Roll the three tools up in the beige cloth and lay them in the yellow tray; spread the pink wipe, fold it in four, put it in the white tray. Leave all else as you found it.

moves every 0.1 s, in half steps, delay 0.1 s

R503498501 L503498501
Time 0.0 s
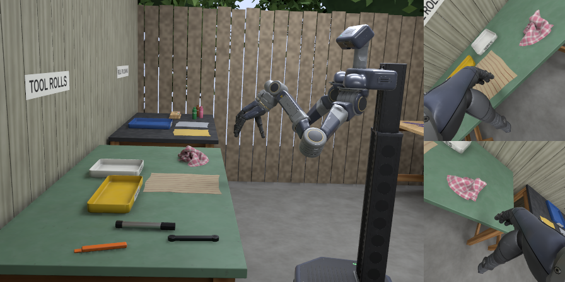C511 R551584807500600500402500519096t515488623i521606624m504606625r487607622l472604602e629584831 L544579701500600500598500482096t515512623i521394624m504394625r487393622l472396602e600574640

B501502500
B503506501
B507511503
R499500496 B511517504
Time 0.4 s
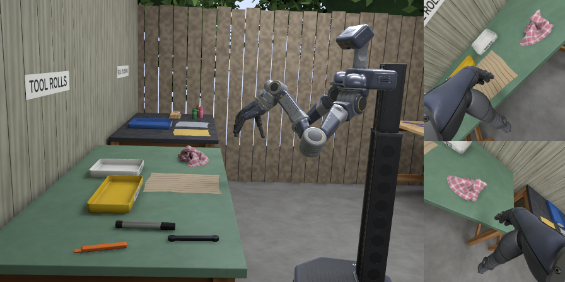C511 R550584806500600500402500518096t515488623i521606624m504606625r487607622l472604602e628584830 L543579700500600500598500482096t515512623i521394624m504394625r487393622l472396602e599574639

B514523505
B517528506
B520533507
L502500496 B523537508
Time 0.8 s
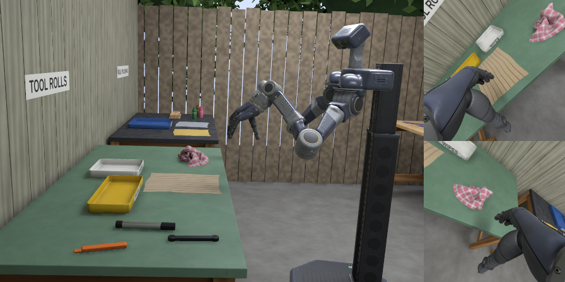C511 R540584795500600500401500517096t515488623i521606624m504606625r487607622l472604602e619584821 L535579688500600500599500483096t515512623i521394624m504394625r487393622l472396602e593574630

B525542509
B528546510
B530550511
B532553512
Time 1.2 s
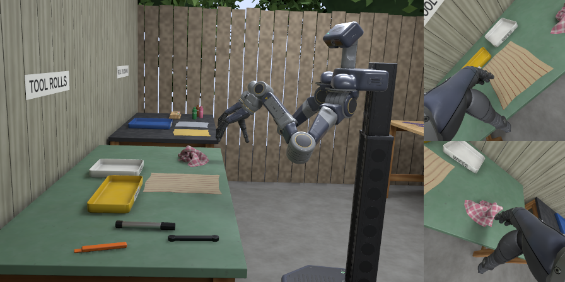C511 R524584774500600500401500514096t515488623i521606624m504606625r487607622l472604602e603584804 L521579667500600500599500486096t515512623i521394624m504394625r487393622l472396602e582574612

B534555512
B535557512
B536560513
B537561513
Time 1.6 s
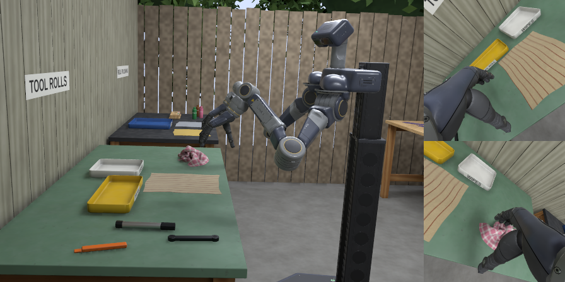C511 R503584747500600500401500510096t515488623i521606624m504606625r487607622l472604602e581584780 L505579640500600500599500490096t515512623i521394624m504394625r487393622l472396602e568574587

B537562513
B537562514
B537562514
B537561513
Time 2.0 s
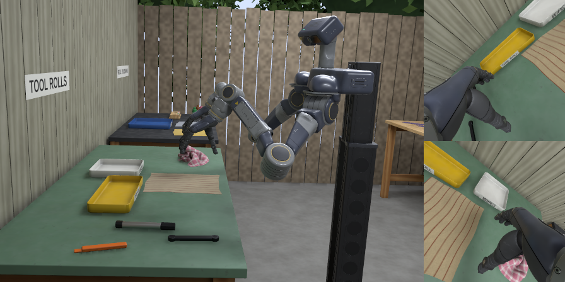C511 R481584715500600500400500506096t515488623i521606624m504606625r487607622l472604602e559584752 L488579609500600500600500494096t515512623i521394624m504394625r487393622l472396602e553574559

B536559513
B535557513
B533555512
B531553511
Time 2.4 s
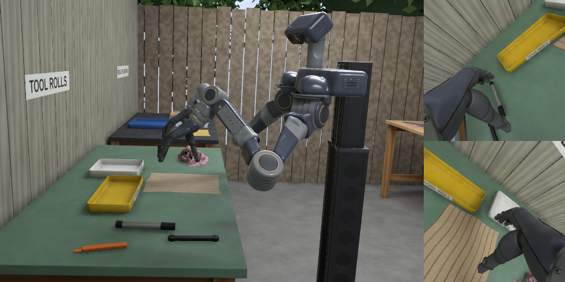C511 R462584685500600500400500502096t515488623i521606624m504606625r487607622l472604602e537584725 L472580578500600500600500498096t515512623i521394624m504394625r487393622l472396602e540574531

B530549510
B528545510
B525541509
B522537508
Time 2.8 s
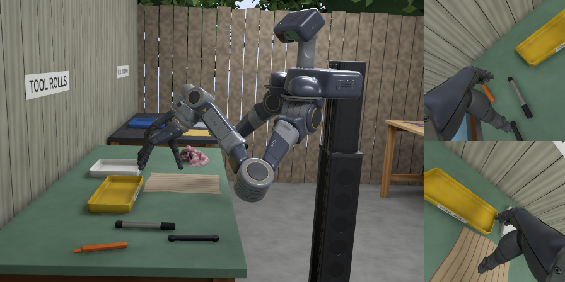C511 R447584659500600500400500499096t515488623i521606624m504606625r487607622l472604602e521584701 L461580553500600500600500501096t515512623i521394624m504394625r487393622l472396602e529574507

B520532507
B517527506
B513522505
B510516503
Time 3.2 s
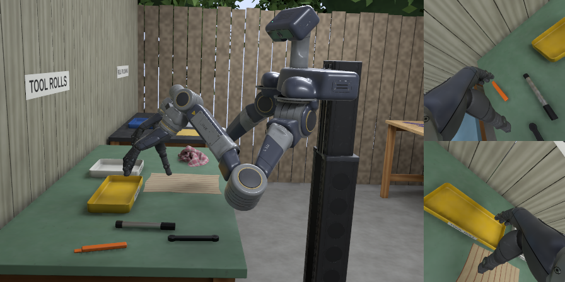C511 R439584643500600500400500497096t515488623i521606624m504606625r487607622l472604602e510584685 L454580537500600500600500503096t515512623i521394624m504394625r487393622l472396602e523574492

B506511502
B503505501
hold
hold
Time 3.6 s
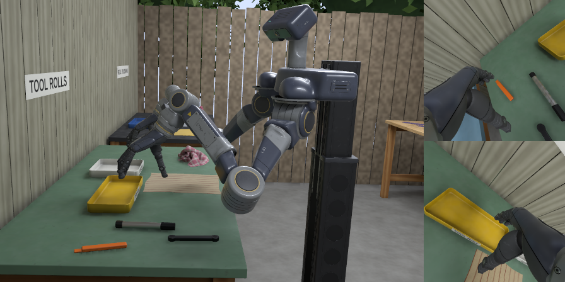C511 R436584638500600500400500496096t515488623i521606624m504606625r487607622l472604602e507584679 L452580533500600500600500504096t515512623i521394624m504394625r487393622l472396602e521574486

hold
hold
hold
hold
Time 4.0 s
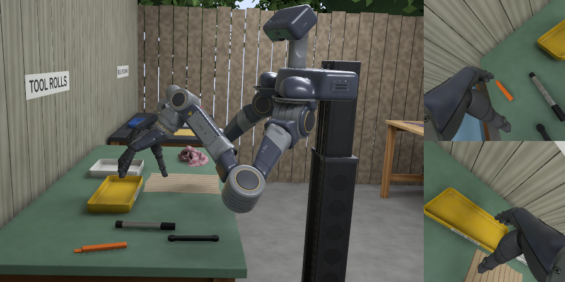C511 R436584639500600500400500496096t515488623i521606624m504606625r487607622l472604602e507584679 L453579533500600500600500504096t515512623i521394624m504394625r487393622l472396602e521574486

hold
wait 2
Lr500504501
Li501500500m501500500r500524499l501512505
Li502500500m502500500r501557481l504543504
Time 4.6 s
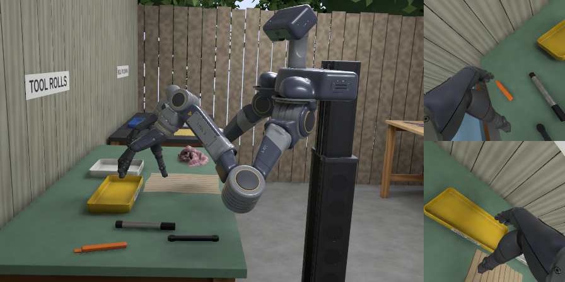C511 R436584638500600500400500496096t515488623i521606624m504606625r487607622l472604602e507584679 L452579533500600500600500504096t515512623i521394624m504394625r488396622l472396602e521574486

Li502500500r502559455l507562480
Lr503537450l505549456
Lr501511468l502521457
Ll500501476
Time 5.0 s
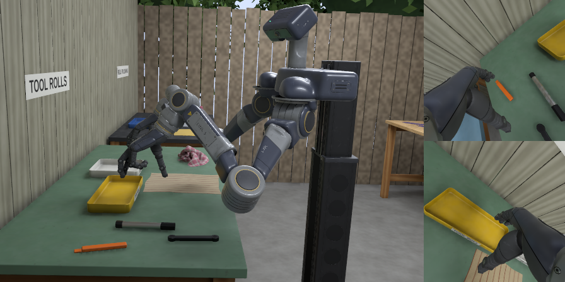C511 R436584638500600500400500496096t515488623i521606624m504606625r487607622l472604602e507584679 L453579533500600500600500504096t515512623i523394624m506394625r490460575l478462574e521574486

Lr500500495l501500494
Lr501500498l501500498
Rr500497501 Lr501500498l501500498
Ri501500500m501500500r500476499l501488505 Ll500499499
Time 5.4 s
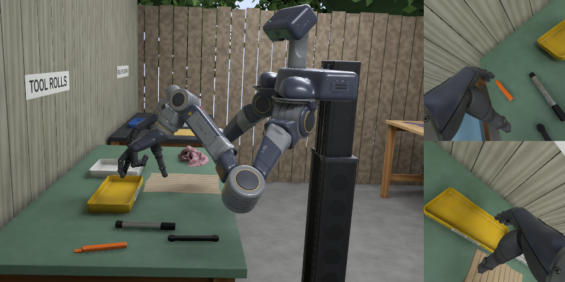C511 R436584638500600500400500496096t515488623i521606624m504606625r487607622l472604602e507584679 L452579533500600500600500504096t515512623i523394624m506394625r490461568l479462561e521574486

Ri502500500m502500500r501442481l505457504 Ll500499499
Ri502500500r502441455l507438480 Lr499499499
Rr503463450l505451456
Rl503479459
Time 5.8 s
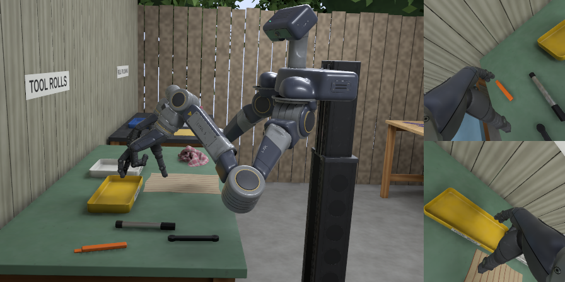C511 R436584638500600500400500496096t515488623i523605624m506606625r489543590l477547595e507584679 L452579533500600500600500504096t515512623i523394624m506394625r490460567l479461560e521574486

Rr501499489l501498478
Rl500501492
R504502495500498500500t500505501i500491501m500494500r500501496l500501495 L500502500500502500500t500495501i500509501m500506500
R506508480500488500500t500512501i500485501m500488500 L495508496500510500500t500488501i500515501m500512500
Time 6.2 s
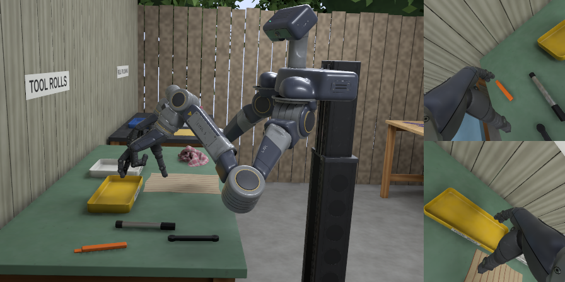C511 R436584638500600500400500496096t515488623i523605624m506606625r490539570l479539561e507584679 L452579533500600500600500504096t515512623i523395624m506394625r490460567l479461559e521574486

R508514461500478500500t500512501i501486500m500488500l500500499 L490516495500518500500t500488501i501514500m500512500
R511520447500472500500t500513500i501489500m500488500 L485524491500524500500t500487500i501511500m500512500
R513524439500468500500t500512500i500488500m500488500 L481528489501528502500t500488500i500512500m500512500
R512524435498464501500t500513500i500489500m501488500 L481528489501530502500t500487500i500511500m500512500
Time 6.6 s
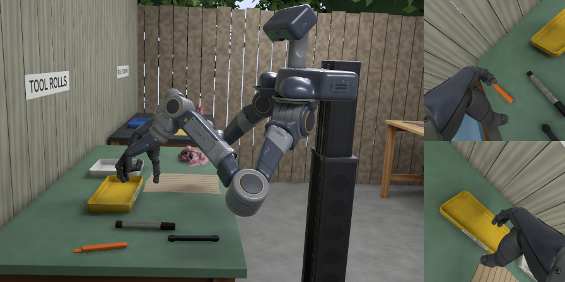C511 R438588629500600500402501479070t515503624i524587625m506591625r490540566l478539560e507586677 L449584531501600500599499489070t515497624i524413625m506410625r490460567l479461559e523576486

R512524435498464501500t500511500i500495500m501489500 L482528490500532500500t500489500i500505500m500511500
R512526435500464500500t500504500i500497500m500495500 L482528490500532500500t500496500i500503500m500505500
R513526436500464500500t500503500m500496500e494502487 L480528491501530502500t500497500m500504500
R513526436498464501500t500504500i500496500e494500487 L479528490499530503500t500496500i500504500r500500499
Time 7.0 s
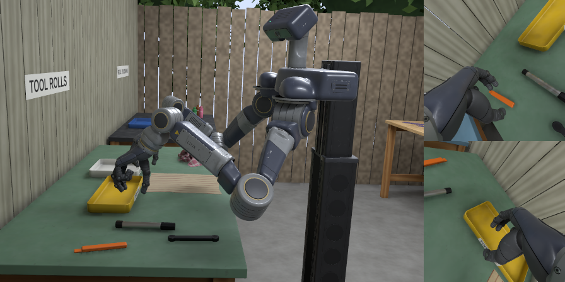C511 R440594615500600500412500453049t515514624i524578625m506579625r490540566l478539560e507588673 L445590529501600500594499466049t515486624i524422625m506421625r490460567l479461559e526579486

R513524436498466501500t500499500i500499500m500499500 L479528490499530503500t500501500i500501500m500501500
R512524435500466500500t500501500 L482530490500530500500t500499500
R512526435500464500500 L482530490500532500500
R513526436498464501500t500501500 L479528490500532500500t500499500e486490500
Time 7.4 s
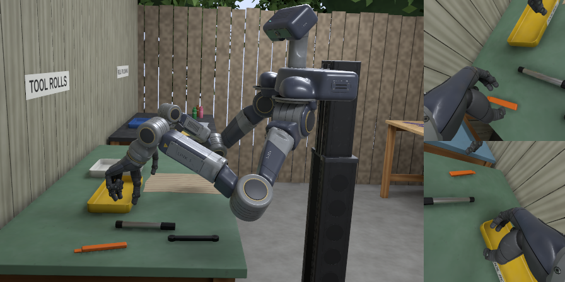C511 R443600600500600501427501432047t515516624i524577625m506578625r490540566l478539560e505588670 L440597527500600500583500445047t515484624i524423625m506423625r490460566l479461559e526579487

R513526436498464501500 L479526490501530502500
R513524436500464500500 L480528491499530503500
R513524436500466500500 L480528491498530501500
R513524436498466501500 L480528491500530500500
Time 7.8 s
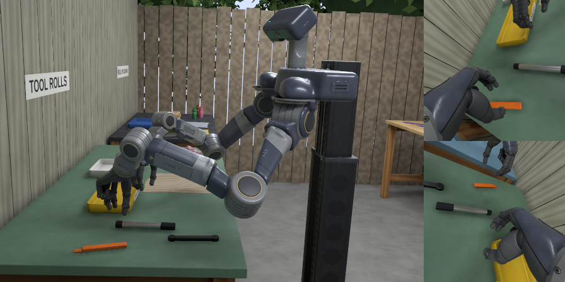C511 R445606586500600501449501414046t515516624i524577625m506578625r490540566l478539560e502587664 L435604524500600500568500427046t515484624i524423625m506422625r490460566l479461559e523578487

R512524437498464501500 L480528491500532500500
R512524437500464500500e477482465 L482528490498532501500
R513524436500466500500e477480460 L481528489498530501500
R513524436498466501500e480482455 L479528490500530500500
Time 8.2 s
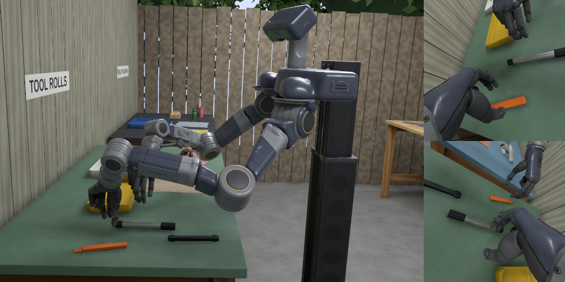C511 R448611572500600501473501404046t515516624i524577625m506578625r490540566l478539560e498585656 L430611522500600500549500413046t515484624i524423625m506422625r490460566l479461559e516575490

R512524442498466501500 L481526493501530502500
R510520450498472501500 L485522495499524503500
R509514463500480500500 L491516497498518501500
R505504482500490500500 L497506499
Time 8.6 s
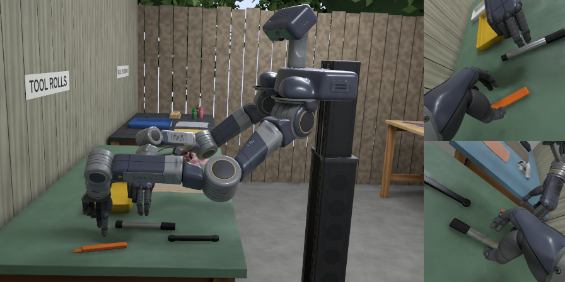C511 R450617559500600501496501400046t515516624i524577625m506578625r490540566l478539560e494581646 L426617520500600500531500405046t515484624i524423625m506422625r490460566l479461559e508570495

R503500498
R502498503498500501500
R502498503
L503498501500500500500
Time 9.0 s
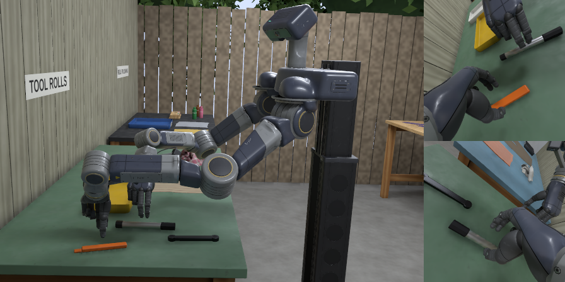C511 R450617558500600500499500400046t515516624i524577625m506578625r490540566l478539560e493580644 L426617520500600500529500404046t515484624i524423625m506422625r490460566l479461559e506569496

hold
R502498503
R503498505
hold
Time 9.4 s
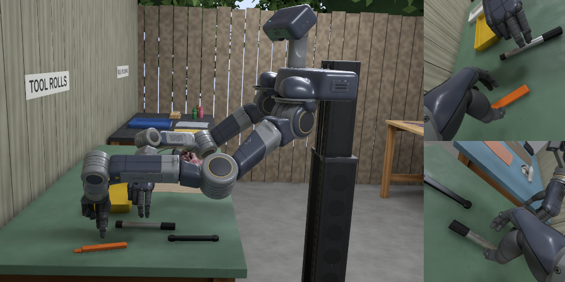C511 R450617558500600500499500400046t515516624i524577625m506578625r490540566l478539560e493580644 L426617520500600500529500404046t515484624i524423625m506422625r490460566l479461559e506569496

hold
hold
R502514499 L501514502
R502530499 L501528502
R502538499 L501536502
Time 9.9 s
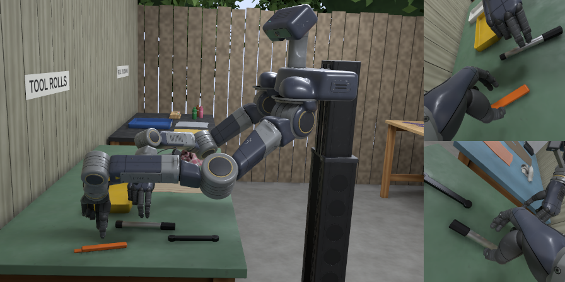C511 R450618558500600500499500400046t515516624i524577625m506578625r490540566l478539560e494581644 L426618520500600500529500404046t515484624i524423625m506422625r490460566l479461559e506569497

R502538499499500498500 L501538502
R502532499 L501532502
R501522502 L503522501
R503516501 L504516502
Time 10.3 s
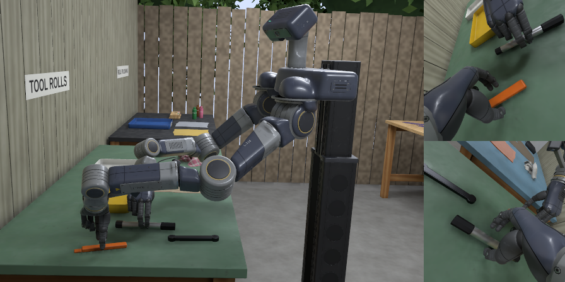C511 R450626557501600500499500400046t515516624i524577625m506578625r490540566l478539560e496583643 L425626519500600500529500404046t515484624i524423625m506422625r490460566l479461559e505571499

R503514501 L502514503
R501512502 L502510503
R502508503 L502506503
R502508503 L504506502
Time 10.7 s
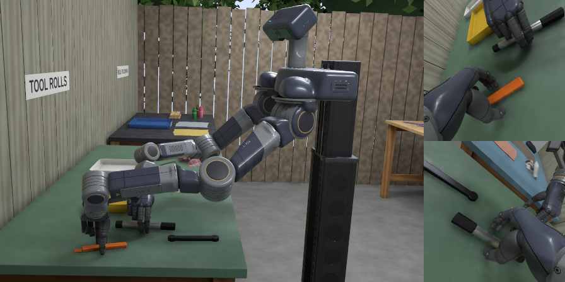C511 R450629557501600500499500400046t515516624i524577625m506577625r490540566l478539560e496584642 L425630519500600500529500404046t515484624i524423625m506422625r490460566l479461559e505572500

hold
Lm501500500
hold
Rt500504500i500496500m500496500 L503504501t500496500i500504500m500504500
R502504503t500505500i500495500m500495500 L503502501t500495500i500505500m500505500
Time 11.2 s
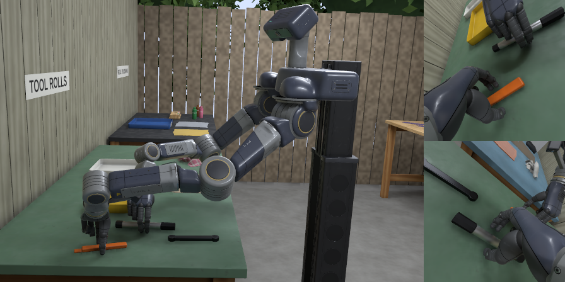C511 R450629557500600500499500400046t515516624i524577625m506577625r490540566l478539560e496584642 L425630520500600500529500404047t515484624i524423625m507423625r490460566l479461559e505572501

R502500503i500495500 L503498501m500505500
Rt500505500i500495500m500495500 Lt500495500i500505500m500505500
Rt500505500i500495500m500495500 Lt500495500i500505500m500505500
Rt500505500i500495500m500495500 Lt500495500i500505500m500505500
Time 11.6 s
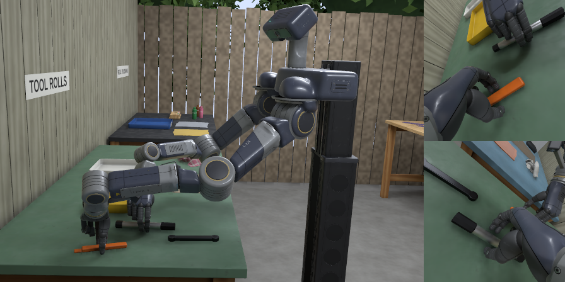C511 R450629557501600500499500400037t515519625i524570625m506571625r490540566l478539560e496584642 L425630519500600500529500404036t515481625i524429625m506429625r490460566l479461559e505572500

Rt500505500i500495500m500495500 L504498502t500495500i500505500m500505500
Rt500506500i500495500m500495500 Lt500495500i500505500m500505500
Rt500506500i500495500m500495500 Lt500495500i500505500m500505500
Rt500507500i500495500m500495500 Lt500494500i500505500m500505500
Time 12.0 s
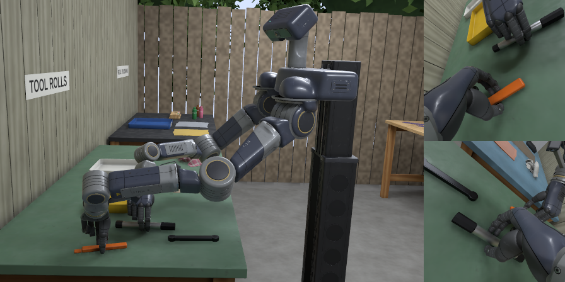C511 R450629557501600500499500400027t515523625i524564625m506565625r490540566l478539560e496584642 L425629519500600500529500404025t515476625i524436625m506436625r490460566l479461559e505572500

Rt500507499i500495500m500495500 Lt500494500i500505500m500505500
Rt500508499i500495500m500495500 Lt500499500i500506500m500505500
Rt500502499m500495500 Lt500495498i500502499m500501499
Rt500504499i499498499m500499499 Lt501490497i499503498m500503498r500499498l500500498
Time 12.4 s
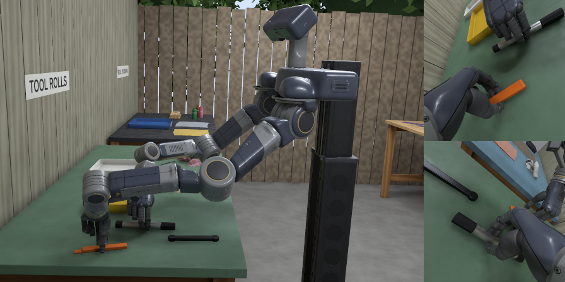C511 R450629557501600500499500400018t515527625i524559626m506560626r490540566l478539560e496584642 L425629520500600500529500404019t515474625i524440626m506440626r490460566l479461559e505572500

Rt500509498i499497498m500498498r500500498l501500499 Lt501484496i499503498m500504497r500500497
R502496503t501514497i499495498m500497498r500500497l501500497 L501494502t501486497i499505499r500500497l501500497
R502490503t501515496m500496498r500500497 L502486503i499506498r500500497
R501478502i499494498m499495498r500500497l501500497 L502476503t501489497m499506498r500500497l501499498
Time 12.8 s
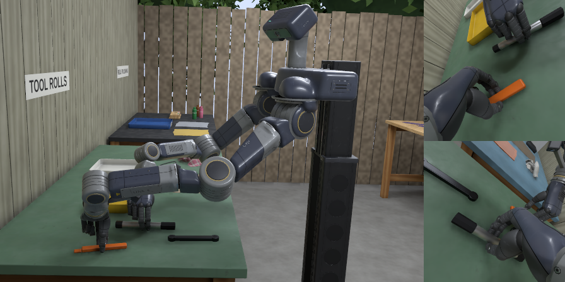C511 R450629557501600500499500400016t515528625i524559625m507560625r490540564l479539558e496584642 L425629519500600500529500404018t515471624i524439626m507439625r490460563l479460557e505572500

R503466505t501512497r500500497l501501497 L505468504r500500497l501499498e501488487
R502462518500506500500m499494498r500500497e494492520 L508464516498494501500
R502464537500512500500r500500497l500500498e501498535 L515466533500488500500t501488497r500499497l500500498
R503474563500522500500r500500497l500500498e515514552 L524474558500480500500
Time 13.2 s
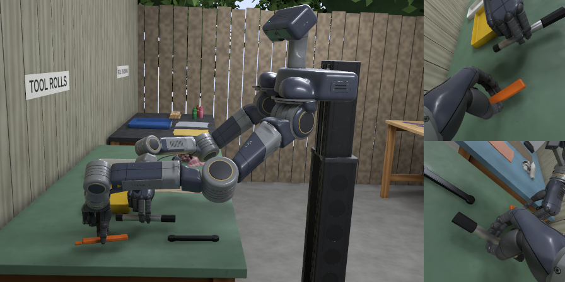C511 R450623559501600500496500400016t515529624i524559625m506560625r491540560l480540554e495583645 L426623522500600500531500405018t515472624i524439625m506439625r490460560l479460554e507571497

R502486584500530500500 L531486580500472500500r500499497l500500498
R503490596500534500500 L535492594500466500500
R503492600500536500500r499501498l500501499 L538492599500462500500
R503494603502536499500 L538492599502462499500r500499499l500499499
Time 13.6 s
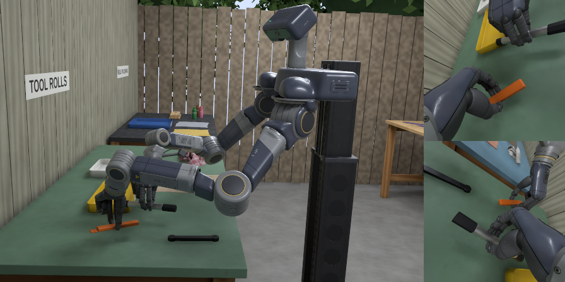C511 R450619578500600499473499404016t515528624i524559625m506559625r491540558l479540553e502589658 L432620539500600499551500414018t515472624i524439625m506439625r490459557l479459552e515580495

R503494603502536499500 L537494600502464499500
R503496603500536500500r500502499l500501499e556526542 L537494600500464500500
R502496602500536500500 L537494600500462500500r499498499
R502494602502536499500 L537496597502462499500
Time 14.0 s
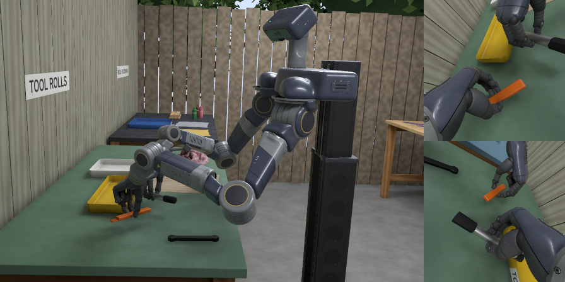C511 R450618600500600499448499415016t515528624i524559625m506559625r490542556l478541551e515596669 L440619561500600499573500432018t515472624i524439625m506439625r490458556l478459551e519587499

R502494602502536499500 L537496597502462499500e482516543
R502494602502536499500 L537494597500462500500e473510551
R502494602502536499500 L537496597500464500500e468508561
R502494602500536500500 L536496596500464500500e464504569
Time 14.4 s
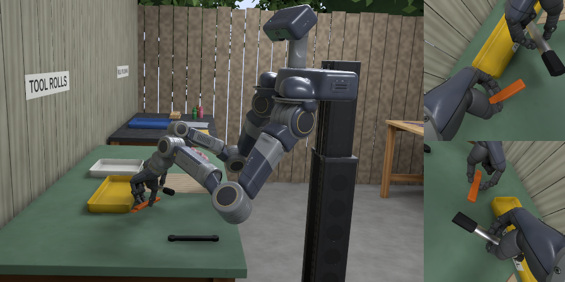C511 R450617623500600499426500432016t515528624i524559625m506559625r490542556l478541551e527601673 L447618582500600500589500455018t515472624i524439625m506439625r490457556l478458551e516591509

R505494602500536500500 L536494596500462500500e460496578
R503494600502536499500 L535494597501462502500e459490587
R503494600503536501500 L536496596501462502500
R502494602502538499500 L535496590500464500500
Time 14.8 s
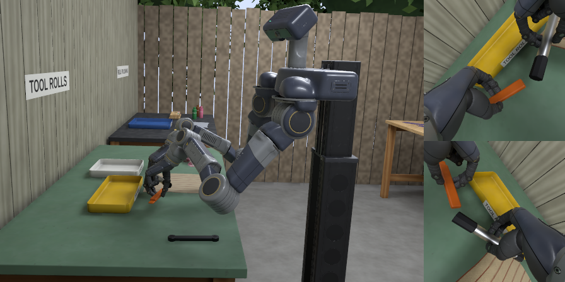C511 R450616645500600499411500455016t515528624i524559625m506559625r490542556l478541551e536604675 L455617604500600500598500481018t515472624i524439625m506439625r490457556l478458551e508591525

R501492600502538499500 L531494580500470500500
R502492599502536499500e513496513 L523496557500478500500
R503494596501534502500e513494516 L516498535500486500500
R503494582501530502500 L508498516
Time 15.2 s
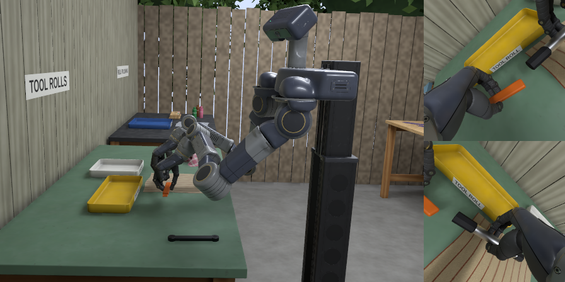C511 R450615668501600499402501482016t515528624i524559625m506559625r490542556l478541551e540604676 L460616619500600499600500502018t515472624i524439625m506439625r490457556l478458551e503587544

R503494563502524499500 L504498502
R500496533502514499500
R501496509
hold
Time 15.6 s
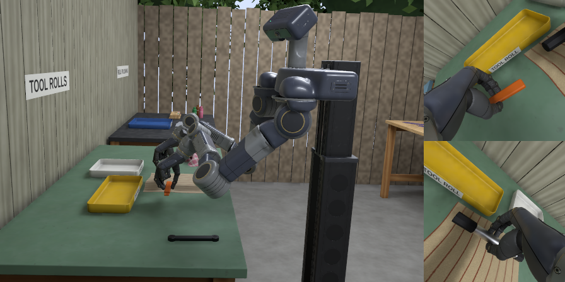C511 R450615679501600500400501497016t515528624i524559625m506559625r490542556l478541551e541604678 L460616620500600499600500503018t515472624i524439625m506439625r490457556l478458551e502587547

hold
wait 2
L503498498500498500500
R501498494
L503498498
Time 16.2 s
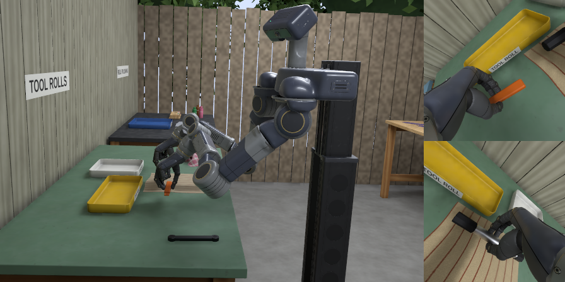C511 R450615679501600500400501496016t515528624i524559625m506559625r490542556l478541551e541604678 L461616620500600499600500503018t515472624i524439625m506439625r490457556l478458551e502587547

hold
hold
hold
B499495500
B497486500
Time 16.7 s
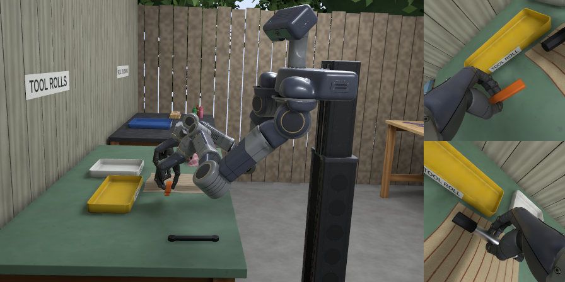C511 R450615679501600500400501496016t515528624i524559625m506559625r490542556l478541551e541604678 L461616620500600499600500504018t515472624i524439625m506439625r490457556l478458551e502587547

R503498501 B495474500
B492463500
Rm500494497 B490454500
B489448501
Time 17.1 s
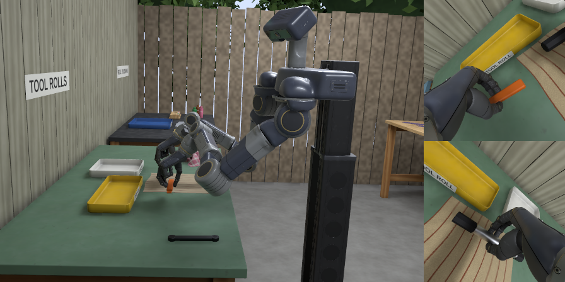C511 R452614688501600500400501496016t515528624i524559625m506559625r490542556l478541551e543604688 L462616629500600500600500504018t515472624i524439625m506439625r490457556l478458551e504587557

B489443501
B488441500
B488442500
B489446500
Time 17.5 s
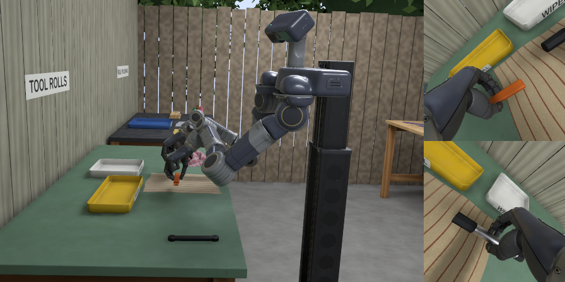C511 R456615713501600500400501496016t515528624i524559625m506559625r490542556l478541551e547604712 L467616655500600499600500504018t515472624i524439625m506439625r490457556l478458551e508587582

B490451500
B491459500
B493468501
B496479501
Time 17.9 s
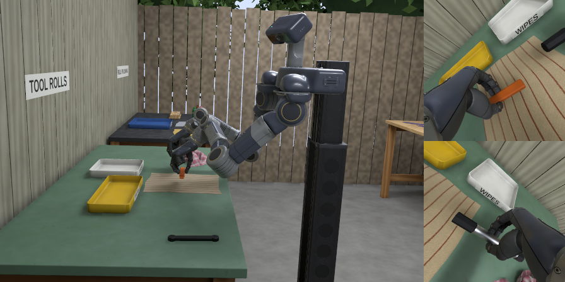C511 R459615736501600500400501496016t515528624i524559625m506559625r490542556l478541551e551604734 L470616677500600499600500504018t515472624i524439625m506439625r490457556l478458551e512587603

B498491500
hold
hold
hold
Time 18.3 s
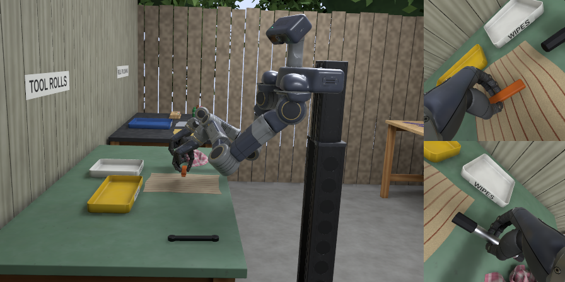C511 R460615741501600500400501496016t515528624i524559625m506559625r490542556l478541551e552604740 L471616682500600499600500504018t515472624i524439625m506439625r490457556l478458551e513587609

hold
hold
hold
hold
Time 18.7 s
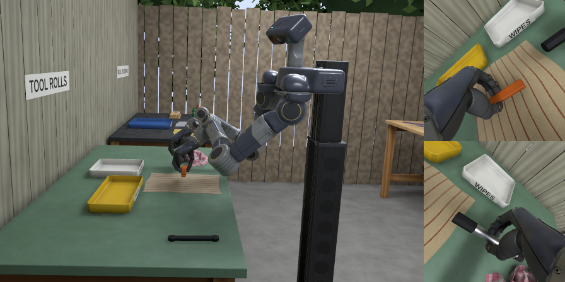C511 R460615741501600500400501496016t515528624i524559625m506559625r490542556l478541551e552604740 L471616682500600499600500504018t515472624i524439625m506439625r490457556l478458551e513587609

hold
L505518504
L508538512
L508546512
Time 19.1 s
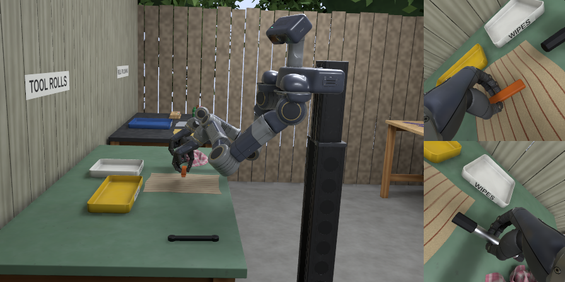C511 R460615740501600500400501496016t515528624i524559625m506559625r490542556l478541551e552604740 L471618683500600500600500504018t515472624i524439625m506439625r490457556l478458551e514587609

L505542508503500501500
L504532502
L502520499
L501510497
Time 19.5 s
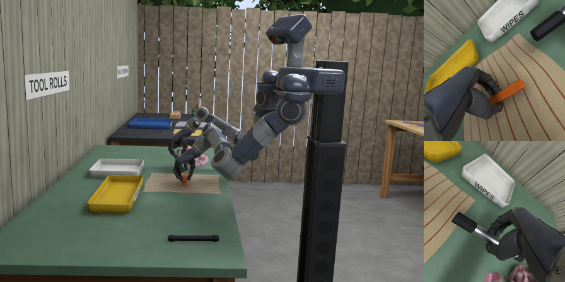C511 R460615741501600500400501496016t515528624i524559625m506559625r490542556l478541551e552604740 L472627685500600500600500504018t515472624i524439625m506439625r490457556l478458551e516590610

hold
hold
hold
L502498499t501494499i499503500m500503499
L502500499t499500500i500501500m500501500
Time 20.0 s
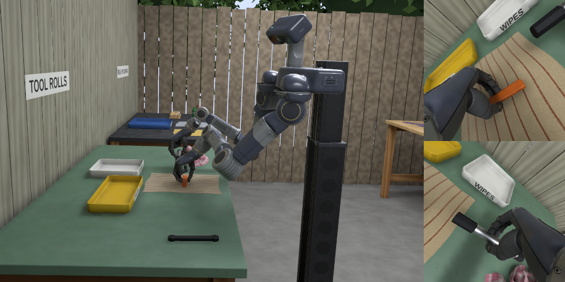C511 R460615740501600500400501496016t515528624i524559625m506559625r490542556l478541551e552604740 L472628685500600500600500504018t515472624i524439625m506439625r490457556l478458551e517591609

Lt500501500i500499500m500498500
L502498499t500502500i500497500m500497500
L502486499t500503500i500496500m500496500
L502472496500502500500t500507500i500491500m500491500r500501502l500501502
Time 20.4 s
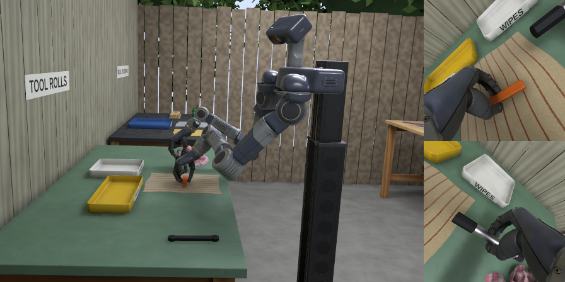C511 R460615740501600500400501496016t515528624i524559625m506559625r490542556l478541551e552604740 L472629685500600500600500504022t515474625i524437626m506437626r490457556l478458551e517591610

L503460483500504500500t500508500i500489500m500489500r501504503l500501504
L506456465500508500500r500501505l500501503e491494468
R502498492 L509460437500516500500t500502500r500501503l501501505
R503498479 L511468411500524500500r500499505
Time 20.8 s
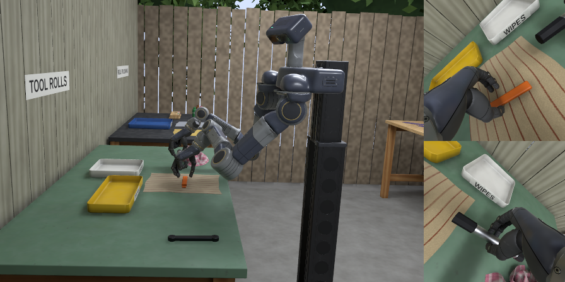C511 R460615741501600500400501496016t515528624i524559625m506559625r490542556l478541551e552604740 L473621682500600500600500501040t515481625i524426626m506426626r490459559l478460554e516590606

R504500452 L513474396498528501500l501501504
R504502426 L513478389498530501500r500499503l500500502e548522397
R502504403 L514484386499532498500r500500502l500500501e560520399
R503504391 L514490386499532498500e575518406
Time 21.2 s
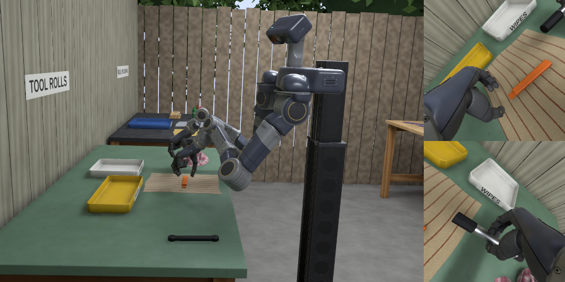C511 R461615731500600500400500496016t515528624i524559625m506559625r490542556l478541551e552605737 L475615660499600500598501480042t515482625i524425626m506425626r490459564l479461559e524595586

R504504385 L514496386500534500500r500501501e586516415
R504506385 L514500386500534500500r500501501e590510425
R503512388 L513502384500534500500e588502433
R505520394 L512502383498534501500e580492440
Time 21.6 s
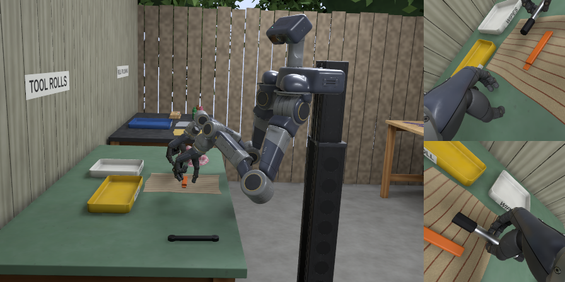C511 R461617707501600500400501496016t515528624i524559625m506559625r490542556l478541551e549607731 L478614636500600500590501456042t515482625i524425626m506425626r490459565l478461559e542599567

R504532411 L513502384497534499500e572484446
R503538431 L513502384499536498500e561476451
R502536458 L514504386499536498500e553474456
R502530482 L514504386500536500500e541472461
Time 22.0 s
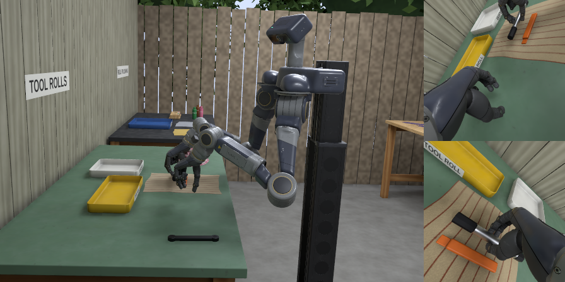C511 R462623687501600500400501496016t515528624i524559625m506559625r490542556l478541551e546607726 L481615611500600500575500434042t515482625i524425626m506425626r490460566l478461559e559596555

R502518496 L515502388500536500500
R503508501 L515502388500536500500
R501502502 L513502389498536501500
R501500502 L513502389497536499500
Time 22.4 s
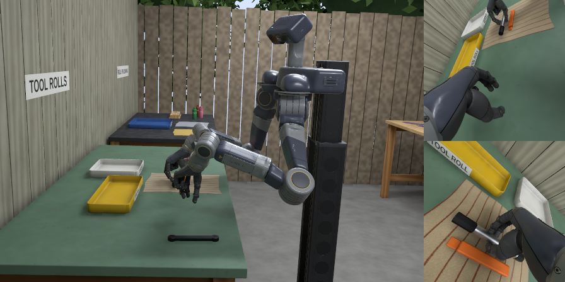C511 R462628684501600500400501496016t515528624i524559625m506559625r490542556l478541551e548608725 L484616586500600501555501417042t515482625i524425626m506425626r490460566l478461559e567590548

L513502389499536498500e489458464
L513502389500536500500e484454465
L513502389498534501500e478454469
L514502393498534501500e471454474
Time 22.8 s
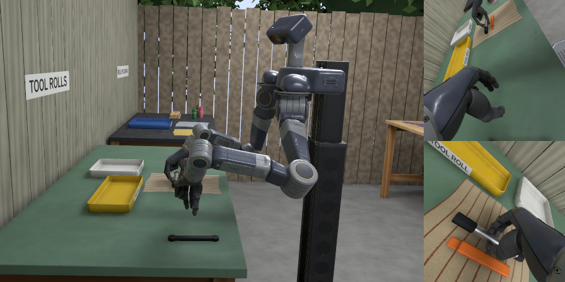C511 R462628684501600500400501496016t515528624i524559625m506559625r490542556l478541551e548609725 L487617561500600501531501405042t515482625i524425626m506425626r490460566l478461559e566581541

L512502409498530501500e467458479
L508502428497524499500e470464484
L505500461497514499500
L502498489
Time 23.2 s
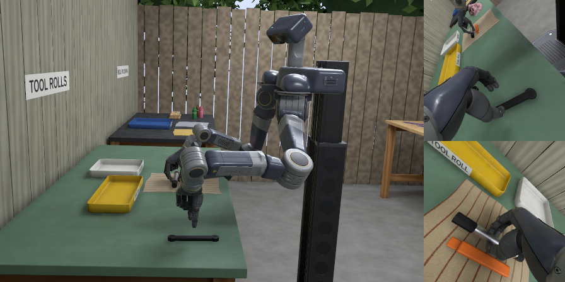C511 R462628684501600500400501496016t515528624i524559625m506559625r490542556l478541551e548608725 L489617540500600500510500400042t515482625i524425626m506425626r490460566l478461559e560572536

hold
hold
hold
hold
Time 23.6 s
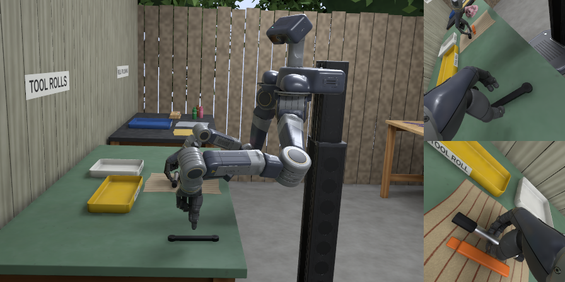C511 R462628684501600500400501496016t515528624i524559625m506559625r490542556l478541551e548609725 L489617539500600500508500400042t515482625i524425626m506425626r490460566l478461559e559572536

R501500504 L502500503
L502500506
hold
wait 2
R502500503t501506499i500497500m500497499 L503512501
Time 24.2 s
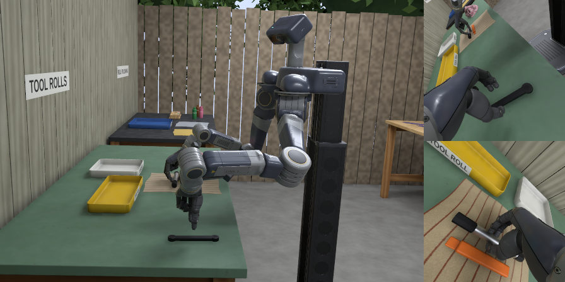C511 R462628685501600500400501496016t515528624i524559625m506559625r490542556l478541551e548609725 L489617539500600500508500400042t515482625i524425626m506425626r490460566l478461559e559572536

R502502503t499500500i500499500m500499500 L504526499
Rt500499500i500501500m500502500 L506536501
R501498502t500498500i500503500m500503500 L504538502500498500500
R501488502t500497500i500505500m500504500 L503534501
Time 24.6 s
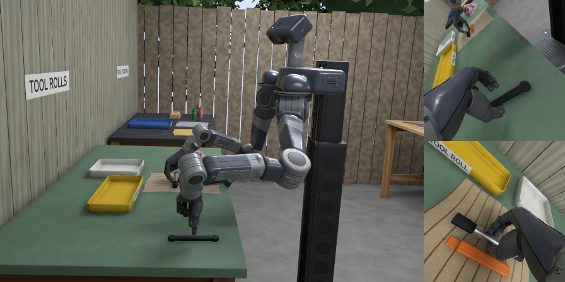C511 R462629685501600500400501496019t515526625i524560626m506560625r490542556l478541551e549609724 L490623539500600500508500400042t515482625i524425626m506425626r490460566l478461559e559574537

R502478503t500493500i500510500m500509500r500499502l500499501 L503526501500500500500
R500468507498498501500t500491500i500513500m500513500r500497503l501497503 L502516503
R497460517498492501500t500495500r500499506l500498505 L501508502
R491462537501484502500r500499504l500499503
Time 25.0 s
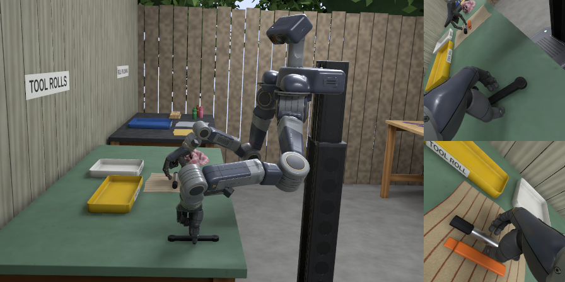C511 R461625685500600500400500496035t515520625i524570626m506570625r490541558l478540552e547608726 L490629539500600500508500400042t515482625i524425626m506425626r490460566l478461559e559576538

R483470554500474500500r500500503l500500502
R477480567500468500500r500500502l501500502
R476486573500466500500r500500502e490478547
R475488576500464500500r500500502
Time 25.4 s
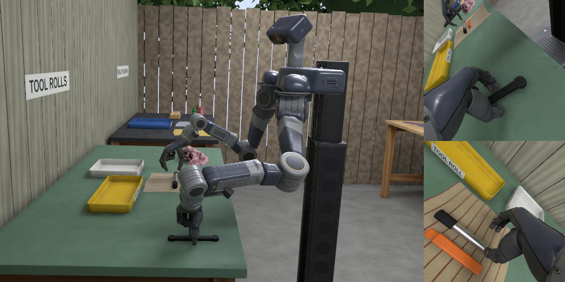C511 R458618696500600500402500478042t515518625i524575626m506575625r490540563l478539556e544605732 L490629539500600500508500400042t515482625i524425626m506425626r490460566l478461559e559576538

R476488577500462500500r500500502l500500502
R475486576498462501500r500500502
R475486576498464501500l500500502
R475486576501464502500
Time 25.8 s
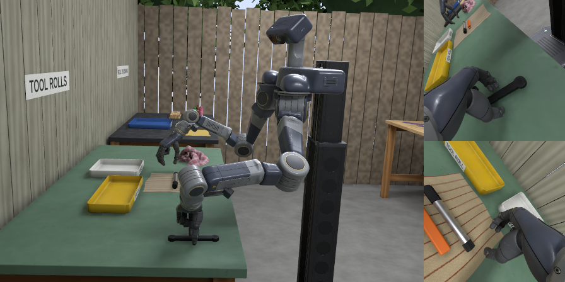C511 R452616712500600500412500452042t515518625i524575626m506575625r490540565l479539559e540599742 L490629539500600500508500400042t515482625i524425626m506425626r490460566l478461559e559576538

R476488573501464502500
R480488561500470500500
R484490549500476500500
R491494527
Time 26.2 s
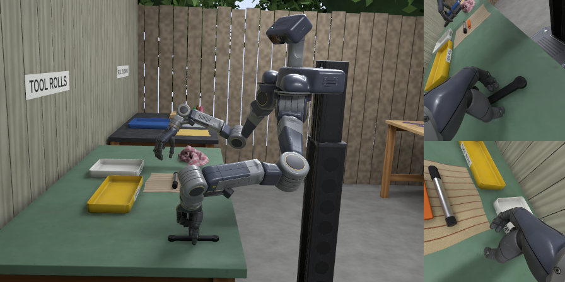C511 R446613727500600500427500431042t515518625i524575626m506575625r490540566l479539560e534590750 L490629539500600500508500400042t515482625i524425626m506425626r490460566l478461559e559576538

R498498508501496502500
hold
R503500501500500500500
R503500501
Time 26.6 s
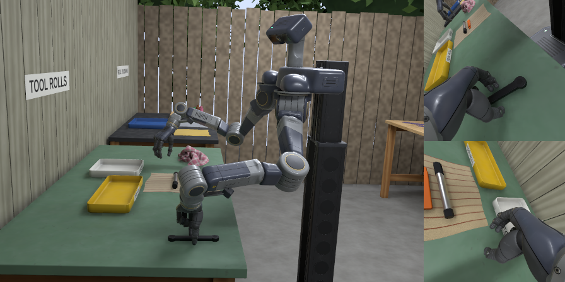C511 R445612731499600500432500427042t515518625i524575626m506575625r490540566l479539560e532588751 L490629539500600500508500400042t515482625i524425626m506425626r490460566l478461559e559576538

Lt500495500i500505500m500505500
Lt500494500i500506500
Lt500494500i500506500m500506500
Lt500495500i500506500m500506500
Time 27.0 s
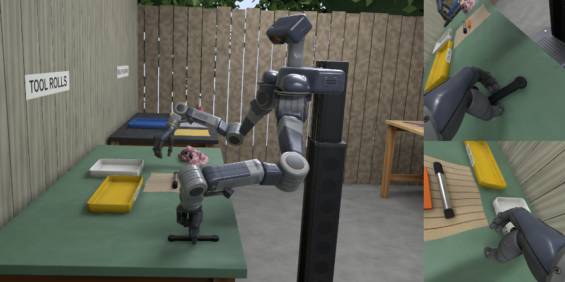C511 R445612731500600500432500427042t515518625i524575626m506575625r490540566l479539560e532588751 L490629539500600500508500400032t515477625i524430626m506429626r490460566l478461559e559576538

Lt500495500i500506500m500506500
Lt500495500i500506500m500506500
Lt500494500i500507500m500506500
Lt500495500i500507500m500506500
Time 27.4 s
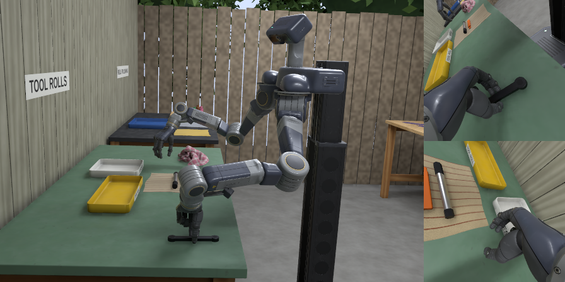C511 R445612731500600500432500427042t515518625i524575626m506575625r490540566l479539560e532588751 L490629539500600500508500400019t515471625i524437626m506437626r490460566l478461559e559576538

Lt500494499i500507499m500506499
Lt500496499i499503499m500502499
Lt501491497i499503498m500502498r500500499l501500499
Lt502486496i499505498m500504498r500500497l501500497
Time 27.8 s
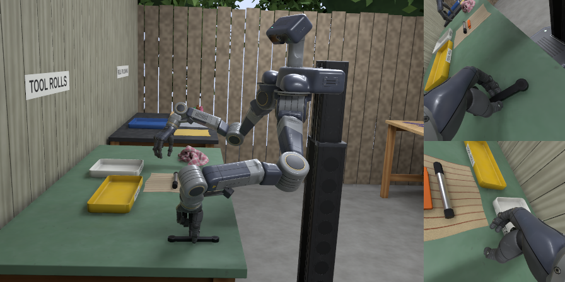C511 R445612731500600500432500427042t515518625i524575626m506575625r490540566l479539560e532588751 L490629539500600500508500400015t515470625i524441626m506440626r490460566l478461559e559576538

Li499506498m500505498
Li499507498r500500497
Lr500500497l500500498
L501494502l500500498
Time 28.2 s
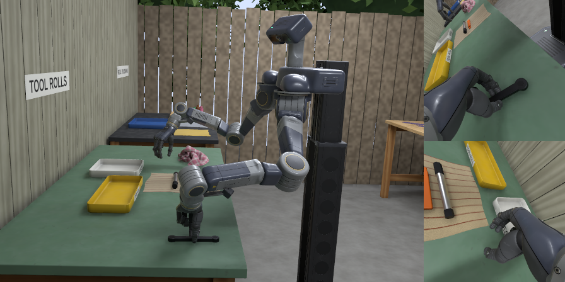C511 R445612731500600500432500427042t515518625i524575626m506575625r490540566l479539560e532588751 L490629539500600500508500400014t515468625i524440626m507439626r490460562l479460556e559576538

L501486502r500500497l501499498
L501476502r500500497l501499498
L502468503
L498462518500496500500m499506497r500499498l500500498e506490494
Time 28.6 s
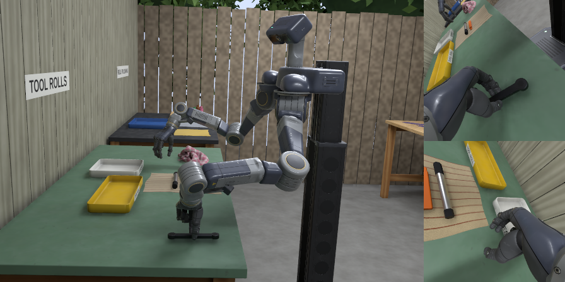C511 R445612730500600500432500427042t515518625i524575626m506575625r490540566l479539560e532588751 L490626539500600500508500400014t515468625i524440626m507439626r490460559l479460553e559576538

L491460537500490500500e508496497
L484466563500482500500e510512505
L476472585500474500500r499499499l500499499e509524513
L472478600500472500500e504526517
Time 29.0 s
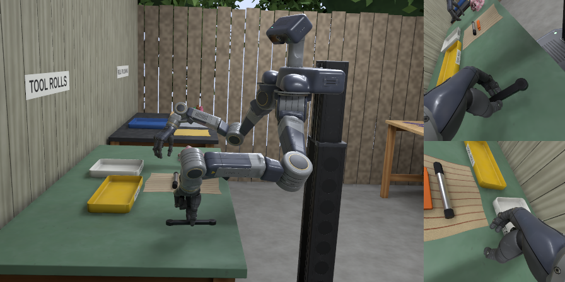C511 R445613730500600500432500427042t515518625i524575626m506575625r490540566l479539560e532588751 L487619549500600500518500402014t515468625i524440626m506440625r490459557l479460552e561576538

L471480605501470502500e499526517
L473486606501468502500m500505498r500499499l500499499e496528519
L473490606502466499500e490528521
L474494607502464499500e486526523
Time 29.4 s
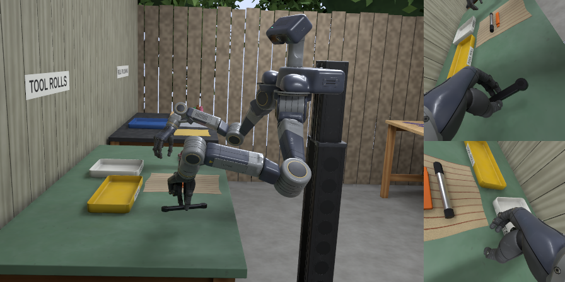C511 R445613731500600500432500427042t515518625i524575626m506575625r490540566l479539560e532588751 L480615572500600500540500409014t515468625i524440626m506440625r490458556l478458551e561582541

L474498607500464500500e483526525
L476500606501464502500e476524525
L476502606501464502500
L476500606500464500500
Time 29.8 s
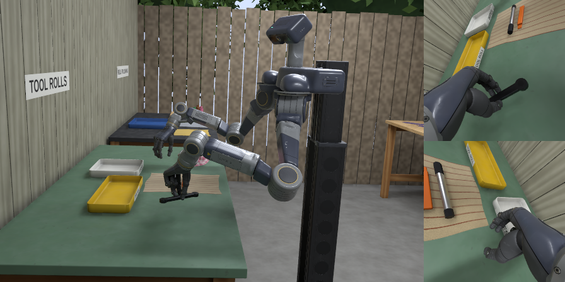C511 R445613731500600500432500427042t515518625i524575626m506575625r490540566l479539560e532588751 L474615595500600500563500423014t515468625i524440626m507440625r490458556l478458551e557587547

L477500608500464500500
L477500608501462502500
L476502606501462502500
L476500606500464500500e425502554
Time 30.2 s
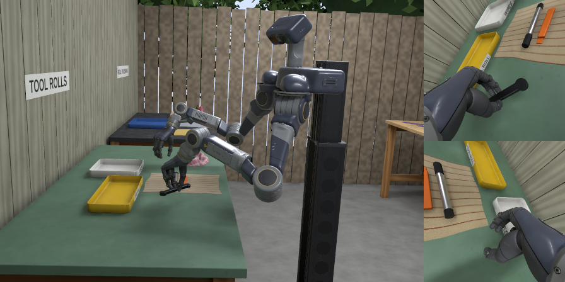C511 R445613731500600500432500427042t515518625i524575626m506575625r490540566l479539560e532588751 L468616619500600500582500443014t515468625i524440626m507440625r490458556l478458551e546591554

L476500606500464500500e419496562
L475500605501462502500e418494572
L476502606501462502500e420490583
L474500607501464502500e424482592
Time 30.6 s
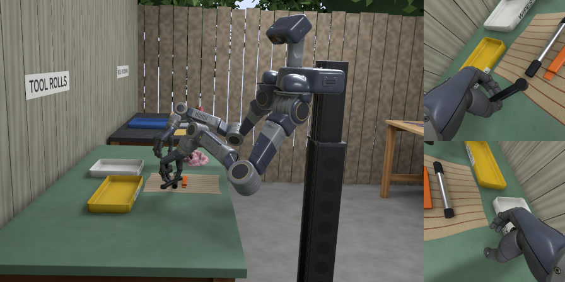C511 R445613731500600500432500427042t515518625i524575626m506575625r490540566l479539560e532588751 L462616642500600500594500467014t515468625i524440626m507440625r490458556l478458551e529591568

L474500607500464500500e430476601
L476502606500464500500e440472609
L478506605501468502500e452468610
L479516600501476502500e467470603
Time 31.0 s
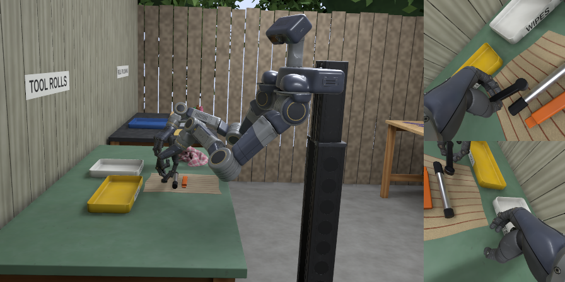C511 R445613731500600500432500427042t515518625i524575626m506575625r490540566l479539560e532588751 L456617665501600500600499494014t515468625i524440626m507440625r490458556l478458551e513586590

L481526589501484502500e481474591
L486532566
L492534543
L496532519
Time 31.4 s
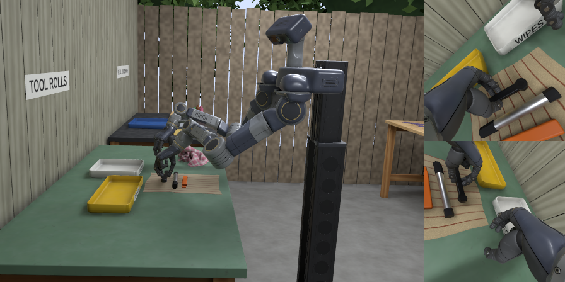C511 R445613731500600500432500427042t515518625i524575626m506575625r490540566l479539560e532588751 L451624683500600499600500504014t515468625i524440626m507440625r490458556l478458551e508580610

L501524504
hold
hold
L501498497
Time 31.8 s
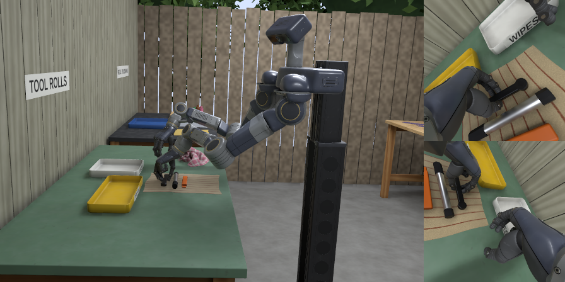C511 R445613731500600500432500427042t515518625i524575626m506575625r490540566l479539560e532588751 L451628685500600500600500503014t515468625i524440626m507440625r490458556l478458551e509581612

hold
Lt501491497i499505498m499504498r500499500
L503500498t500497499i500502499m500501499r500499500
Lt500501500i500499500m500499500r500501500
Lt500502500i500498500m500498500r500501500
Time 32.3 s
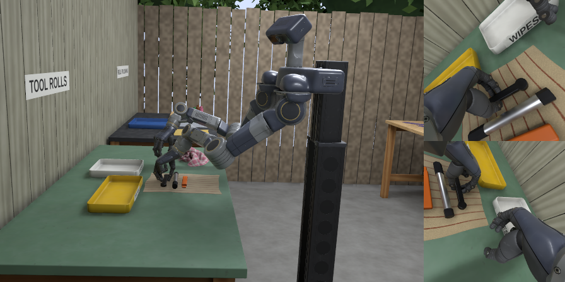C511 R445613731500600500432500427042t515518625i524575626m506575625r490540566l479539560e532588751 L451628685500600500600500503015t515469625i525440626m506439625r490457556l478458551e509581612

L502496499t500503500i500496500m500497500
L502486499t500504500i500495500m500496500
L501476497t500510500i500488500m500489500r500501504l500502504
L500466493500504500500t500510500i499488500m500489500r500501503l500501503
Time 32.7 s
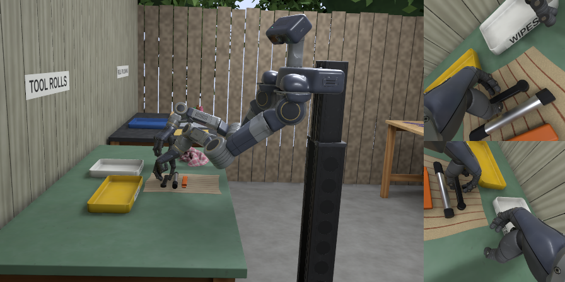C511 R445613731500600500432500427042t515518625i524575626m506575625r490540566l479539560e532588751 L451627685500600500600500503024t515473625i524435626m507435625r490458556l478458551e509581612

L498462489500512500500t500507500r500501507l501502505
L494470483500522500500l500501502
L490482478500530500500l500500502
L490492473500536500500r500500502l500500502e497500452
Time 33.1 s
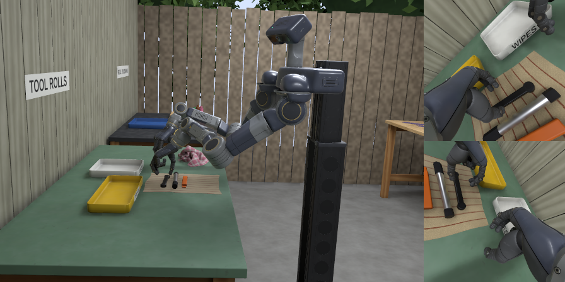C511 R445613731500600500432500427042t515518625i524575626m506575625r490540566l479539560e532588751 L449620682500600500600500491042t515482625i524424626m507425625r490460563l478460555e508580609

L489496472500538500500r500500502e499498451
R501498494500496500500 L486496471502538499500
R497500488500490500500 L487496473502538499500l500500502
R490504478500480500500 L489496472501538502500r500500501
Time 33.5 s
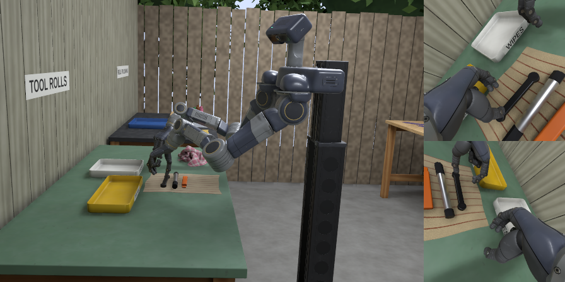C511 R444613730500600500433500425042t515518625i524575626m506575625r490540566l479539560e532588751 L446619676500600500593500464043t515482625i524424626m507425625r490460565l478460557e508580598

R485506467500472500500 L489496472501538502500
R483506459500466500500 L487498473500538500500
R480508455500464500500e454470492 L486496471500538500500l501501501
R479508457501462502500 L488496470500538500500
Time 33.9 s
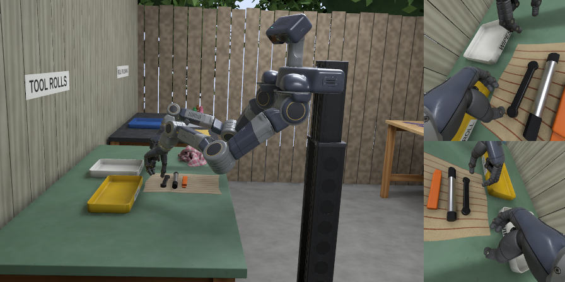C511 R441614723500600500451500413042t515518625i524575626m506575625r490540566l479539560e525584750 L443619671500600500579500438043t515482625i524424626m507425625r490460566l478460559e508580591

R479506457501462502500 L489496472500538500500
R482506457500464500500 L487496473500538500500
R484506460500466500500 L487496473501540502500
R488504470500474500500 L489496472501540502500
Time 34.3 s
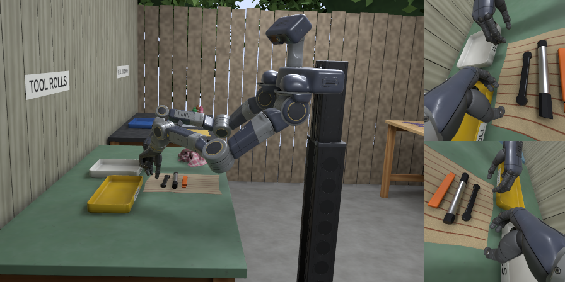C511 R436617714500600500478500403042t515518625i524575626m506575625r490540566l479539560e515578745 L440618665500600500558500419043t515482625i524424626m507425625r490460566l479461560e508578588

R493502478500484500500 L489496472500538500500
R498500489500492500500 L489494472500538500500e484474508
L490496473500538500500e482472512
L490496478500532500500
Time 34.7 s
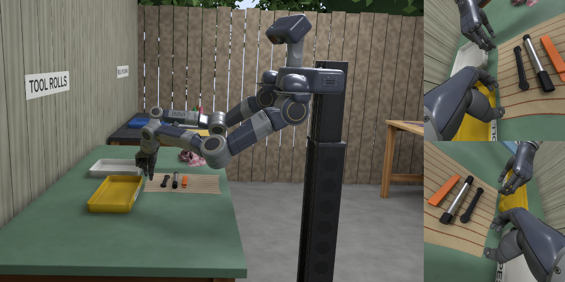C511 R434617710500600500489500401042t515518625i524575626m506575625r490540566l479539560e509574741 L437618659500600500532500405043t515482625i524424626m507425625r490460566l479461560e506574588

L494498483500526500500
L498498489
R503498498 L501498494499504503500
hold
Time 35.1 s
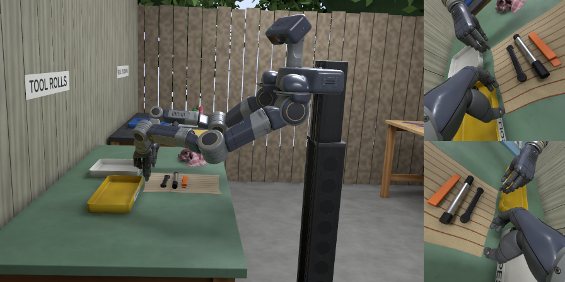C511 R434617710500600500489500401042t515518625i524575626m506575625r490540566l479539560e509574741 L436618656501600501517501402043t515482625i524424626m507425625r490460566l479461560e503571590

L503498498500500500500
hold
hold
hold
R503498498 L503500498
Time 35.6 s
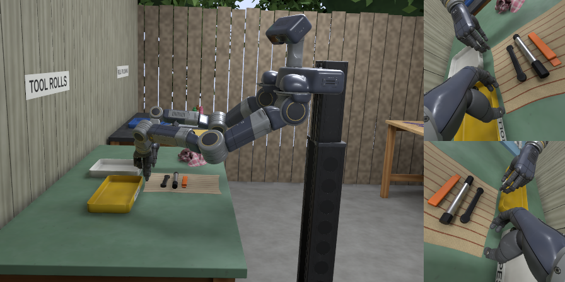C511 R434617710500600500488500401042t515518625i524575626m506575625r490540566l479539560e509574741 L436618656500600501517500401043t515482625i524424626m507425625r490460566l479461560e503571590

L502500496
R503498498 L502498496
hold
R503498498 L503498498
hold
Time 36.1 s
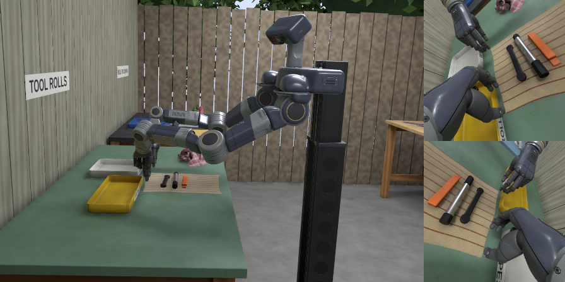C511 R434617710500600500488500401042t515518625i524575626m506575625r490540566l479539560e509574741 L436618656500600501517501401043t515482625i524424626m507425625r490460566l479461560e503571590

R503506498 L503506498
R501518497 L504518499
R501530497501498502500 L506530501
R501538497 L504538499498500501500
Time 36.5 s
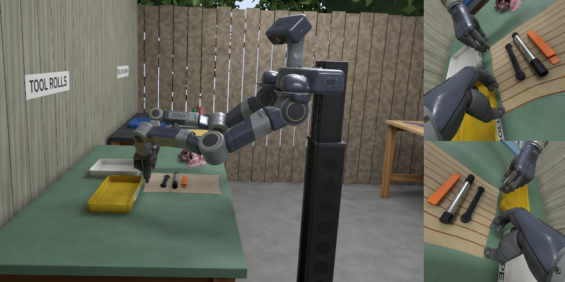C511 R434620710500600500489500401042t515518625i524575626m506575625r490540566l479539560e509574741 L436620656500600501517501401043t515482625i524424626m507425625r490460566l479461560e503572590

R503538498 L504538499
R503530498 L504530499
R502522499 L504522499
R503514498 L502514499
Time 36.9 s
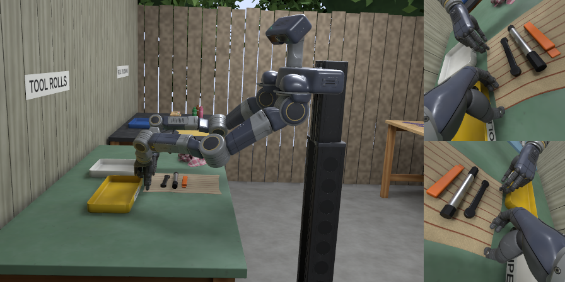C511 R434628710500600500489500401042t515518625i524575626m506575625r490540566l479539560e510577739 L436628656500600500517500401043t515482625i524424626m507425625r490460566l479461560e505574592

R503508498 L502508499
hold
hold
R501502497t501507500i500494500m500495500 L503502501t501494500i500505500m500505500
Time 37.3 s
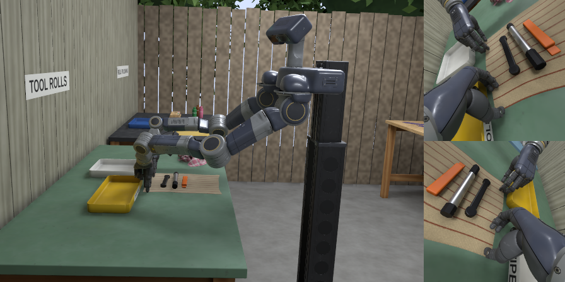C511 R434629709499600500489500401042t514518625i524575626m506575625r490540566l479539560e510577738 L436629656500600500517500401043t514482625i523424626m507425625r490460566l479461560e505575592

R501502494 L502502503
Ri500494500m500495500 L502502503i500505500m500505500
R502502496500500500500t500506500i500493500m500495500 L502502503t500494500i500506500m500505500
R502502496t500506499i500493499m500495500 L502502503i500506500m500505500
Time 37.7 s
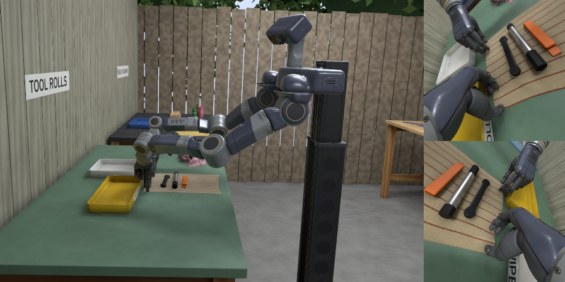C511 R434629709499600500489500401032t515524625i524571626m506570625r490540566l479539560e509577738 L436629657500600500517500401034t515478625i524428626m506430625r490460566l479461560e505575593

R502502496t500506499i499492499m500495500 L501502502t500494500i500506500m500505500
R502502496t500505500i499492499m500495500 L501502502499500498500t500494499i500507499m500505500
R504502495m500495500 L501502502t500494499i500508499m500505500
R502502496t500503500i500494500m500495500 L503502501t500495500m500505500
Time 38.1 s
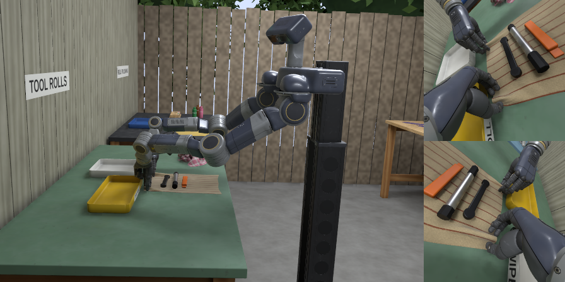C511 R434629708499600500489500401018t515530624i524564626m506563625r490540566l479539560e509577737 L436629658500600500517500401021t515471624i524434626m506437625r490460566l479461560e504574594

R501502494t500505500i500495500m500495500 L503502501i500506500m500505500
R502502492t500506500i500495500m500495500 L502500503t500497500i500505500m500505500
R503502493i500494500m500495500 L502502503t500495500i500505500m500505500
R503502493t500506500i500495500m500495500 L501502504t500494500i500506500m500505500
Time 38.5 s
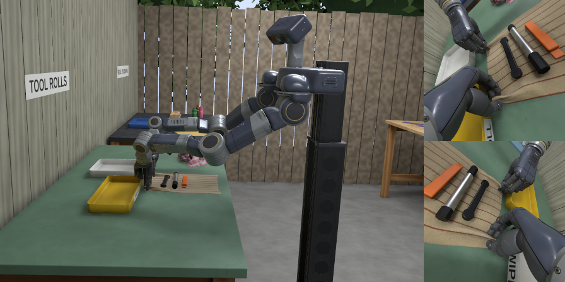C511 R434629707499600500489500401007t515535625i524557626m506557626r490540566l479539560e509577737 L436629659500600500517499401010t515467625i524441626m506443625r490460566l479461560e504574595

R503502493t500506500i500494500m500494500 Lt500494500i500505500m500505500
R503502493t500506499i500494499m500494499 L501502502t500493500i500506500m500505500
R503502493t500508499i500493498m500494499 L501502502t500493499i500507499m500505500
Rt500506499i499496499m500498499 Lt500493500i499507499m500505500
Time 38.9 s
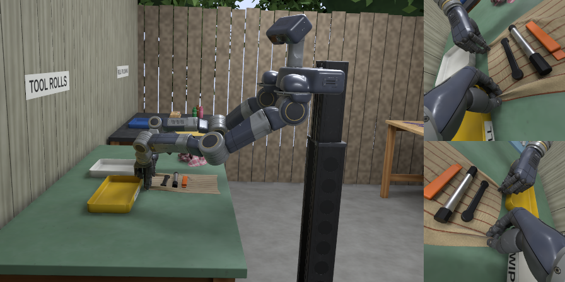C511 R434629706499600500489500401000t515538625i525552626m506552626r490540566l479539560e509577737 L436629660500600500517500401000t515462625i524447626m507449626r490460566l479461560e504574596

R503502498t501512496i498495498m499496497r500500499l500500499 L503500501t500492499
R507492500t501517494i497492497m499493496r500500497l501500497 L506492498t500492497m499504498
R513480501t502519493i497491497m499491496 L511482495t500485495i498507498m499507497r500500497l500500498
R514468503r500500497l501501497e505494516 L514468493t501479493i497509497m499510495
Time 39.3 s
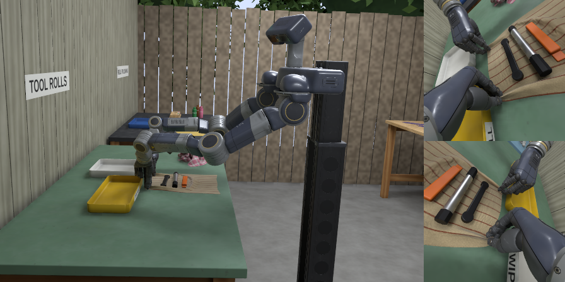C511 R434628706500600500489500401000t515540625i525550626m506552626r490540564l479539558e509578737 L436628660500600499517499401000t515462626i524450626m506451626r490460566l479461560e504574596

R515462505r500500497l501501497 L516462495t501479493m499509495r500500497l501500497
R514464503r500500497 L514464496r500500497l501499497e498490482
R513472501r500500497l500500498 L512472497r500500497
R507484500r500500497l500500498 L507484496r500500497l500500498
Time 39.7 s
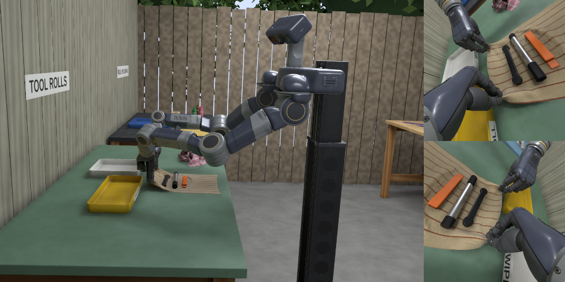C511 R437621707499600500489500401000t514539625i524549625m506551626r490540560l479540554e512577741 L439621659500600499517499401000t515462626i524450625m507451627r490460562l479461556e504573591

Rl500500498 L503494498r500500497l500500498
R503498501r500501498l500501498 Ll500500498
Lr500499497l500499498
R506496498r499501499 L506496498l500499498
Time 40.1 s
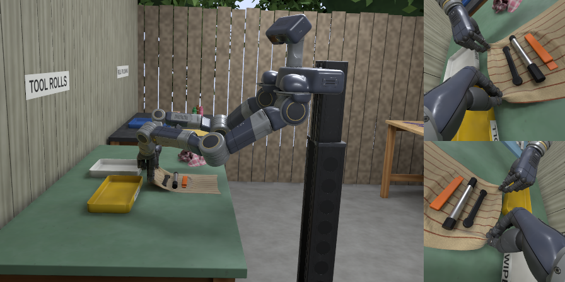C511 R437620707500600500489500401000t514539625i524549625m506551626r491541558l479540552e512577741 L439620659500600499517499401000t515462626i524450625m507451626r491460559l479460553e504573590

R522484500501500504500r499501499l500501499 L522482500501500504500
R540470503498500508500 L543470500499500510500r499499499l500499499
R560464501499500513500r500501499 L562466500500500514500l500499499
R575468501498500516500r500502499 L575470501501500516500r499499499
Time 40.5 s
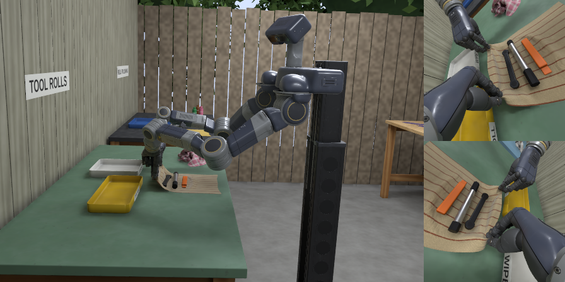C511 R443616707495600500489499401000t514539625i524549625m506551626r490541556l478542551e516581744 L445616659495600499517500401000t515462626i524450625m507451626r490458557l478459552e506575586

R583488503499500517500e582552516 L582486501499500517500r500499499e542536454
R585506502499498517500e589556504 L585504502499500517500e548540459
R579520501500498514500e586556489 L580520502500500514500e552544471
R573528498500500512500e580550476 L573528502500500512500r500499500e553544479
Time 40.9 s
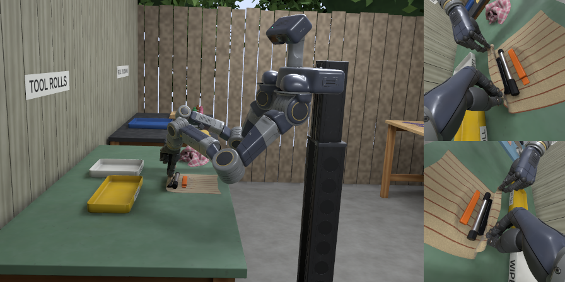C511 R460614708482598499490497401000t514539625i524549625m506551626r490543556l478542551e535593748 L462614660482598499517502402000t515462626i524450625m507451626r490458556l478458551e516583576

R564532499501500509500 L565534501499502510500
R558534501500500507500 L559534499500502507500
R548530500 L550530501499500503500
R538524499499500503500 L539524501499500503500
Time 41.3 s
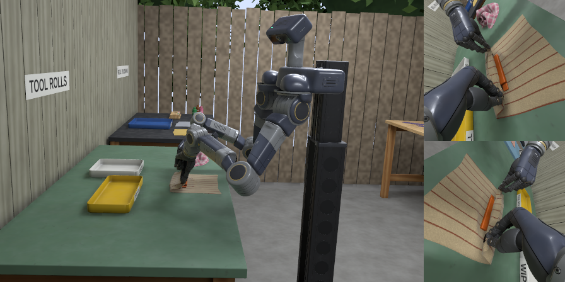C511 R473622708475597499490496401000t514539625i524549625m506551626r490543556l478542551e552603741 L475621660475597499517504401000t515462626i524450625m507451626r490457556l478458551e528593572

R523514499 L522514500
hold
hold
hold
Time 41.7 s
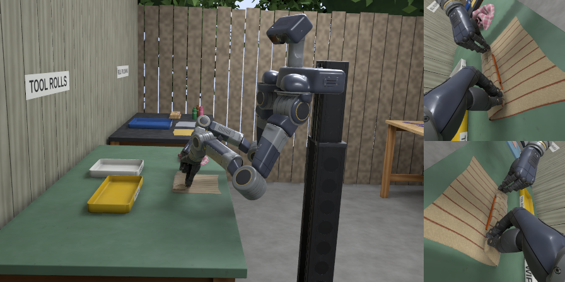C511 R477624708474596499490496401000t514539625i524549625m506551626r490543556l478542551e558607736 L478624660474597499517504401000t515462626i524450625m507451626r490457556l478458551e533596572

hold
hold
R503498501 L502500496
R502500503t501509497i499500500m500500498r500499502l500499501 Lt501489496i499501500m499500498r500501502l500501501
R502500506t501492499i502515501m500514499r500499503l501498505 L504500495t500507498i501486501m500485499r500504504l500501503
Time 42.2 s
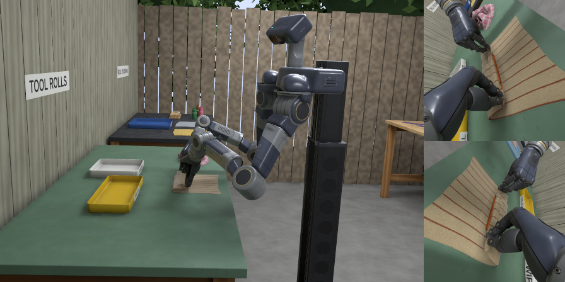C511 R477624709474597499490496401000t514539625i524549625m506551626r490543556l478542551e558606736 L478624660474597499517504401000t515462626i524450625m507451626r490457556l478458551e533596572

R502500506t501480499i501522501m500523499r500498508l501497506 L505500492t500519498i501476501m500476500r500502508l501503506
R503502505t500477499i501524499m500522500r500499505l500499507 L505502492t500522499i501477499m500478500r500501507l501502507
R503502505t500485500i499515499m500512501l500500504 L503502493i499485499m499487500
R503500505r500500502l500500503 L503500493t500506500i499495499r500500502
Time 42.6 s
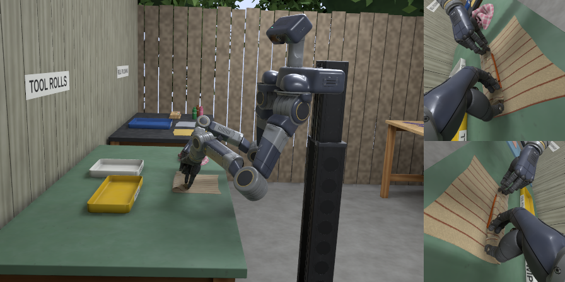C511 R477625710474597499490496401037t515521624i525572626m506574625r490541563l478539558e558606736 L479625659474597499517504401036t515479624i525428626m507427626r490460564l479461558e534597571

R504498507 L505500492r500500501
R504492507i499500500r500500502 L506492491r500500501
R507482507r500500502 L509482492
R519472507501500497500 L518472491501500497500
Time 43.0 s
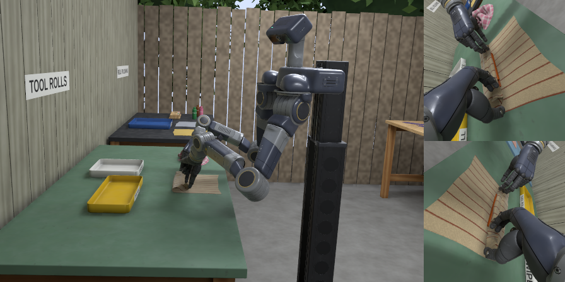C511 R477624712474597499490496401042t515518624i524575625m506575626r490541565l478539560e558606736 L479624657474597499517504401042t515482624i524425625m506425626r490460566l479461559e536597571

R534466504500500493500r500499501 L532468494501500494500
R557472499501500487500 L554474496500500488500
R576482496502500482500e526502500 L575484499500500481500e511504495
R589492494502500477500e542498509 L588492500499500477500
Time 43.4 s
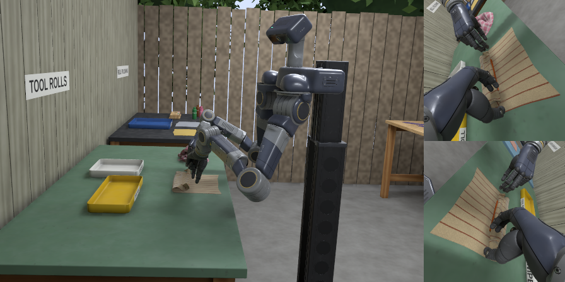C511 R487618712481598499490497401042t515518624i524575625m506575626r490540566l478539560e559606736 L489618656481598500517503401042t515482624i524425625m506425626r490460566l479461559e537597570

R594496494500500474500e550494515 L592496502499500477500
R586498492499500477500e549492516 L583500503500500478500
R567500492500500481500e541490519 L563500502501502483500
R538500497e523492514 L536500500501502490500
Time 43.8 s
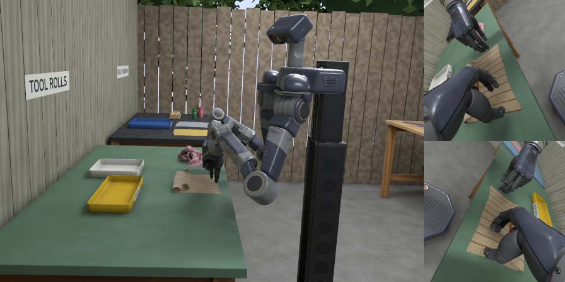C511 R506617711497600500489500401042t515518624i524575625m506575626r490540566l478539560e570606738 L507618657497600500517501401042t515482624i524425625m506425626r490460566l479461559e542600570

R513500498499500496500
hold
hold
hold
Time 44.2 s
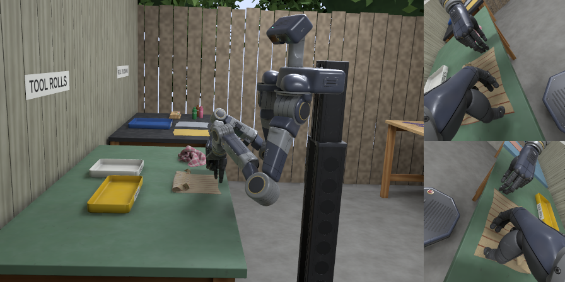C511 R509617711500600500489500401042t515518624i524575625m506575626r490540566l478539560e573605740 L510618657500600500516500401042t515482624i524425625m506425626r490460566l479461559e544601570

hold
R501514497e507496507 L502512499
R498528497e516490513 L499526498500498500500
R496536498e518488517 L496534498
R496538498501498502500e515488516 L498538497
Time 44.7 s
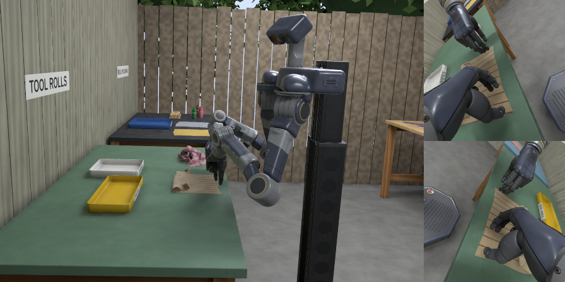C511 R508620711500600500489500401042t515518624i524575625m506575626r490540566l478539560e574604741 L510620657500600500517500401042t515482624i524425625m506425626r490460566l479461559e546601570

R498536497e513490513 L499534498
R499528498e511492510 L499528498
R500520500e507492510 L500520500
R502512499e505492511 L502512499
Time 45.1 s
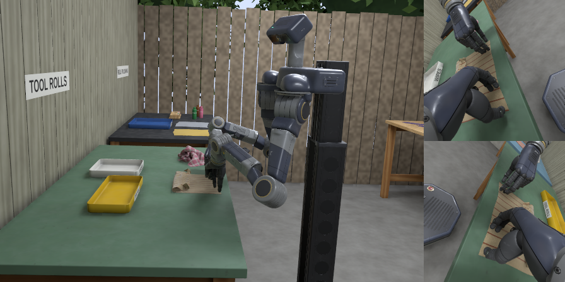C511 R507628710500600500490500401042t515518624i524575625m506575626r490540566l478539560e577602744 L509628657500600500517500401042t515482624i524425625m506425626r490460566l479461559e550603570

R502504499e503494508 L502504499
Rm500501500 L502502499
hold
Ri500501500
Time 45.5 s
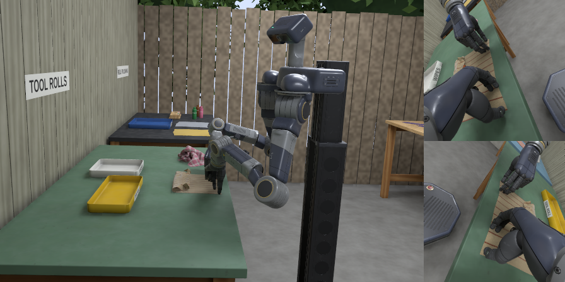C511 R507629710500600500490500401042t515518624i523575625m506575625r490540566l478539560e578600746 L509629657500600500517500401042t515482624i524425625m506425625r490460566l479461559e551603570

Rt500505500i500496500m500496500 Lt500496500i500504500m500504500
R501504497i500495500m500495500 L501502502t500495500i500505500m500505500
R501504494t500505500m500495500 Li500505500m500505500
Rt500505500i500495500m500495500 L501502502t500496500i500505500m500505500
R501504497i500495500m500495500 L499502503t500496500i500506500m500505500
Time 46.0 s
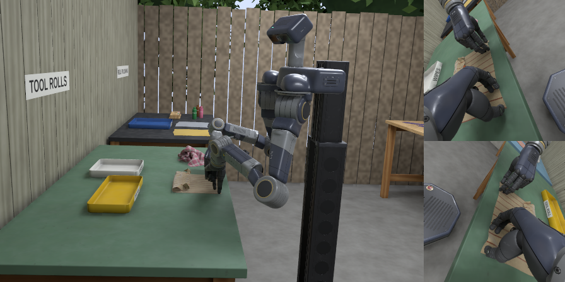C511 R507629710500600500490500401035t515521624i523572625m506571625r490540566l478539560e578600746 L509629657500600501517501401035t515478624i524428626m506429625r490460566l479461559e551603570

R501504494t500505500i500495500m500495500 L501502504t500496500i500506500m500505500
R501504494t500505500i500494500m500495500 Lt500496500i500507500m500505500
Rt500505500i500494500m500495500 L501502502t500496500i500507500m500505500
R502504496t500505500i500494500m500495500 L499502503t499496500i499508499m500505500
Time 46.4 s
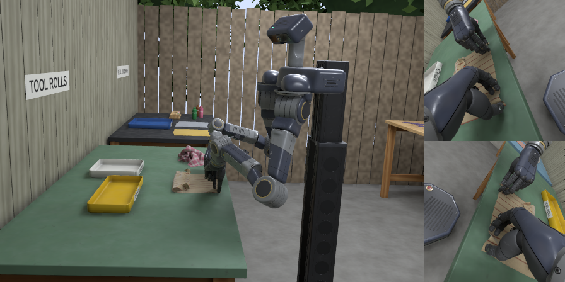C511 R507629709500600500490500401025t515526625i524568626m506564625r490540566l478539560e578601746 L509629658500600501517501401025t516473624i524433626m506435625r490460566l479461559e550603571

R501504494t500505500i500493500m500495500 L499504503t499496500i499509499m500505500
Rt500505500i500493500m500495500 L501504502497500499500t500496500i499509499m500505500
R501504497t500505500i500492499m500495500 L501502502t500496500i500503499m500506500
R501504497t500505500i500497499m500494500 L501504502t500495500m500506500
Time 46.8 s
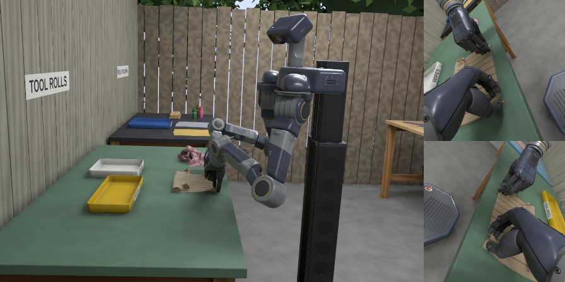C511 R507629707500600500490500401014t515532625i524563627m506558626r490540566l478539560e578601745 L509629660500600500517500401014t515469624i524439626m506441626r490460566l479461559e549603571

R501504497t500505500m500494500 L499504503t500495500m500506500
R502504499t500506500m500494500 L499502503t500495500m500506500
R502504496t500506500m500494500 Lt500495500m500506500
Rt500507499m500494499 L501502502t500495500m500506499
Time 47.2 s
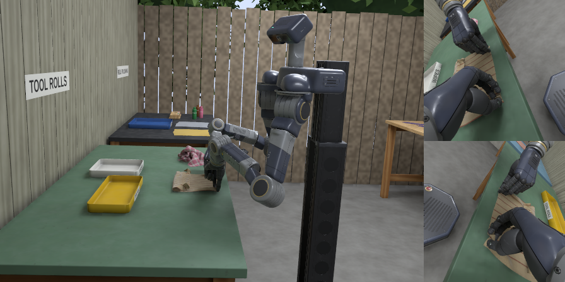C511 R507629707500600500490500401006t515536625i524561626m507552626r490540566l478539560e577601745 L509629660500600500517500401005t515463625i524439625m506448626r490460566l479461559e548603572

R501504497i500498499m500497498 Lt500495500m500501499
Rt501512496i499495499m499495497r500500499l500500498 L501502497t500493500
R498492501t501517494i499493498m499492496r500500497l501500497 L498490497t500492499
R494480502t501518493i499493498m499491496 L493478497
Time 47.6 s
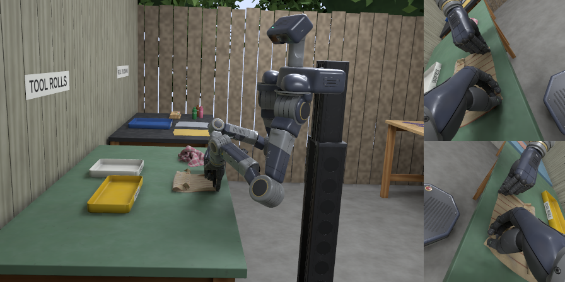C511 R507629706500600500490500401000t516539625i523557625m507550626r490540565l478539559e577601745 L508629660500600500517500401001t516459626i524439625m506447626r490460566l479461559e548603572

R491466504r500500497l501501497 L491466497t500495498i499502500m500505498
R491458504t500516494r500500497 L490458495t500490496i499505499m499508497r500500498l500499498
R492460503r500500497l501501498 L492462495t501484493i499507498m499510495r500500497l501500497
R494470502r500500497l500500498 L494470494l501500497
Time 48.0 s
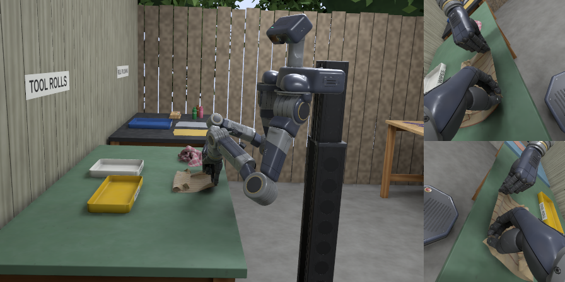C511 R504622707500600500490500401000t517540625i523555624m507551626r490540561l479540555e573600748 L506622660500600500517500402000t516457625i523442625m506447627r490460565l479461558e543601572

R497484499r500500497l500500498 L498482497r500500497l501499497
R500494500l500500498 Lr500500497l500500498
Rr500501498l500501498 Lr500500497l500500498
L502500499r500500497l500500498
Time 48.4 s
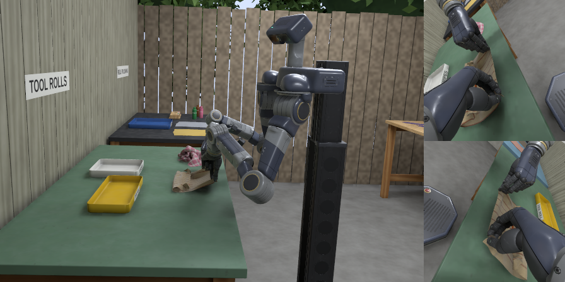C511 R503619707500600500490500401000t517540625i523556624m507551626r490540558l479540553e570599750 L505619659500600500517500401000t517456624i524443625m506448626r490460561l479461555e540600572

Rl500501499 Ll500499498
Rr499501499l500501499 Lr500499497l500499498
hold
R502500499r500501499 Ll500499499
Rr500501499 Lr499499499l500499499
hold
Rr500501499 Lr500499499
R503500501 Lr500498499
R494492502 L493490500
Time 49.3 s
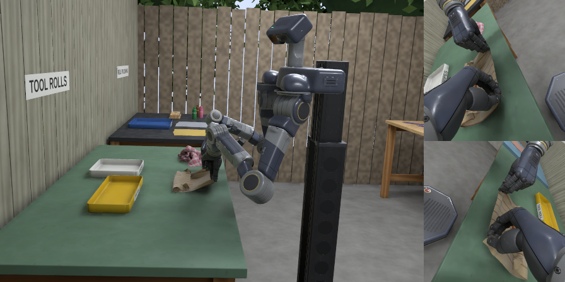C511 R503619707500600500490500401000t517540625i523556624m507551626r490542556l478542551e570599750 L505619659500600500517500401000t517456624i524443625m506448626r490458556l478459551e540600572

R479476501 L478476500
R463460502 L462462501
R450450504501500497500 L449452502
R438454504499500496500 L437454503502500496500
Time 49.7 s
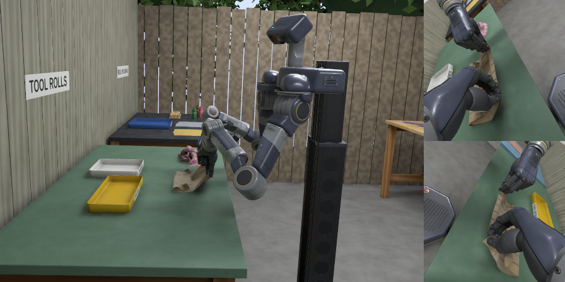C511 R497613708500600500490500401000t517540625i524556624m507551626r490543556l478542551e563596754 L499613660500600500517500401000t517456624i524443625m506447626r490457556l478459551e533596572

R430464503500500493500 L431464500502500492500
R425478499500502488500e410452520 L425478499501500487500
R420492498500500486500e410452509 L420492498500498486500
R420506498500500486500e415458494 L418506496500498486500
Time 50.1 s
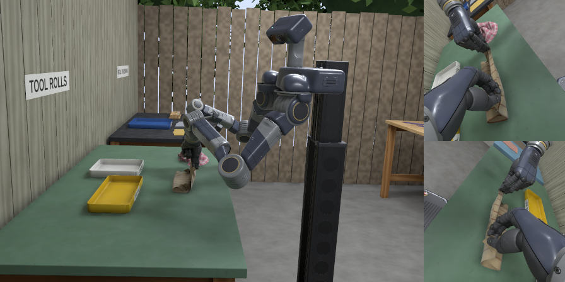C511 R482606708508600500490501401000t517540625i524556624m507551626r490543556l478542551e544586760 L483606660508600500517499401000t517456624i524442625m506447626r490457556l478459551e521588575

R421518496501500487500e423464484 L420518495501500487500
R427530498501500490500e433472477 L426530496501500490500
R432540499500500493500e438478471 L430538495502500492500
R438544500501502494500e446482468 L437544495501500494500
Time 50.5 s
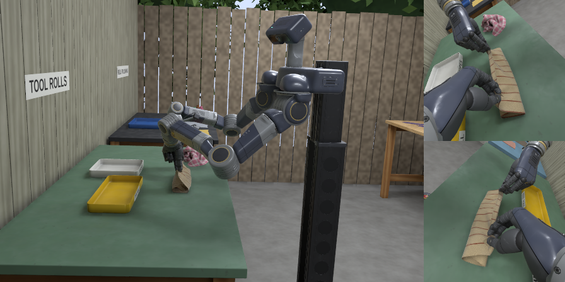C511 R465611708518598500490502401000t517540625i523556624m507551626r490543556l478542551e527578757 L466611660518598501517497401000t517456624i524442625m506447626r490457556l478459551e512581580

R447544499e450486468 L446544497499498496500
R456540498502500499500e460488469 L456542498
R466538499e467490471 L465538497
R473534499 L472534497
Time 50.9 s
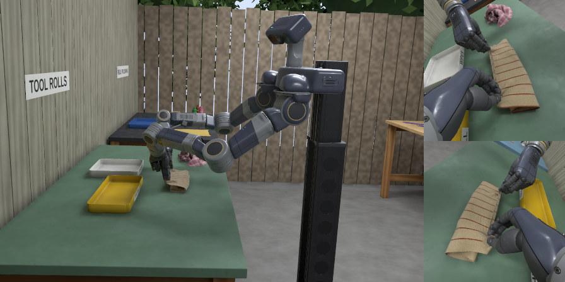C511 R453621707522598501490503401000t517540625i523556624m508551626r490543556l478542551e517575750 L455621659521598501517497402000t517456624i524442625m506447626r490457556l478459551e508578587

R478528500 L476528496
R486518500 L486518497
L496506498
R502500499
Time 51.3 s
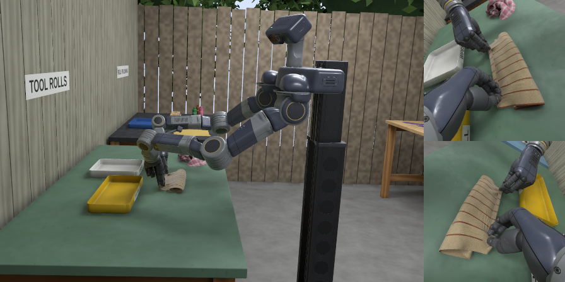C511 R448626707521598501490503401000t517540625i524556624m508551626r490543556l478542551e512574746 L450626659521598501517497402000t517456624i524442625m506447626r490457556l478459551e506576591

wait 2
R502498499
hold
R501496497
hold
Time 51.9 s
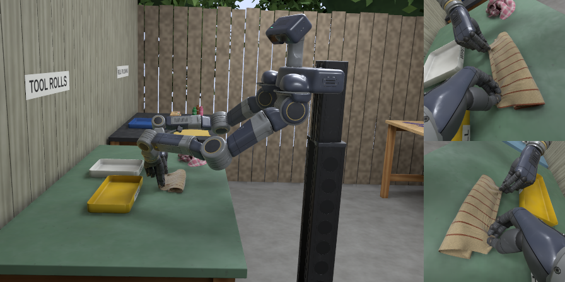C511 R448626707521598501490503401000t517540625i524556624m508551626r490543556l478542551e512574745 L450626659521598501518497402000t517456624i524442625m506447626r490457556l478459551e506576591

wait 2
R503498501t500512495i499498499m498494496r499500501 L501500497t499492497i499500500m500504497r500500501
R502500503t499499499i500507501m499506499r500500503l501498502 L501500494t498515503i500483503m501484502r500501502l500501501
R501500504t498483500i500516501m499519499r500498508l501498506 L501500494t498542502i500465502m500466501r500501505l501502505
R501500504t498477501i501518501m500523500r500498505l500499505 L502500492t498550500i500464500m500457499r500502505l501502508
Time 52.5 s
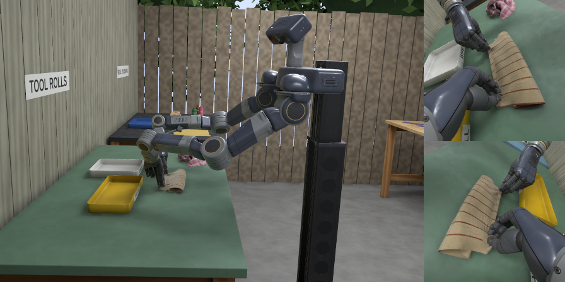C511 R448626707521598501490503401000t517541624i523557625m506552625r490542557l478541552e512574745 L450626658521598501518497402000t517456624i524438626m507444626r490457557l478459551e506576591

R501500504t499480500m500519500r500499503l500499503 L502500492i500475498
R501500504t500490500m500509500r500500502l500500502 L500500493i500489498m500484497r500500502
R501500504m500502500 L500500493t500506499m500494499r500500502
R502498506t500499500r500500502l500500502 L502498492r500500502l500500501
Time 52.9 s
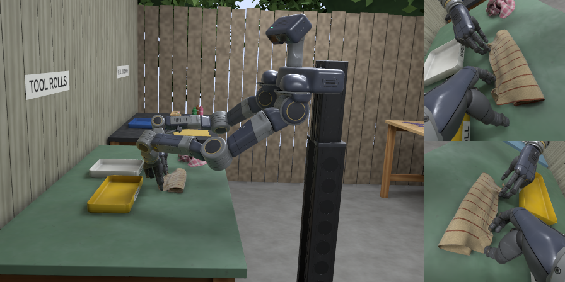C511 R448627709521598501490503401041t515519624i524575626m506576625r490541563l478539557e512573745 L450627657521598501518497402088t515505625i524401626m507402626r490459562l479461559e506577591

R502488506r500500502 L502488492r500500502
R502474506l500500502 L502476492r500500502
R503460508 L503462491500498500500
R505454511500504500500l501500501 L505456492500496500500r500501501
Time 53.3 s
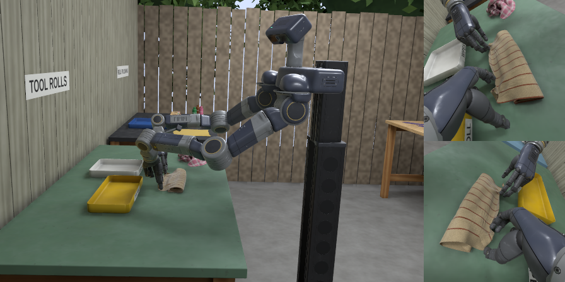C511 R447624710521598501490503401042t515518624i524575626m506575625r490541565l478539559e512572746 L449624656521598501518497402092t515507624i524400625m507399625r490459565l479461560e506576589

R511458517501510502500 L507460500499488503500r500501501
R516466521502514503500 L512472507498478504500e506504477
R521478522501518504500e536508534 L515486516497470502500e512510478
R527486523501520504500 L516494521498466504500
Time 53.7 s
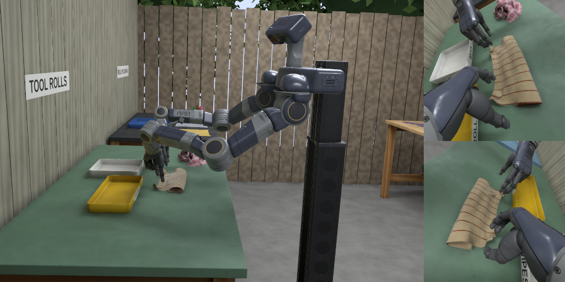C511 R449616714520598500483504401042t515518624i524575626m506575625r490541566l479539560e515572751 L450616656519598502527497404092t515507624i524400625m507399625r490460566l479461560e507576585

R528490525502522503500 L517496522496466505500
R527488523503524505500 L518496524496464505500
R527488523503522505500 L518498524498464504500
R526488526503522505500 L517498522498464504500
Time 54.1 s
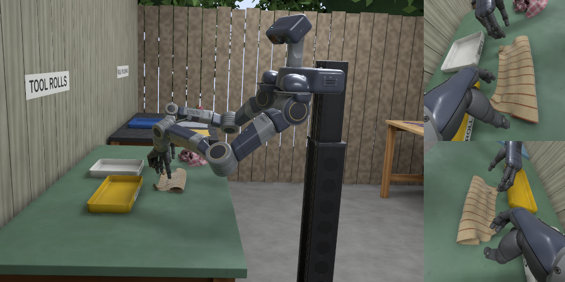C511 R454613719516599499467504406042t515518624i524575626m506575625r490541566l479539560e526576758 L453616661515599503551495414092t515507624i524400625m507399625r490460566l479461560e511580582

R528490525502522503500 L517496522496464505500
R527490523501522504500 L518496524496464505500
R525490524502522506500 L518498524496464505500e499504513
R525488524503522505500 L518498524498464504500e497502517
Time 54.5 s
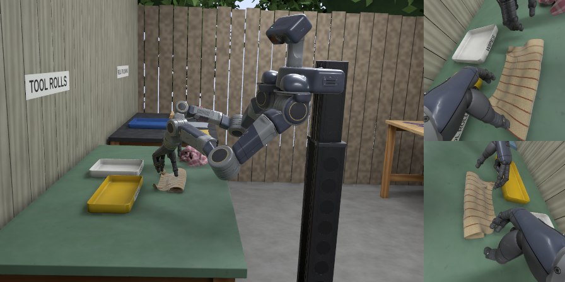C511 R460611725512599498451504413042t515518624i524575626m506575625r490541566l479539560e536580762 L456615666510599504573495431092t515507624i524400625m507399625r490460566l479461560e513583583

R527488523503522505500 L518496524498464504500
R527488523503524505500 L517496522496464505500
R527488523503524505500e542510506 L518496524496464505500
R527490523501522504500 L518496524496464505500
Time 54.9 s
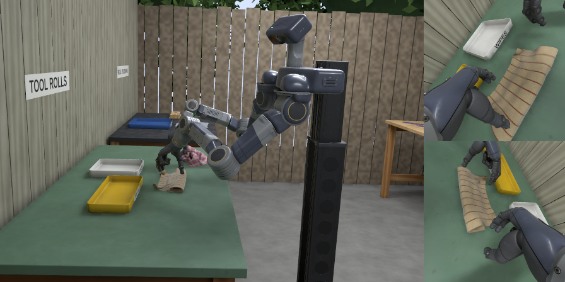C511 R465609731507600498437503423042t515518624i524575626m506575625r490541566l479539560e546584763 L459615672506600504589497454092t515507624i524400625m507399625r490460566l479461560e512584588

R527490523501522504500 L515498523496464505500
R527488523503522505500 L515498523496464505500
R527488523503522505500 L517496522499464506500
R524490522503520505500 L517494522499466506500
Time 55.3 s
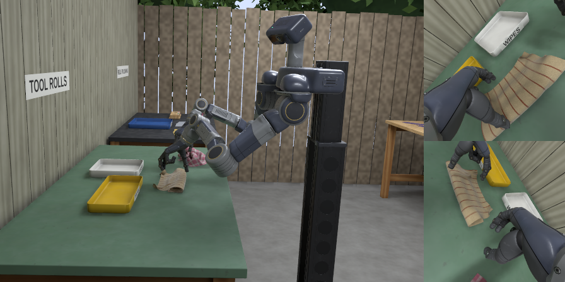C511 R470607737503600498424501435042t515518624i524575626m506575625r490541566l479539560e556587763 L462614677501600502598499479092t515507624i524400625m507399625r490460566l479461560e510584597

R522490519502518503500 L515496519498470504500
R519492514501514502500 L510498515497478502500
R512494507501508502500 L507500507498488501500
hold
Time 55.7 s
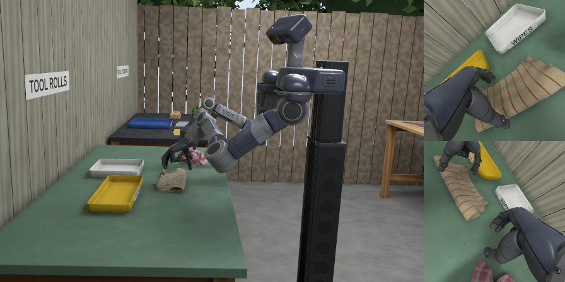C511 R474605741500600500416500446042t515518624i524575626m506575625r490541566l479539560e562589761 L465614682498600501600502502092t515507624i524400625m507399625r490460566l479461560e510583607

R501498497
L501498497
hold
hold
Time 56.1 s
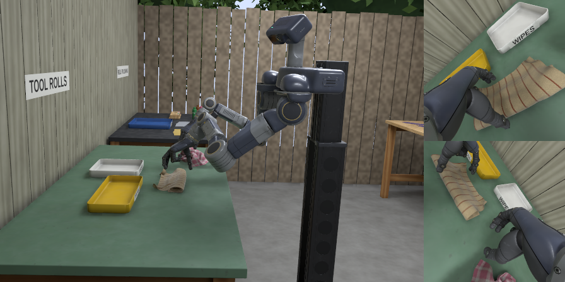C511 R474605741500600500415500447042t515518624i524575626m506575625r490541566l479539560e563590761 L465614682498600501600502503092t515507624i524400625m507399625r490460566l479461560e510583608

L504522502498500501500e500500500
L505544504
L503552505
L502552503
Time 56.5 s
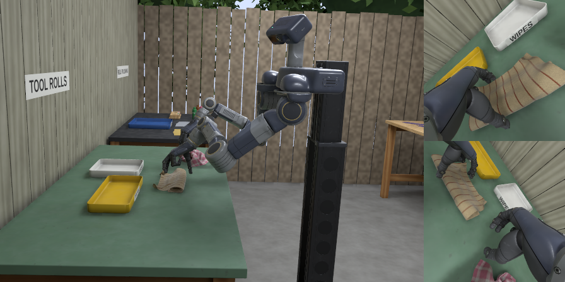C511 R475605742500600500415500447042t515518624i524575626m506575625r490541566l479539560e563590761 L466620683497600500600503503092t515507624i524400625m507399625r490460566l479461560e510583608

L503542501
L503530498
L502518499
L502512499
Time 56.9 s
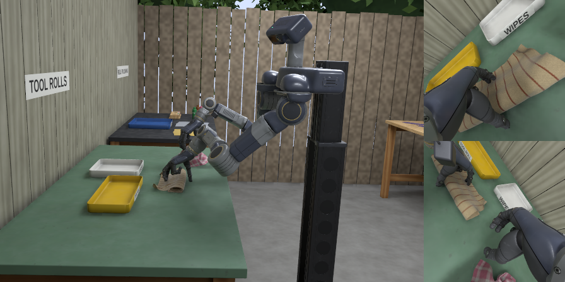C511 R475605742500600500415500447042t515518624i524575626m506575625r490541566l479539560e563590761 L466628684497600500600503503092t515507624i524400625m507399625r490460566l479461560e513587608

L502506499
hold
hold
Lt500495500i500505500m500505500
hold
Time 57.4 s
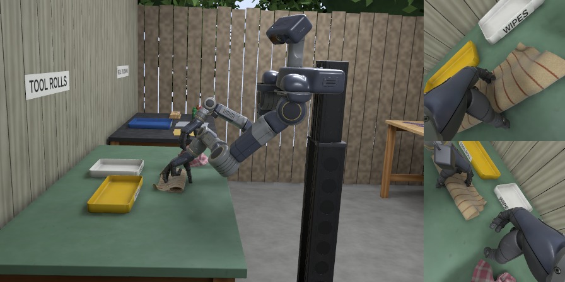C511 R475605742500600500415500447042t515518624i524575626m506575625r490541566l479539560e563590761 L466630684497600500600503503092t515507624i524400625m507400625r490460566l479461560e513587608

Li500504500m500505500
Lt500494500i500504500m500505500
Lt500494500i500505500m500505500
Lt500493500m500505500
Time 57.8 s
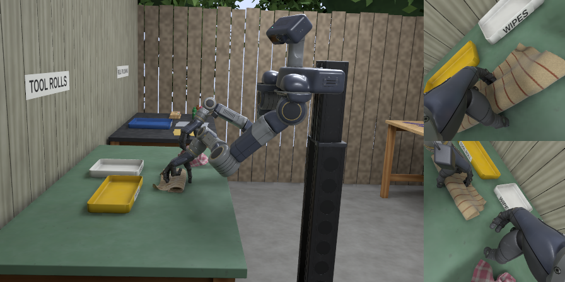C511 R475605742500600500415500447042t515518624i524575626m506575625r490541566l479539560e563590761 L466630684497600500600503503082t514503624i524407626m507406625r490460566l479461560e513587608

Lt501493501i500504500m500505500
Lt501493501i500505500m500505500
Lt501493501m500505500
L501500497i500505500m500505500
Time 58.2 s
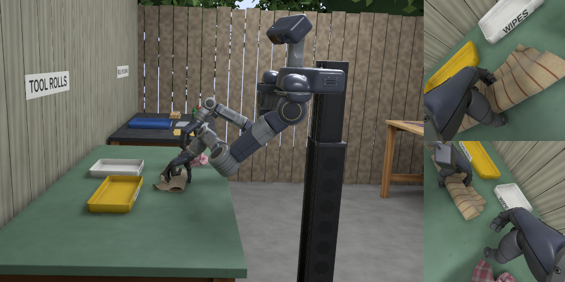C511 R475605742500600500415500447042t515518624i524575626m506575625r490541566l479539560e563590761 L466629684498600500600502503072t515499624i524413625m507412625r490460566l479461560e513587608

Lt500495500i500505500m500505500
Lt500495500i500505500m500505500
Li500505500m500505500
Lt500495500i500505500m500505500
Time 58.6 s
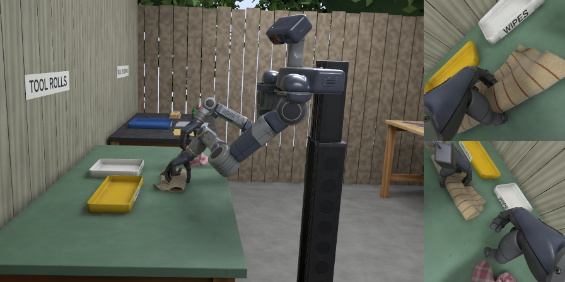C511 R474605742500600500415500447042t515518624i524575626m506575625r490541566l479539560e563590761 L466629684498600500600502503063t515496624i524418625m507418625r490460566l479461560e513587608

Lt500495500i500505500m500505500
Lt500494500i500505500m500505500
Lt500494500i500505500m500505500
Lt500494500i500505500m500506500
Li500506500
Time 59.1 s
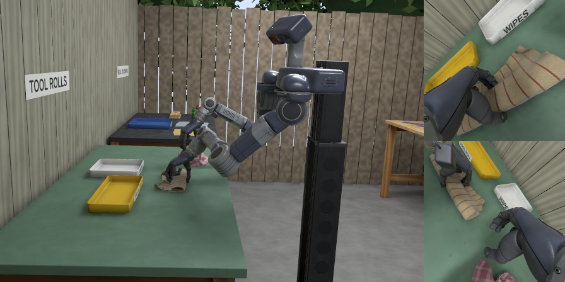C511 R475605742500600500415500447042t515518624i524575626m506575625r490541566l479539560e563590761 L465629683497600500600503503056t515494624i524423626m507423626r490460566l479461560e513587608

Lt500498500m500506499
Lt500498500i500507499m500501499
Lt500494500i499504499m499503499
Lt501487500i499507499m499506498r500500498l500500498
Lt501480499i499510498m499509497r500500497l501500497
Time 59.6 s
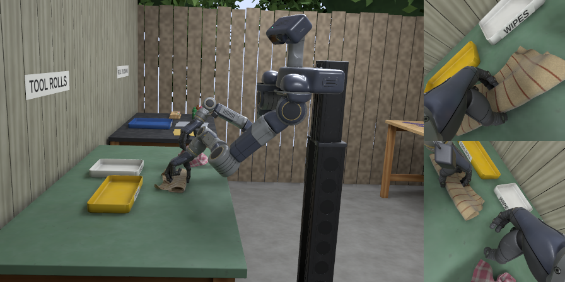C511 R474605742500600500415500447042t515518624i524575626m506575625r490541566l479539560e563590761 L465629683497600500600503503056t515495624i524425626m506424626r490460566l479461560e513587608

Lt501479499m500510497r500500497
Lt501479499r500500497l501499497
Li499510498r500500497
Lr500500497l500500498
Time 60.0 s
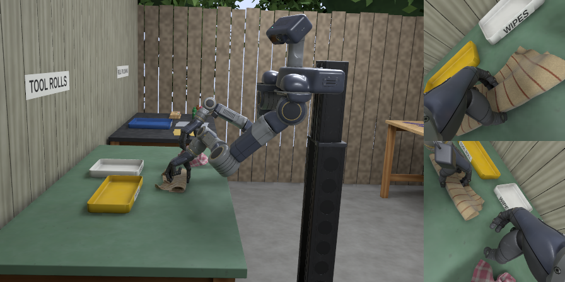C511 R475605742500600500415500447042t515518624i524575626m506575625r490541566l479539560e563590761 L465629683497600500600503503054t515494624i524425626m507425625r490460562l479460556e513587608

Lr500500497l500500498
Ll500500498
Lr500499497l500499498
Ll500499498
hold
Lr499499499l500499499
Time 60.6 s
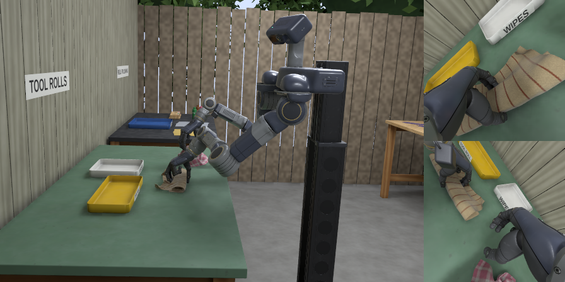C511 R475605742500600500415500447042t515518624i524575626m506575625r490541566l479539560e563590761 L465629683497600500600503503054t515494624i524425626m507425625r490459557l479459552e513587608

Ll500499499
Lr499499499
Lr500498499
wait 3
L503498498
L503496498
L502492499
L502490499
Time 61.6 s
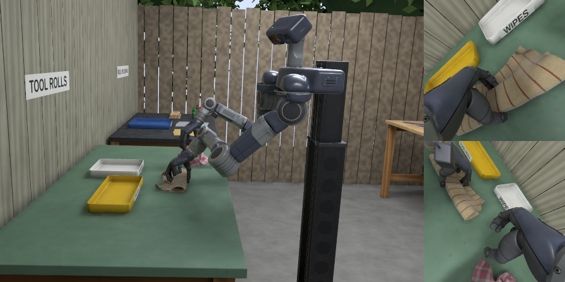C511 R474605742500600500415500447042t515518624i524575626m506575625r490541566l479539560e563590761 L466629683498600500600502503054t515494624i524425625m507425625r490457556l478458551e513587608

L502488499
L502488499
L502490499
L502490499
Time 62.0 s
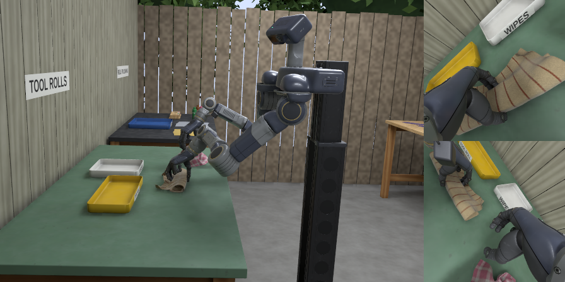C511 R475605742500600500415500447042t515518624i524575626m506575625r490541566l479539560e563590761 L466628683497600500600503503054t515494624i524425625m507425625r490457556l478458551e513587608

L502488499
L502488499
hold
hold
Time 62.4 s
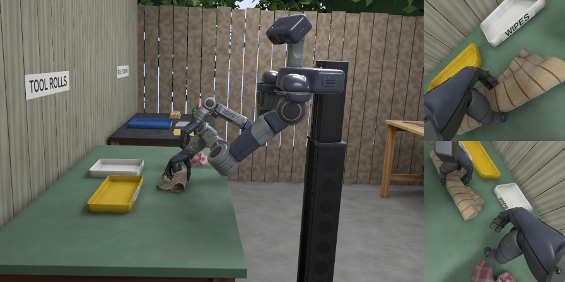C511 R474605742500600500415500447042t515518624i524575626m506575625r490541566l479539560e563590761 L466626684497600500600503503054t515494624i524425625m507425625r490457556l478458551e513586608

hold
hold
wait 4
L503486498
L502474496e489486502
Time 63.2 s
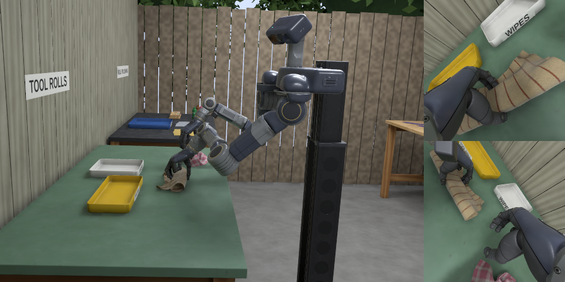C511 R474605742500600500415500447042t515518624i524575626m506575625r490541566l479539560e563590761 L466626684497600500600503503054t515494624i524425625m507425625r490457556l478458551e513586608

L499462496e486482500
L495456492
L486454483
L475452473
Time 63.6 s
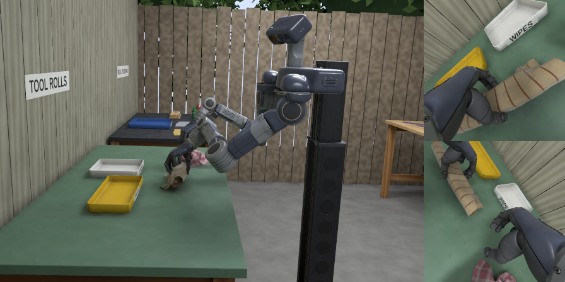C511 R475605742500600500415500447042t515518624i524575626m506575625r490541566l479539560e563590761 L465618683497600500600503503054t515494624i524425625m507425625r490457556l478458551e510584608

L467454464
L460454457
L453462450
L447472444e489482464
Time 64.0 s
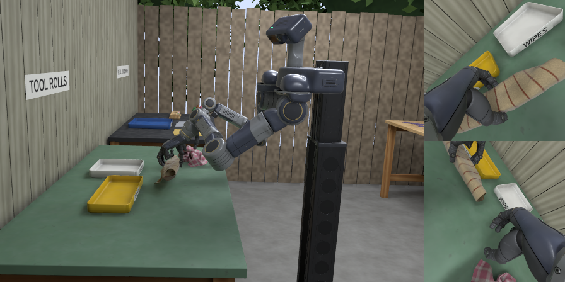C511 R474605742500600500415500447042t515518624i524575626m506575625r490541566l479539560e563590761 L456609675497600500600503503054t515494624i524425625m507425625r490457556l478458551e508580603

L441484438e492486462
L437492436e495490463
L436496434e497492466
L436496434501498502500e498490468
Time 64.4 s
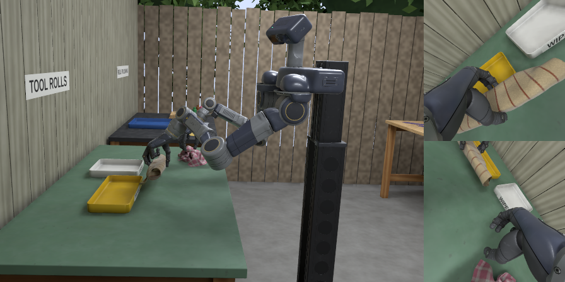C511 R474605742500600500415500447042t515518624i524575626m506575625r490541566l479539560e563590761 L443606661498600500600502503054t515494624i524425625m507425625r490457556l478458551e506578595

L435496433
L435496433
L437498433
L439500435
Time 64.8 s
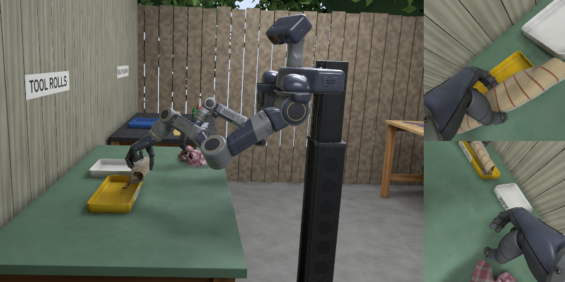C511 R474605742500600500415500447042t515518624i524575626m506575625r490541566l479539560e563590761 L428606647497600500600503504054t515494624i524425625m507425625r490457556l478458551e506575589

L446508442499500503500
L454518451
L465532461
L473540470e502500499
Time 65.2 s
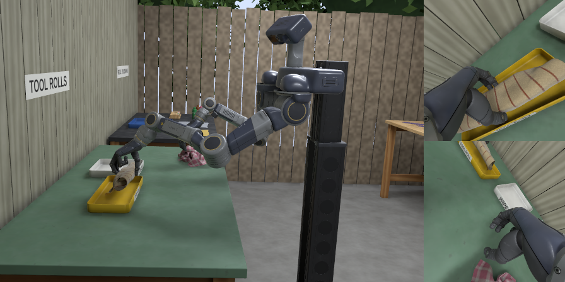C511 R474605742500600500415500447042t515518624i524575626m506575625r490541566l479539560e563590761 L416610635497600499600503504054t515494624i524425625m507425625r490457556l478458551e505573587

L481546479e503504501
L488544486e503508505
L497542492e504510507
L501536497
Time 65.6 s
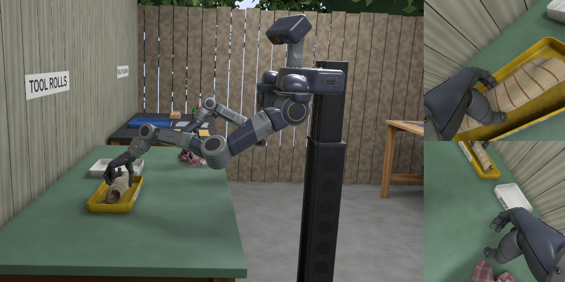C511 R474605742500600500415500447042t515518624i524575626m506575625r490541566l479539560e563590761 L412620631497600499600503504054t515494624i524425625m507425625r490457556l478458551e506575587

L502530499
L503524498
L503518498
L502510499
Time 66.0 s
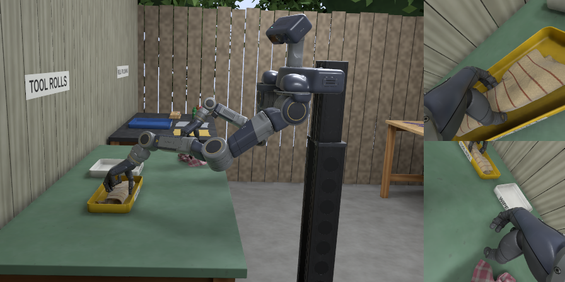C511 R474605742500600500415500447042t515518624i524575626m506575625r490541566l479539560e563590761 L412627631497600499600504504054t515494624i524425625m507425625r490457556l478458551e507577588

L502504499
hold
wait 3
Lt501481499i499507499m499507498r500500501l500500501
L503500498t501491500i499497500m500497500r500501502l501502502
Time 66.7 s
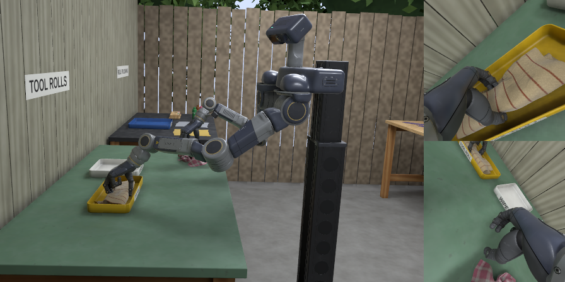C511 R475605742500600500415500447042t515518624i524575626m506575625r490541566l479539560e563590761 L412628631496600499600504504054t515494624i524425625m507425625r490457556l478458551e507577589

Lt500502500i500486500m500486500r500501505l500501504
Lt500506500i500483500m500483500r500502505l500502505
Lt500508500i500485500m500485500
Lt500507500i500494500m500494500r500500502l500500502
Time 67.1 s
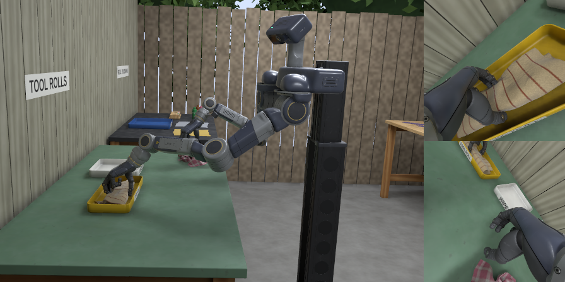C511 R475605742500600500415500447042t515518624i524575626m506575625r490541566l479539560e563590761 L412628631496600499600504504067t515495624i524413626m506413625r490458560l478460555e507577588

L502500499t500505500r500500502l501500502
Lr500500502
Lr500500502l501500502
Lr500500502
Lt501499500l500500501
Lr500501501
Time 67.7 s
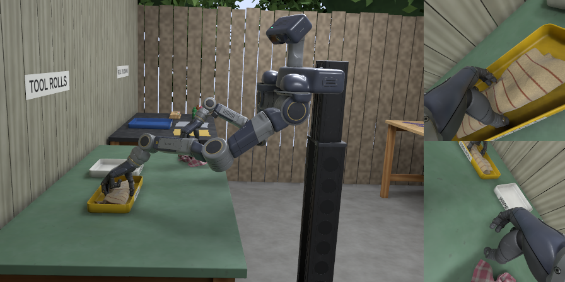C511 R475605742500600500415500447042t515518624i524575626m506575625r490541566l479539560e563590761 L412628631496600499600504504081t515502625i524407626m506407625r490459565l479461559e507577589

Lt501498499r500501501
hold
L503490498t500498500
L504476499
L506460498
L509444499
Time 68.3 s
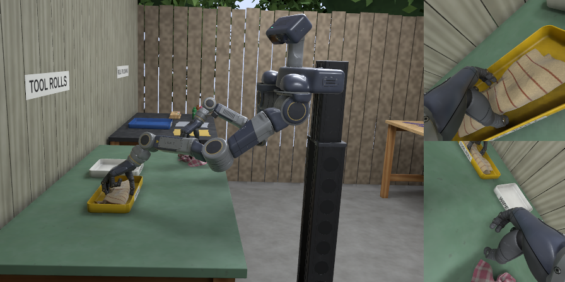C511 R474605742500600500415500447042t515518624i524575626m506575625r490541566l479539560e563590761 L413626631496600499600504504079t515500624i524407626m506407625r490460566l478461559e507577588

L516440499500506500500
L530444502500512500500
L548454504501520502500e515506461
R502498496 L565464508501528502500
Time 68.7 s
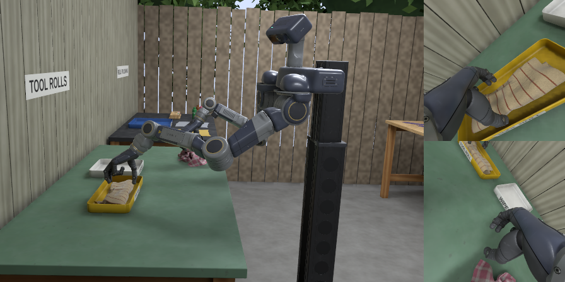C511 R475605742500600500415500447042t515518624i524575626m506575625r490541566l479539560e563590761 L416614631496600499600504500079t515500624i524407626m506407625r490460566l478461559e507576584

R508498487500496500500 L576472510501534502500
R516498470500490500500 L580474512501538502500
R528500448500480500500 L581474511501538502500
R543500427500472500500e509510492 L581474511501538502500e533516462
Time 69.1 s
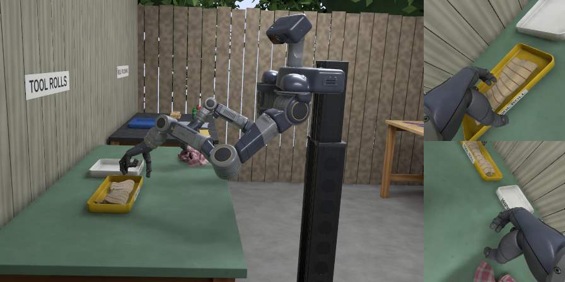C511 R476605739500600500417500444042t515518624i524575626m506575625r490541566l479539560e563590760 L431608634494600501597506476079t515500624i524407626m506407625r490460566l478461559e514581575

R550498412500466500500e507510493 L579476511501538502500e529510464
R551498407500464500500e502510489 L575480509501538502500
R551500407500464500500 L570488509500538500500
R549500411500464500500 L562496507499538498500
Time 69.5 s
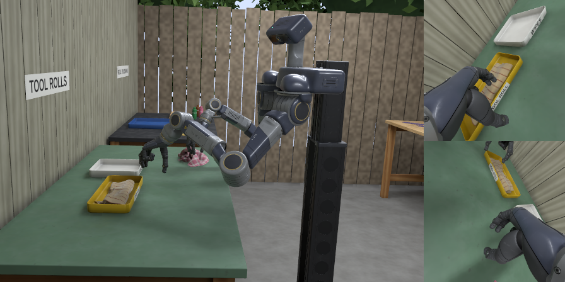C511 R486605721500600500433500426042t515518624i524575626m506575625r490541566l479539560e565593758 L448602636492600504586509450079t515500624i524407626m506407625r490460566l478461559e522584567

R542500425500470500500 L555502504498538497500
R531498449499480498500 L553506504498538497500
R519498471499488498500 L551508505496538498500
R508500487 L551508505496538498500
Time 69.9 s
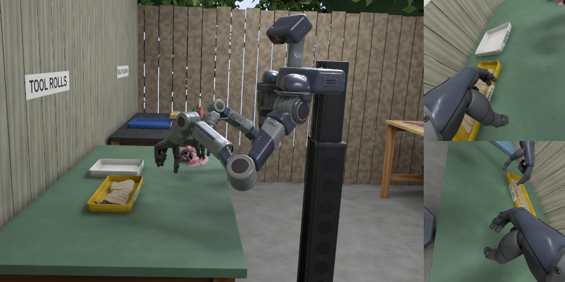C511 R495605705500600500451500413042t515518624i524575626m506575625r490541566l479539560e564595755 L460603638495600504568507427079t515500624i524407626m506407625r490460566l478461559e526586564

L551508505498538497500
R500498500500500500500 L551508505498536497500e507498488
L551508505496536498500
L551506505497538499500
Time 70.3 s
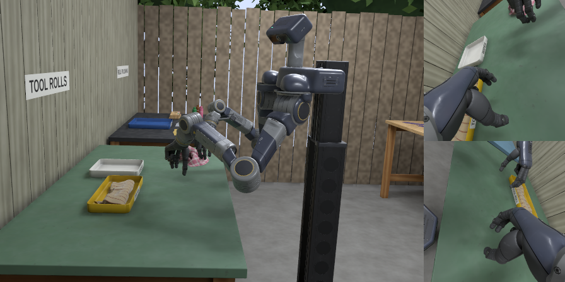C511 R496605704500600500453500412042t515518624i524575626m506575625r490541566l479539560e563595755 L471605639497600503545504411079t515500624i524407626m506407625r490460566l478461559e529586561

L551508505498538497500
L550508503498536497500
L547506503496532498500
L540506503497528499500
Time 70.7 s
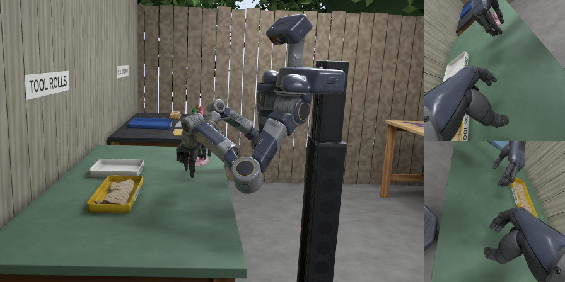C511 R495605704500600500453500412042t515518624i524575626m506575625r490541566l479539560e563595755 L482606640499600501518501402079t515500624i524407626m506407625r490460566l478461559e530586560

L528504503499520498500
hold
hold
hold
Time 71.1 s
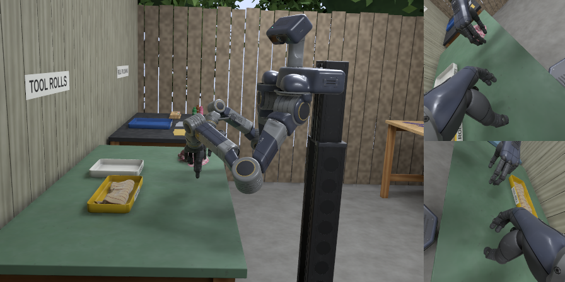C511 R495605704500600500453500412042t515518624i524575626m506575625r490541566l479539560e563595755 L488607641500600500503500400079t515500624i524407626m506407625r490460566l478461559e530587560

hold
hold
B500496500
B500488500
B501478500
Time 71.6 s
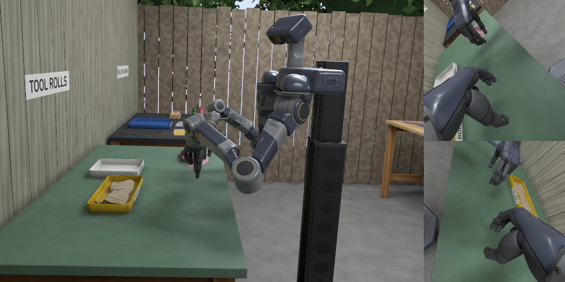C511 R495605704500600500453500412042t515518624i524575626m506575625r490541566l479539560e563595756 L488607641500600500504500400079t515500624i524407626m506407625r490460566l478461559e530587561

B501470499
B501462499
B501455499
B502448500
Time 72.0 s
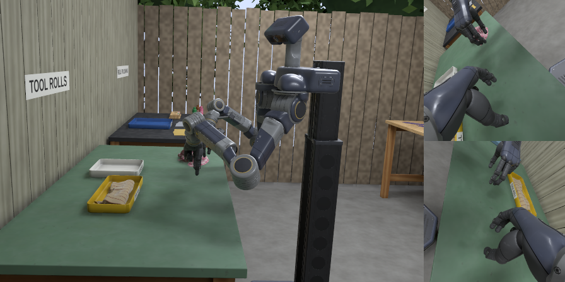C511 R495605716500600500453500412042t515518624i524575626m506575625r490541566l479539560e562595768 L487607654500600500504500400079t515500624i524407626m506407625r490460566l478461559e529587573

B502443500
B502439499
B501436499
B502434499
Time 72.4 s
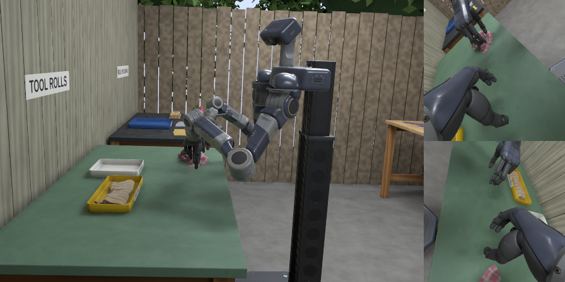C511 R493605741500600500453500412042t515518624i524575626m506575625r490541566l479539560e561595793 L485607678500600500504500400079t515500624i524407626m506407625r490460566l478461559e527587598

B502432499
B502432499
B502434500
B502436499
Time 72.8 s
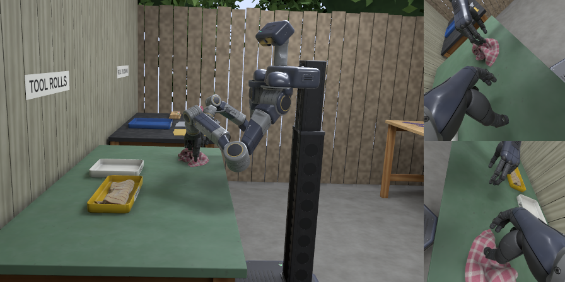C511 R491605771500600500452500412042t515518624i524575626m506575625r490541566l479539560e559595822 L483607708500600500503500400079t515500624i524407626m506407625r490460566l478461559e525587628

B501440499
B501444499
B501450500
B501456500
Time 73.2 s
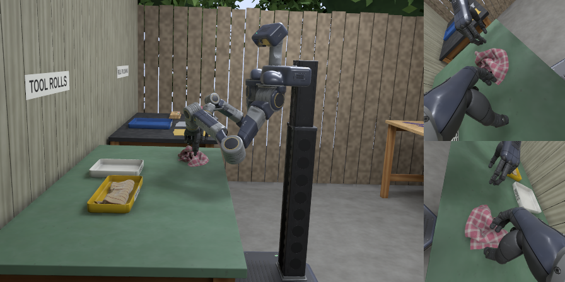C511 R490605798500600500452500412042t515518624i524575626m506575625r490541566l479539560e558595849 L482607736500600500503500400079t515500624i524407626m506407625r490460566l478461559e523587654

B501464500
B501471499
B501480499
B501489500
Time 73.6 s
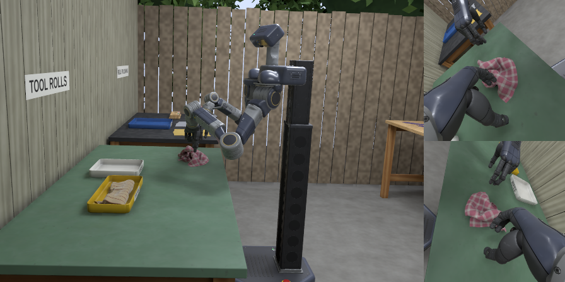C511 R489605815500600500452500412042t515518624i524575626m506575625r490541566l479539560e557595866 L481607752500600500503500400079t515500624i524407626m506407625r490460566l478461559e523587671

hold
hold
hold
hold
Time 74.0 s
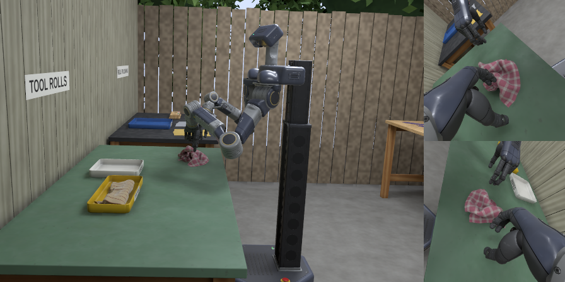C511 R489605817500600500452500412042t515518624i524575626m506575625r490541566l479539560e557595868 L480607755500600500503500400079t515500624i524407626m506407625r490460566l478461559e522587674

hold
hold
hold
hold
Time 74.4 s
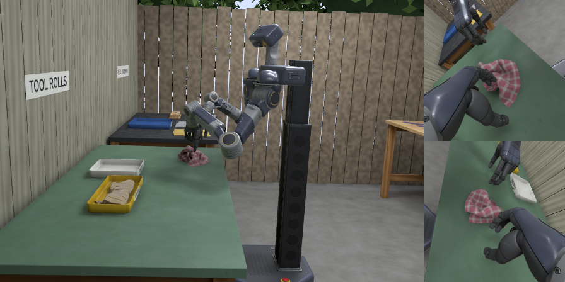C511 R489605817500600500452500412042t515518624i524575626m506575625r490541566l479539560e557595868 L480607755500600500503500400079t515500624i524407626m506407625r490460566l478461559e522587674

L503506501500510500500t500497500i500501500m500502500
L502514503500522500500t500488500i500510500m500511500
L503520505500530500500t500487500i500511500m500512500
L503522508500534500500t500488500i500510500m500512500
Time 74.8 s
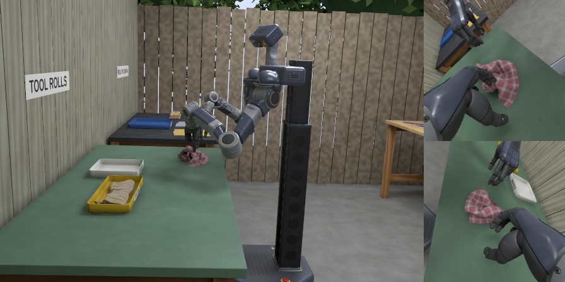C511 R489605817500600500452500412042t515518624i524575626m506575625r490541566l479539560e557595868 L480609755500600500495500400071t515496624i524410626m506410625r490460566l478461559e521586675

L502524506501536502500t500496500i500510500m500505500
L503526505501538502500t500497500i500505500m500505500
L504526507500538500500t500497500i500505500m500504500
L503524508500538500500
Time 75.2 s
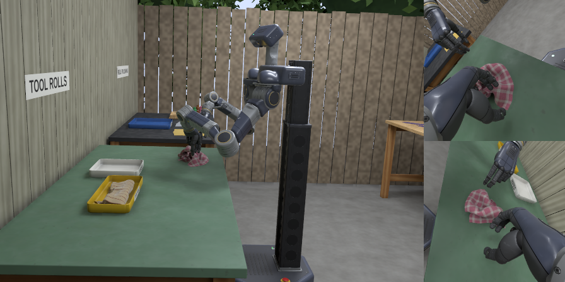C511 R489605817500600500452500412042t515518624i524575626m506575625r490541566l479539560e557595868 L481614757500600500468500405049t515486624i524423626m506421625r490460566l478461559e517585678

L503524508500538500500i500503500
L503526505500538500500t500493499i499504499m500504499r500500499l501500499e473484520
L504528507500536500500t500498500i500499500m500500499r500500501l501500500
L504532507500534500500i500498500m500499500r500500501
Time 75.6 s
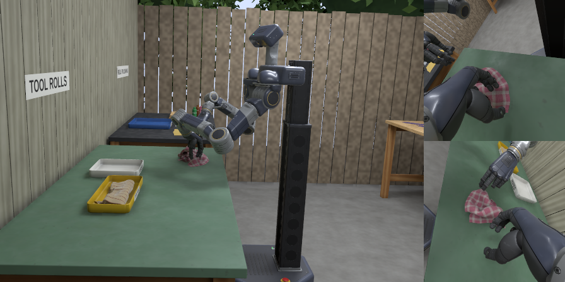C511 R489605817500600500452500412042t515518624i524575626m506575625r490541566l479539560e557595868 L481620758500600500442500418041t515482624i524426626m506425625r490460566l479461559e511583682

L504534507500528500500l500500501
L503532505500518500500
L504524502501510502500t500501500
L502516499
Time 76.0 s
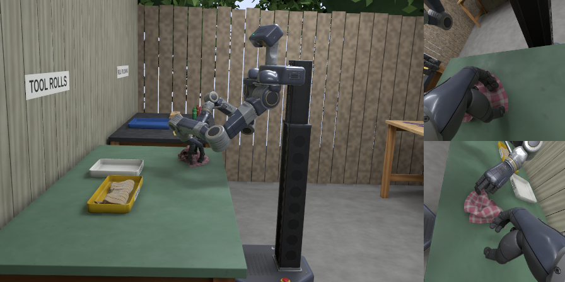C511 R489605817500600500452500412042t515518624i524575626m506575625r490541566l479539560e557595868 L481627760501600500427500432042t515481624i524424626m506425625r490460567l479461560e508582687

L502508499
hold
hold
hold
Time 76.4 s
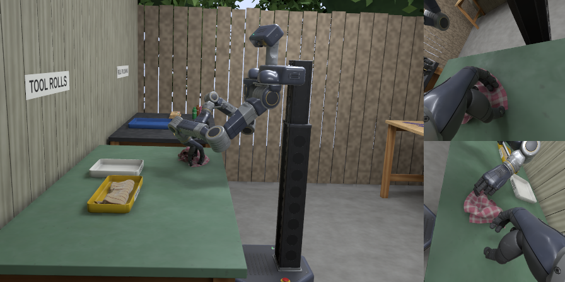C511 R489605817500600500452500412042t515518624i524575626m506575625r490541566l479539560e557595868 L482629760500600501425501433042t515482624i524425625m506425625r490460567l479461560e508583688

Lt500496500i500504500m500504500
L503502501t500495500i500505500m500505500
Lm500505500
L504502499t500496500i500505500m500505500
Lt500496500i500505500m500505500
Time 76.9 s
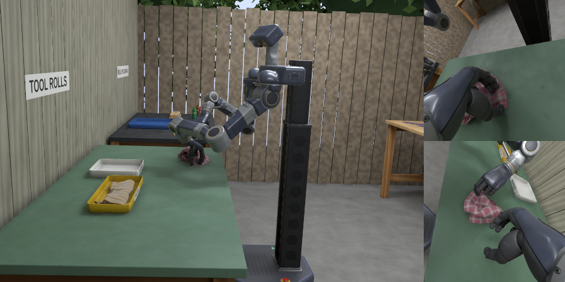C511 R489605817500600500452500412042t515518624i524575626m506575625r490541566l479539560e557595868 L482629761500600501425501433033t515477624i524428625m506430625r490460567l479461560e508583688

L502502499i500505500m500505500
L502502499t500496500i500505500m500505500
L503502501t500496500i500505500m500505500
Lt500496500i500505500m500505500
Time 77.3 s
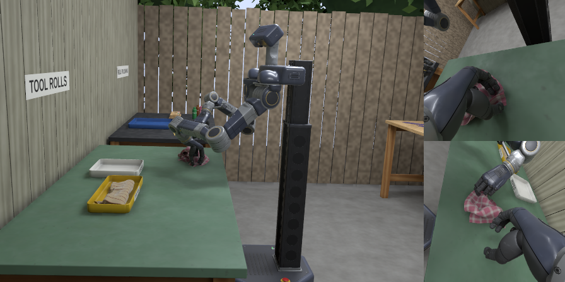C511 R489605817500600500452500412042t515518624i524575626m506575625r490541566l479539560e557595868 L482629761500600501425501433024t515473624i524433625m506436625r490460567l479461560e509583688

Lt500496500i500506500m500505500
L502502499t499496500i500506500m500505500
L504502499t499496500i500506500m500505500
Lt500496500i500506500m500505500
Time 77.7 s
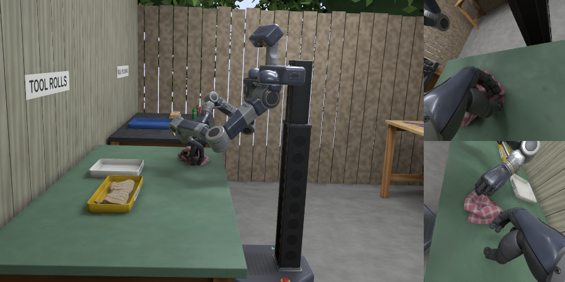C511 R489605817500600500452500412042t515518624i524575626m506575625r490541566l479539560e557595868 L483629761500600501425501433012t515468624i524440626m506442626r490460567l479461560e509583688

Lt500495500i500506500m500505500
L502502499t500495500i500506500m500506500
Lt500494500i500507500m500506500
L502504499t500492499i499508498m500507499
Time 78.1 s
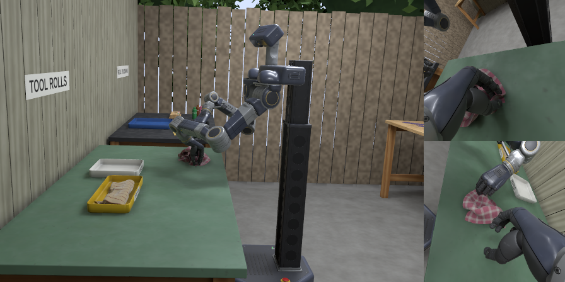C511 R489605817500600500452500412042t515518624i524575626m506575625r490541566l479539560e557595868 L483629761500600501425501433005t515466625i524445626m507447626r490460567l479461560e509583688

L503502498498498501500t500494499i499504499m500503499r500500499
L504490495498488501500t501487496i498505498m499506497r500500498l500500499
L503476493500478500500t502482494i498507497m499509495r500500497l500500497
L505464490500470500500t502480493i498508497m499510495r500500497e516500473
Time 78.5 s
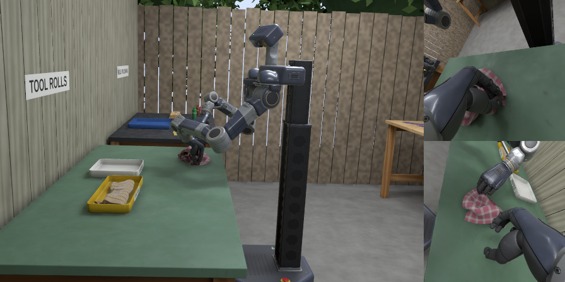C511 R489605817500600500452500412042t515518624i524575626m506575625r490541566l479539560e557595868 L483628761500600500429500429000t515465625i524450625m507449626r490460565l479461559e509584687

L508464487500466500500r500500497l501500497e520502468
L509470485500464500500r500500497
L509478485502462499500r500500497l501499498
L508482483502462499500r500500497l500500498
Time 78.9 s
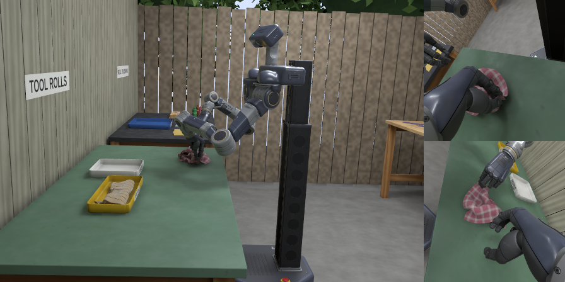C511 R489605817500600500452500412042t515518624i524575626m506575625r490541566l479539560e557595868 L484621758500600500450500413000t515464625i524451625m508450626r490460562l479461556e514585681

L508484483500462500500r500500497l500500498
L509486485500462500500l500500498
L509486485500462500500r500499498l500499498
L508486483500464500500
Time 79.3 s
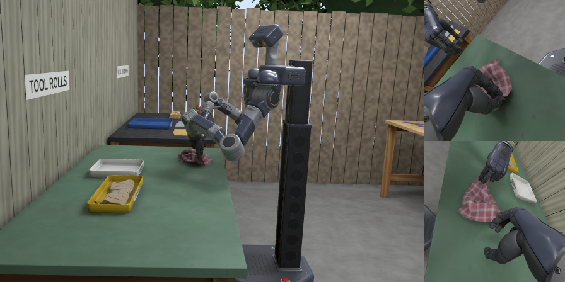C511 R489605817500600500452500412042t515518624i524575626m506575625r490541566l479539560e557595868 L486618755500600501477500403000t515464625i524451625m508450626r491460558l479460553e523589676

L508486483500464500500r499499498l500499499
L508484483499462498500r499499499l500499499e536510486
L511484483499462498500e536510489
L509486485500464500500r500498499e536514493
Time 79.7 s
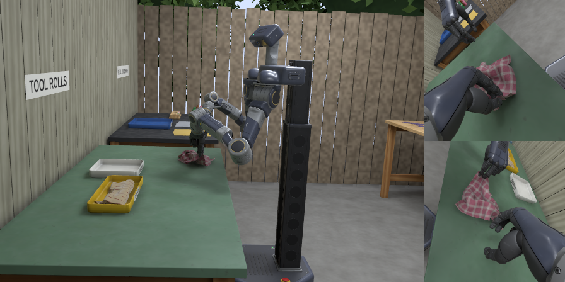C511 R489605817500600500452500412042t515518624i524575626m506575625r490541566l479539560e557595868 L487614751500600500506500400000t515464625i524451625m508450626r490459557l478459551e532593673

L509486485500464500500
L507486486498468501500
L507490488498476501500
L504494495500486500500
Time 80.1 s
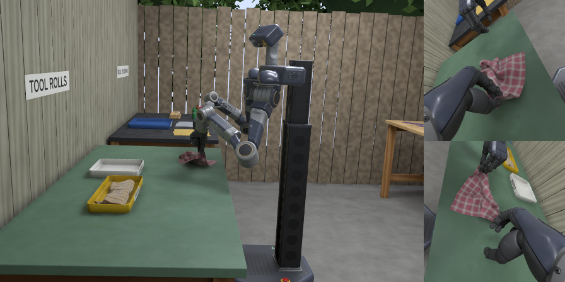C511 R489605817500600500452500412042t515518624i524575626m506575625r490541566l479539560e557595868 L489611748500600500531500405000t515464625i524451625m508450626r490457556l478458551e540596672

hold
L502500499
hold
R504500495
R514508477500494500500
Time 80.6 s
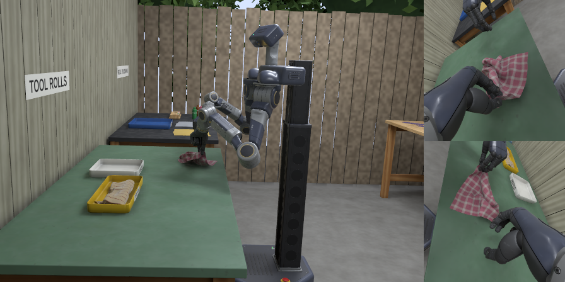C511 R489605817500600500452500412042t515518624i524575626m506575625r490541566l479539560e557595868 L489611748500600500535500406000t515464625i524451625m508450626r490457556l478458551e541597673

R524520456500490500500
R532530436500486500500
R538534423500482500500
R540536419501480502500
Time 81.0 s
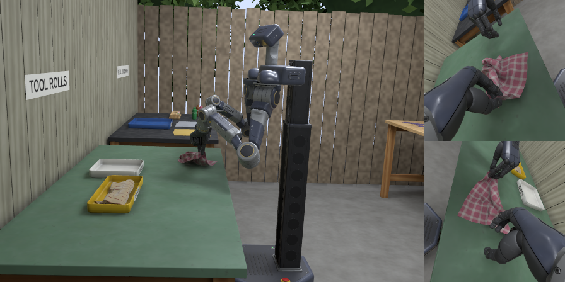C511 R494610806501600500460500408042t515518624i524575626m506575625r490541566l479539560e558598864 L489611748500600500534500406000t515464625i524451625m508450626r490457556l478458551e541597673

R541536416498482501500e504516473
R537538421498484501500e503514479
R532540429500486500500e500512481
R524540441500490500500e501508483
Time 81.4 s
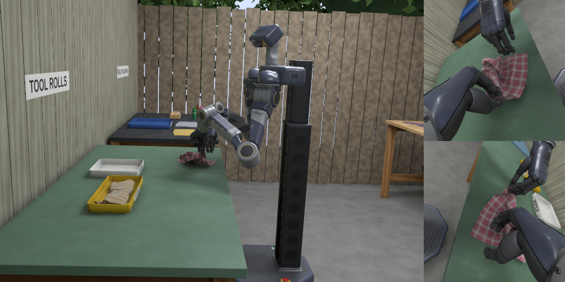C511 R502619789500600500472500404042t515518624i524575626m506575625r490541566l479539560e559602858 L489611748500600500534500406000t515464625i524451625m508450626r490457556l478458551e541597673

R514540455498494501500
R508536471
R503530483
R501522494500500500500
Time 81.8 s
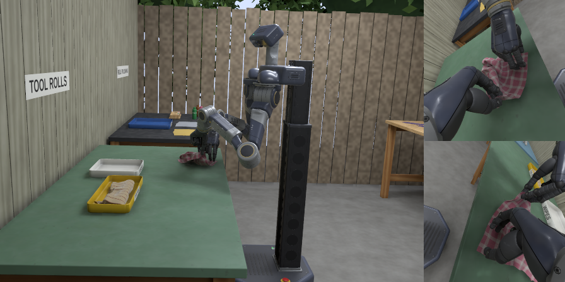C511 R505627780500600500476500403042t515518624i524575626m506575625r490541566l479539560e559603856 L489611748500600500534500406000t515464625i524451625m508450626r490457556l478458551e541596673

R502514499
hold
R501504502
Ri499500500
Rm500501500
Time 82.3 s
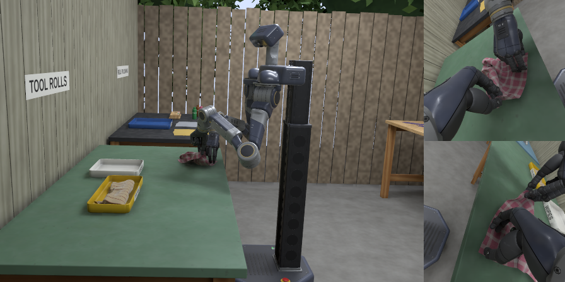C511 R505629780500600500476500403042t515518624i524575625m506575625r490541566l479539560e560603857 L489611748500600500534500406000t515464625i524451625m508450626r490457556l478458551e541596673

Rt500504500i500496500m500496500
R500504500t500505500i500495500m500495500
R501504497
R501504497t500505500i500495500m500495500
R501504497i500495500m500495500
R501504497t500504500i500495500m500495500
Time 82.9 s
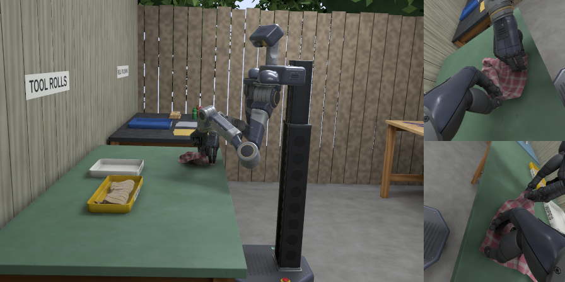C511 R505629779500600500476500403034t515521624i524570625m506570625r490541566l479539560e559604856 L489611748500600500534500406000t515464625i524451625m508450626r490457556l478458551e541596673

R499504496t500505500i500495500m500495500
Ri500495500m500495500
R501504497t501505500i500495500m500495500
R501504497t501506500i500495500m500495500
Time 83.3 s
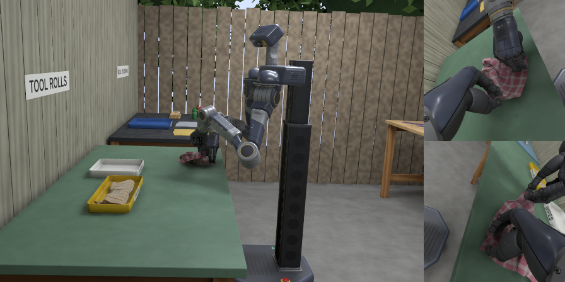C511 R504629778500600500476500403025t514524625i524564625m506563625r490541566l479539560e559604855 L489611748500600500534500406000t515464625i524451625m508450626r490457556l478458551e541596673

R499504496t501506500i500495500m500495500
Rt500506500i500494500m500495500
R501504497t500506500i500494500m500495500
R499504496t500506500i500494500m500495500
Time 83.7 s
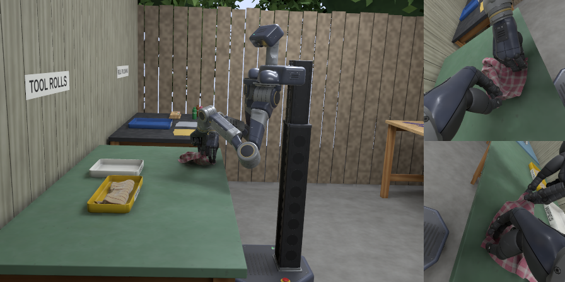C511 R504629777500600500476500403013t515529625i524558626m506557625r490541566l479539560e558605854 L489611748500600500534500406000t515464625i524451625m508450626r490457556l478458551e541596673

R499504496t500507500i500494500m500495500
R501504497t500507500i500494500m500495500
R501506497t500507500i500494499m500494500
Rt501505499i499497499m500498499
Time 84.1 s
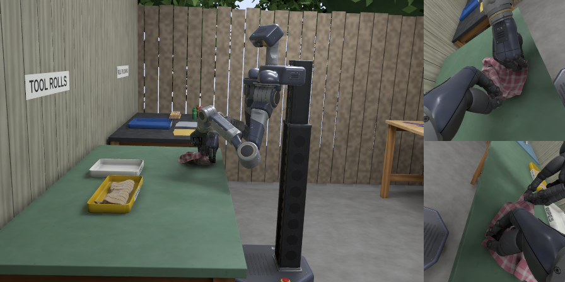C511 R504629776500600500476500403002t514535625i524551626m506551626r490541566l479539560e558605853 L489611748500600500534500406000t515464625i524451625m508450626r490457556l478458551e541596673

R498504501t501512496i498494498m499495497r500500499l500500499
R498490511500496500500t502518494i497492497m499493496r500500497l500500497 L500494500
R496472519500492500500t502520493i497490496m499491496e494504494 L500490500
R494454528500490500500r500500497l501500497 L503484501
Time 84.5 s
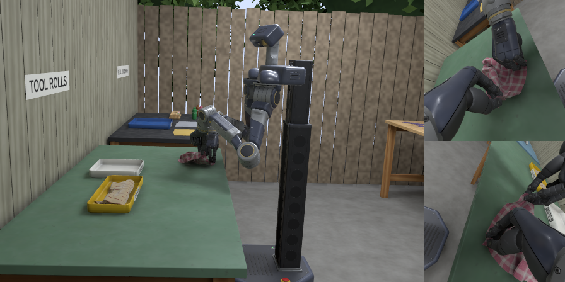C511 R504628777500600500477500403000t515536625i524549625m506549625r490541564l479539559e557605853 L489611748500600500534500406000t515464625i524451625m508450626r490457556l478458551e541596673

R490444533500488500500r500500497l501501498 L504480502
R476436537500490500500l501501498 L501474504500498500500
R462432537500492500500r500500497l500500498e419472534 L497470507500496500500
R446426535500494500500l500500498e402452547 L494464509498494501500
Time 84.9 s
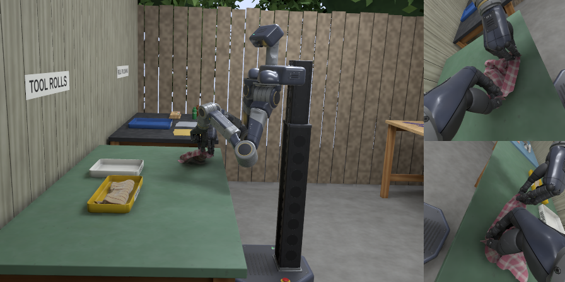C511 R500617784500600500485500401000t515536625i524548625m506549626r490541561l479540555e550605853 L489607748500600500535500406000t515464625i524451625m508450626r490457556l478458551e538595672

R434420531500494500500r500501497l500500498 L487458509498492501500
R426420522l500501498 L471450507500494500500
R421424514r499501498l500501498 L453446502500496500500
R416426507500500500500r499501498 L435440499
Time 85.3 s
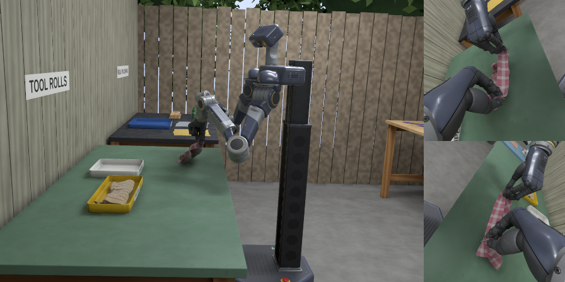C511 R486600790500600500489500401000t515536625i524549625m506549626r490541558l479540553e529593861 L485598750500600500539500408000t515464625i524451625m508450626r490457556l478458551e528589672

R415428501l500501499 L424434497e430436503
R415428498499500503500r500501499 L420430498501500502500e436432504
R418426499499500506500 L420428498502498506500
R421424499499500510500 L422426498499498510500
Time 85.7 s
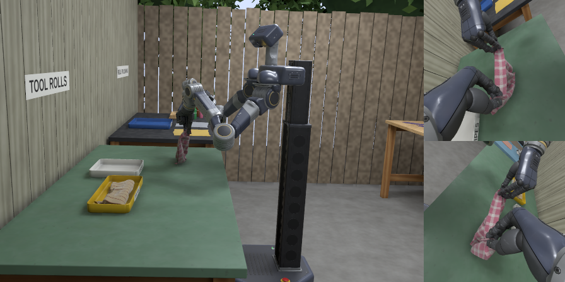C511 R467584790500600500490500401000t515536625i524549625m506549626r490542556l478542551e510577861 L469584749500600499540500408000t515464625i524451625m508450626r490457556l478458551e513576672

R422424498500500514500r500501500e450430485 L424424497500500514500
R423424500501502516500e457430485 L424424497501500516500
R426426500501502516500e461432480 L426426496501500516500
R437434498500500514500e470444479 L437434498500500514500
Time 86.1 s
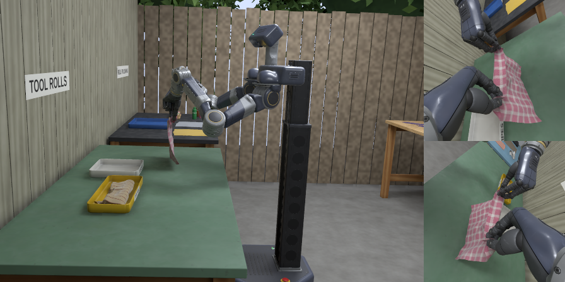C511 R449567790491600500490499401000t515536625i524549625m507549626r490543556l478542551e498562857 L451567749491600500540503409000t515464625i524451625m508450626r490457556l478458551e502562676

R451448498499500513500e476452482 L451448498499500513500
R474470500e489476490 L475470498
L494490499
hold
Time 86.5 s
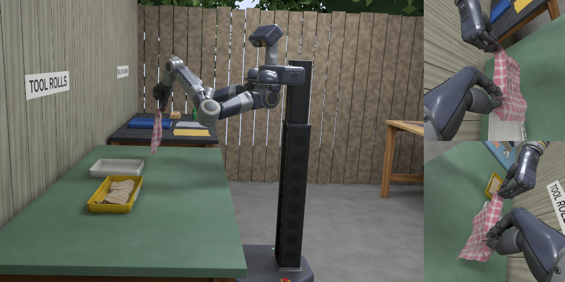C511 R438556789483599499490497401000t515536625i524549625m507549626r490543556l478542551e493552854 L439556749483599499539506408000t515464625i524451625m508450626r490457556l478458551e498553679

hold
hold
hold
hold
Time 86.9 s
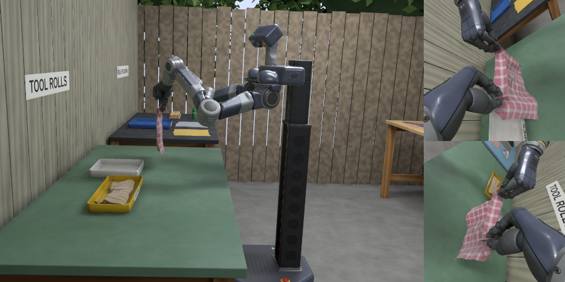C511 R438556789483599499490497401000t515536625i524549625m507549626r490543556l478542551e493552854 L439556749483599499540506408000t515464625i524451625m508450626r490457556l478458551e498553679

R503500501
hold
hold
hold
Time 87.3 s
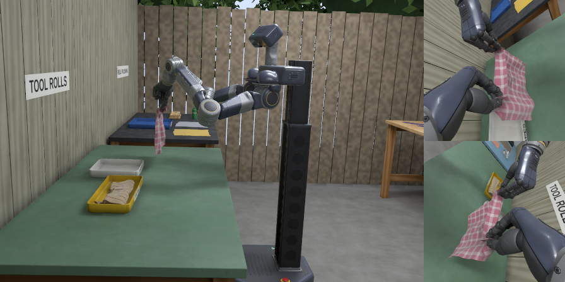C511 R438556789483599499490497401000t515536625i524549625m507549626r490543556l478542551e493552854 L439556749483599499540506408000t515464625i524451625m508450626r490457556l478458551e498553679

hold
hold
hold
hold
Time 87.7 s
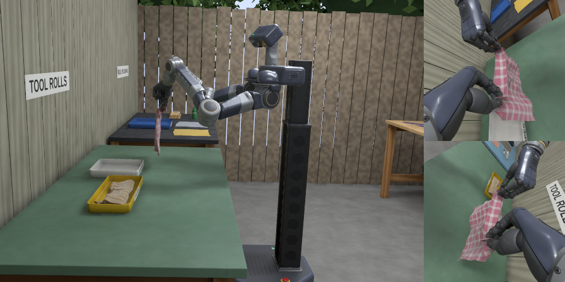C511 R438556789483599499490497401000t515536625i524549625m507549626r490543556l478542551e493552854 L439556749483599499540506408000t515464625i524451625m508450626r490457556l478458551e498553679

hold
hold
hold
R503504501 L502504499
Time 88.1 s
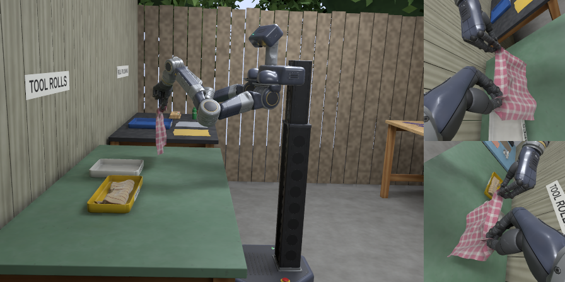C511 R438556789483599499490497401000t515536625i524549625m507549626r490543556l478542551e493552854 L439556749483599499540506408000t515464625i524451625m508450626r490457556l478458551e498553679

R503530501501500502500 L502530499
R504560502 L503560498
R508584502 L509584499500498500500
R520596501501500497500 L519594500502498499500e533562488
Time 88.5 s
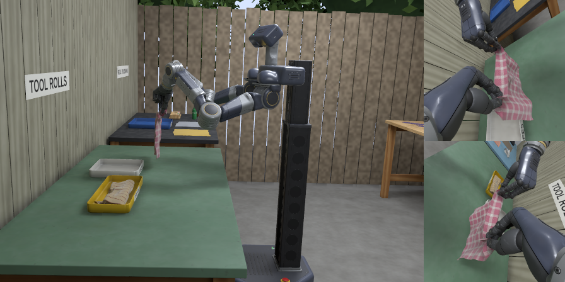C511 R438563790482598500490498401000t515536625i524549625m507549626r490543556l478542551e495557855 L439563748483599499540506408000t515464625i524451625m508450626r490457556l478458551e499558679

R540594503501500494500 L539594501501500494500e540562484
R559586502500500493500 L559588499500500493500
R573580502500500488500e550562518 L574582500501500490500
R580578502501500487500e553558516 L579578501500500488500
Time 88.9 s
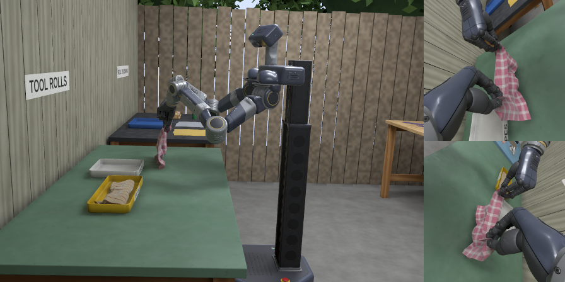C511 R445584790486599500490498401000t515536625i524549625m507549626r490543556l478542551e503572857 L447584749486599500540506409000t515464625i524451625m508450626r490457556l478458551e508572676

R580578502501500487500e559560509 L580576502498500487500
R580576502501500487500e564560503 L580576502500500486500
R583574503500500488500e572560501 L582576501500500488500
R586572504501500490500e582560497 L587574501499500491500
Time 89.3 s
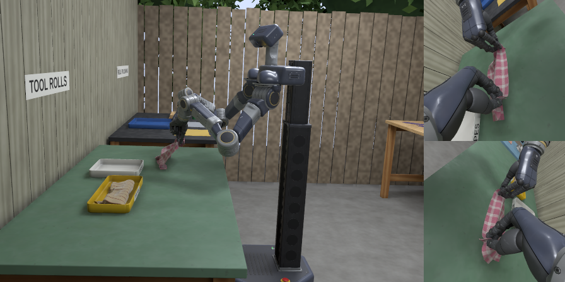C511 R463601790495600500490500401000t515536625i524549625m507549626r490543556l478542551e517586860 L464601749495600500541502409000t515464625i524451625m508450626r490457556l478458551e521586674

R589570504e592560490 L591570500
R591566505e604560480 L592566502
R590560503e609556469 L589560501e610550522
R583556503e610548457 L582556501e607534521
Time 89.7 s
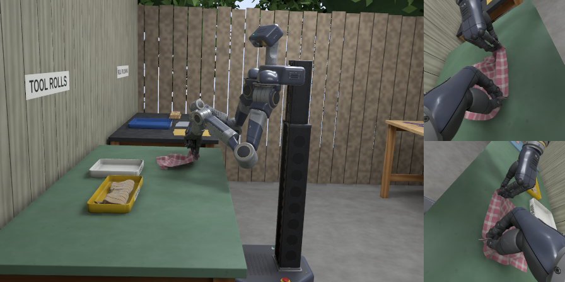C511 R482617791499600500490500401000t515536625i524549625m507549626r490543556l478542551e538599857 L484617750499600500541501409000t515464625i524451625m508450626r490457556l478458551e542599677

R567548504499500498500e598536453 L568548501500500500500e590518510
R550538503497500499500e579522460 L550538501502500499500
R533526503e551508479 L532528498502500499500
R517518501499500498500e529502493 L519518500503500501500
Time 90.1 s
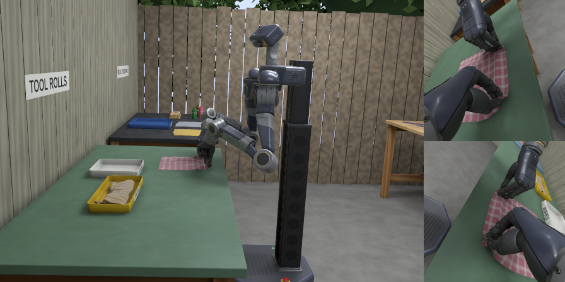C511 R497627792499600499490499401000t515536625i524548625m507549626r490543556l478542551e560608848 L498627751499600501541502409000t515464625i524451625m508450626r490457556l478458551e562604679

R508510502 L509510499
hold
R501506502500500500500
hold
hold
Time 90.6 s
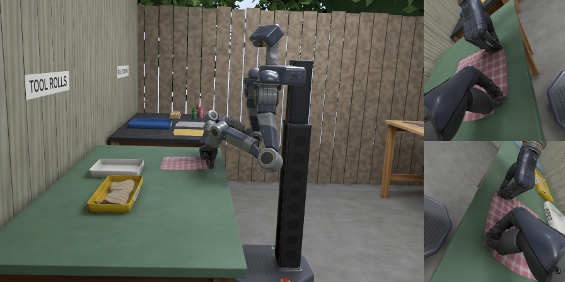C511 R499629792499600498490498401000t515536625i524548625m507549626r490543556l478542551e563608847 L500629751498600503541503409000t515464625i524451625m508450626r490457556l478458551e565602676

R502506503i497492497 L503504498
R502506506t501512496i499498499m500499498r500499501l501499501 L504504495t501488496i499500500m498502498r500500502l500500501
R501506509t500496499i501514502m500514500r500498504l501499504 L505504492t500504499i500485502m500487500r500503503l500501503
R502506511t500484499i501522501m500522500r500499506l500499505 L505504492t500516499i501475501m500477499r500502505l500501505
R502504511t501480500i500526500m499522500r500499505l500499504 L505504492t500519499i501476500m499478499r500501504l500501504
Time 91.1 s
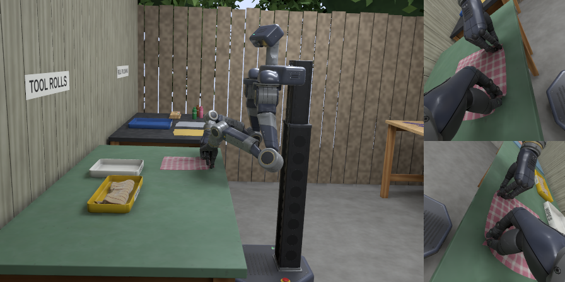C511 R500629792499600498490498400000t514538624i524550626m507553626r490542558l479541553e564607847 L501629750498600503541503409002t515464625i524448626m507447625r490458558l478459552e565602676

R501504509t501481500i499526497m499516499r500500502 L503504493t500514500i499479498m499485500r500500503
R500504507i499521497m500507500r500500502l500500502 L503504493i498485498m499495501r500500502l500500502
R498504508t500492500i499509498m500502500r500500502l500500502 L503502493t500504500i498490498r500500502
R501504509t500494500i500498501 L503502493i500500501r500500502l501500502
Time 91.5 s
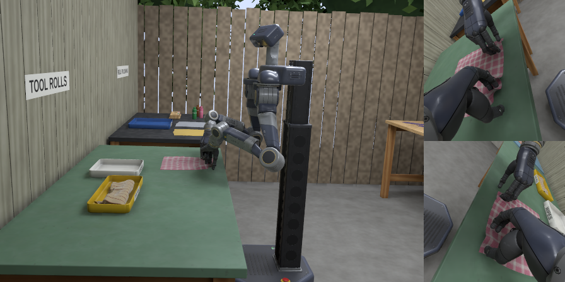C511 R500629794499600498490498401043t515520624i523579624m506576625r490541562l478540557e564607848 L502629749498600503541503409041t515479624i523422624m506424625r490459562l478460557e566601674

R501502509t500494501i501494502m500499500r500500502 L505502492t500505501i501505502r500500502
R501502509t500503500i501499501m500498499r500499502l501499501 L505502492t500505501i501506501m500500499r500500502
R501504509t500512499i500499500m500495498r500499499l501500499 L505502492i501504500r500500502l500501501
R501504509t501517498i499497500m500493498r500500497l501500497 L505502492
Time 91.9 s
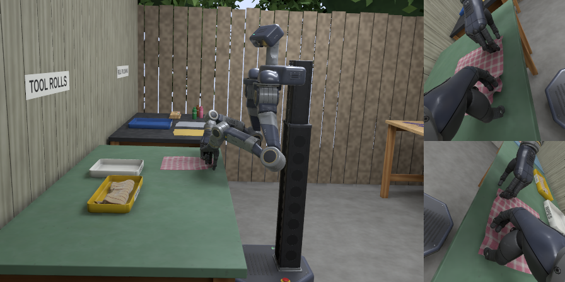C511 R500629795499600498490498401044t515518624i524577625m506575625r490541565l478540559e565607849 L502629748498600502541503409042t515481624i523423626m506425625r490459565l479460559e567600673

R501502509 L505502492i500501500
R500496507t501508499i500496500r500500497l500500498 L505498492
R500490507t500501501m500498501r500500497l500500498 L503490493l501500500
R501472504500502500500t499497501m500499501l500501498 L501474494500498500500t500501500e498506508
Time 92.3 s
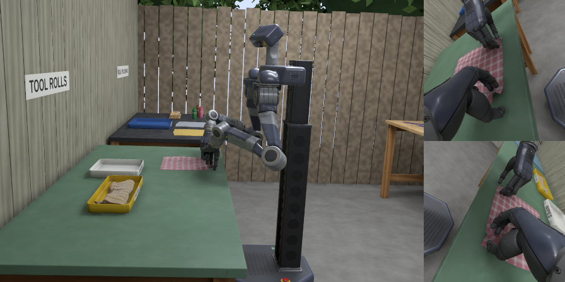C511 R500629797499600498490498401024t516533622i523575625m506569623r490541562l479540556e565606850 L503629746498600502541503409044t515483625i524424625m506424625r490459566l478461559e568599672

R501458504500506500500t499485502i501501500m500507501r500500505l500499504 L499458496500496500500t500498500
R495456503500514500500m500508501l500499505 L493454497500490500500
R488462503500522500500m500506501 L488462496500482500500t500498500
R482472505500530500500i500501500 L481474493500476500500
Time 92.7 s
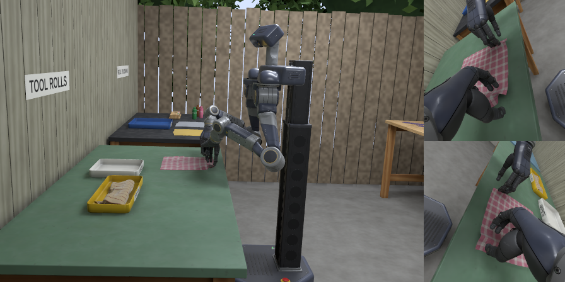C511 R499622798499600498485498401037t515522624i524574625m506573625r490540564l479539558e563607850 L502622745498600502545503411044t515483625i524425625m506424625r490459566l479461559e567601674

R478482507500536500500 L477482491499472498500
R479484509500536500500 L477484491499472498500
R477486508500536500500 L477486491500470500500
R477486508500538500500 L477486491500470500500
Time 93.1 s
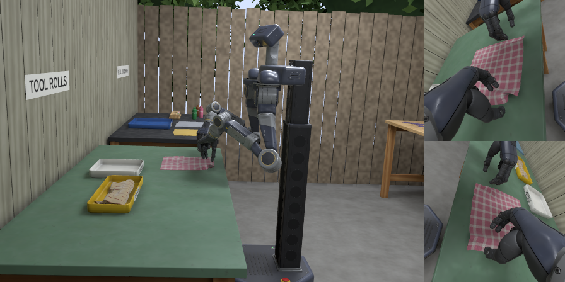C511 R494617799499600498461498408042t515519624i524575625m506575625r490541566l478539559e562608847 L497617743499600502561502421043t515482625i524425625m506424625r490459566l479461559e564604678

R478486507502538499500 L477486491500472500500
R478486507502536499500 L477486491500472500500
R478486507500536500500 L476486492500470500500e484514534
R478486507501536502500 L476486492497470499500e480514532
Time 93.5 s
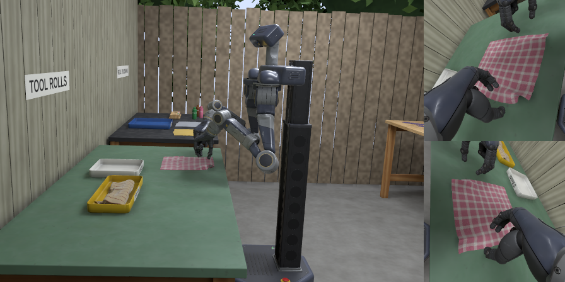C511 R489614801500600499437499423042t515519624i524575625m506575625r490541566l478539559e561609844 L492614741499600502577502437043t515482625i524425625m506424625r490459566l479461559e562606684

R478486507501536502500 L477486491497472499500
R478486507500536500500 L477486491500472500500
R478486507500538500500 L476486489500470500500
R478486507502536499500 L476486489499470498500
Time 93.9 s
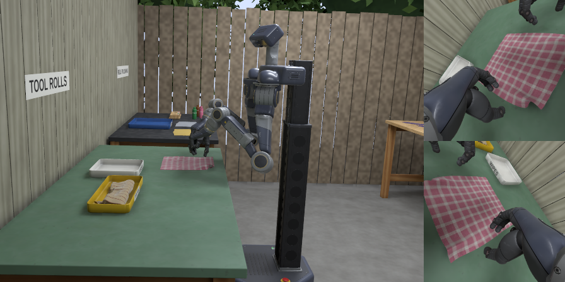C511 R484611803499600499418499443042t515519624i524575625m506575625r490541566l478539559e558609842 L486611739499600501589501455043t515482625i524425625m506424625r490459566l479461559e557608689

R478486507502534499500 L477486491498472501500
R480488506501530502500 L481488493498476501500
R486490504501526502500 L485490495500482500500
R494492502 L493494497500490500500
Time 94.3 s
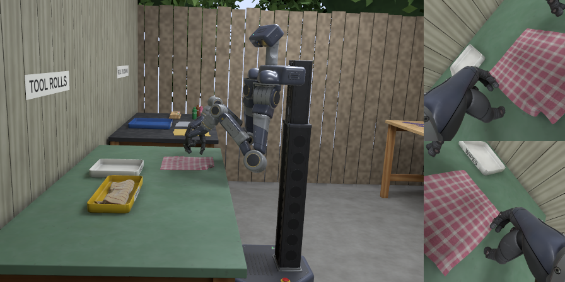C511 R479608804500600500406500466042t515519624i524575625m506575625r490541566l478539559e552608845 L481608737500600500597500475043t515482625i524425625m506424625r490459566l479461559e549607688

R500496500500504500500
hold
hold
L501498502
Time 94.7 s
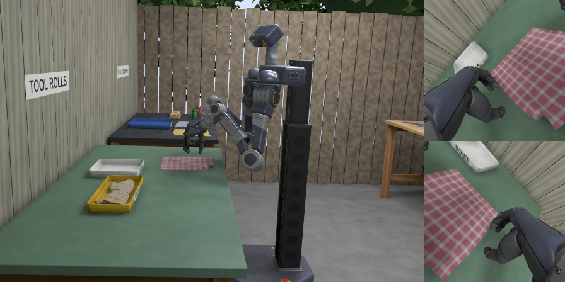C511 R478607804500600500404500473042t515519624i524575625m506575625r490541566l478539559e550608845 L480608737500600500598500480043t515482625i524425625m506424625r490459566l479461559e547606688

hold
R495514496500502500500 L496514505500496500500
R485538488500506500500 L487538513500492500500
R477560484500508500500 L481558519500488500500
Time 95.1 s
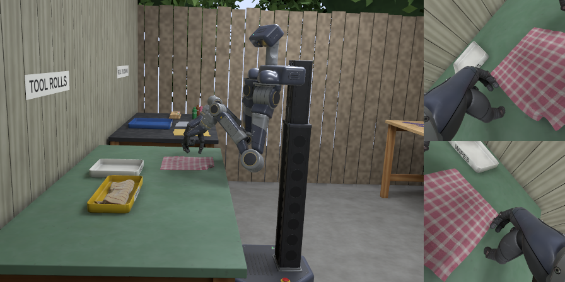C511 R477609804500600500404500473042t515519624i524575625m506575625r490541566l478539559e551608844 L479609737500600500598500481043t515482625i524425625m506424625r490459566l479461559e548607688

R474572481498510501500e535516455 L479570523500486500500e527514527
R480570484498508501500 L483570521500488500500e528512525
R489558490500506500500 L489558512501492502500e531510525
R494540494 L496540505e529508522
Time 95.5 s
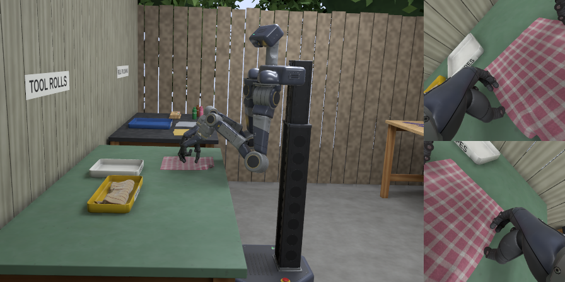C511 R472623800500600500402500479042t515519624i524575625m506575625r490541566l478539559e558611835 L475623742500600500599500490043t515482625i524425625m506424625r490459566l479461559e553610694

R499524498e516502480 L499524503e519504514
R501512502e508498502 L501512504e507502507
R500506507e500498519 L499506506
R498504516e498498523 L497504514
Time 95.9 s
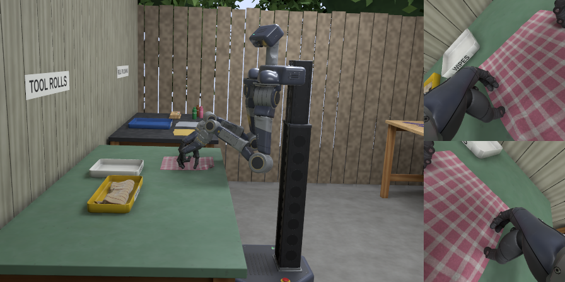C511 R471629800500600500402500481042t515519624i524575625m506575625r490541566l478539559e562612830 L474629743500600500600500491043t515482625i524425625m506424625r490459566l479461559e558611698

R494504523 L494504520t501499500
R491504527t499499500 L491502527
R492504532t498499500 L491502530t503498500m500500501
R490504533 L492502532
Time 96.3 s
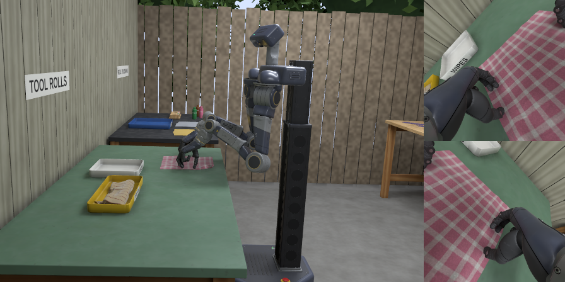C511 R470629803500600500402500481041t516519624i524575625m506575625r490541566l478539559e561612834 L473629746500600500600500491043t513483624i524425625m506424625r490459566l479461559e553610696

R490504533e499500503 L492502532t503498500
R490504533m500502501e499500503 L492502532t503498500
R492504532t498500501e499498513 L492502532500500500500
R492504532e498496518 L492502529
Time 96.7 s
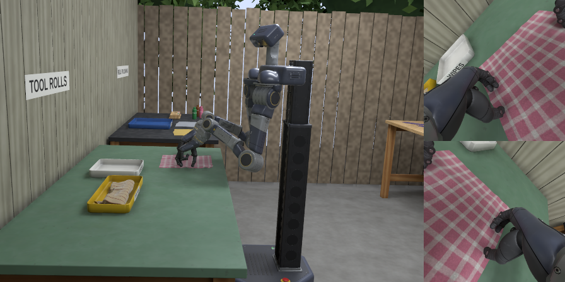C511 R468629810500600500402500481042t516518624i524575625m506575625r490541566l478539559e560611836 L471629752500600500600500491042t515482624i524425625m506425625r490459566l479461559e545608695

R493504526t497500501e499496513 L495502525
R496506519t497500500e500498507 L498502518
R498506511 Lt501500500
Lm500498501
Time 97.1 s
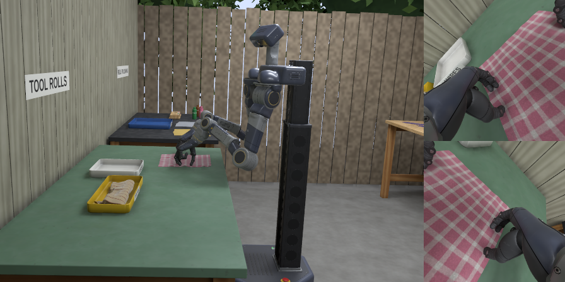C511 R466629814500600500402500481042t516518625i524575625m506576625r490541566l478539559e559610839 L469629757500600500600500491041t516481624i524425625m506425625r490459566l479461559e539607696

hold
hold
Rt499506500i500496500m500495500 Lt500495500i500505500m500505500
Rt500506500
Ri500496501m500495500 Lt499496500i500505500m500505500
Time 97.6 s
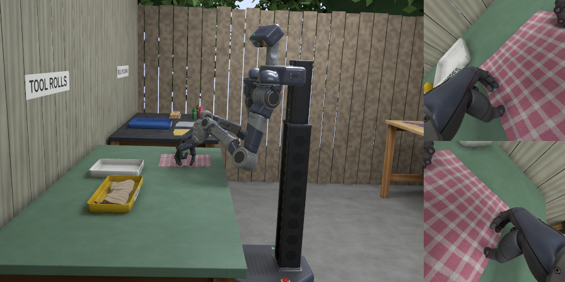C511 R466629815500600500402500481040t515519625i524573625m506573625r490541566l478539559e559610840 L469629757499600500600501491037t516479624i524427625m506427625r490459566l479461559e539607696

Rt500506499i500496500m500495500 Lt499496500i500505500m500505500
Rt500507499i500495500m500495500 Lt500496500i500505500m500505500
Ri500494500m500495500 Lt500496500i500505500m500505500
Ri500495500m500495500 Lt500495500i500505500m500505500
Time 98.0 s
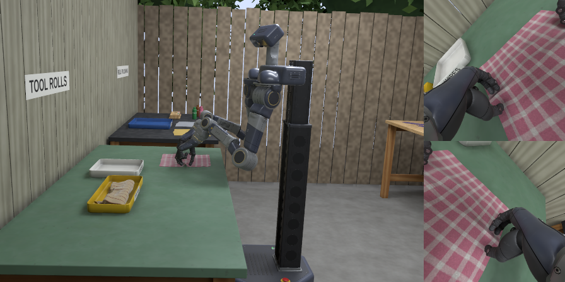C511 R466629815500600500402500481029t515524624i524568625m506567625r490541566l478539559e559610840 L469629758499600500600501491027t515475624i524434625m506434625r490459566l479461559e539607696

Rt500504500i500494500m500495500 Lt500495500i500505500m500505500
Rt500504500i500494500m500495500 Lt500495500i500505500m500505500
Ri500494500m500495500 Lt500495500i500505500m500505500
Rt500505500i500494500m500495500 Lt500495500i500505500m500505500
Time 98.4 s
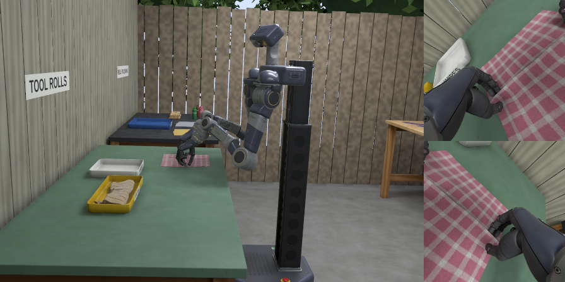C511 R466629815500600500402500481019t515527624i524561626m506561625r490541566l478539559e559610840 L469629758500600500600500491017t515471625i524440625m506440625r490459566l479461559e539607696

Rt500505500i500494500m500495500 Lt500494500i500505500m500505500
Rt500505500i500494500m500495500 Lt501494500i500505500m500505500
Rt500505500i500494500m500495500 Lt501494500i500505500m500505500
Rt500506500i500494499m500495500 Lt501493500i500506500m500505500
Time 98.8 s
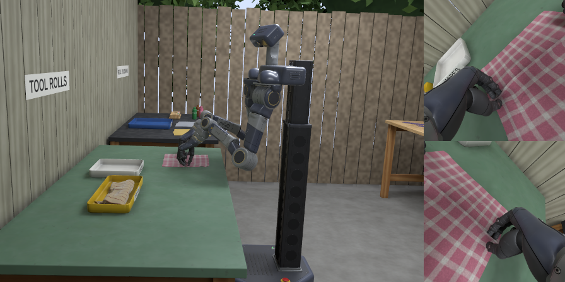C511 R466629815500600500402500481008t515531625i524554626m506555625r490541566l478539559e559610840 L469629758500600500600500491006t515466625i524446626m506445625r490459566l479461559e539607696

Rt500506500i499493499m500495500 Lt500492499i500506499m500505500
Rt500501500m500495500 Lt500496499i500506499m500506500
R500506500t501504499i499499499m500499499 Lt501491498i499504499m500503499
Rt501510497i499497499m499496498r500500499 Lt501485496i498506498m500505497r500500498l500500499
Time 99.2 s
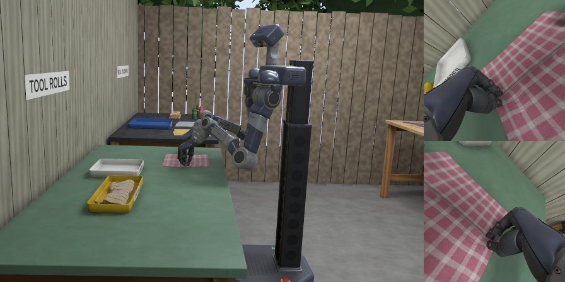C511 R466629815500600500402500481001t514533625i524548625m507550626r490541566l478539559e559610840 L469629758499600500600501491001t515466626i525450626m506449627r490459566l479461559e539607696

Rt502516495i499496498m499494497r500500497l501500497 Lt502478493i497507497m499507495r500500497l500500497
Rt502519494i498494497m499492496 Lt502478493i497508497
Rr500500497 Lm499509496r500500497l501500497
R500494500r500500497l501500497 L502492499r500500497
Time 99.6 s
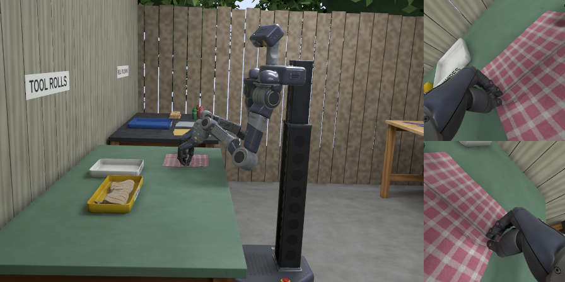C511 R466629815500600500402500481000t514535625i524548625m506550625r490540563l479539557e559610840 L469629758499600500600501491000t515464626i524450626m506448626r490460563l479461557e539607696

R502474499 L500472500l501499498
R502448499498502501500i498493497r500500497 L498446501500502500500r500500497l500500498
R504428499r499500497l500500498 L501428502m498509495l500500498
R505426497500502500500 L503428501500502500500r500499497l500500498
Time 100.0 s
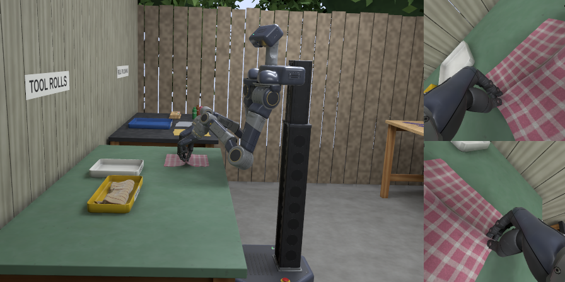C511 R466622815500600499402500482000t514535624i524549625m506550625r491540560l480539554e556609843 L469621758500600500600500490000t515463626i524450626m507448626r490460560l479460554e535605695

R505436497r500501498l500501498 L501438502500502500500l500499498
R503456498r500501498 L501458502t502480493r500499498e463480498
R502480499l500501499 L503480501r499499498l500499499
Rr500501499l500501499 Ll500499499
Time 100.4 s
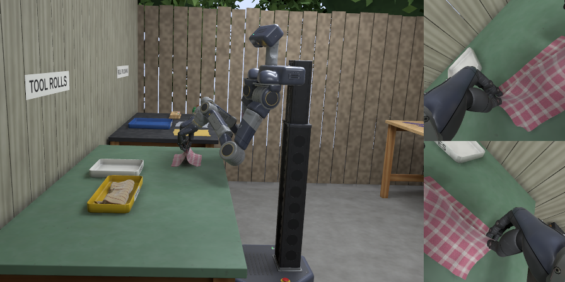C511 R467610815500600500402500482000t514535624i524549625m506550625r490541557l479540552e547605852 L469610758500600500599500490000t515462626i524450626m505450625r490459557l479459552e525600695

Lr499499499
Rr500501499l500501499 Lr500499499
Rr499501499
R502484499r499501499 L501484497
R502456499 L501456497r500499500
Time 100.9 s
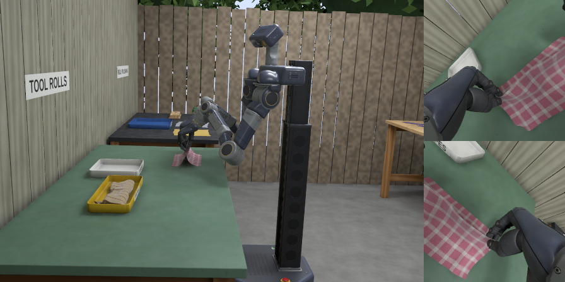C511 R467610815500600500402500482000t514535624i524549625m506550625r490542556l478541551e546605852 L469610758500600500599500490000t515462626i524450626m505450625r490458556l478458551e524600695

R502436499501502502500r500501500e446464538 L500438500
R500432500 L497434499
R488458500 L487460499
R475504498 L475506498
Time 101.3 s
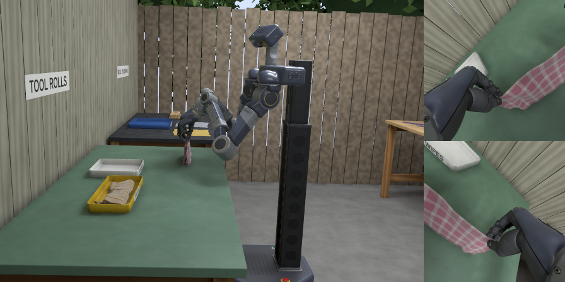C511 R466597815499600500401499483000t514535624i524549625m506550625r490543556l478542551e536598858 L468597758500600500599500490000t515462626i524450626m505450625r490457556l478458551e516595697

R458546498 L458546498
R444570498 L443570497
R434580498 L434580498e516508492
R430578498 L430578495
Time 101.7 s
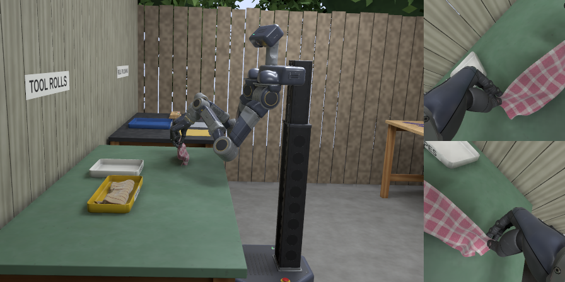C511 R456608814500600500401500483000t514535624i524549625m506550625r490543556l478542551e535599857 L457608758500600500599500489000t515462626i524450626m505450625r490457556l478458551e517596696

R432572499 L433572496
R437564498501500502500e476492496 L438564497
R445552500 L446552497
R457540500 L456542498
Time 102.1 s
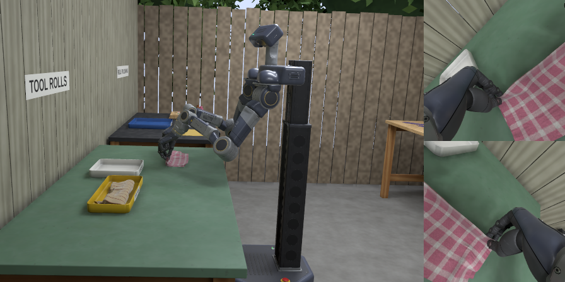C511 R441623814501600500401501483000t514535624i524549625m506550625r490543556l478542551e532598855 L443623757501600500599499489000t515462626i524450626m505450625r490457556l478458551e518596696

R470526498 L471528500
R487510499
L499500498
hold
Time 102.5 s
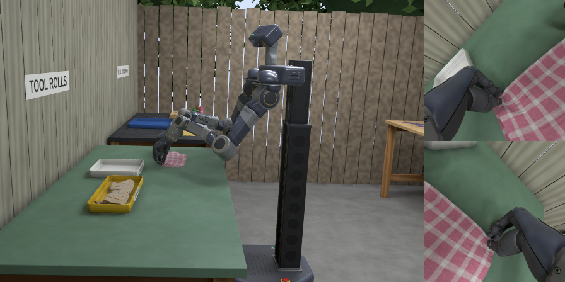C511 R435628814500600500401500483000t514535624i524549625m506550625r490543556l478542551e528597854 L437628757500600500599500489000t515462626i524450626m505450625r490457556l478458551e516595698

hold
hold
R502500499
hold
hold
R502498499
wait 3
Rt502514496i498496499m500496497r500500501l500500501 Lt501484494i498506498m500504497r500500501l500500501
Rt501501499i500508502m500508500r500498503l501498502 Lt501499498i501490502m501492500r500501502l501501503
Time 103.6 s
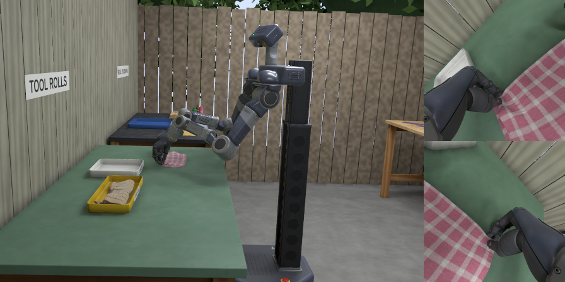C511 R435628814500600500401500483000t514536624i524549625m506550625r490543556l478542551e528597854 L437628757500600500599500489000t515462626i524450626m505450625r490457556l478458551e516595698

Rt501486500i502522501m500520500r500497506l501498505 Lt500515499i501479501m501480500r500501505l501502507
Rt500480500i501525500m500521500r500498508l501498507 Lt500522500i500476500m501476501r500502505l500502504
Ri500520499m500518500l500499506 Lt500520500i500481499m500481500
Ri499510498r500500504 Li499490498r500500502l500500502
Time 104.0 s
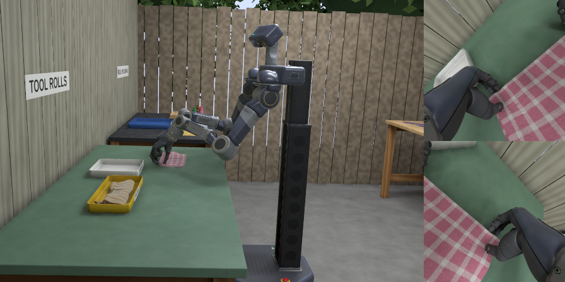C511 R435628814500600500401500483034t515522625i525571627m506570625r490540563l479539557e528597854 L437628757500600500599500489033t515477625i525430627m506429626r490459561l478461556e516595698

R502498499 Li499496499r500500502
Lt500501500r500500502
Ri500501500 Lr500500502l501500502
Lr500500502
L499500498
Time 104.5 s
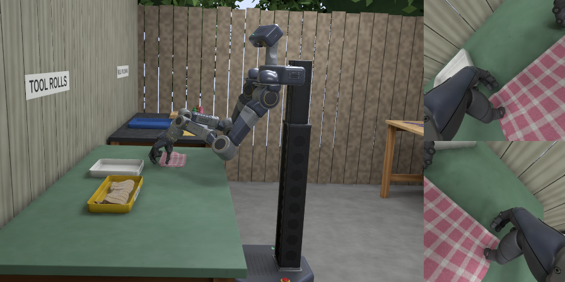C511 R435628814500600500401500483045t515516624i524577625m506577625r490540566l478539559e528597854 L437628757500600500599500489045t515483624i524423625m506423625r490459564l479461559e516595698

R500498500 Lr500501501
Lr500501501
hold
R501498497 L500496500
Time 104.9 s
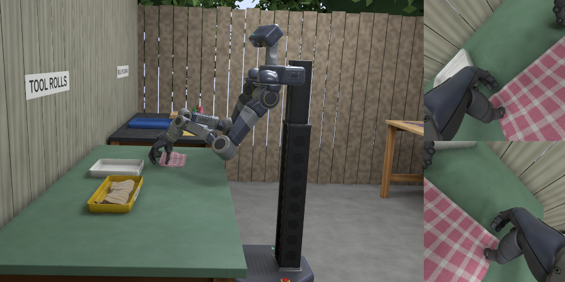C511 R435628814500600500401500483045t515516624i524577625m506577625r490540566l478539559e528597854 L437628757500600500599500489045t515483624i524423625m506423625r490460566l479461560e516595698

R499498498
R499490498 L499488498
R499476498 L499476498
R499462498500498500500 L497462499500502500500
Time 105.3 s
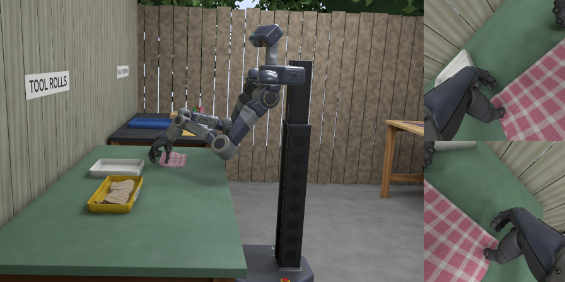C511 R434626814500600500401500483045t515516624i524577625m506577625r490540566l478539559e527597854 L436626757500600500599500490045t515483624i524423625m506423625r490460566l479461560e516594698

R502454499500492500500 L498456501500506500500
R509458496500484500500 L498458504500516500500
R518470495500476500500 L502472506500524500500e486482485
R526482493500470500500 L503482505500532500500
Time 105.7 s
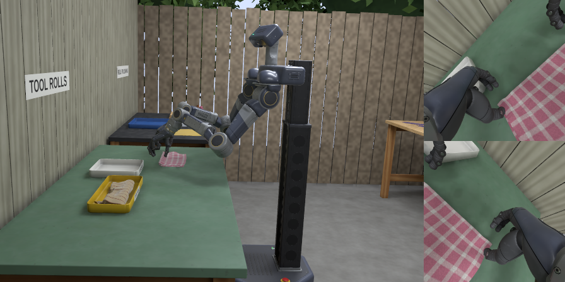C511 R435618813500600500403500475045t515516624i524577625m506577625r490540566l478539559e524594856 L435618757500600500598500481045t515483624i524423625m506423625r490460566l479461560e512591697

R529490490500464500500e510494520 L504490507500536500500
R531492492500462500500 L505492508500536500500
R531492492500462500500 L505492508500536500500
R532492491500462500500 L504492507500538500500
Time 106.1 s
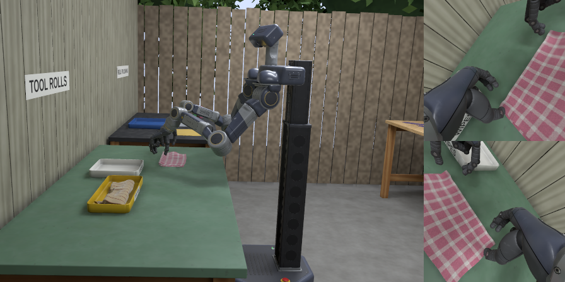C511 R441615812499600501414500450045t515516624i524577625m506577625r490540566l478539559e527593860 L436616759500600499590500456045t515483624i524423625m506423625r490460566l479461560e511589694

R532494491500462500500 L504492507500538500500
R531492492499462498500 L505492508503538501500
R531492492499464498500 L505492508503538501500
R531492492500464500500 L504492507500538500500
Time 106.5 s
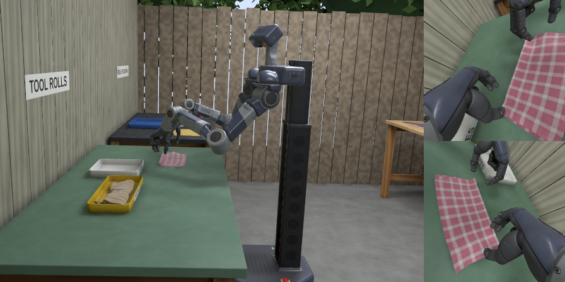C511 R448614810500600500432500427045t515516624i524577625m506577625r490540566l478539559e528592862 L437614761500600500573500432045t515483624i524423625m506423625r490460566l479461560e510587692

R532492491500462500500 L505492508500538500500
R531492492500462500500e493486512 L505492508500536500500
R531494492500462500500 L505492508500536500500
R532494491499462498500 L505492508500538500500
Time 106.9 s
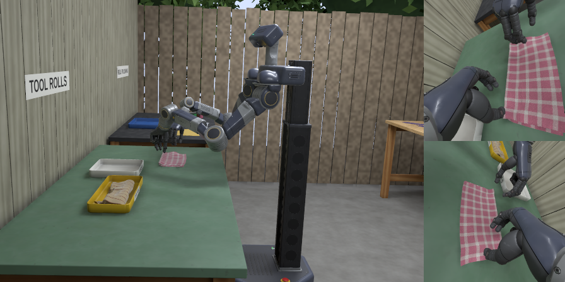C511 R454613808499600500455500411045t515516624i524577625m506577625r490540566l478539559e528590864 L437613763500600500552500414045t515483624i524423625m506423625r490460566l479461560e507583692

R532492491499464498500 L504492507500538500500
R528492491500466500500 L504494507500534500500
R523494492500472500500 L506494506500528500500
R518496495502480499500 L505494504501520502500e489486505
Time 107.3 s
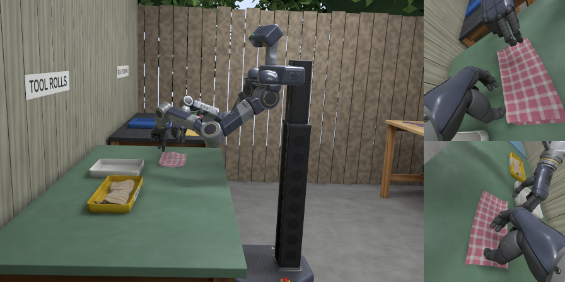C511 R460611807499600500480500402045t515516624i524577625m506577625r490540566l478539559e527588865 L438612765500600500527500404045t515483624i524423625m506423625r490460566l479461560e503579695

hold
hold
hold
R502512477500498500500 L501512516499502498500
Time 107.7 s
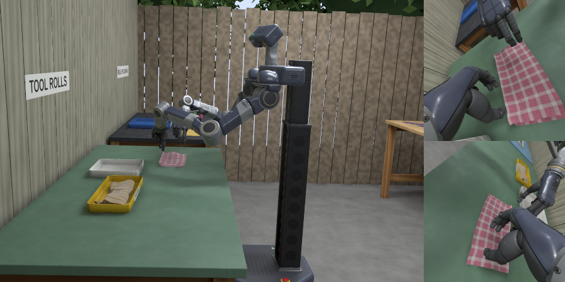C511 R462611806500600500486500401045t515516624i524577625m506577625r490540566l478539559e526588865 L438611765500600500521500402045t515483624i524423625m506423625r490460566l479461560e501578695

R501526454500494500500 L501526538499506498500
R502536437500492500500e482508476 L499538553500508500500
R502542430498492501500e481508474 L499544560500508500500
R502546434498494501500 L501546557500508500500
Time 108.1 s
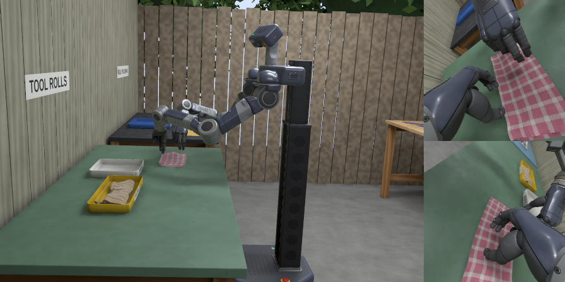C511 R462617796500600500491500400045t515516624i524577625m506577625r490540566l478539559e523589862 L438618774501600500516500401045t515483624i524423625m506423625r490460566l479461560e500578701

R503544446500494500500 L500544548501506502500
R505538463 L501538531
R503532479 L502530518
R501522490 L502520506
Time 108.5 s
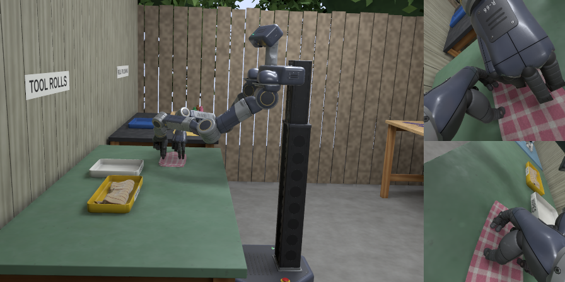C511 R462627786501600500495500400045t515516624i524577625m506577625r490540566l478539559e521592856 L437627783501600500513500401045t515483624i524423625m506423625r490460566l479461560e498578710

R502512496 L501512502
R503506498 L502506499500500500500
hold
Rt501501500m500501500
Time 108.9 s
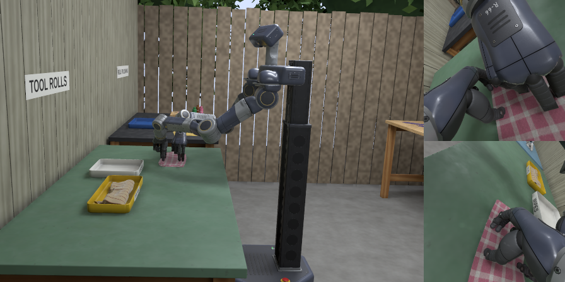C511 R462629785500600500494500400046t514516624i524576625m506576625r490540566l478539559e521593855 L437629784500600500513500401045t515483624i524423625m506423625r490460566l479461560e499578712

hold
Rt501505500i500496500m500497500 Lt500496500i500504500m500504500
Rm500496500 Lt500495500i500505500
Rt501505500i500495500m500496500 Lt500495500i500505500m500505500
Rt501505500i500496500m500496500 Lt500495500i500505500m500504500
Ri500496500m500496500 Li500505500m500504500
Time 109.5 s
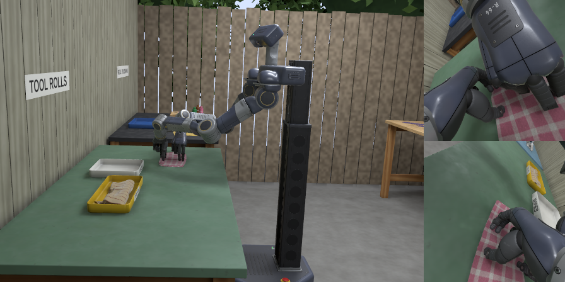C511 R462629785500600500494500400040t515518624i524573625m506573625r490540566l478539559e521593855 L437629784500600500513500401038t515480624i524427625m506427625r490460566l479461560e499578712

Rt500505500i500496500m500496500 Lt499495500i500505500m500504500
Rt500505500i500496500m500496500 Lt499495500i500506500m500504500
Rt500505500i500496500m500496500 Lt499495500i500506500m500504500
Rt500506500i500496500m500496500 Lt499495500i500506500m500504501
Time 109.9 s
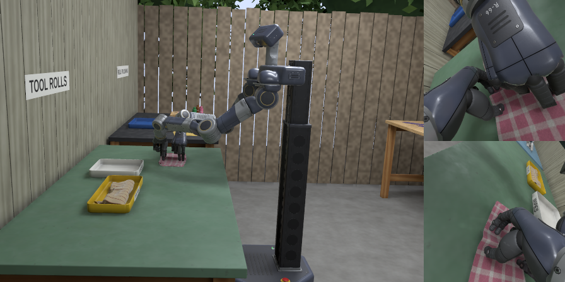C511 R462629785500600500494500400033t515521625i524569625m506568625r490540566l478539559e521593855 L437629784500600500513500401029t516476625i524432626m506432625r490460566l479461560e499578712

Rt500506500i500495500m500496500 Lt499495500i500506500m500504501
Rt500506499m500496500 Lt499494500i500506500m500505500
Rt500507499i500495500m500496500 Lt499494500i500507500m500506500
Ri500495500m500496500 L502504496t499494499i500507499m500506499
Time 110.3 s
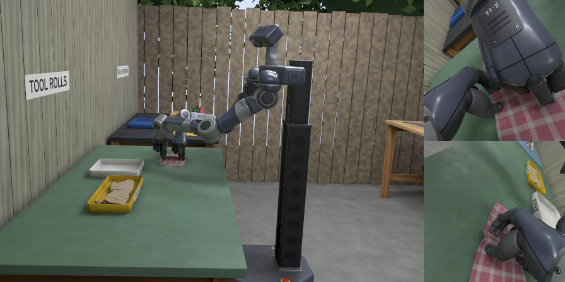C511 R462629785500600500494500400024t514525625i524564625m506564625r490540566l478539559e521593855 L437629784500600500513500401017t516471625i524439626m506438626r490460566l479461560e499578712

R503504501i500495500m500496500 Lt499494499i500507499m500506499
Rt501504500i500495500m500496500 Lt499494500i500507500m500505500
Ri500495500m500496500 Lt499494500m500505500
Rt500504500i500495500m500496500 Lt499494500i499508499m500505500
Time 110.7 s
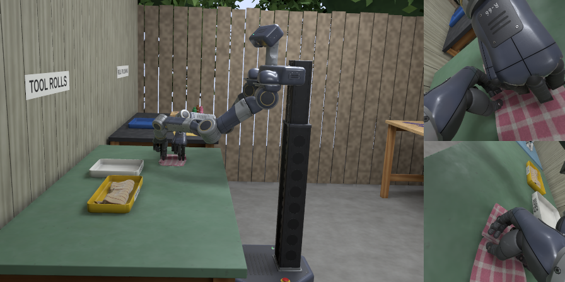C511 R462629785500600500494500400014t515530624i524558625m506559625r490540566l478539559e521593855 L437629784500600500513500401006t516466625i525445626m506444625r490460566l479461560e499578712

Rt500504500i500495500m500496500 Lt499493499i499507498m500506499
Rt500505500i500494500m500495500 Lt499496499i499504499m500506500
Rt500506500i500493499m500495500 Lt499493498m500503499
Rt500503499i500492498m500494499 Lt500487496i497506498m499505497r500500499l500500499
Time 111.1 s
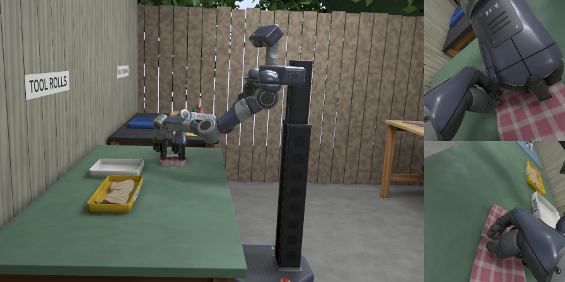C511 R462629785500600499494499400009t515531625i524554626m506556626r490540566l478539559e521593855 L437629784500600500513500401002t516465626i525448626m507448627r490460566l479461560e499578712

Rt501508498i499494498m500496498 Lt500481494i497509497m499506496r500500497l500500497
Rt501514496i498494498m499493497r500500497l501501498 Lt501478493i497510496m499508495
Rt502519494i497493497m499491495 Lr500500497l501500497
R502502503r500500497l501501497 L501502497r500500497l501499498
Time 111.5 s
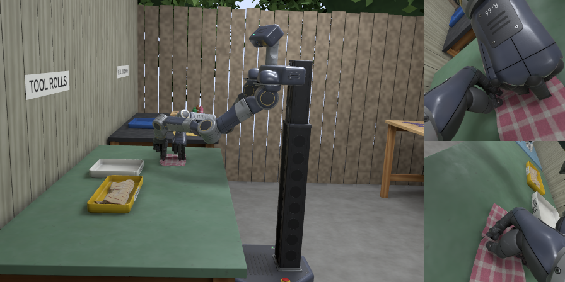C511 R462629785500600499494499400005t514532625i524549625m506555626r490540565l479539559e521593855 L437629784500600500513500401001t516464626i525449626m506448626r490460564l479461557e499578712

R501490502m500492496r500500497 L502488499r500500497l501499498
R501470502l500500498 L503470498r500500497l500500498
R502450499r500500497l500500498 L503450498r500500497l500500498
R503438501l500500498 L503438498l500500498e486474490
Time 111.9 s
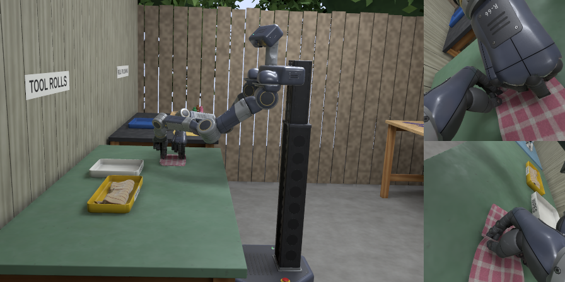C511 R462626785500600500494500400002t514534624i524549625m506551624r490540561l479540555e521592855 L437626784501600500513500401000t516463626i525448626m506447626r490460560l479460555e498578711

R502436499r500501497l500501498 L503436498r500499498l500499498
R502440499l500501498 L503438498l500499498
R502448499r500501498l500501498e478474510 L502446499r499499499
R500458500r500501498l500501498 L502458499r499499499l500499499
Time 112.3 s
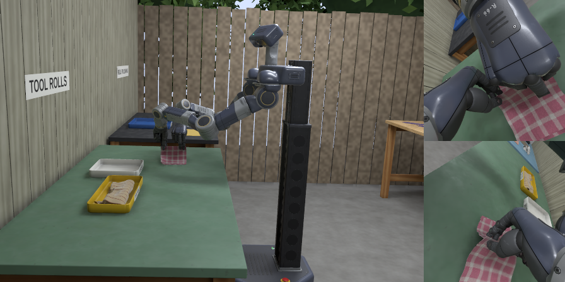C511 R462613785500600500494500400002t514534624i524549625m507551624r490541558l479541553e516587857 L438613784500600500513500401000t516463626i525448626m506447626r491459558l479459552e496573709

R502476499 L503476501
Rr499501499 Lr500499499
R502498499r499501499 Lr500499499
Lr500498499
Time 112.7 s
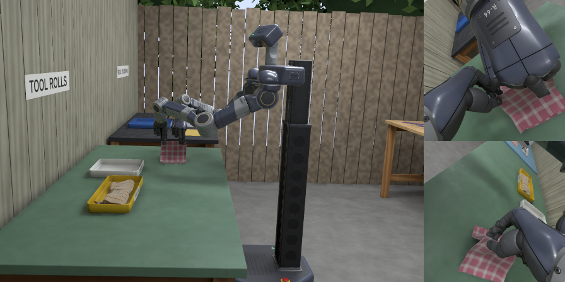C511 R462607785500600500494500400002t514534624i524549625m507551624r490542556l478542551e514584858 L437608784500600500513500401000t516463626i525448626m506447626r490458556l478458551e495571709

hold
Rr500501500 L503498498
R500488486499500506500 L501486483501500504500
R498470463499500510500 L496470464499500510500
R494454444499500517500 L493454445500500514500
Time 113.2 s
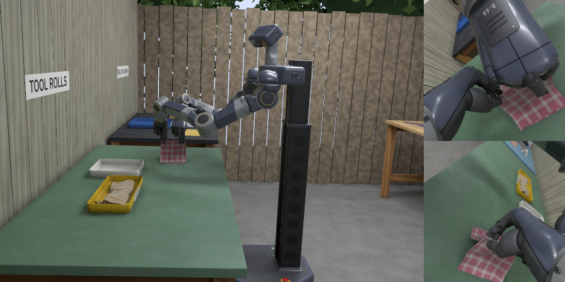C511 R461605783498600499494499400002t514534624i524549625m507551624r490543556l478542551e513584858 L437606782498600500513500401000t516463626i525448626m506447626r490457556l478458551e495571708

R491444432500500522500 L490442430500502519500
R490438426499500524500 L489438424500502522500e508490442
R490438426499498524500 L490438426500500522500e509488444
R492444436500500522500 L491446434499500517500e509490456
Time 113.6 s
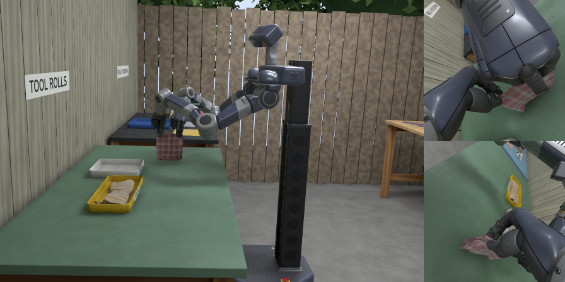C511 R459593768482598499495498400002t515534624i524549625m507551624r490543556l478542551e505579852 L434593767483599500512502401000t516463626i525448626m506447626r490457556l478458551e497570696

R494452447500500519500 L493454445500500514500e507490467
R497470466499500513500 L495470467499500510500
L500488488
hold
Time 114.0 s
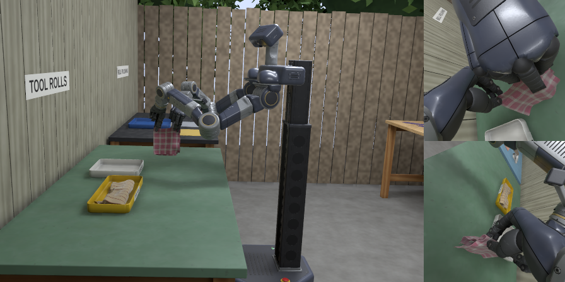C511 R457585758471596499495497400002t515534624i524549625m507551624r490543556l478542551e498573846 L432585757474597500512503401000t516463626i525448626m506447626r490457556l478458551e499569688

hold
hold
hold
hold
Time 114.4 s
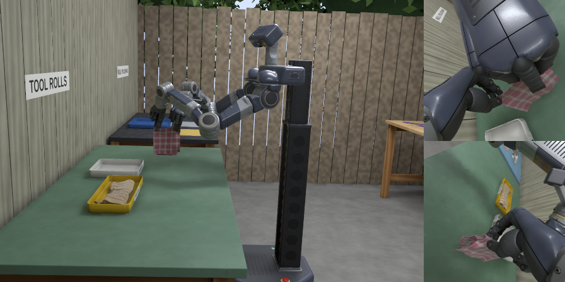C511 R457585759471596498495497400002t515534624i524549625m507551624r490543556l478542551e498573846 L432585758474597499512502401000t516463626i525448626m506447626r490457556l478458551e499569688

hold
hold
hold
hold
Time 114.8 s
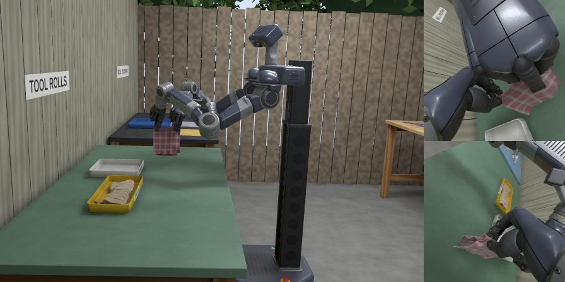C511 R457585759471596498495497400002t515534624i524549625m507551624r490543556l478542551e498573846 L432585757474597499512502401000t516463626i525448626m506447626r490457556l478458551e499569688

R504498499 B505504500
B515511500
B528520501
R493504493502500499500 B537528501
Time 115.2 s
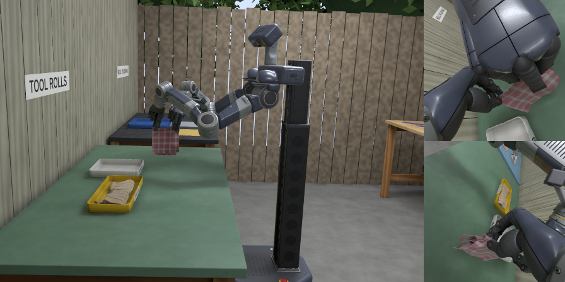C511 R454584756470595498495496400002t515534624i524549625m507551624r490543556l478542551e496573844 L429584755474597499512502401000t516463626i525448626m506447626r490457556l478458551e496569686

B542532501
L498500494 B541531501
B535525501
B524517501
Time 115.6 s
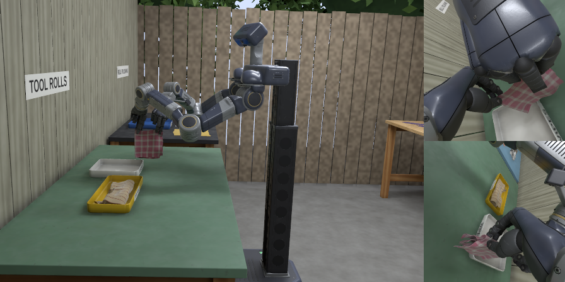C511 R434586740471596499496498400002t515534624i524549625m507551624r490543556l478542551e478573831 L409586739475597499513503401000t516463626i525448626m506447626r490457556l478458551e480568673

B511508500
hold
hold
hold
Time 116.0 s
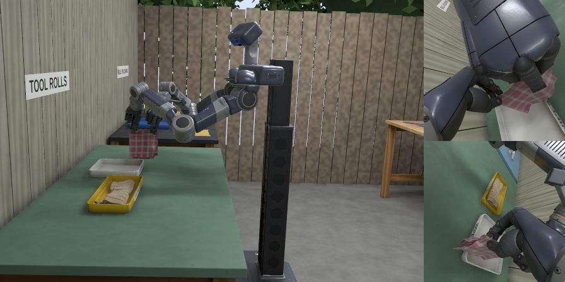C511 R431585738471596499496497400002t515534624i524549625m507551624r490543556l478542551e472573826 L406585737474597499512502401000t516463626i525448626m506447626r490457556l478458551e473569667

hold
hold
hold
hold
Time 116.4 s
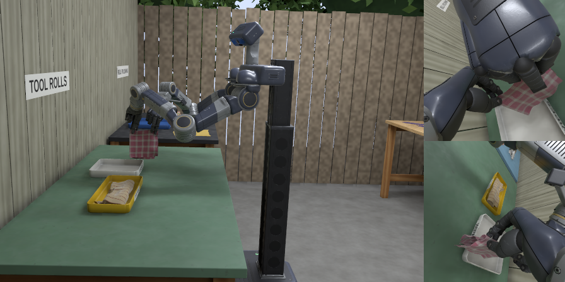C511 R431585738471596499496497400002t515534624i524549625m507551624r490543556l478542551e472573826 L406585736475597499513502401000t516463626i525448626m506447626r490457556l478458551e474568668

hold
hold
hold
hold
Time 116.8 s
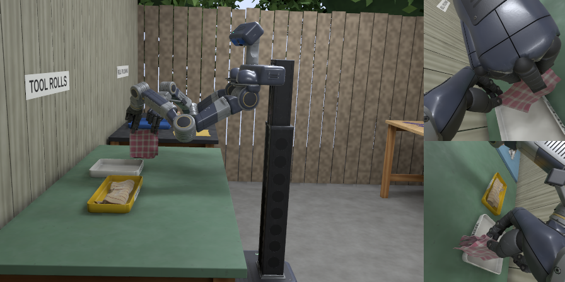C511 R431585738471596499496497400002t515534624i524549625m507551624r490543556l478542551e472573826 L406585737474597499512502401000t516463626i525448626m506447626r490457556l478458551e473568668

R476500499501500504500 L477500501501500504500
R448502501500500507500 L449500502499500510500
R425504501500500512500 L426502503499500513500
R413506502500500514500 L411506503499500513500
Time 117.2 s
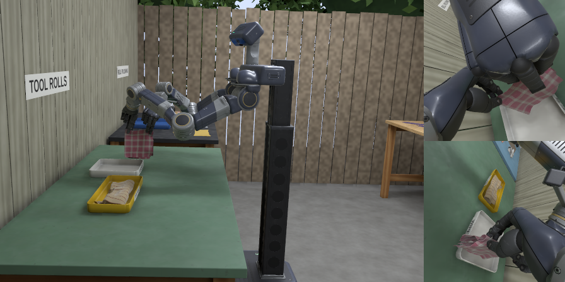C511 R423585738467595499496497400002t515534624i524549625m507551624r490543556l478542551e471572825 L398585737470595499512503401000t516463626i525448626m506447626r490457556l478458551e472567670

R417514501499500513500 L416516502500502514500
R431528500499502513500e493498486 L431528500500502514500
R455550489t502516495 L455548489
R477566479499500506500 L476566478499498506500
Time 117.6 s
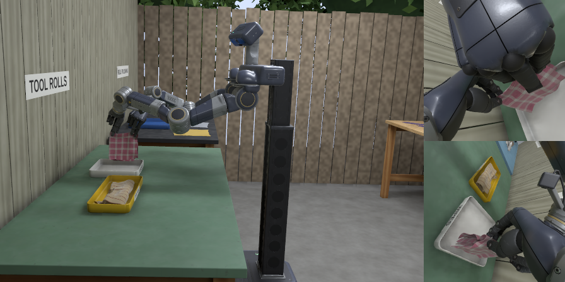C511 R405590737459591499495497400001t514534624i524549625m507552624r490543556l478542551e469571821 L381590737462593499511503401000t516463626i525448626m506447626r490457556l478458551e467562678

R492578462 L492578462501498504500
R502580448 L501578447e516532480
R506578439501500502500 L505576437
R508572435 L505570435
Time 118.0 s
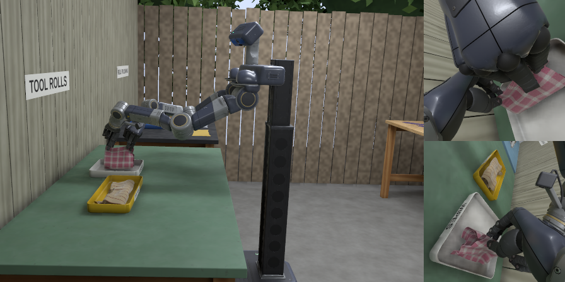C511 R403607729458591498496496400001t514534624i524549625m507552625r490543556l478542551e470576815 L379607727461592498512503401000t516463626i525448626m506447626r490457556l478458551e470568677

R507564438 L504562440
R506556443 L503552446
R507546448 L503544450
R506538451 L504536455
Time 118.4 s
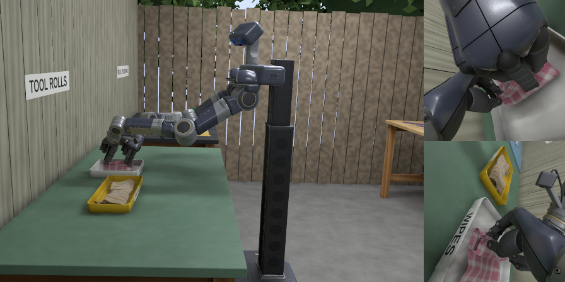C511 R404621716458591499496497400001t514534624i524549625m507552625r490543556l478542551e471579805 L379621714461592499512504401000t516463626i525448626m506447626r490457556l478458551e474574674

R507530460 L504530462
R506524470 L505524471
R505514482 L503512483
Re497496495
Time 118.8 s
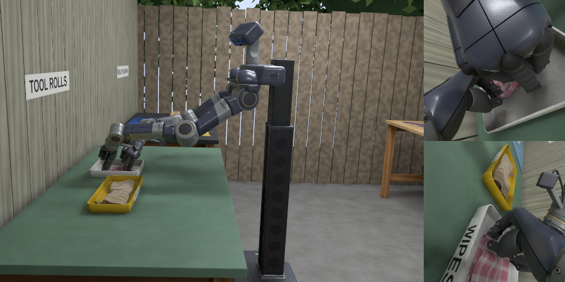C511 R404627708458591499496497400001t513535624i524549625m507552625r490543556l478542551e471580797 L379626707460592499512504401000t516464626i525448626m506449625r490457556l478458551e475575672

Rt503516495
hold
hold
Rt503510497i499498499m499499499r500499502l500499501 Lt500486495i498504498m500502498r500501502l500501501
Rt502500499i500511501m500508500r500498506l501499503 Lt499499498i500492501m500492500r500501504l501502503
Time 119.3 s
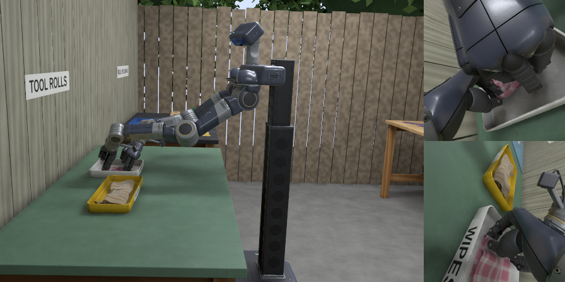C511 R404627707458591499495496400001t513535624i524549625m507552625r490543556l478542551e470579796 L379626707460592499512504401000t516464626i525448626m506449625r490457556l478458551e475575672

Rt502493500i501516501m500513500r500498505l501497506 Lt499508498i500487500m500486500r500504507l501502507
Rt502491500i500515499m500512500r500499507l501498507 Lt499510499i500485499m500486500r500502507l500501504
Rt501491501i500509499r500499505 Li499486499r500501505
Rt501493501r500499503 Lt500504500i498489499m500497500r500499503l500500502
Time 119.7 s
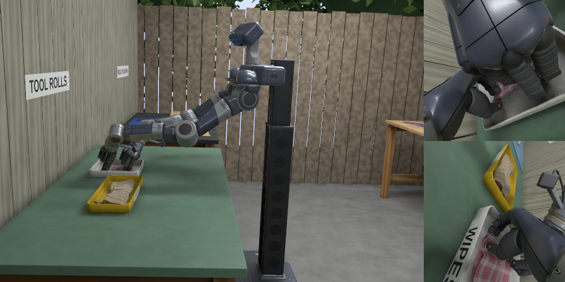C511 R404627707458591499496497400021t515529624i524565625m506565625r490541564l479539558e470579796 L379627706460592499512504401020t515471624i524437625m506435625r490460564l478460557e475575672

Ri500501500r500500501 Li499493500r500500502
Rr500500501
R503498501i500499500 L503498501l501500501
R502498499t501499500 Li500500501
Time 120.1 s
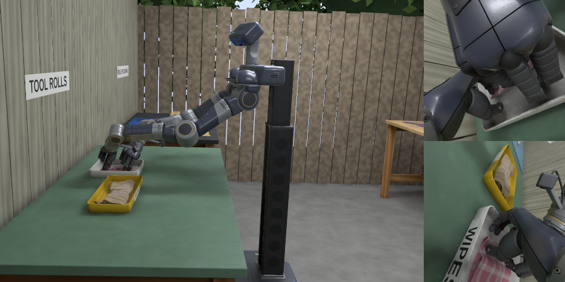C511 R404627707458591499496496400027t514525625i524567625m506567625r490540566l479539559e470579796 L379627706461592499512504401027t515473624i523429624m506433625r490460566l478460558e475575672

Rt502500500 L503498498i500501501
R502498499t502501500 Li500502501
R503498498t502502500
R503496498 L503496498i501503500
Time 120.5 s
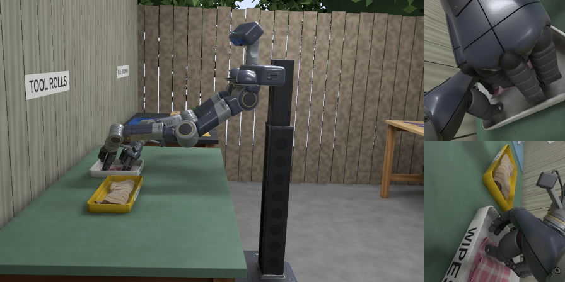C511 R404627707458591499496497400027t515525625i524566625m506567625r490540566l479539559e470579796 L379627706461592499512504401026t515473624i523430625m506433625r490460566l479460559e475575672

R505486497t501502500 L505486497
R509472496t501502500 L508474495i501503500
R512456500t500502500 L514458493
R515446505497504499500t499501500 L520448490502498499500i500501500
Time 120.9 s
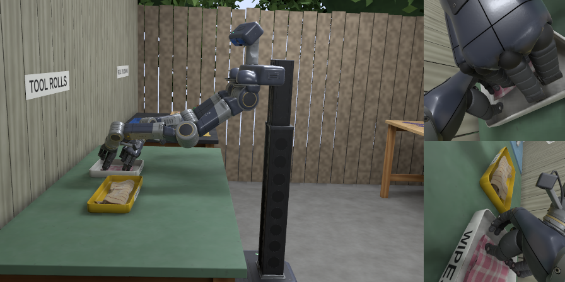C511 R405623706458591499496496400025t516527624i524566625m506567625r490540566l479539559e470578796 L380623705461592499512504401025t515473624i524433625m506433625r490460566l479460559e476575670

R517444522496510498500 L528446481502492496500e516500463
R518450546495514496500 L537450476504486495500e528508458
R519456569493518493500 L546456468506482494500e536516457
R519460583492522491500 L551458464507478493500
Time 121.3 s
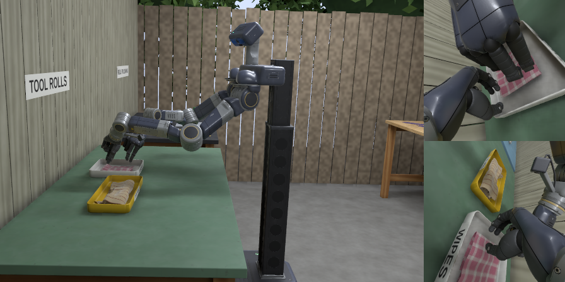C511 R409612712460592499488493401024t515528624i524566625m506567625r490540566l479539559e470578803 L387612700463593498519506402025t515473624i524434625m506433625r490460566l479460559e481577662

R519460588492524491500e521514565 L553460463507476493500
R519460588492524491500 L553460463508476495500
R519462588492524491500 L553460461510476493500
R519462588493524490500 L552460459509476492500
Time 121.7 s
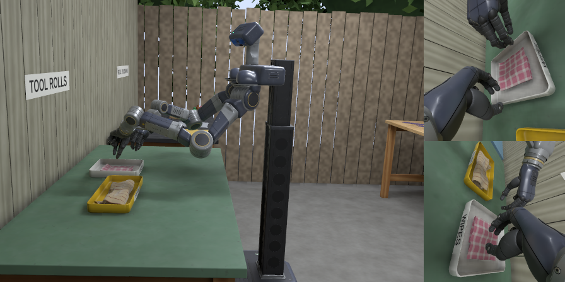C511 R412603731466594499470488406024t515528624i524566625m506567625r490540566l479539559e475582817 L398604691467594497537510408025t515473624i524434625m506433625r490460566l479460559e491582654

R518462586493524490500 L550460460507476493500
R519462583492522491500 L550462463507476493500
R516468573493520493500e525502539 L544468469507480493500
R514476558496516493500 L534474475506486494500
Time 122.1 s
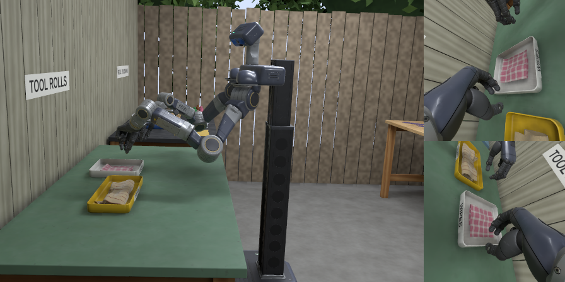C511 R416595750472596499453485413024t515528624i524566625m506567625r490540566l479539559e482586827 L409596683473596498554514417025t515473624i524434625m506433625r490460566l479460559e500586649

R507486533 L520484487502492496500
R502494511499502498500
hold
hold
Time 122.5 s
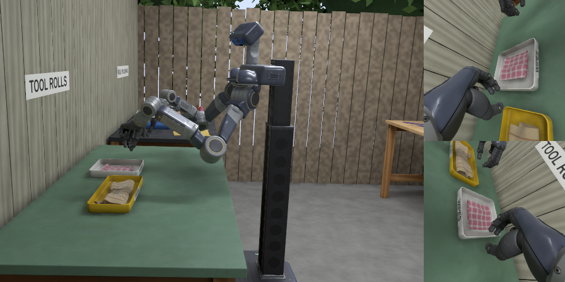C511 R417593755474596499448485416024t515528624i524566625m506567625r490540566l479539559e485585831 L413593680475597499558514420025t515473624i524434625m506433625r490460566l479460559e503586648

R503500501
hold
hold
L502498503
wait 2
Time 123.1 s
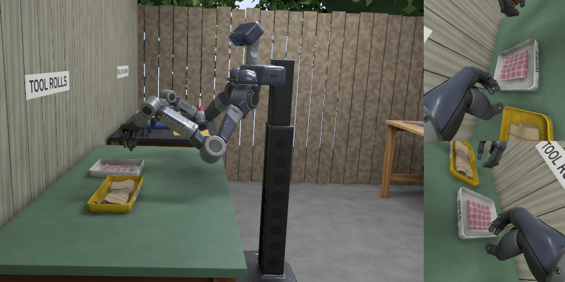C511 R417593755474597499448485416024t515528624i524566625m506567625r490540566l479539559e485585831 L413593681475597498558514420025t515473624i524434625m506433625r490460566l479460559e503586648

hold
hold
hold
hold
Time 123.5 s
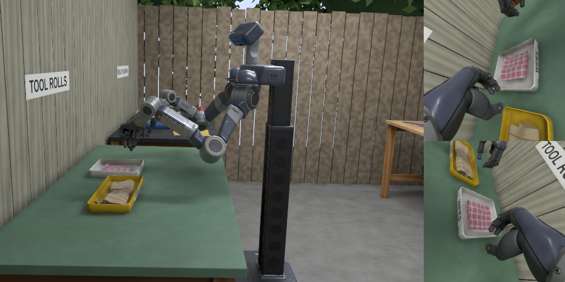C511 R417593755474597499448485416024t515528624i524566625m506567625r490540566l479539559e485585831 L413593681475597498558514420025t515473624i524434625m506433625r490460566l479460559e503586648

hold
hold
hold
hold
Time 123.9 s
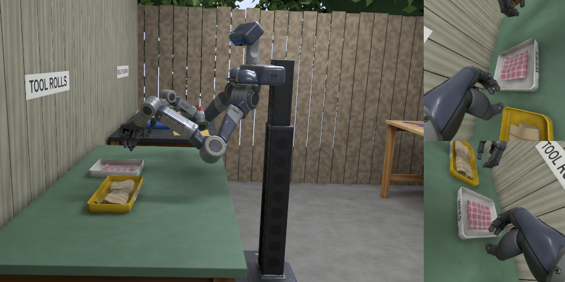C511 R417593755474597499448485416024t515528624i524566625m506567625r490540566l479539559e485585831 L413593681475597498558514420025t515473624i524434625m506433625r490460566l479460559e503586648

done
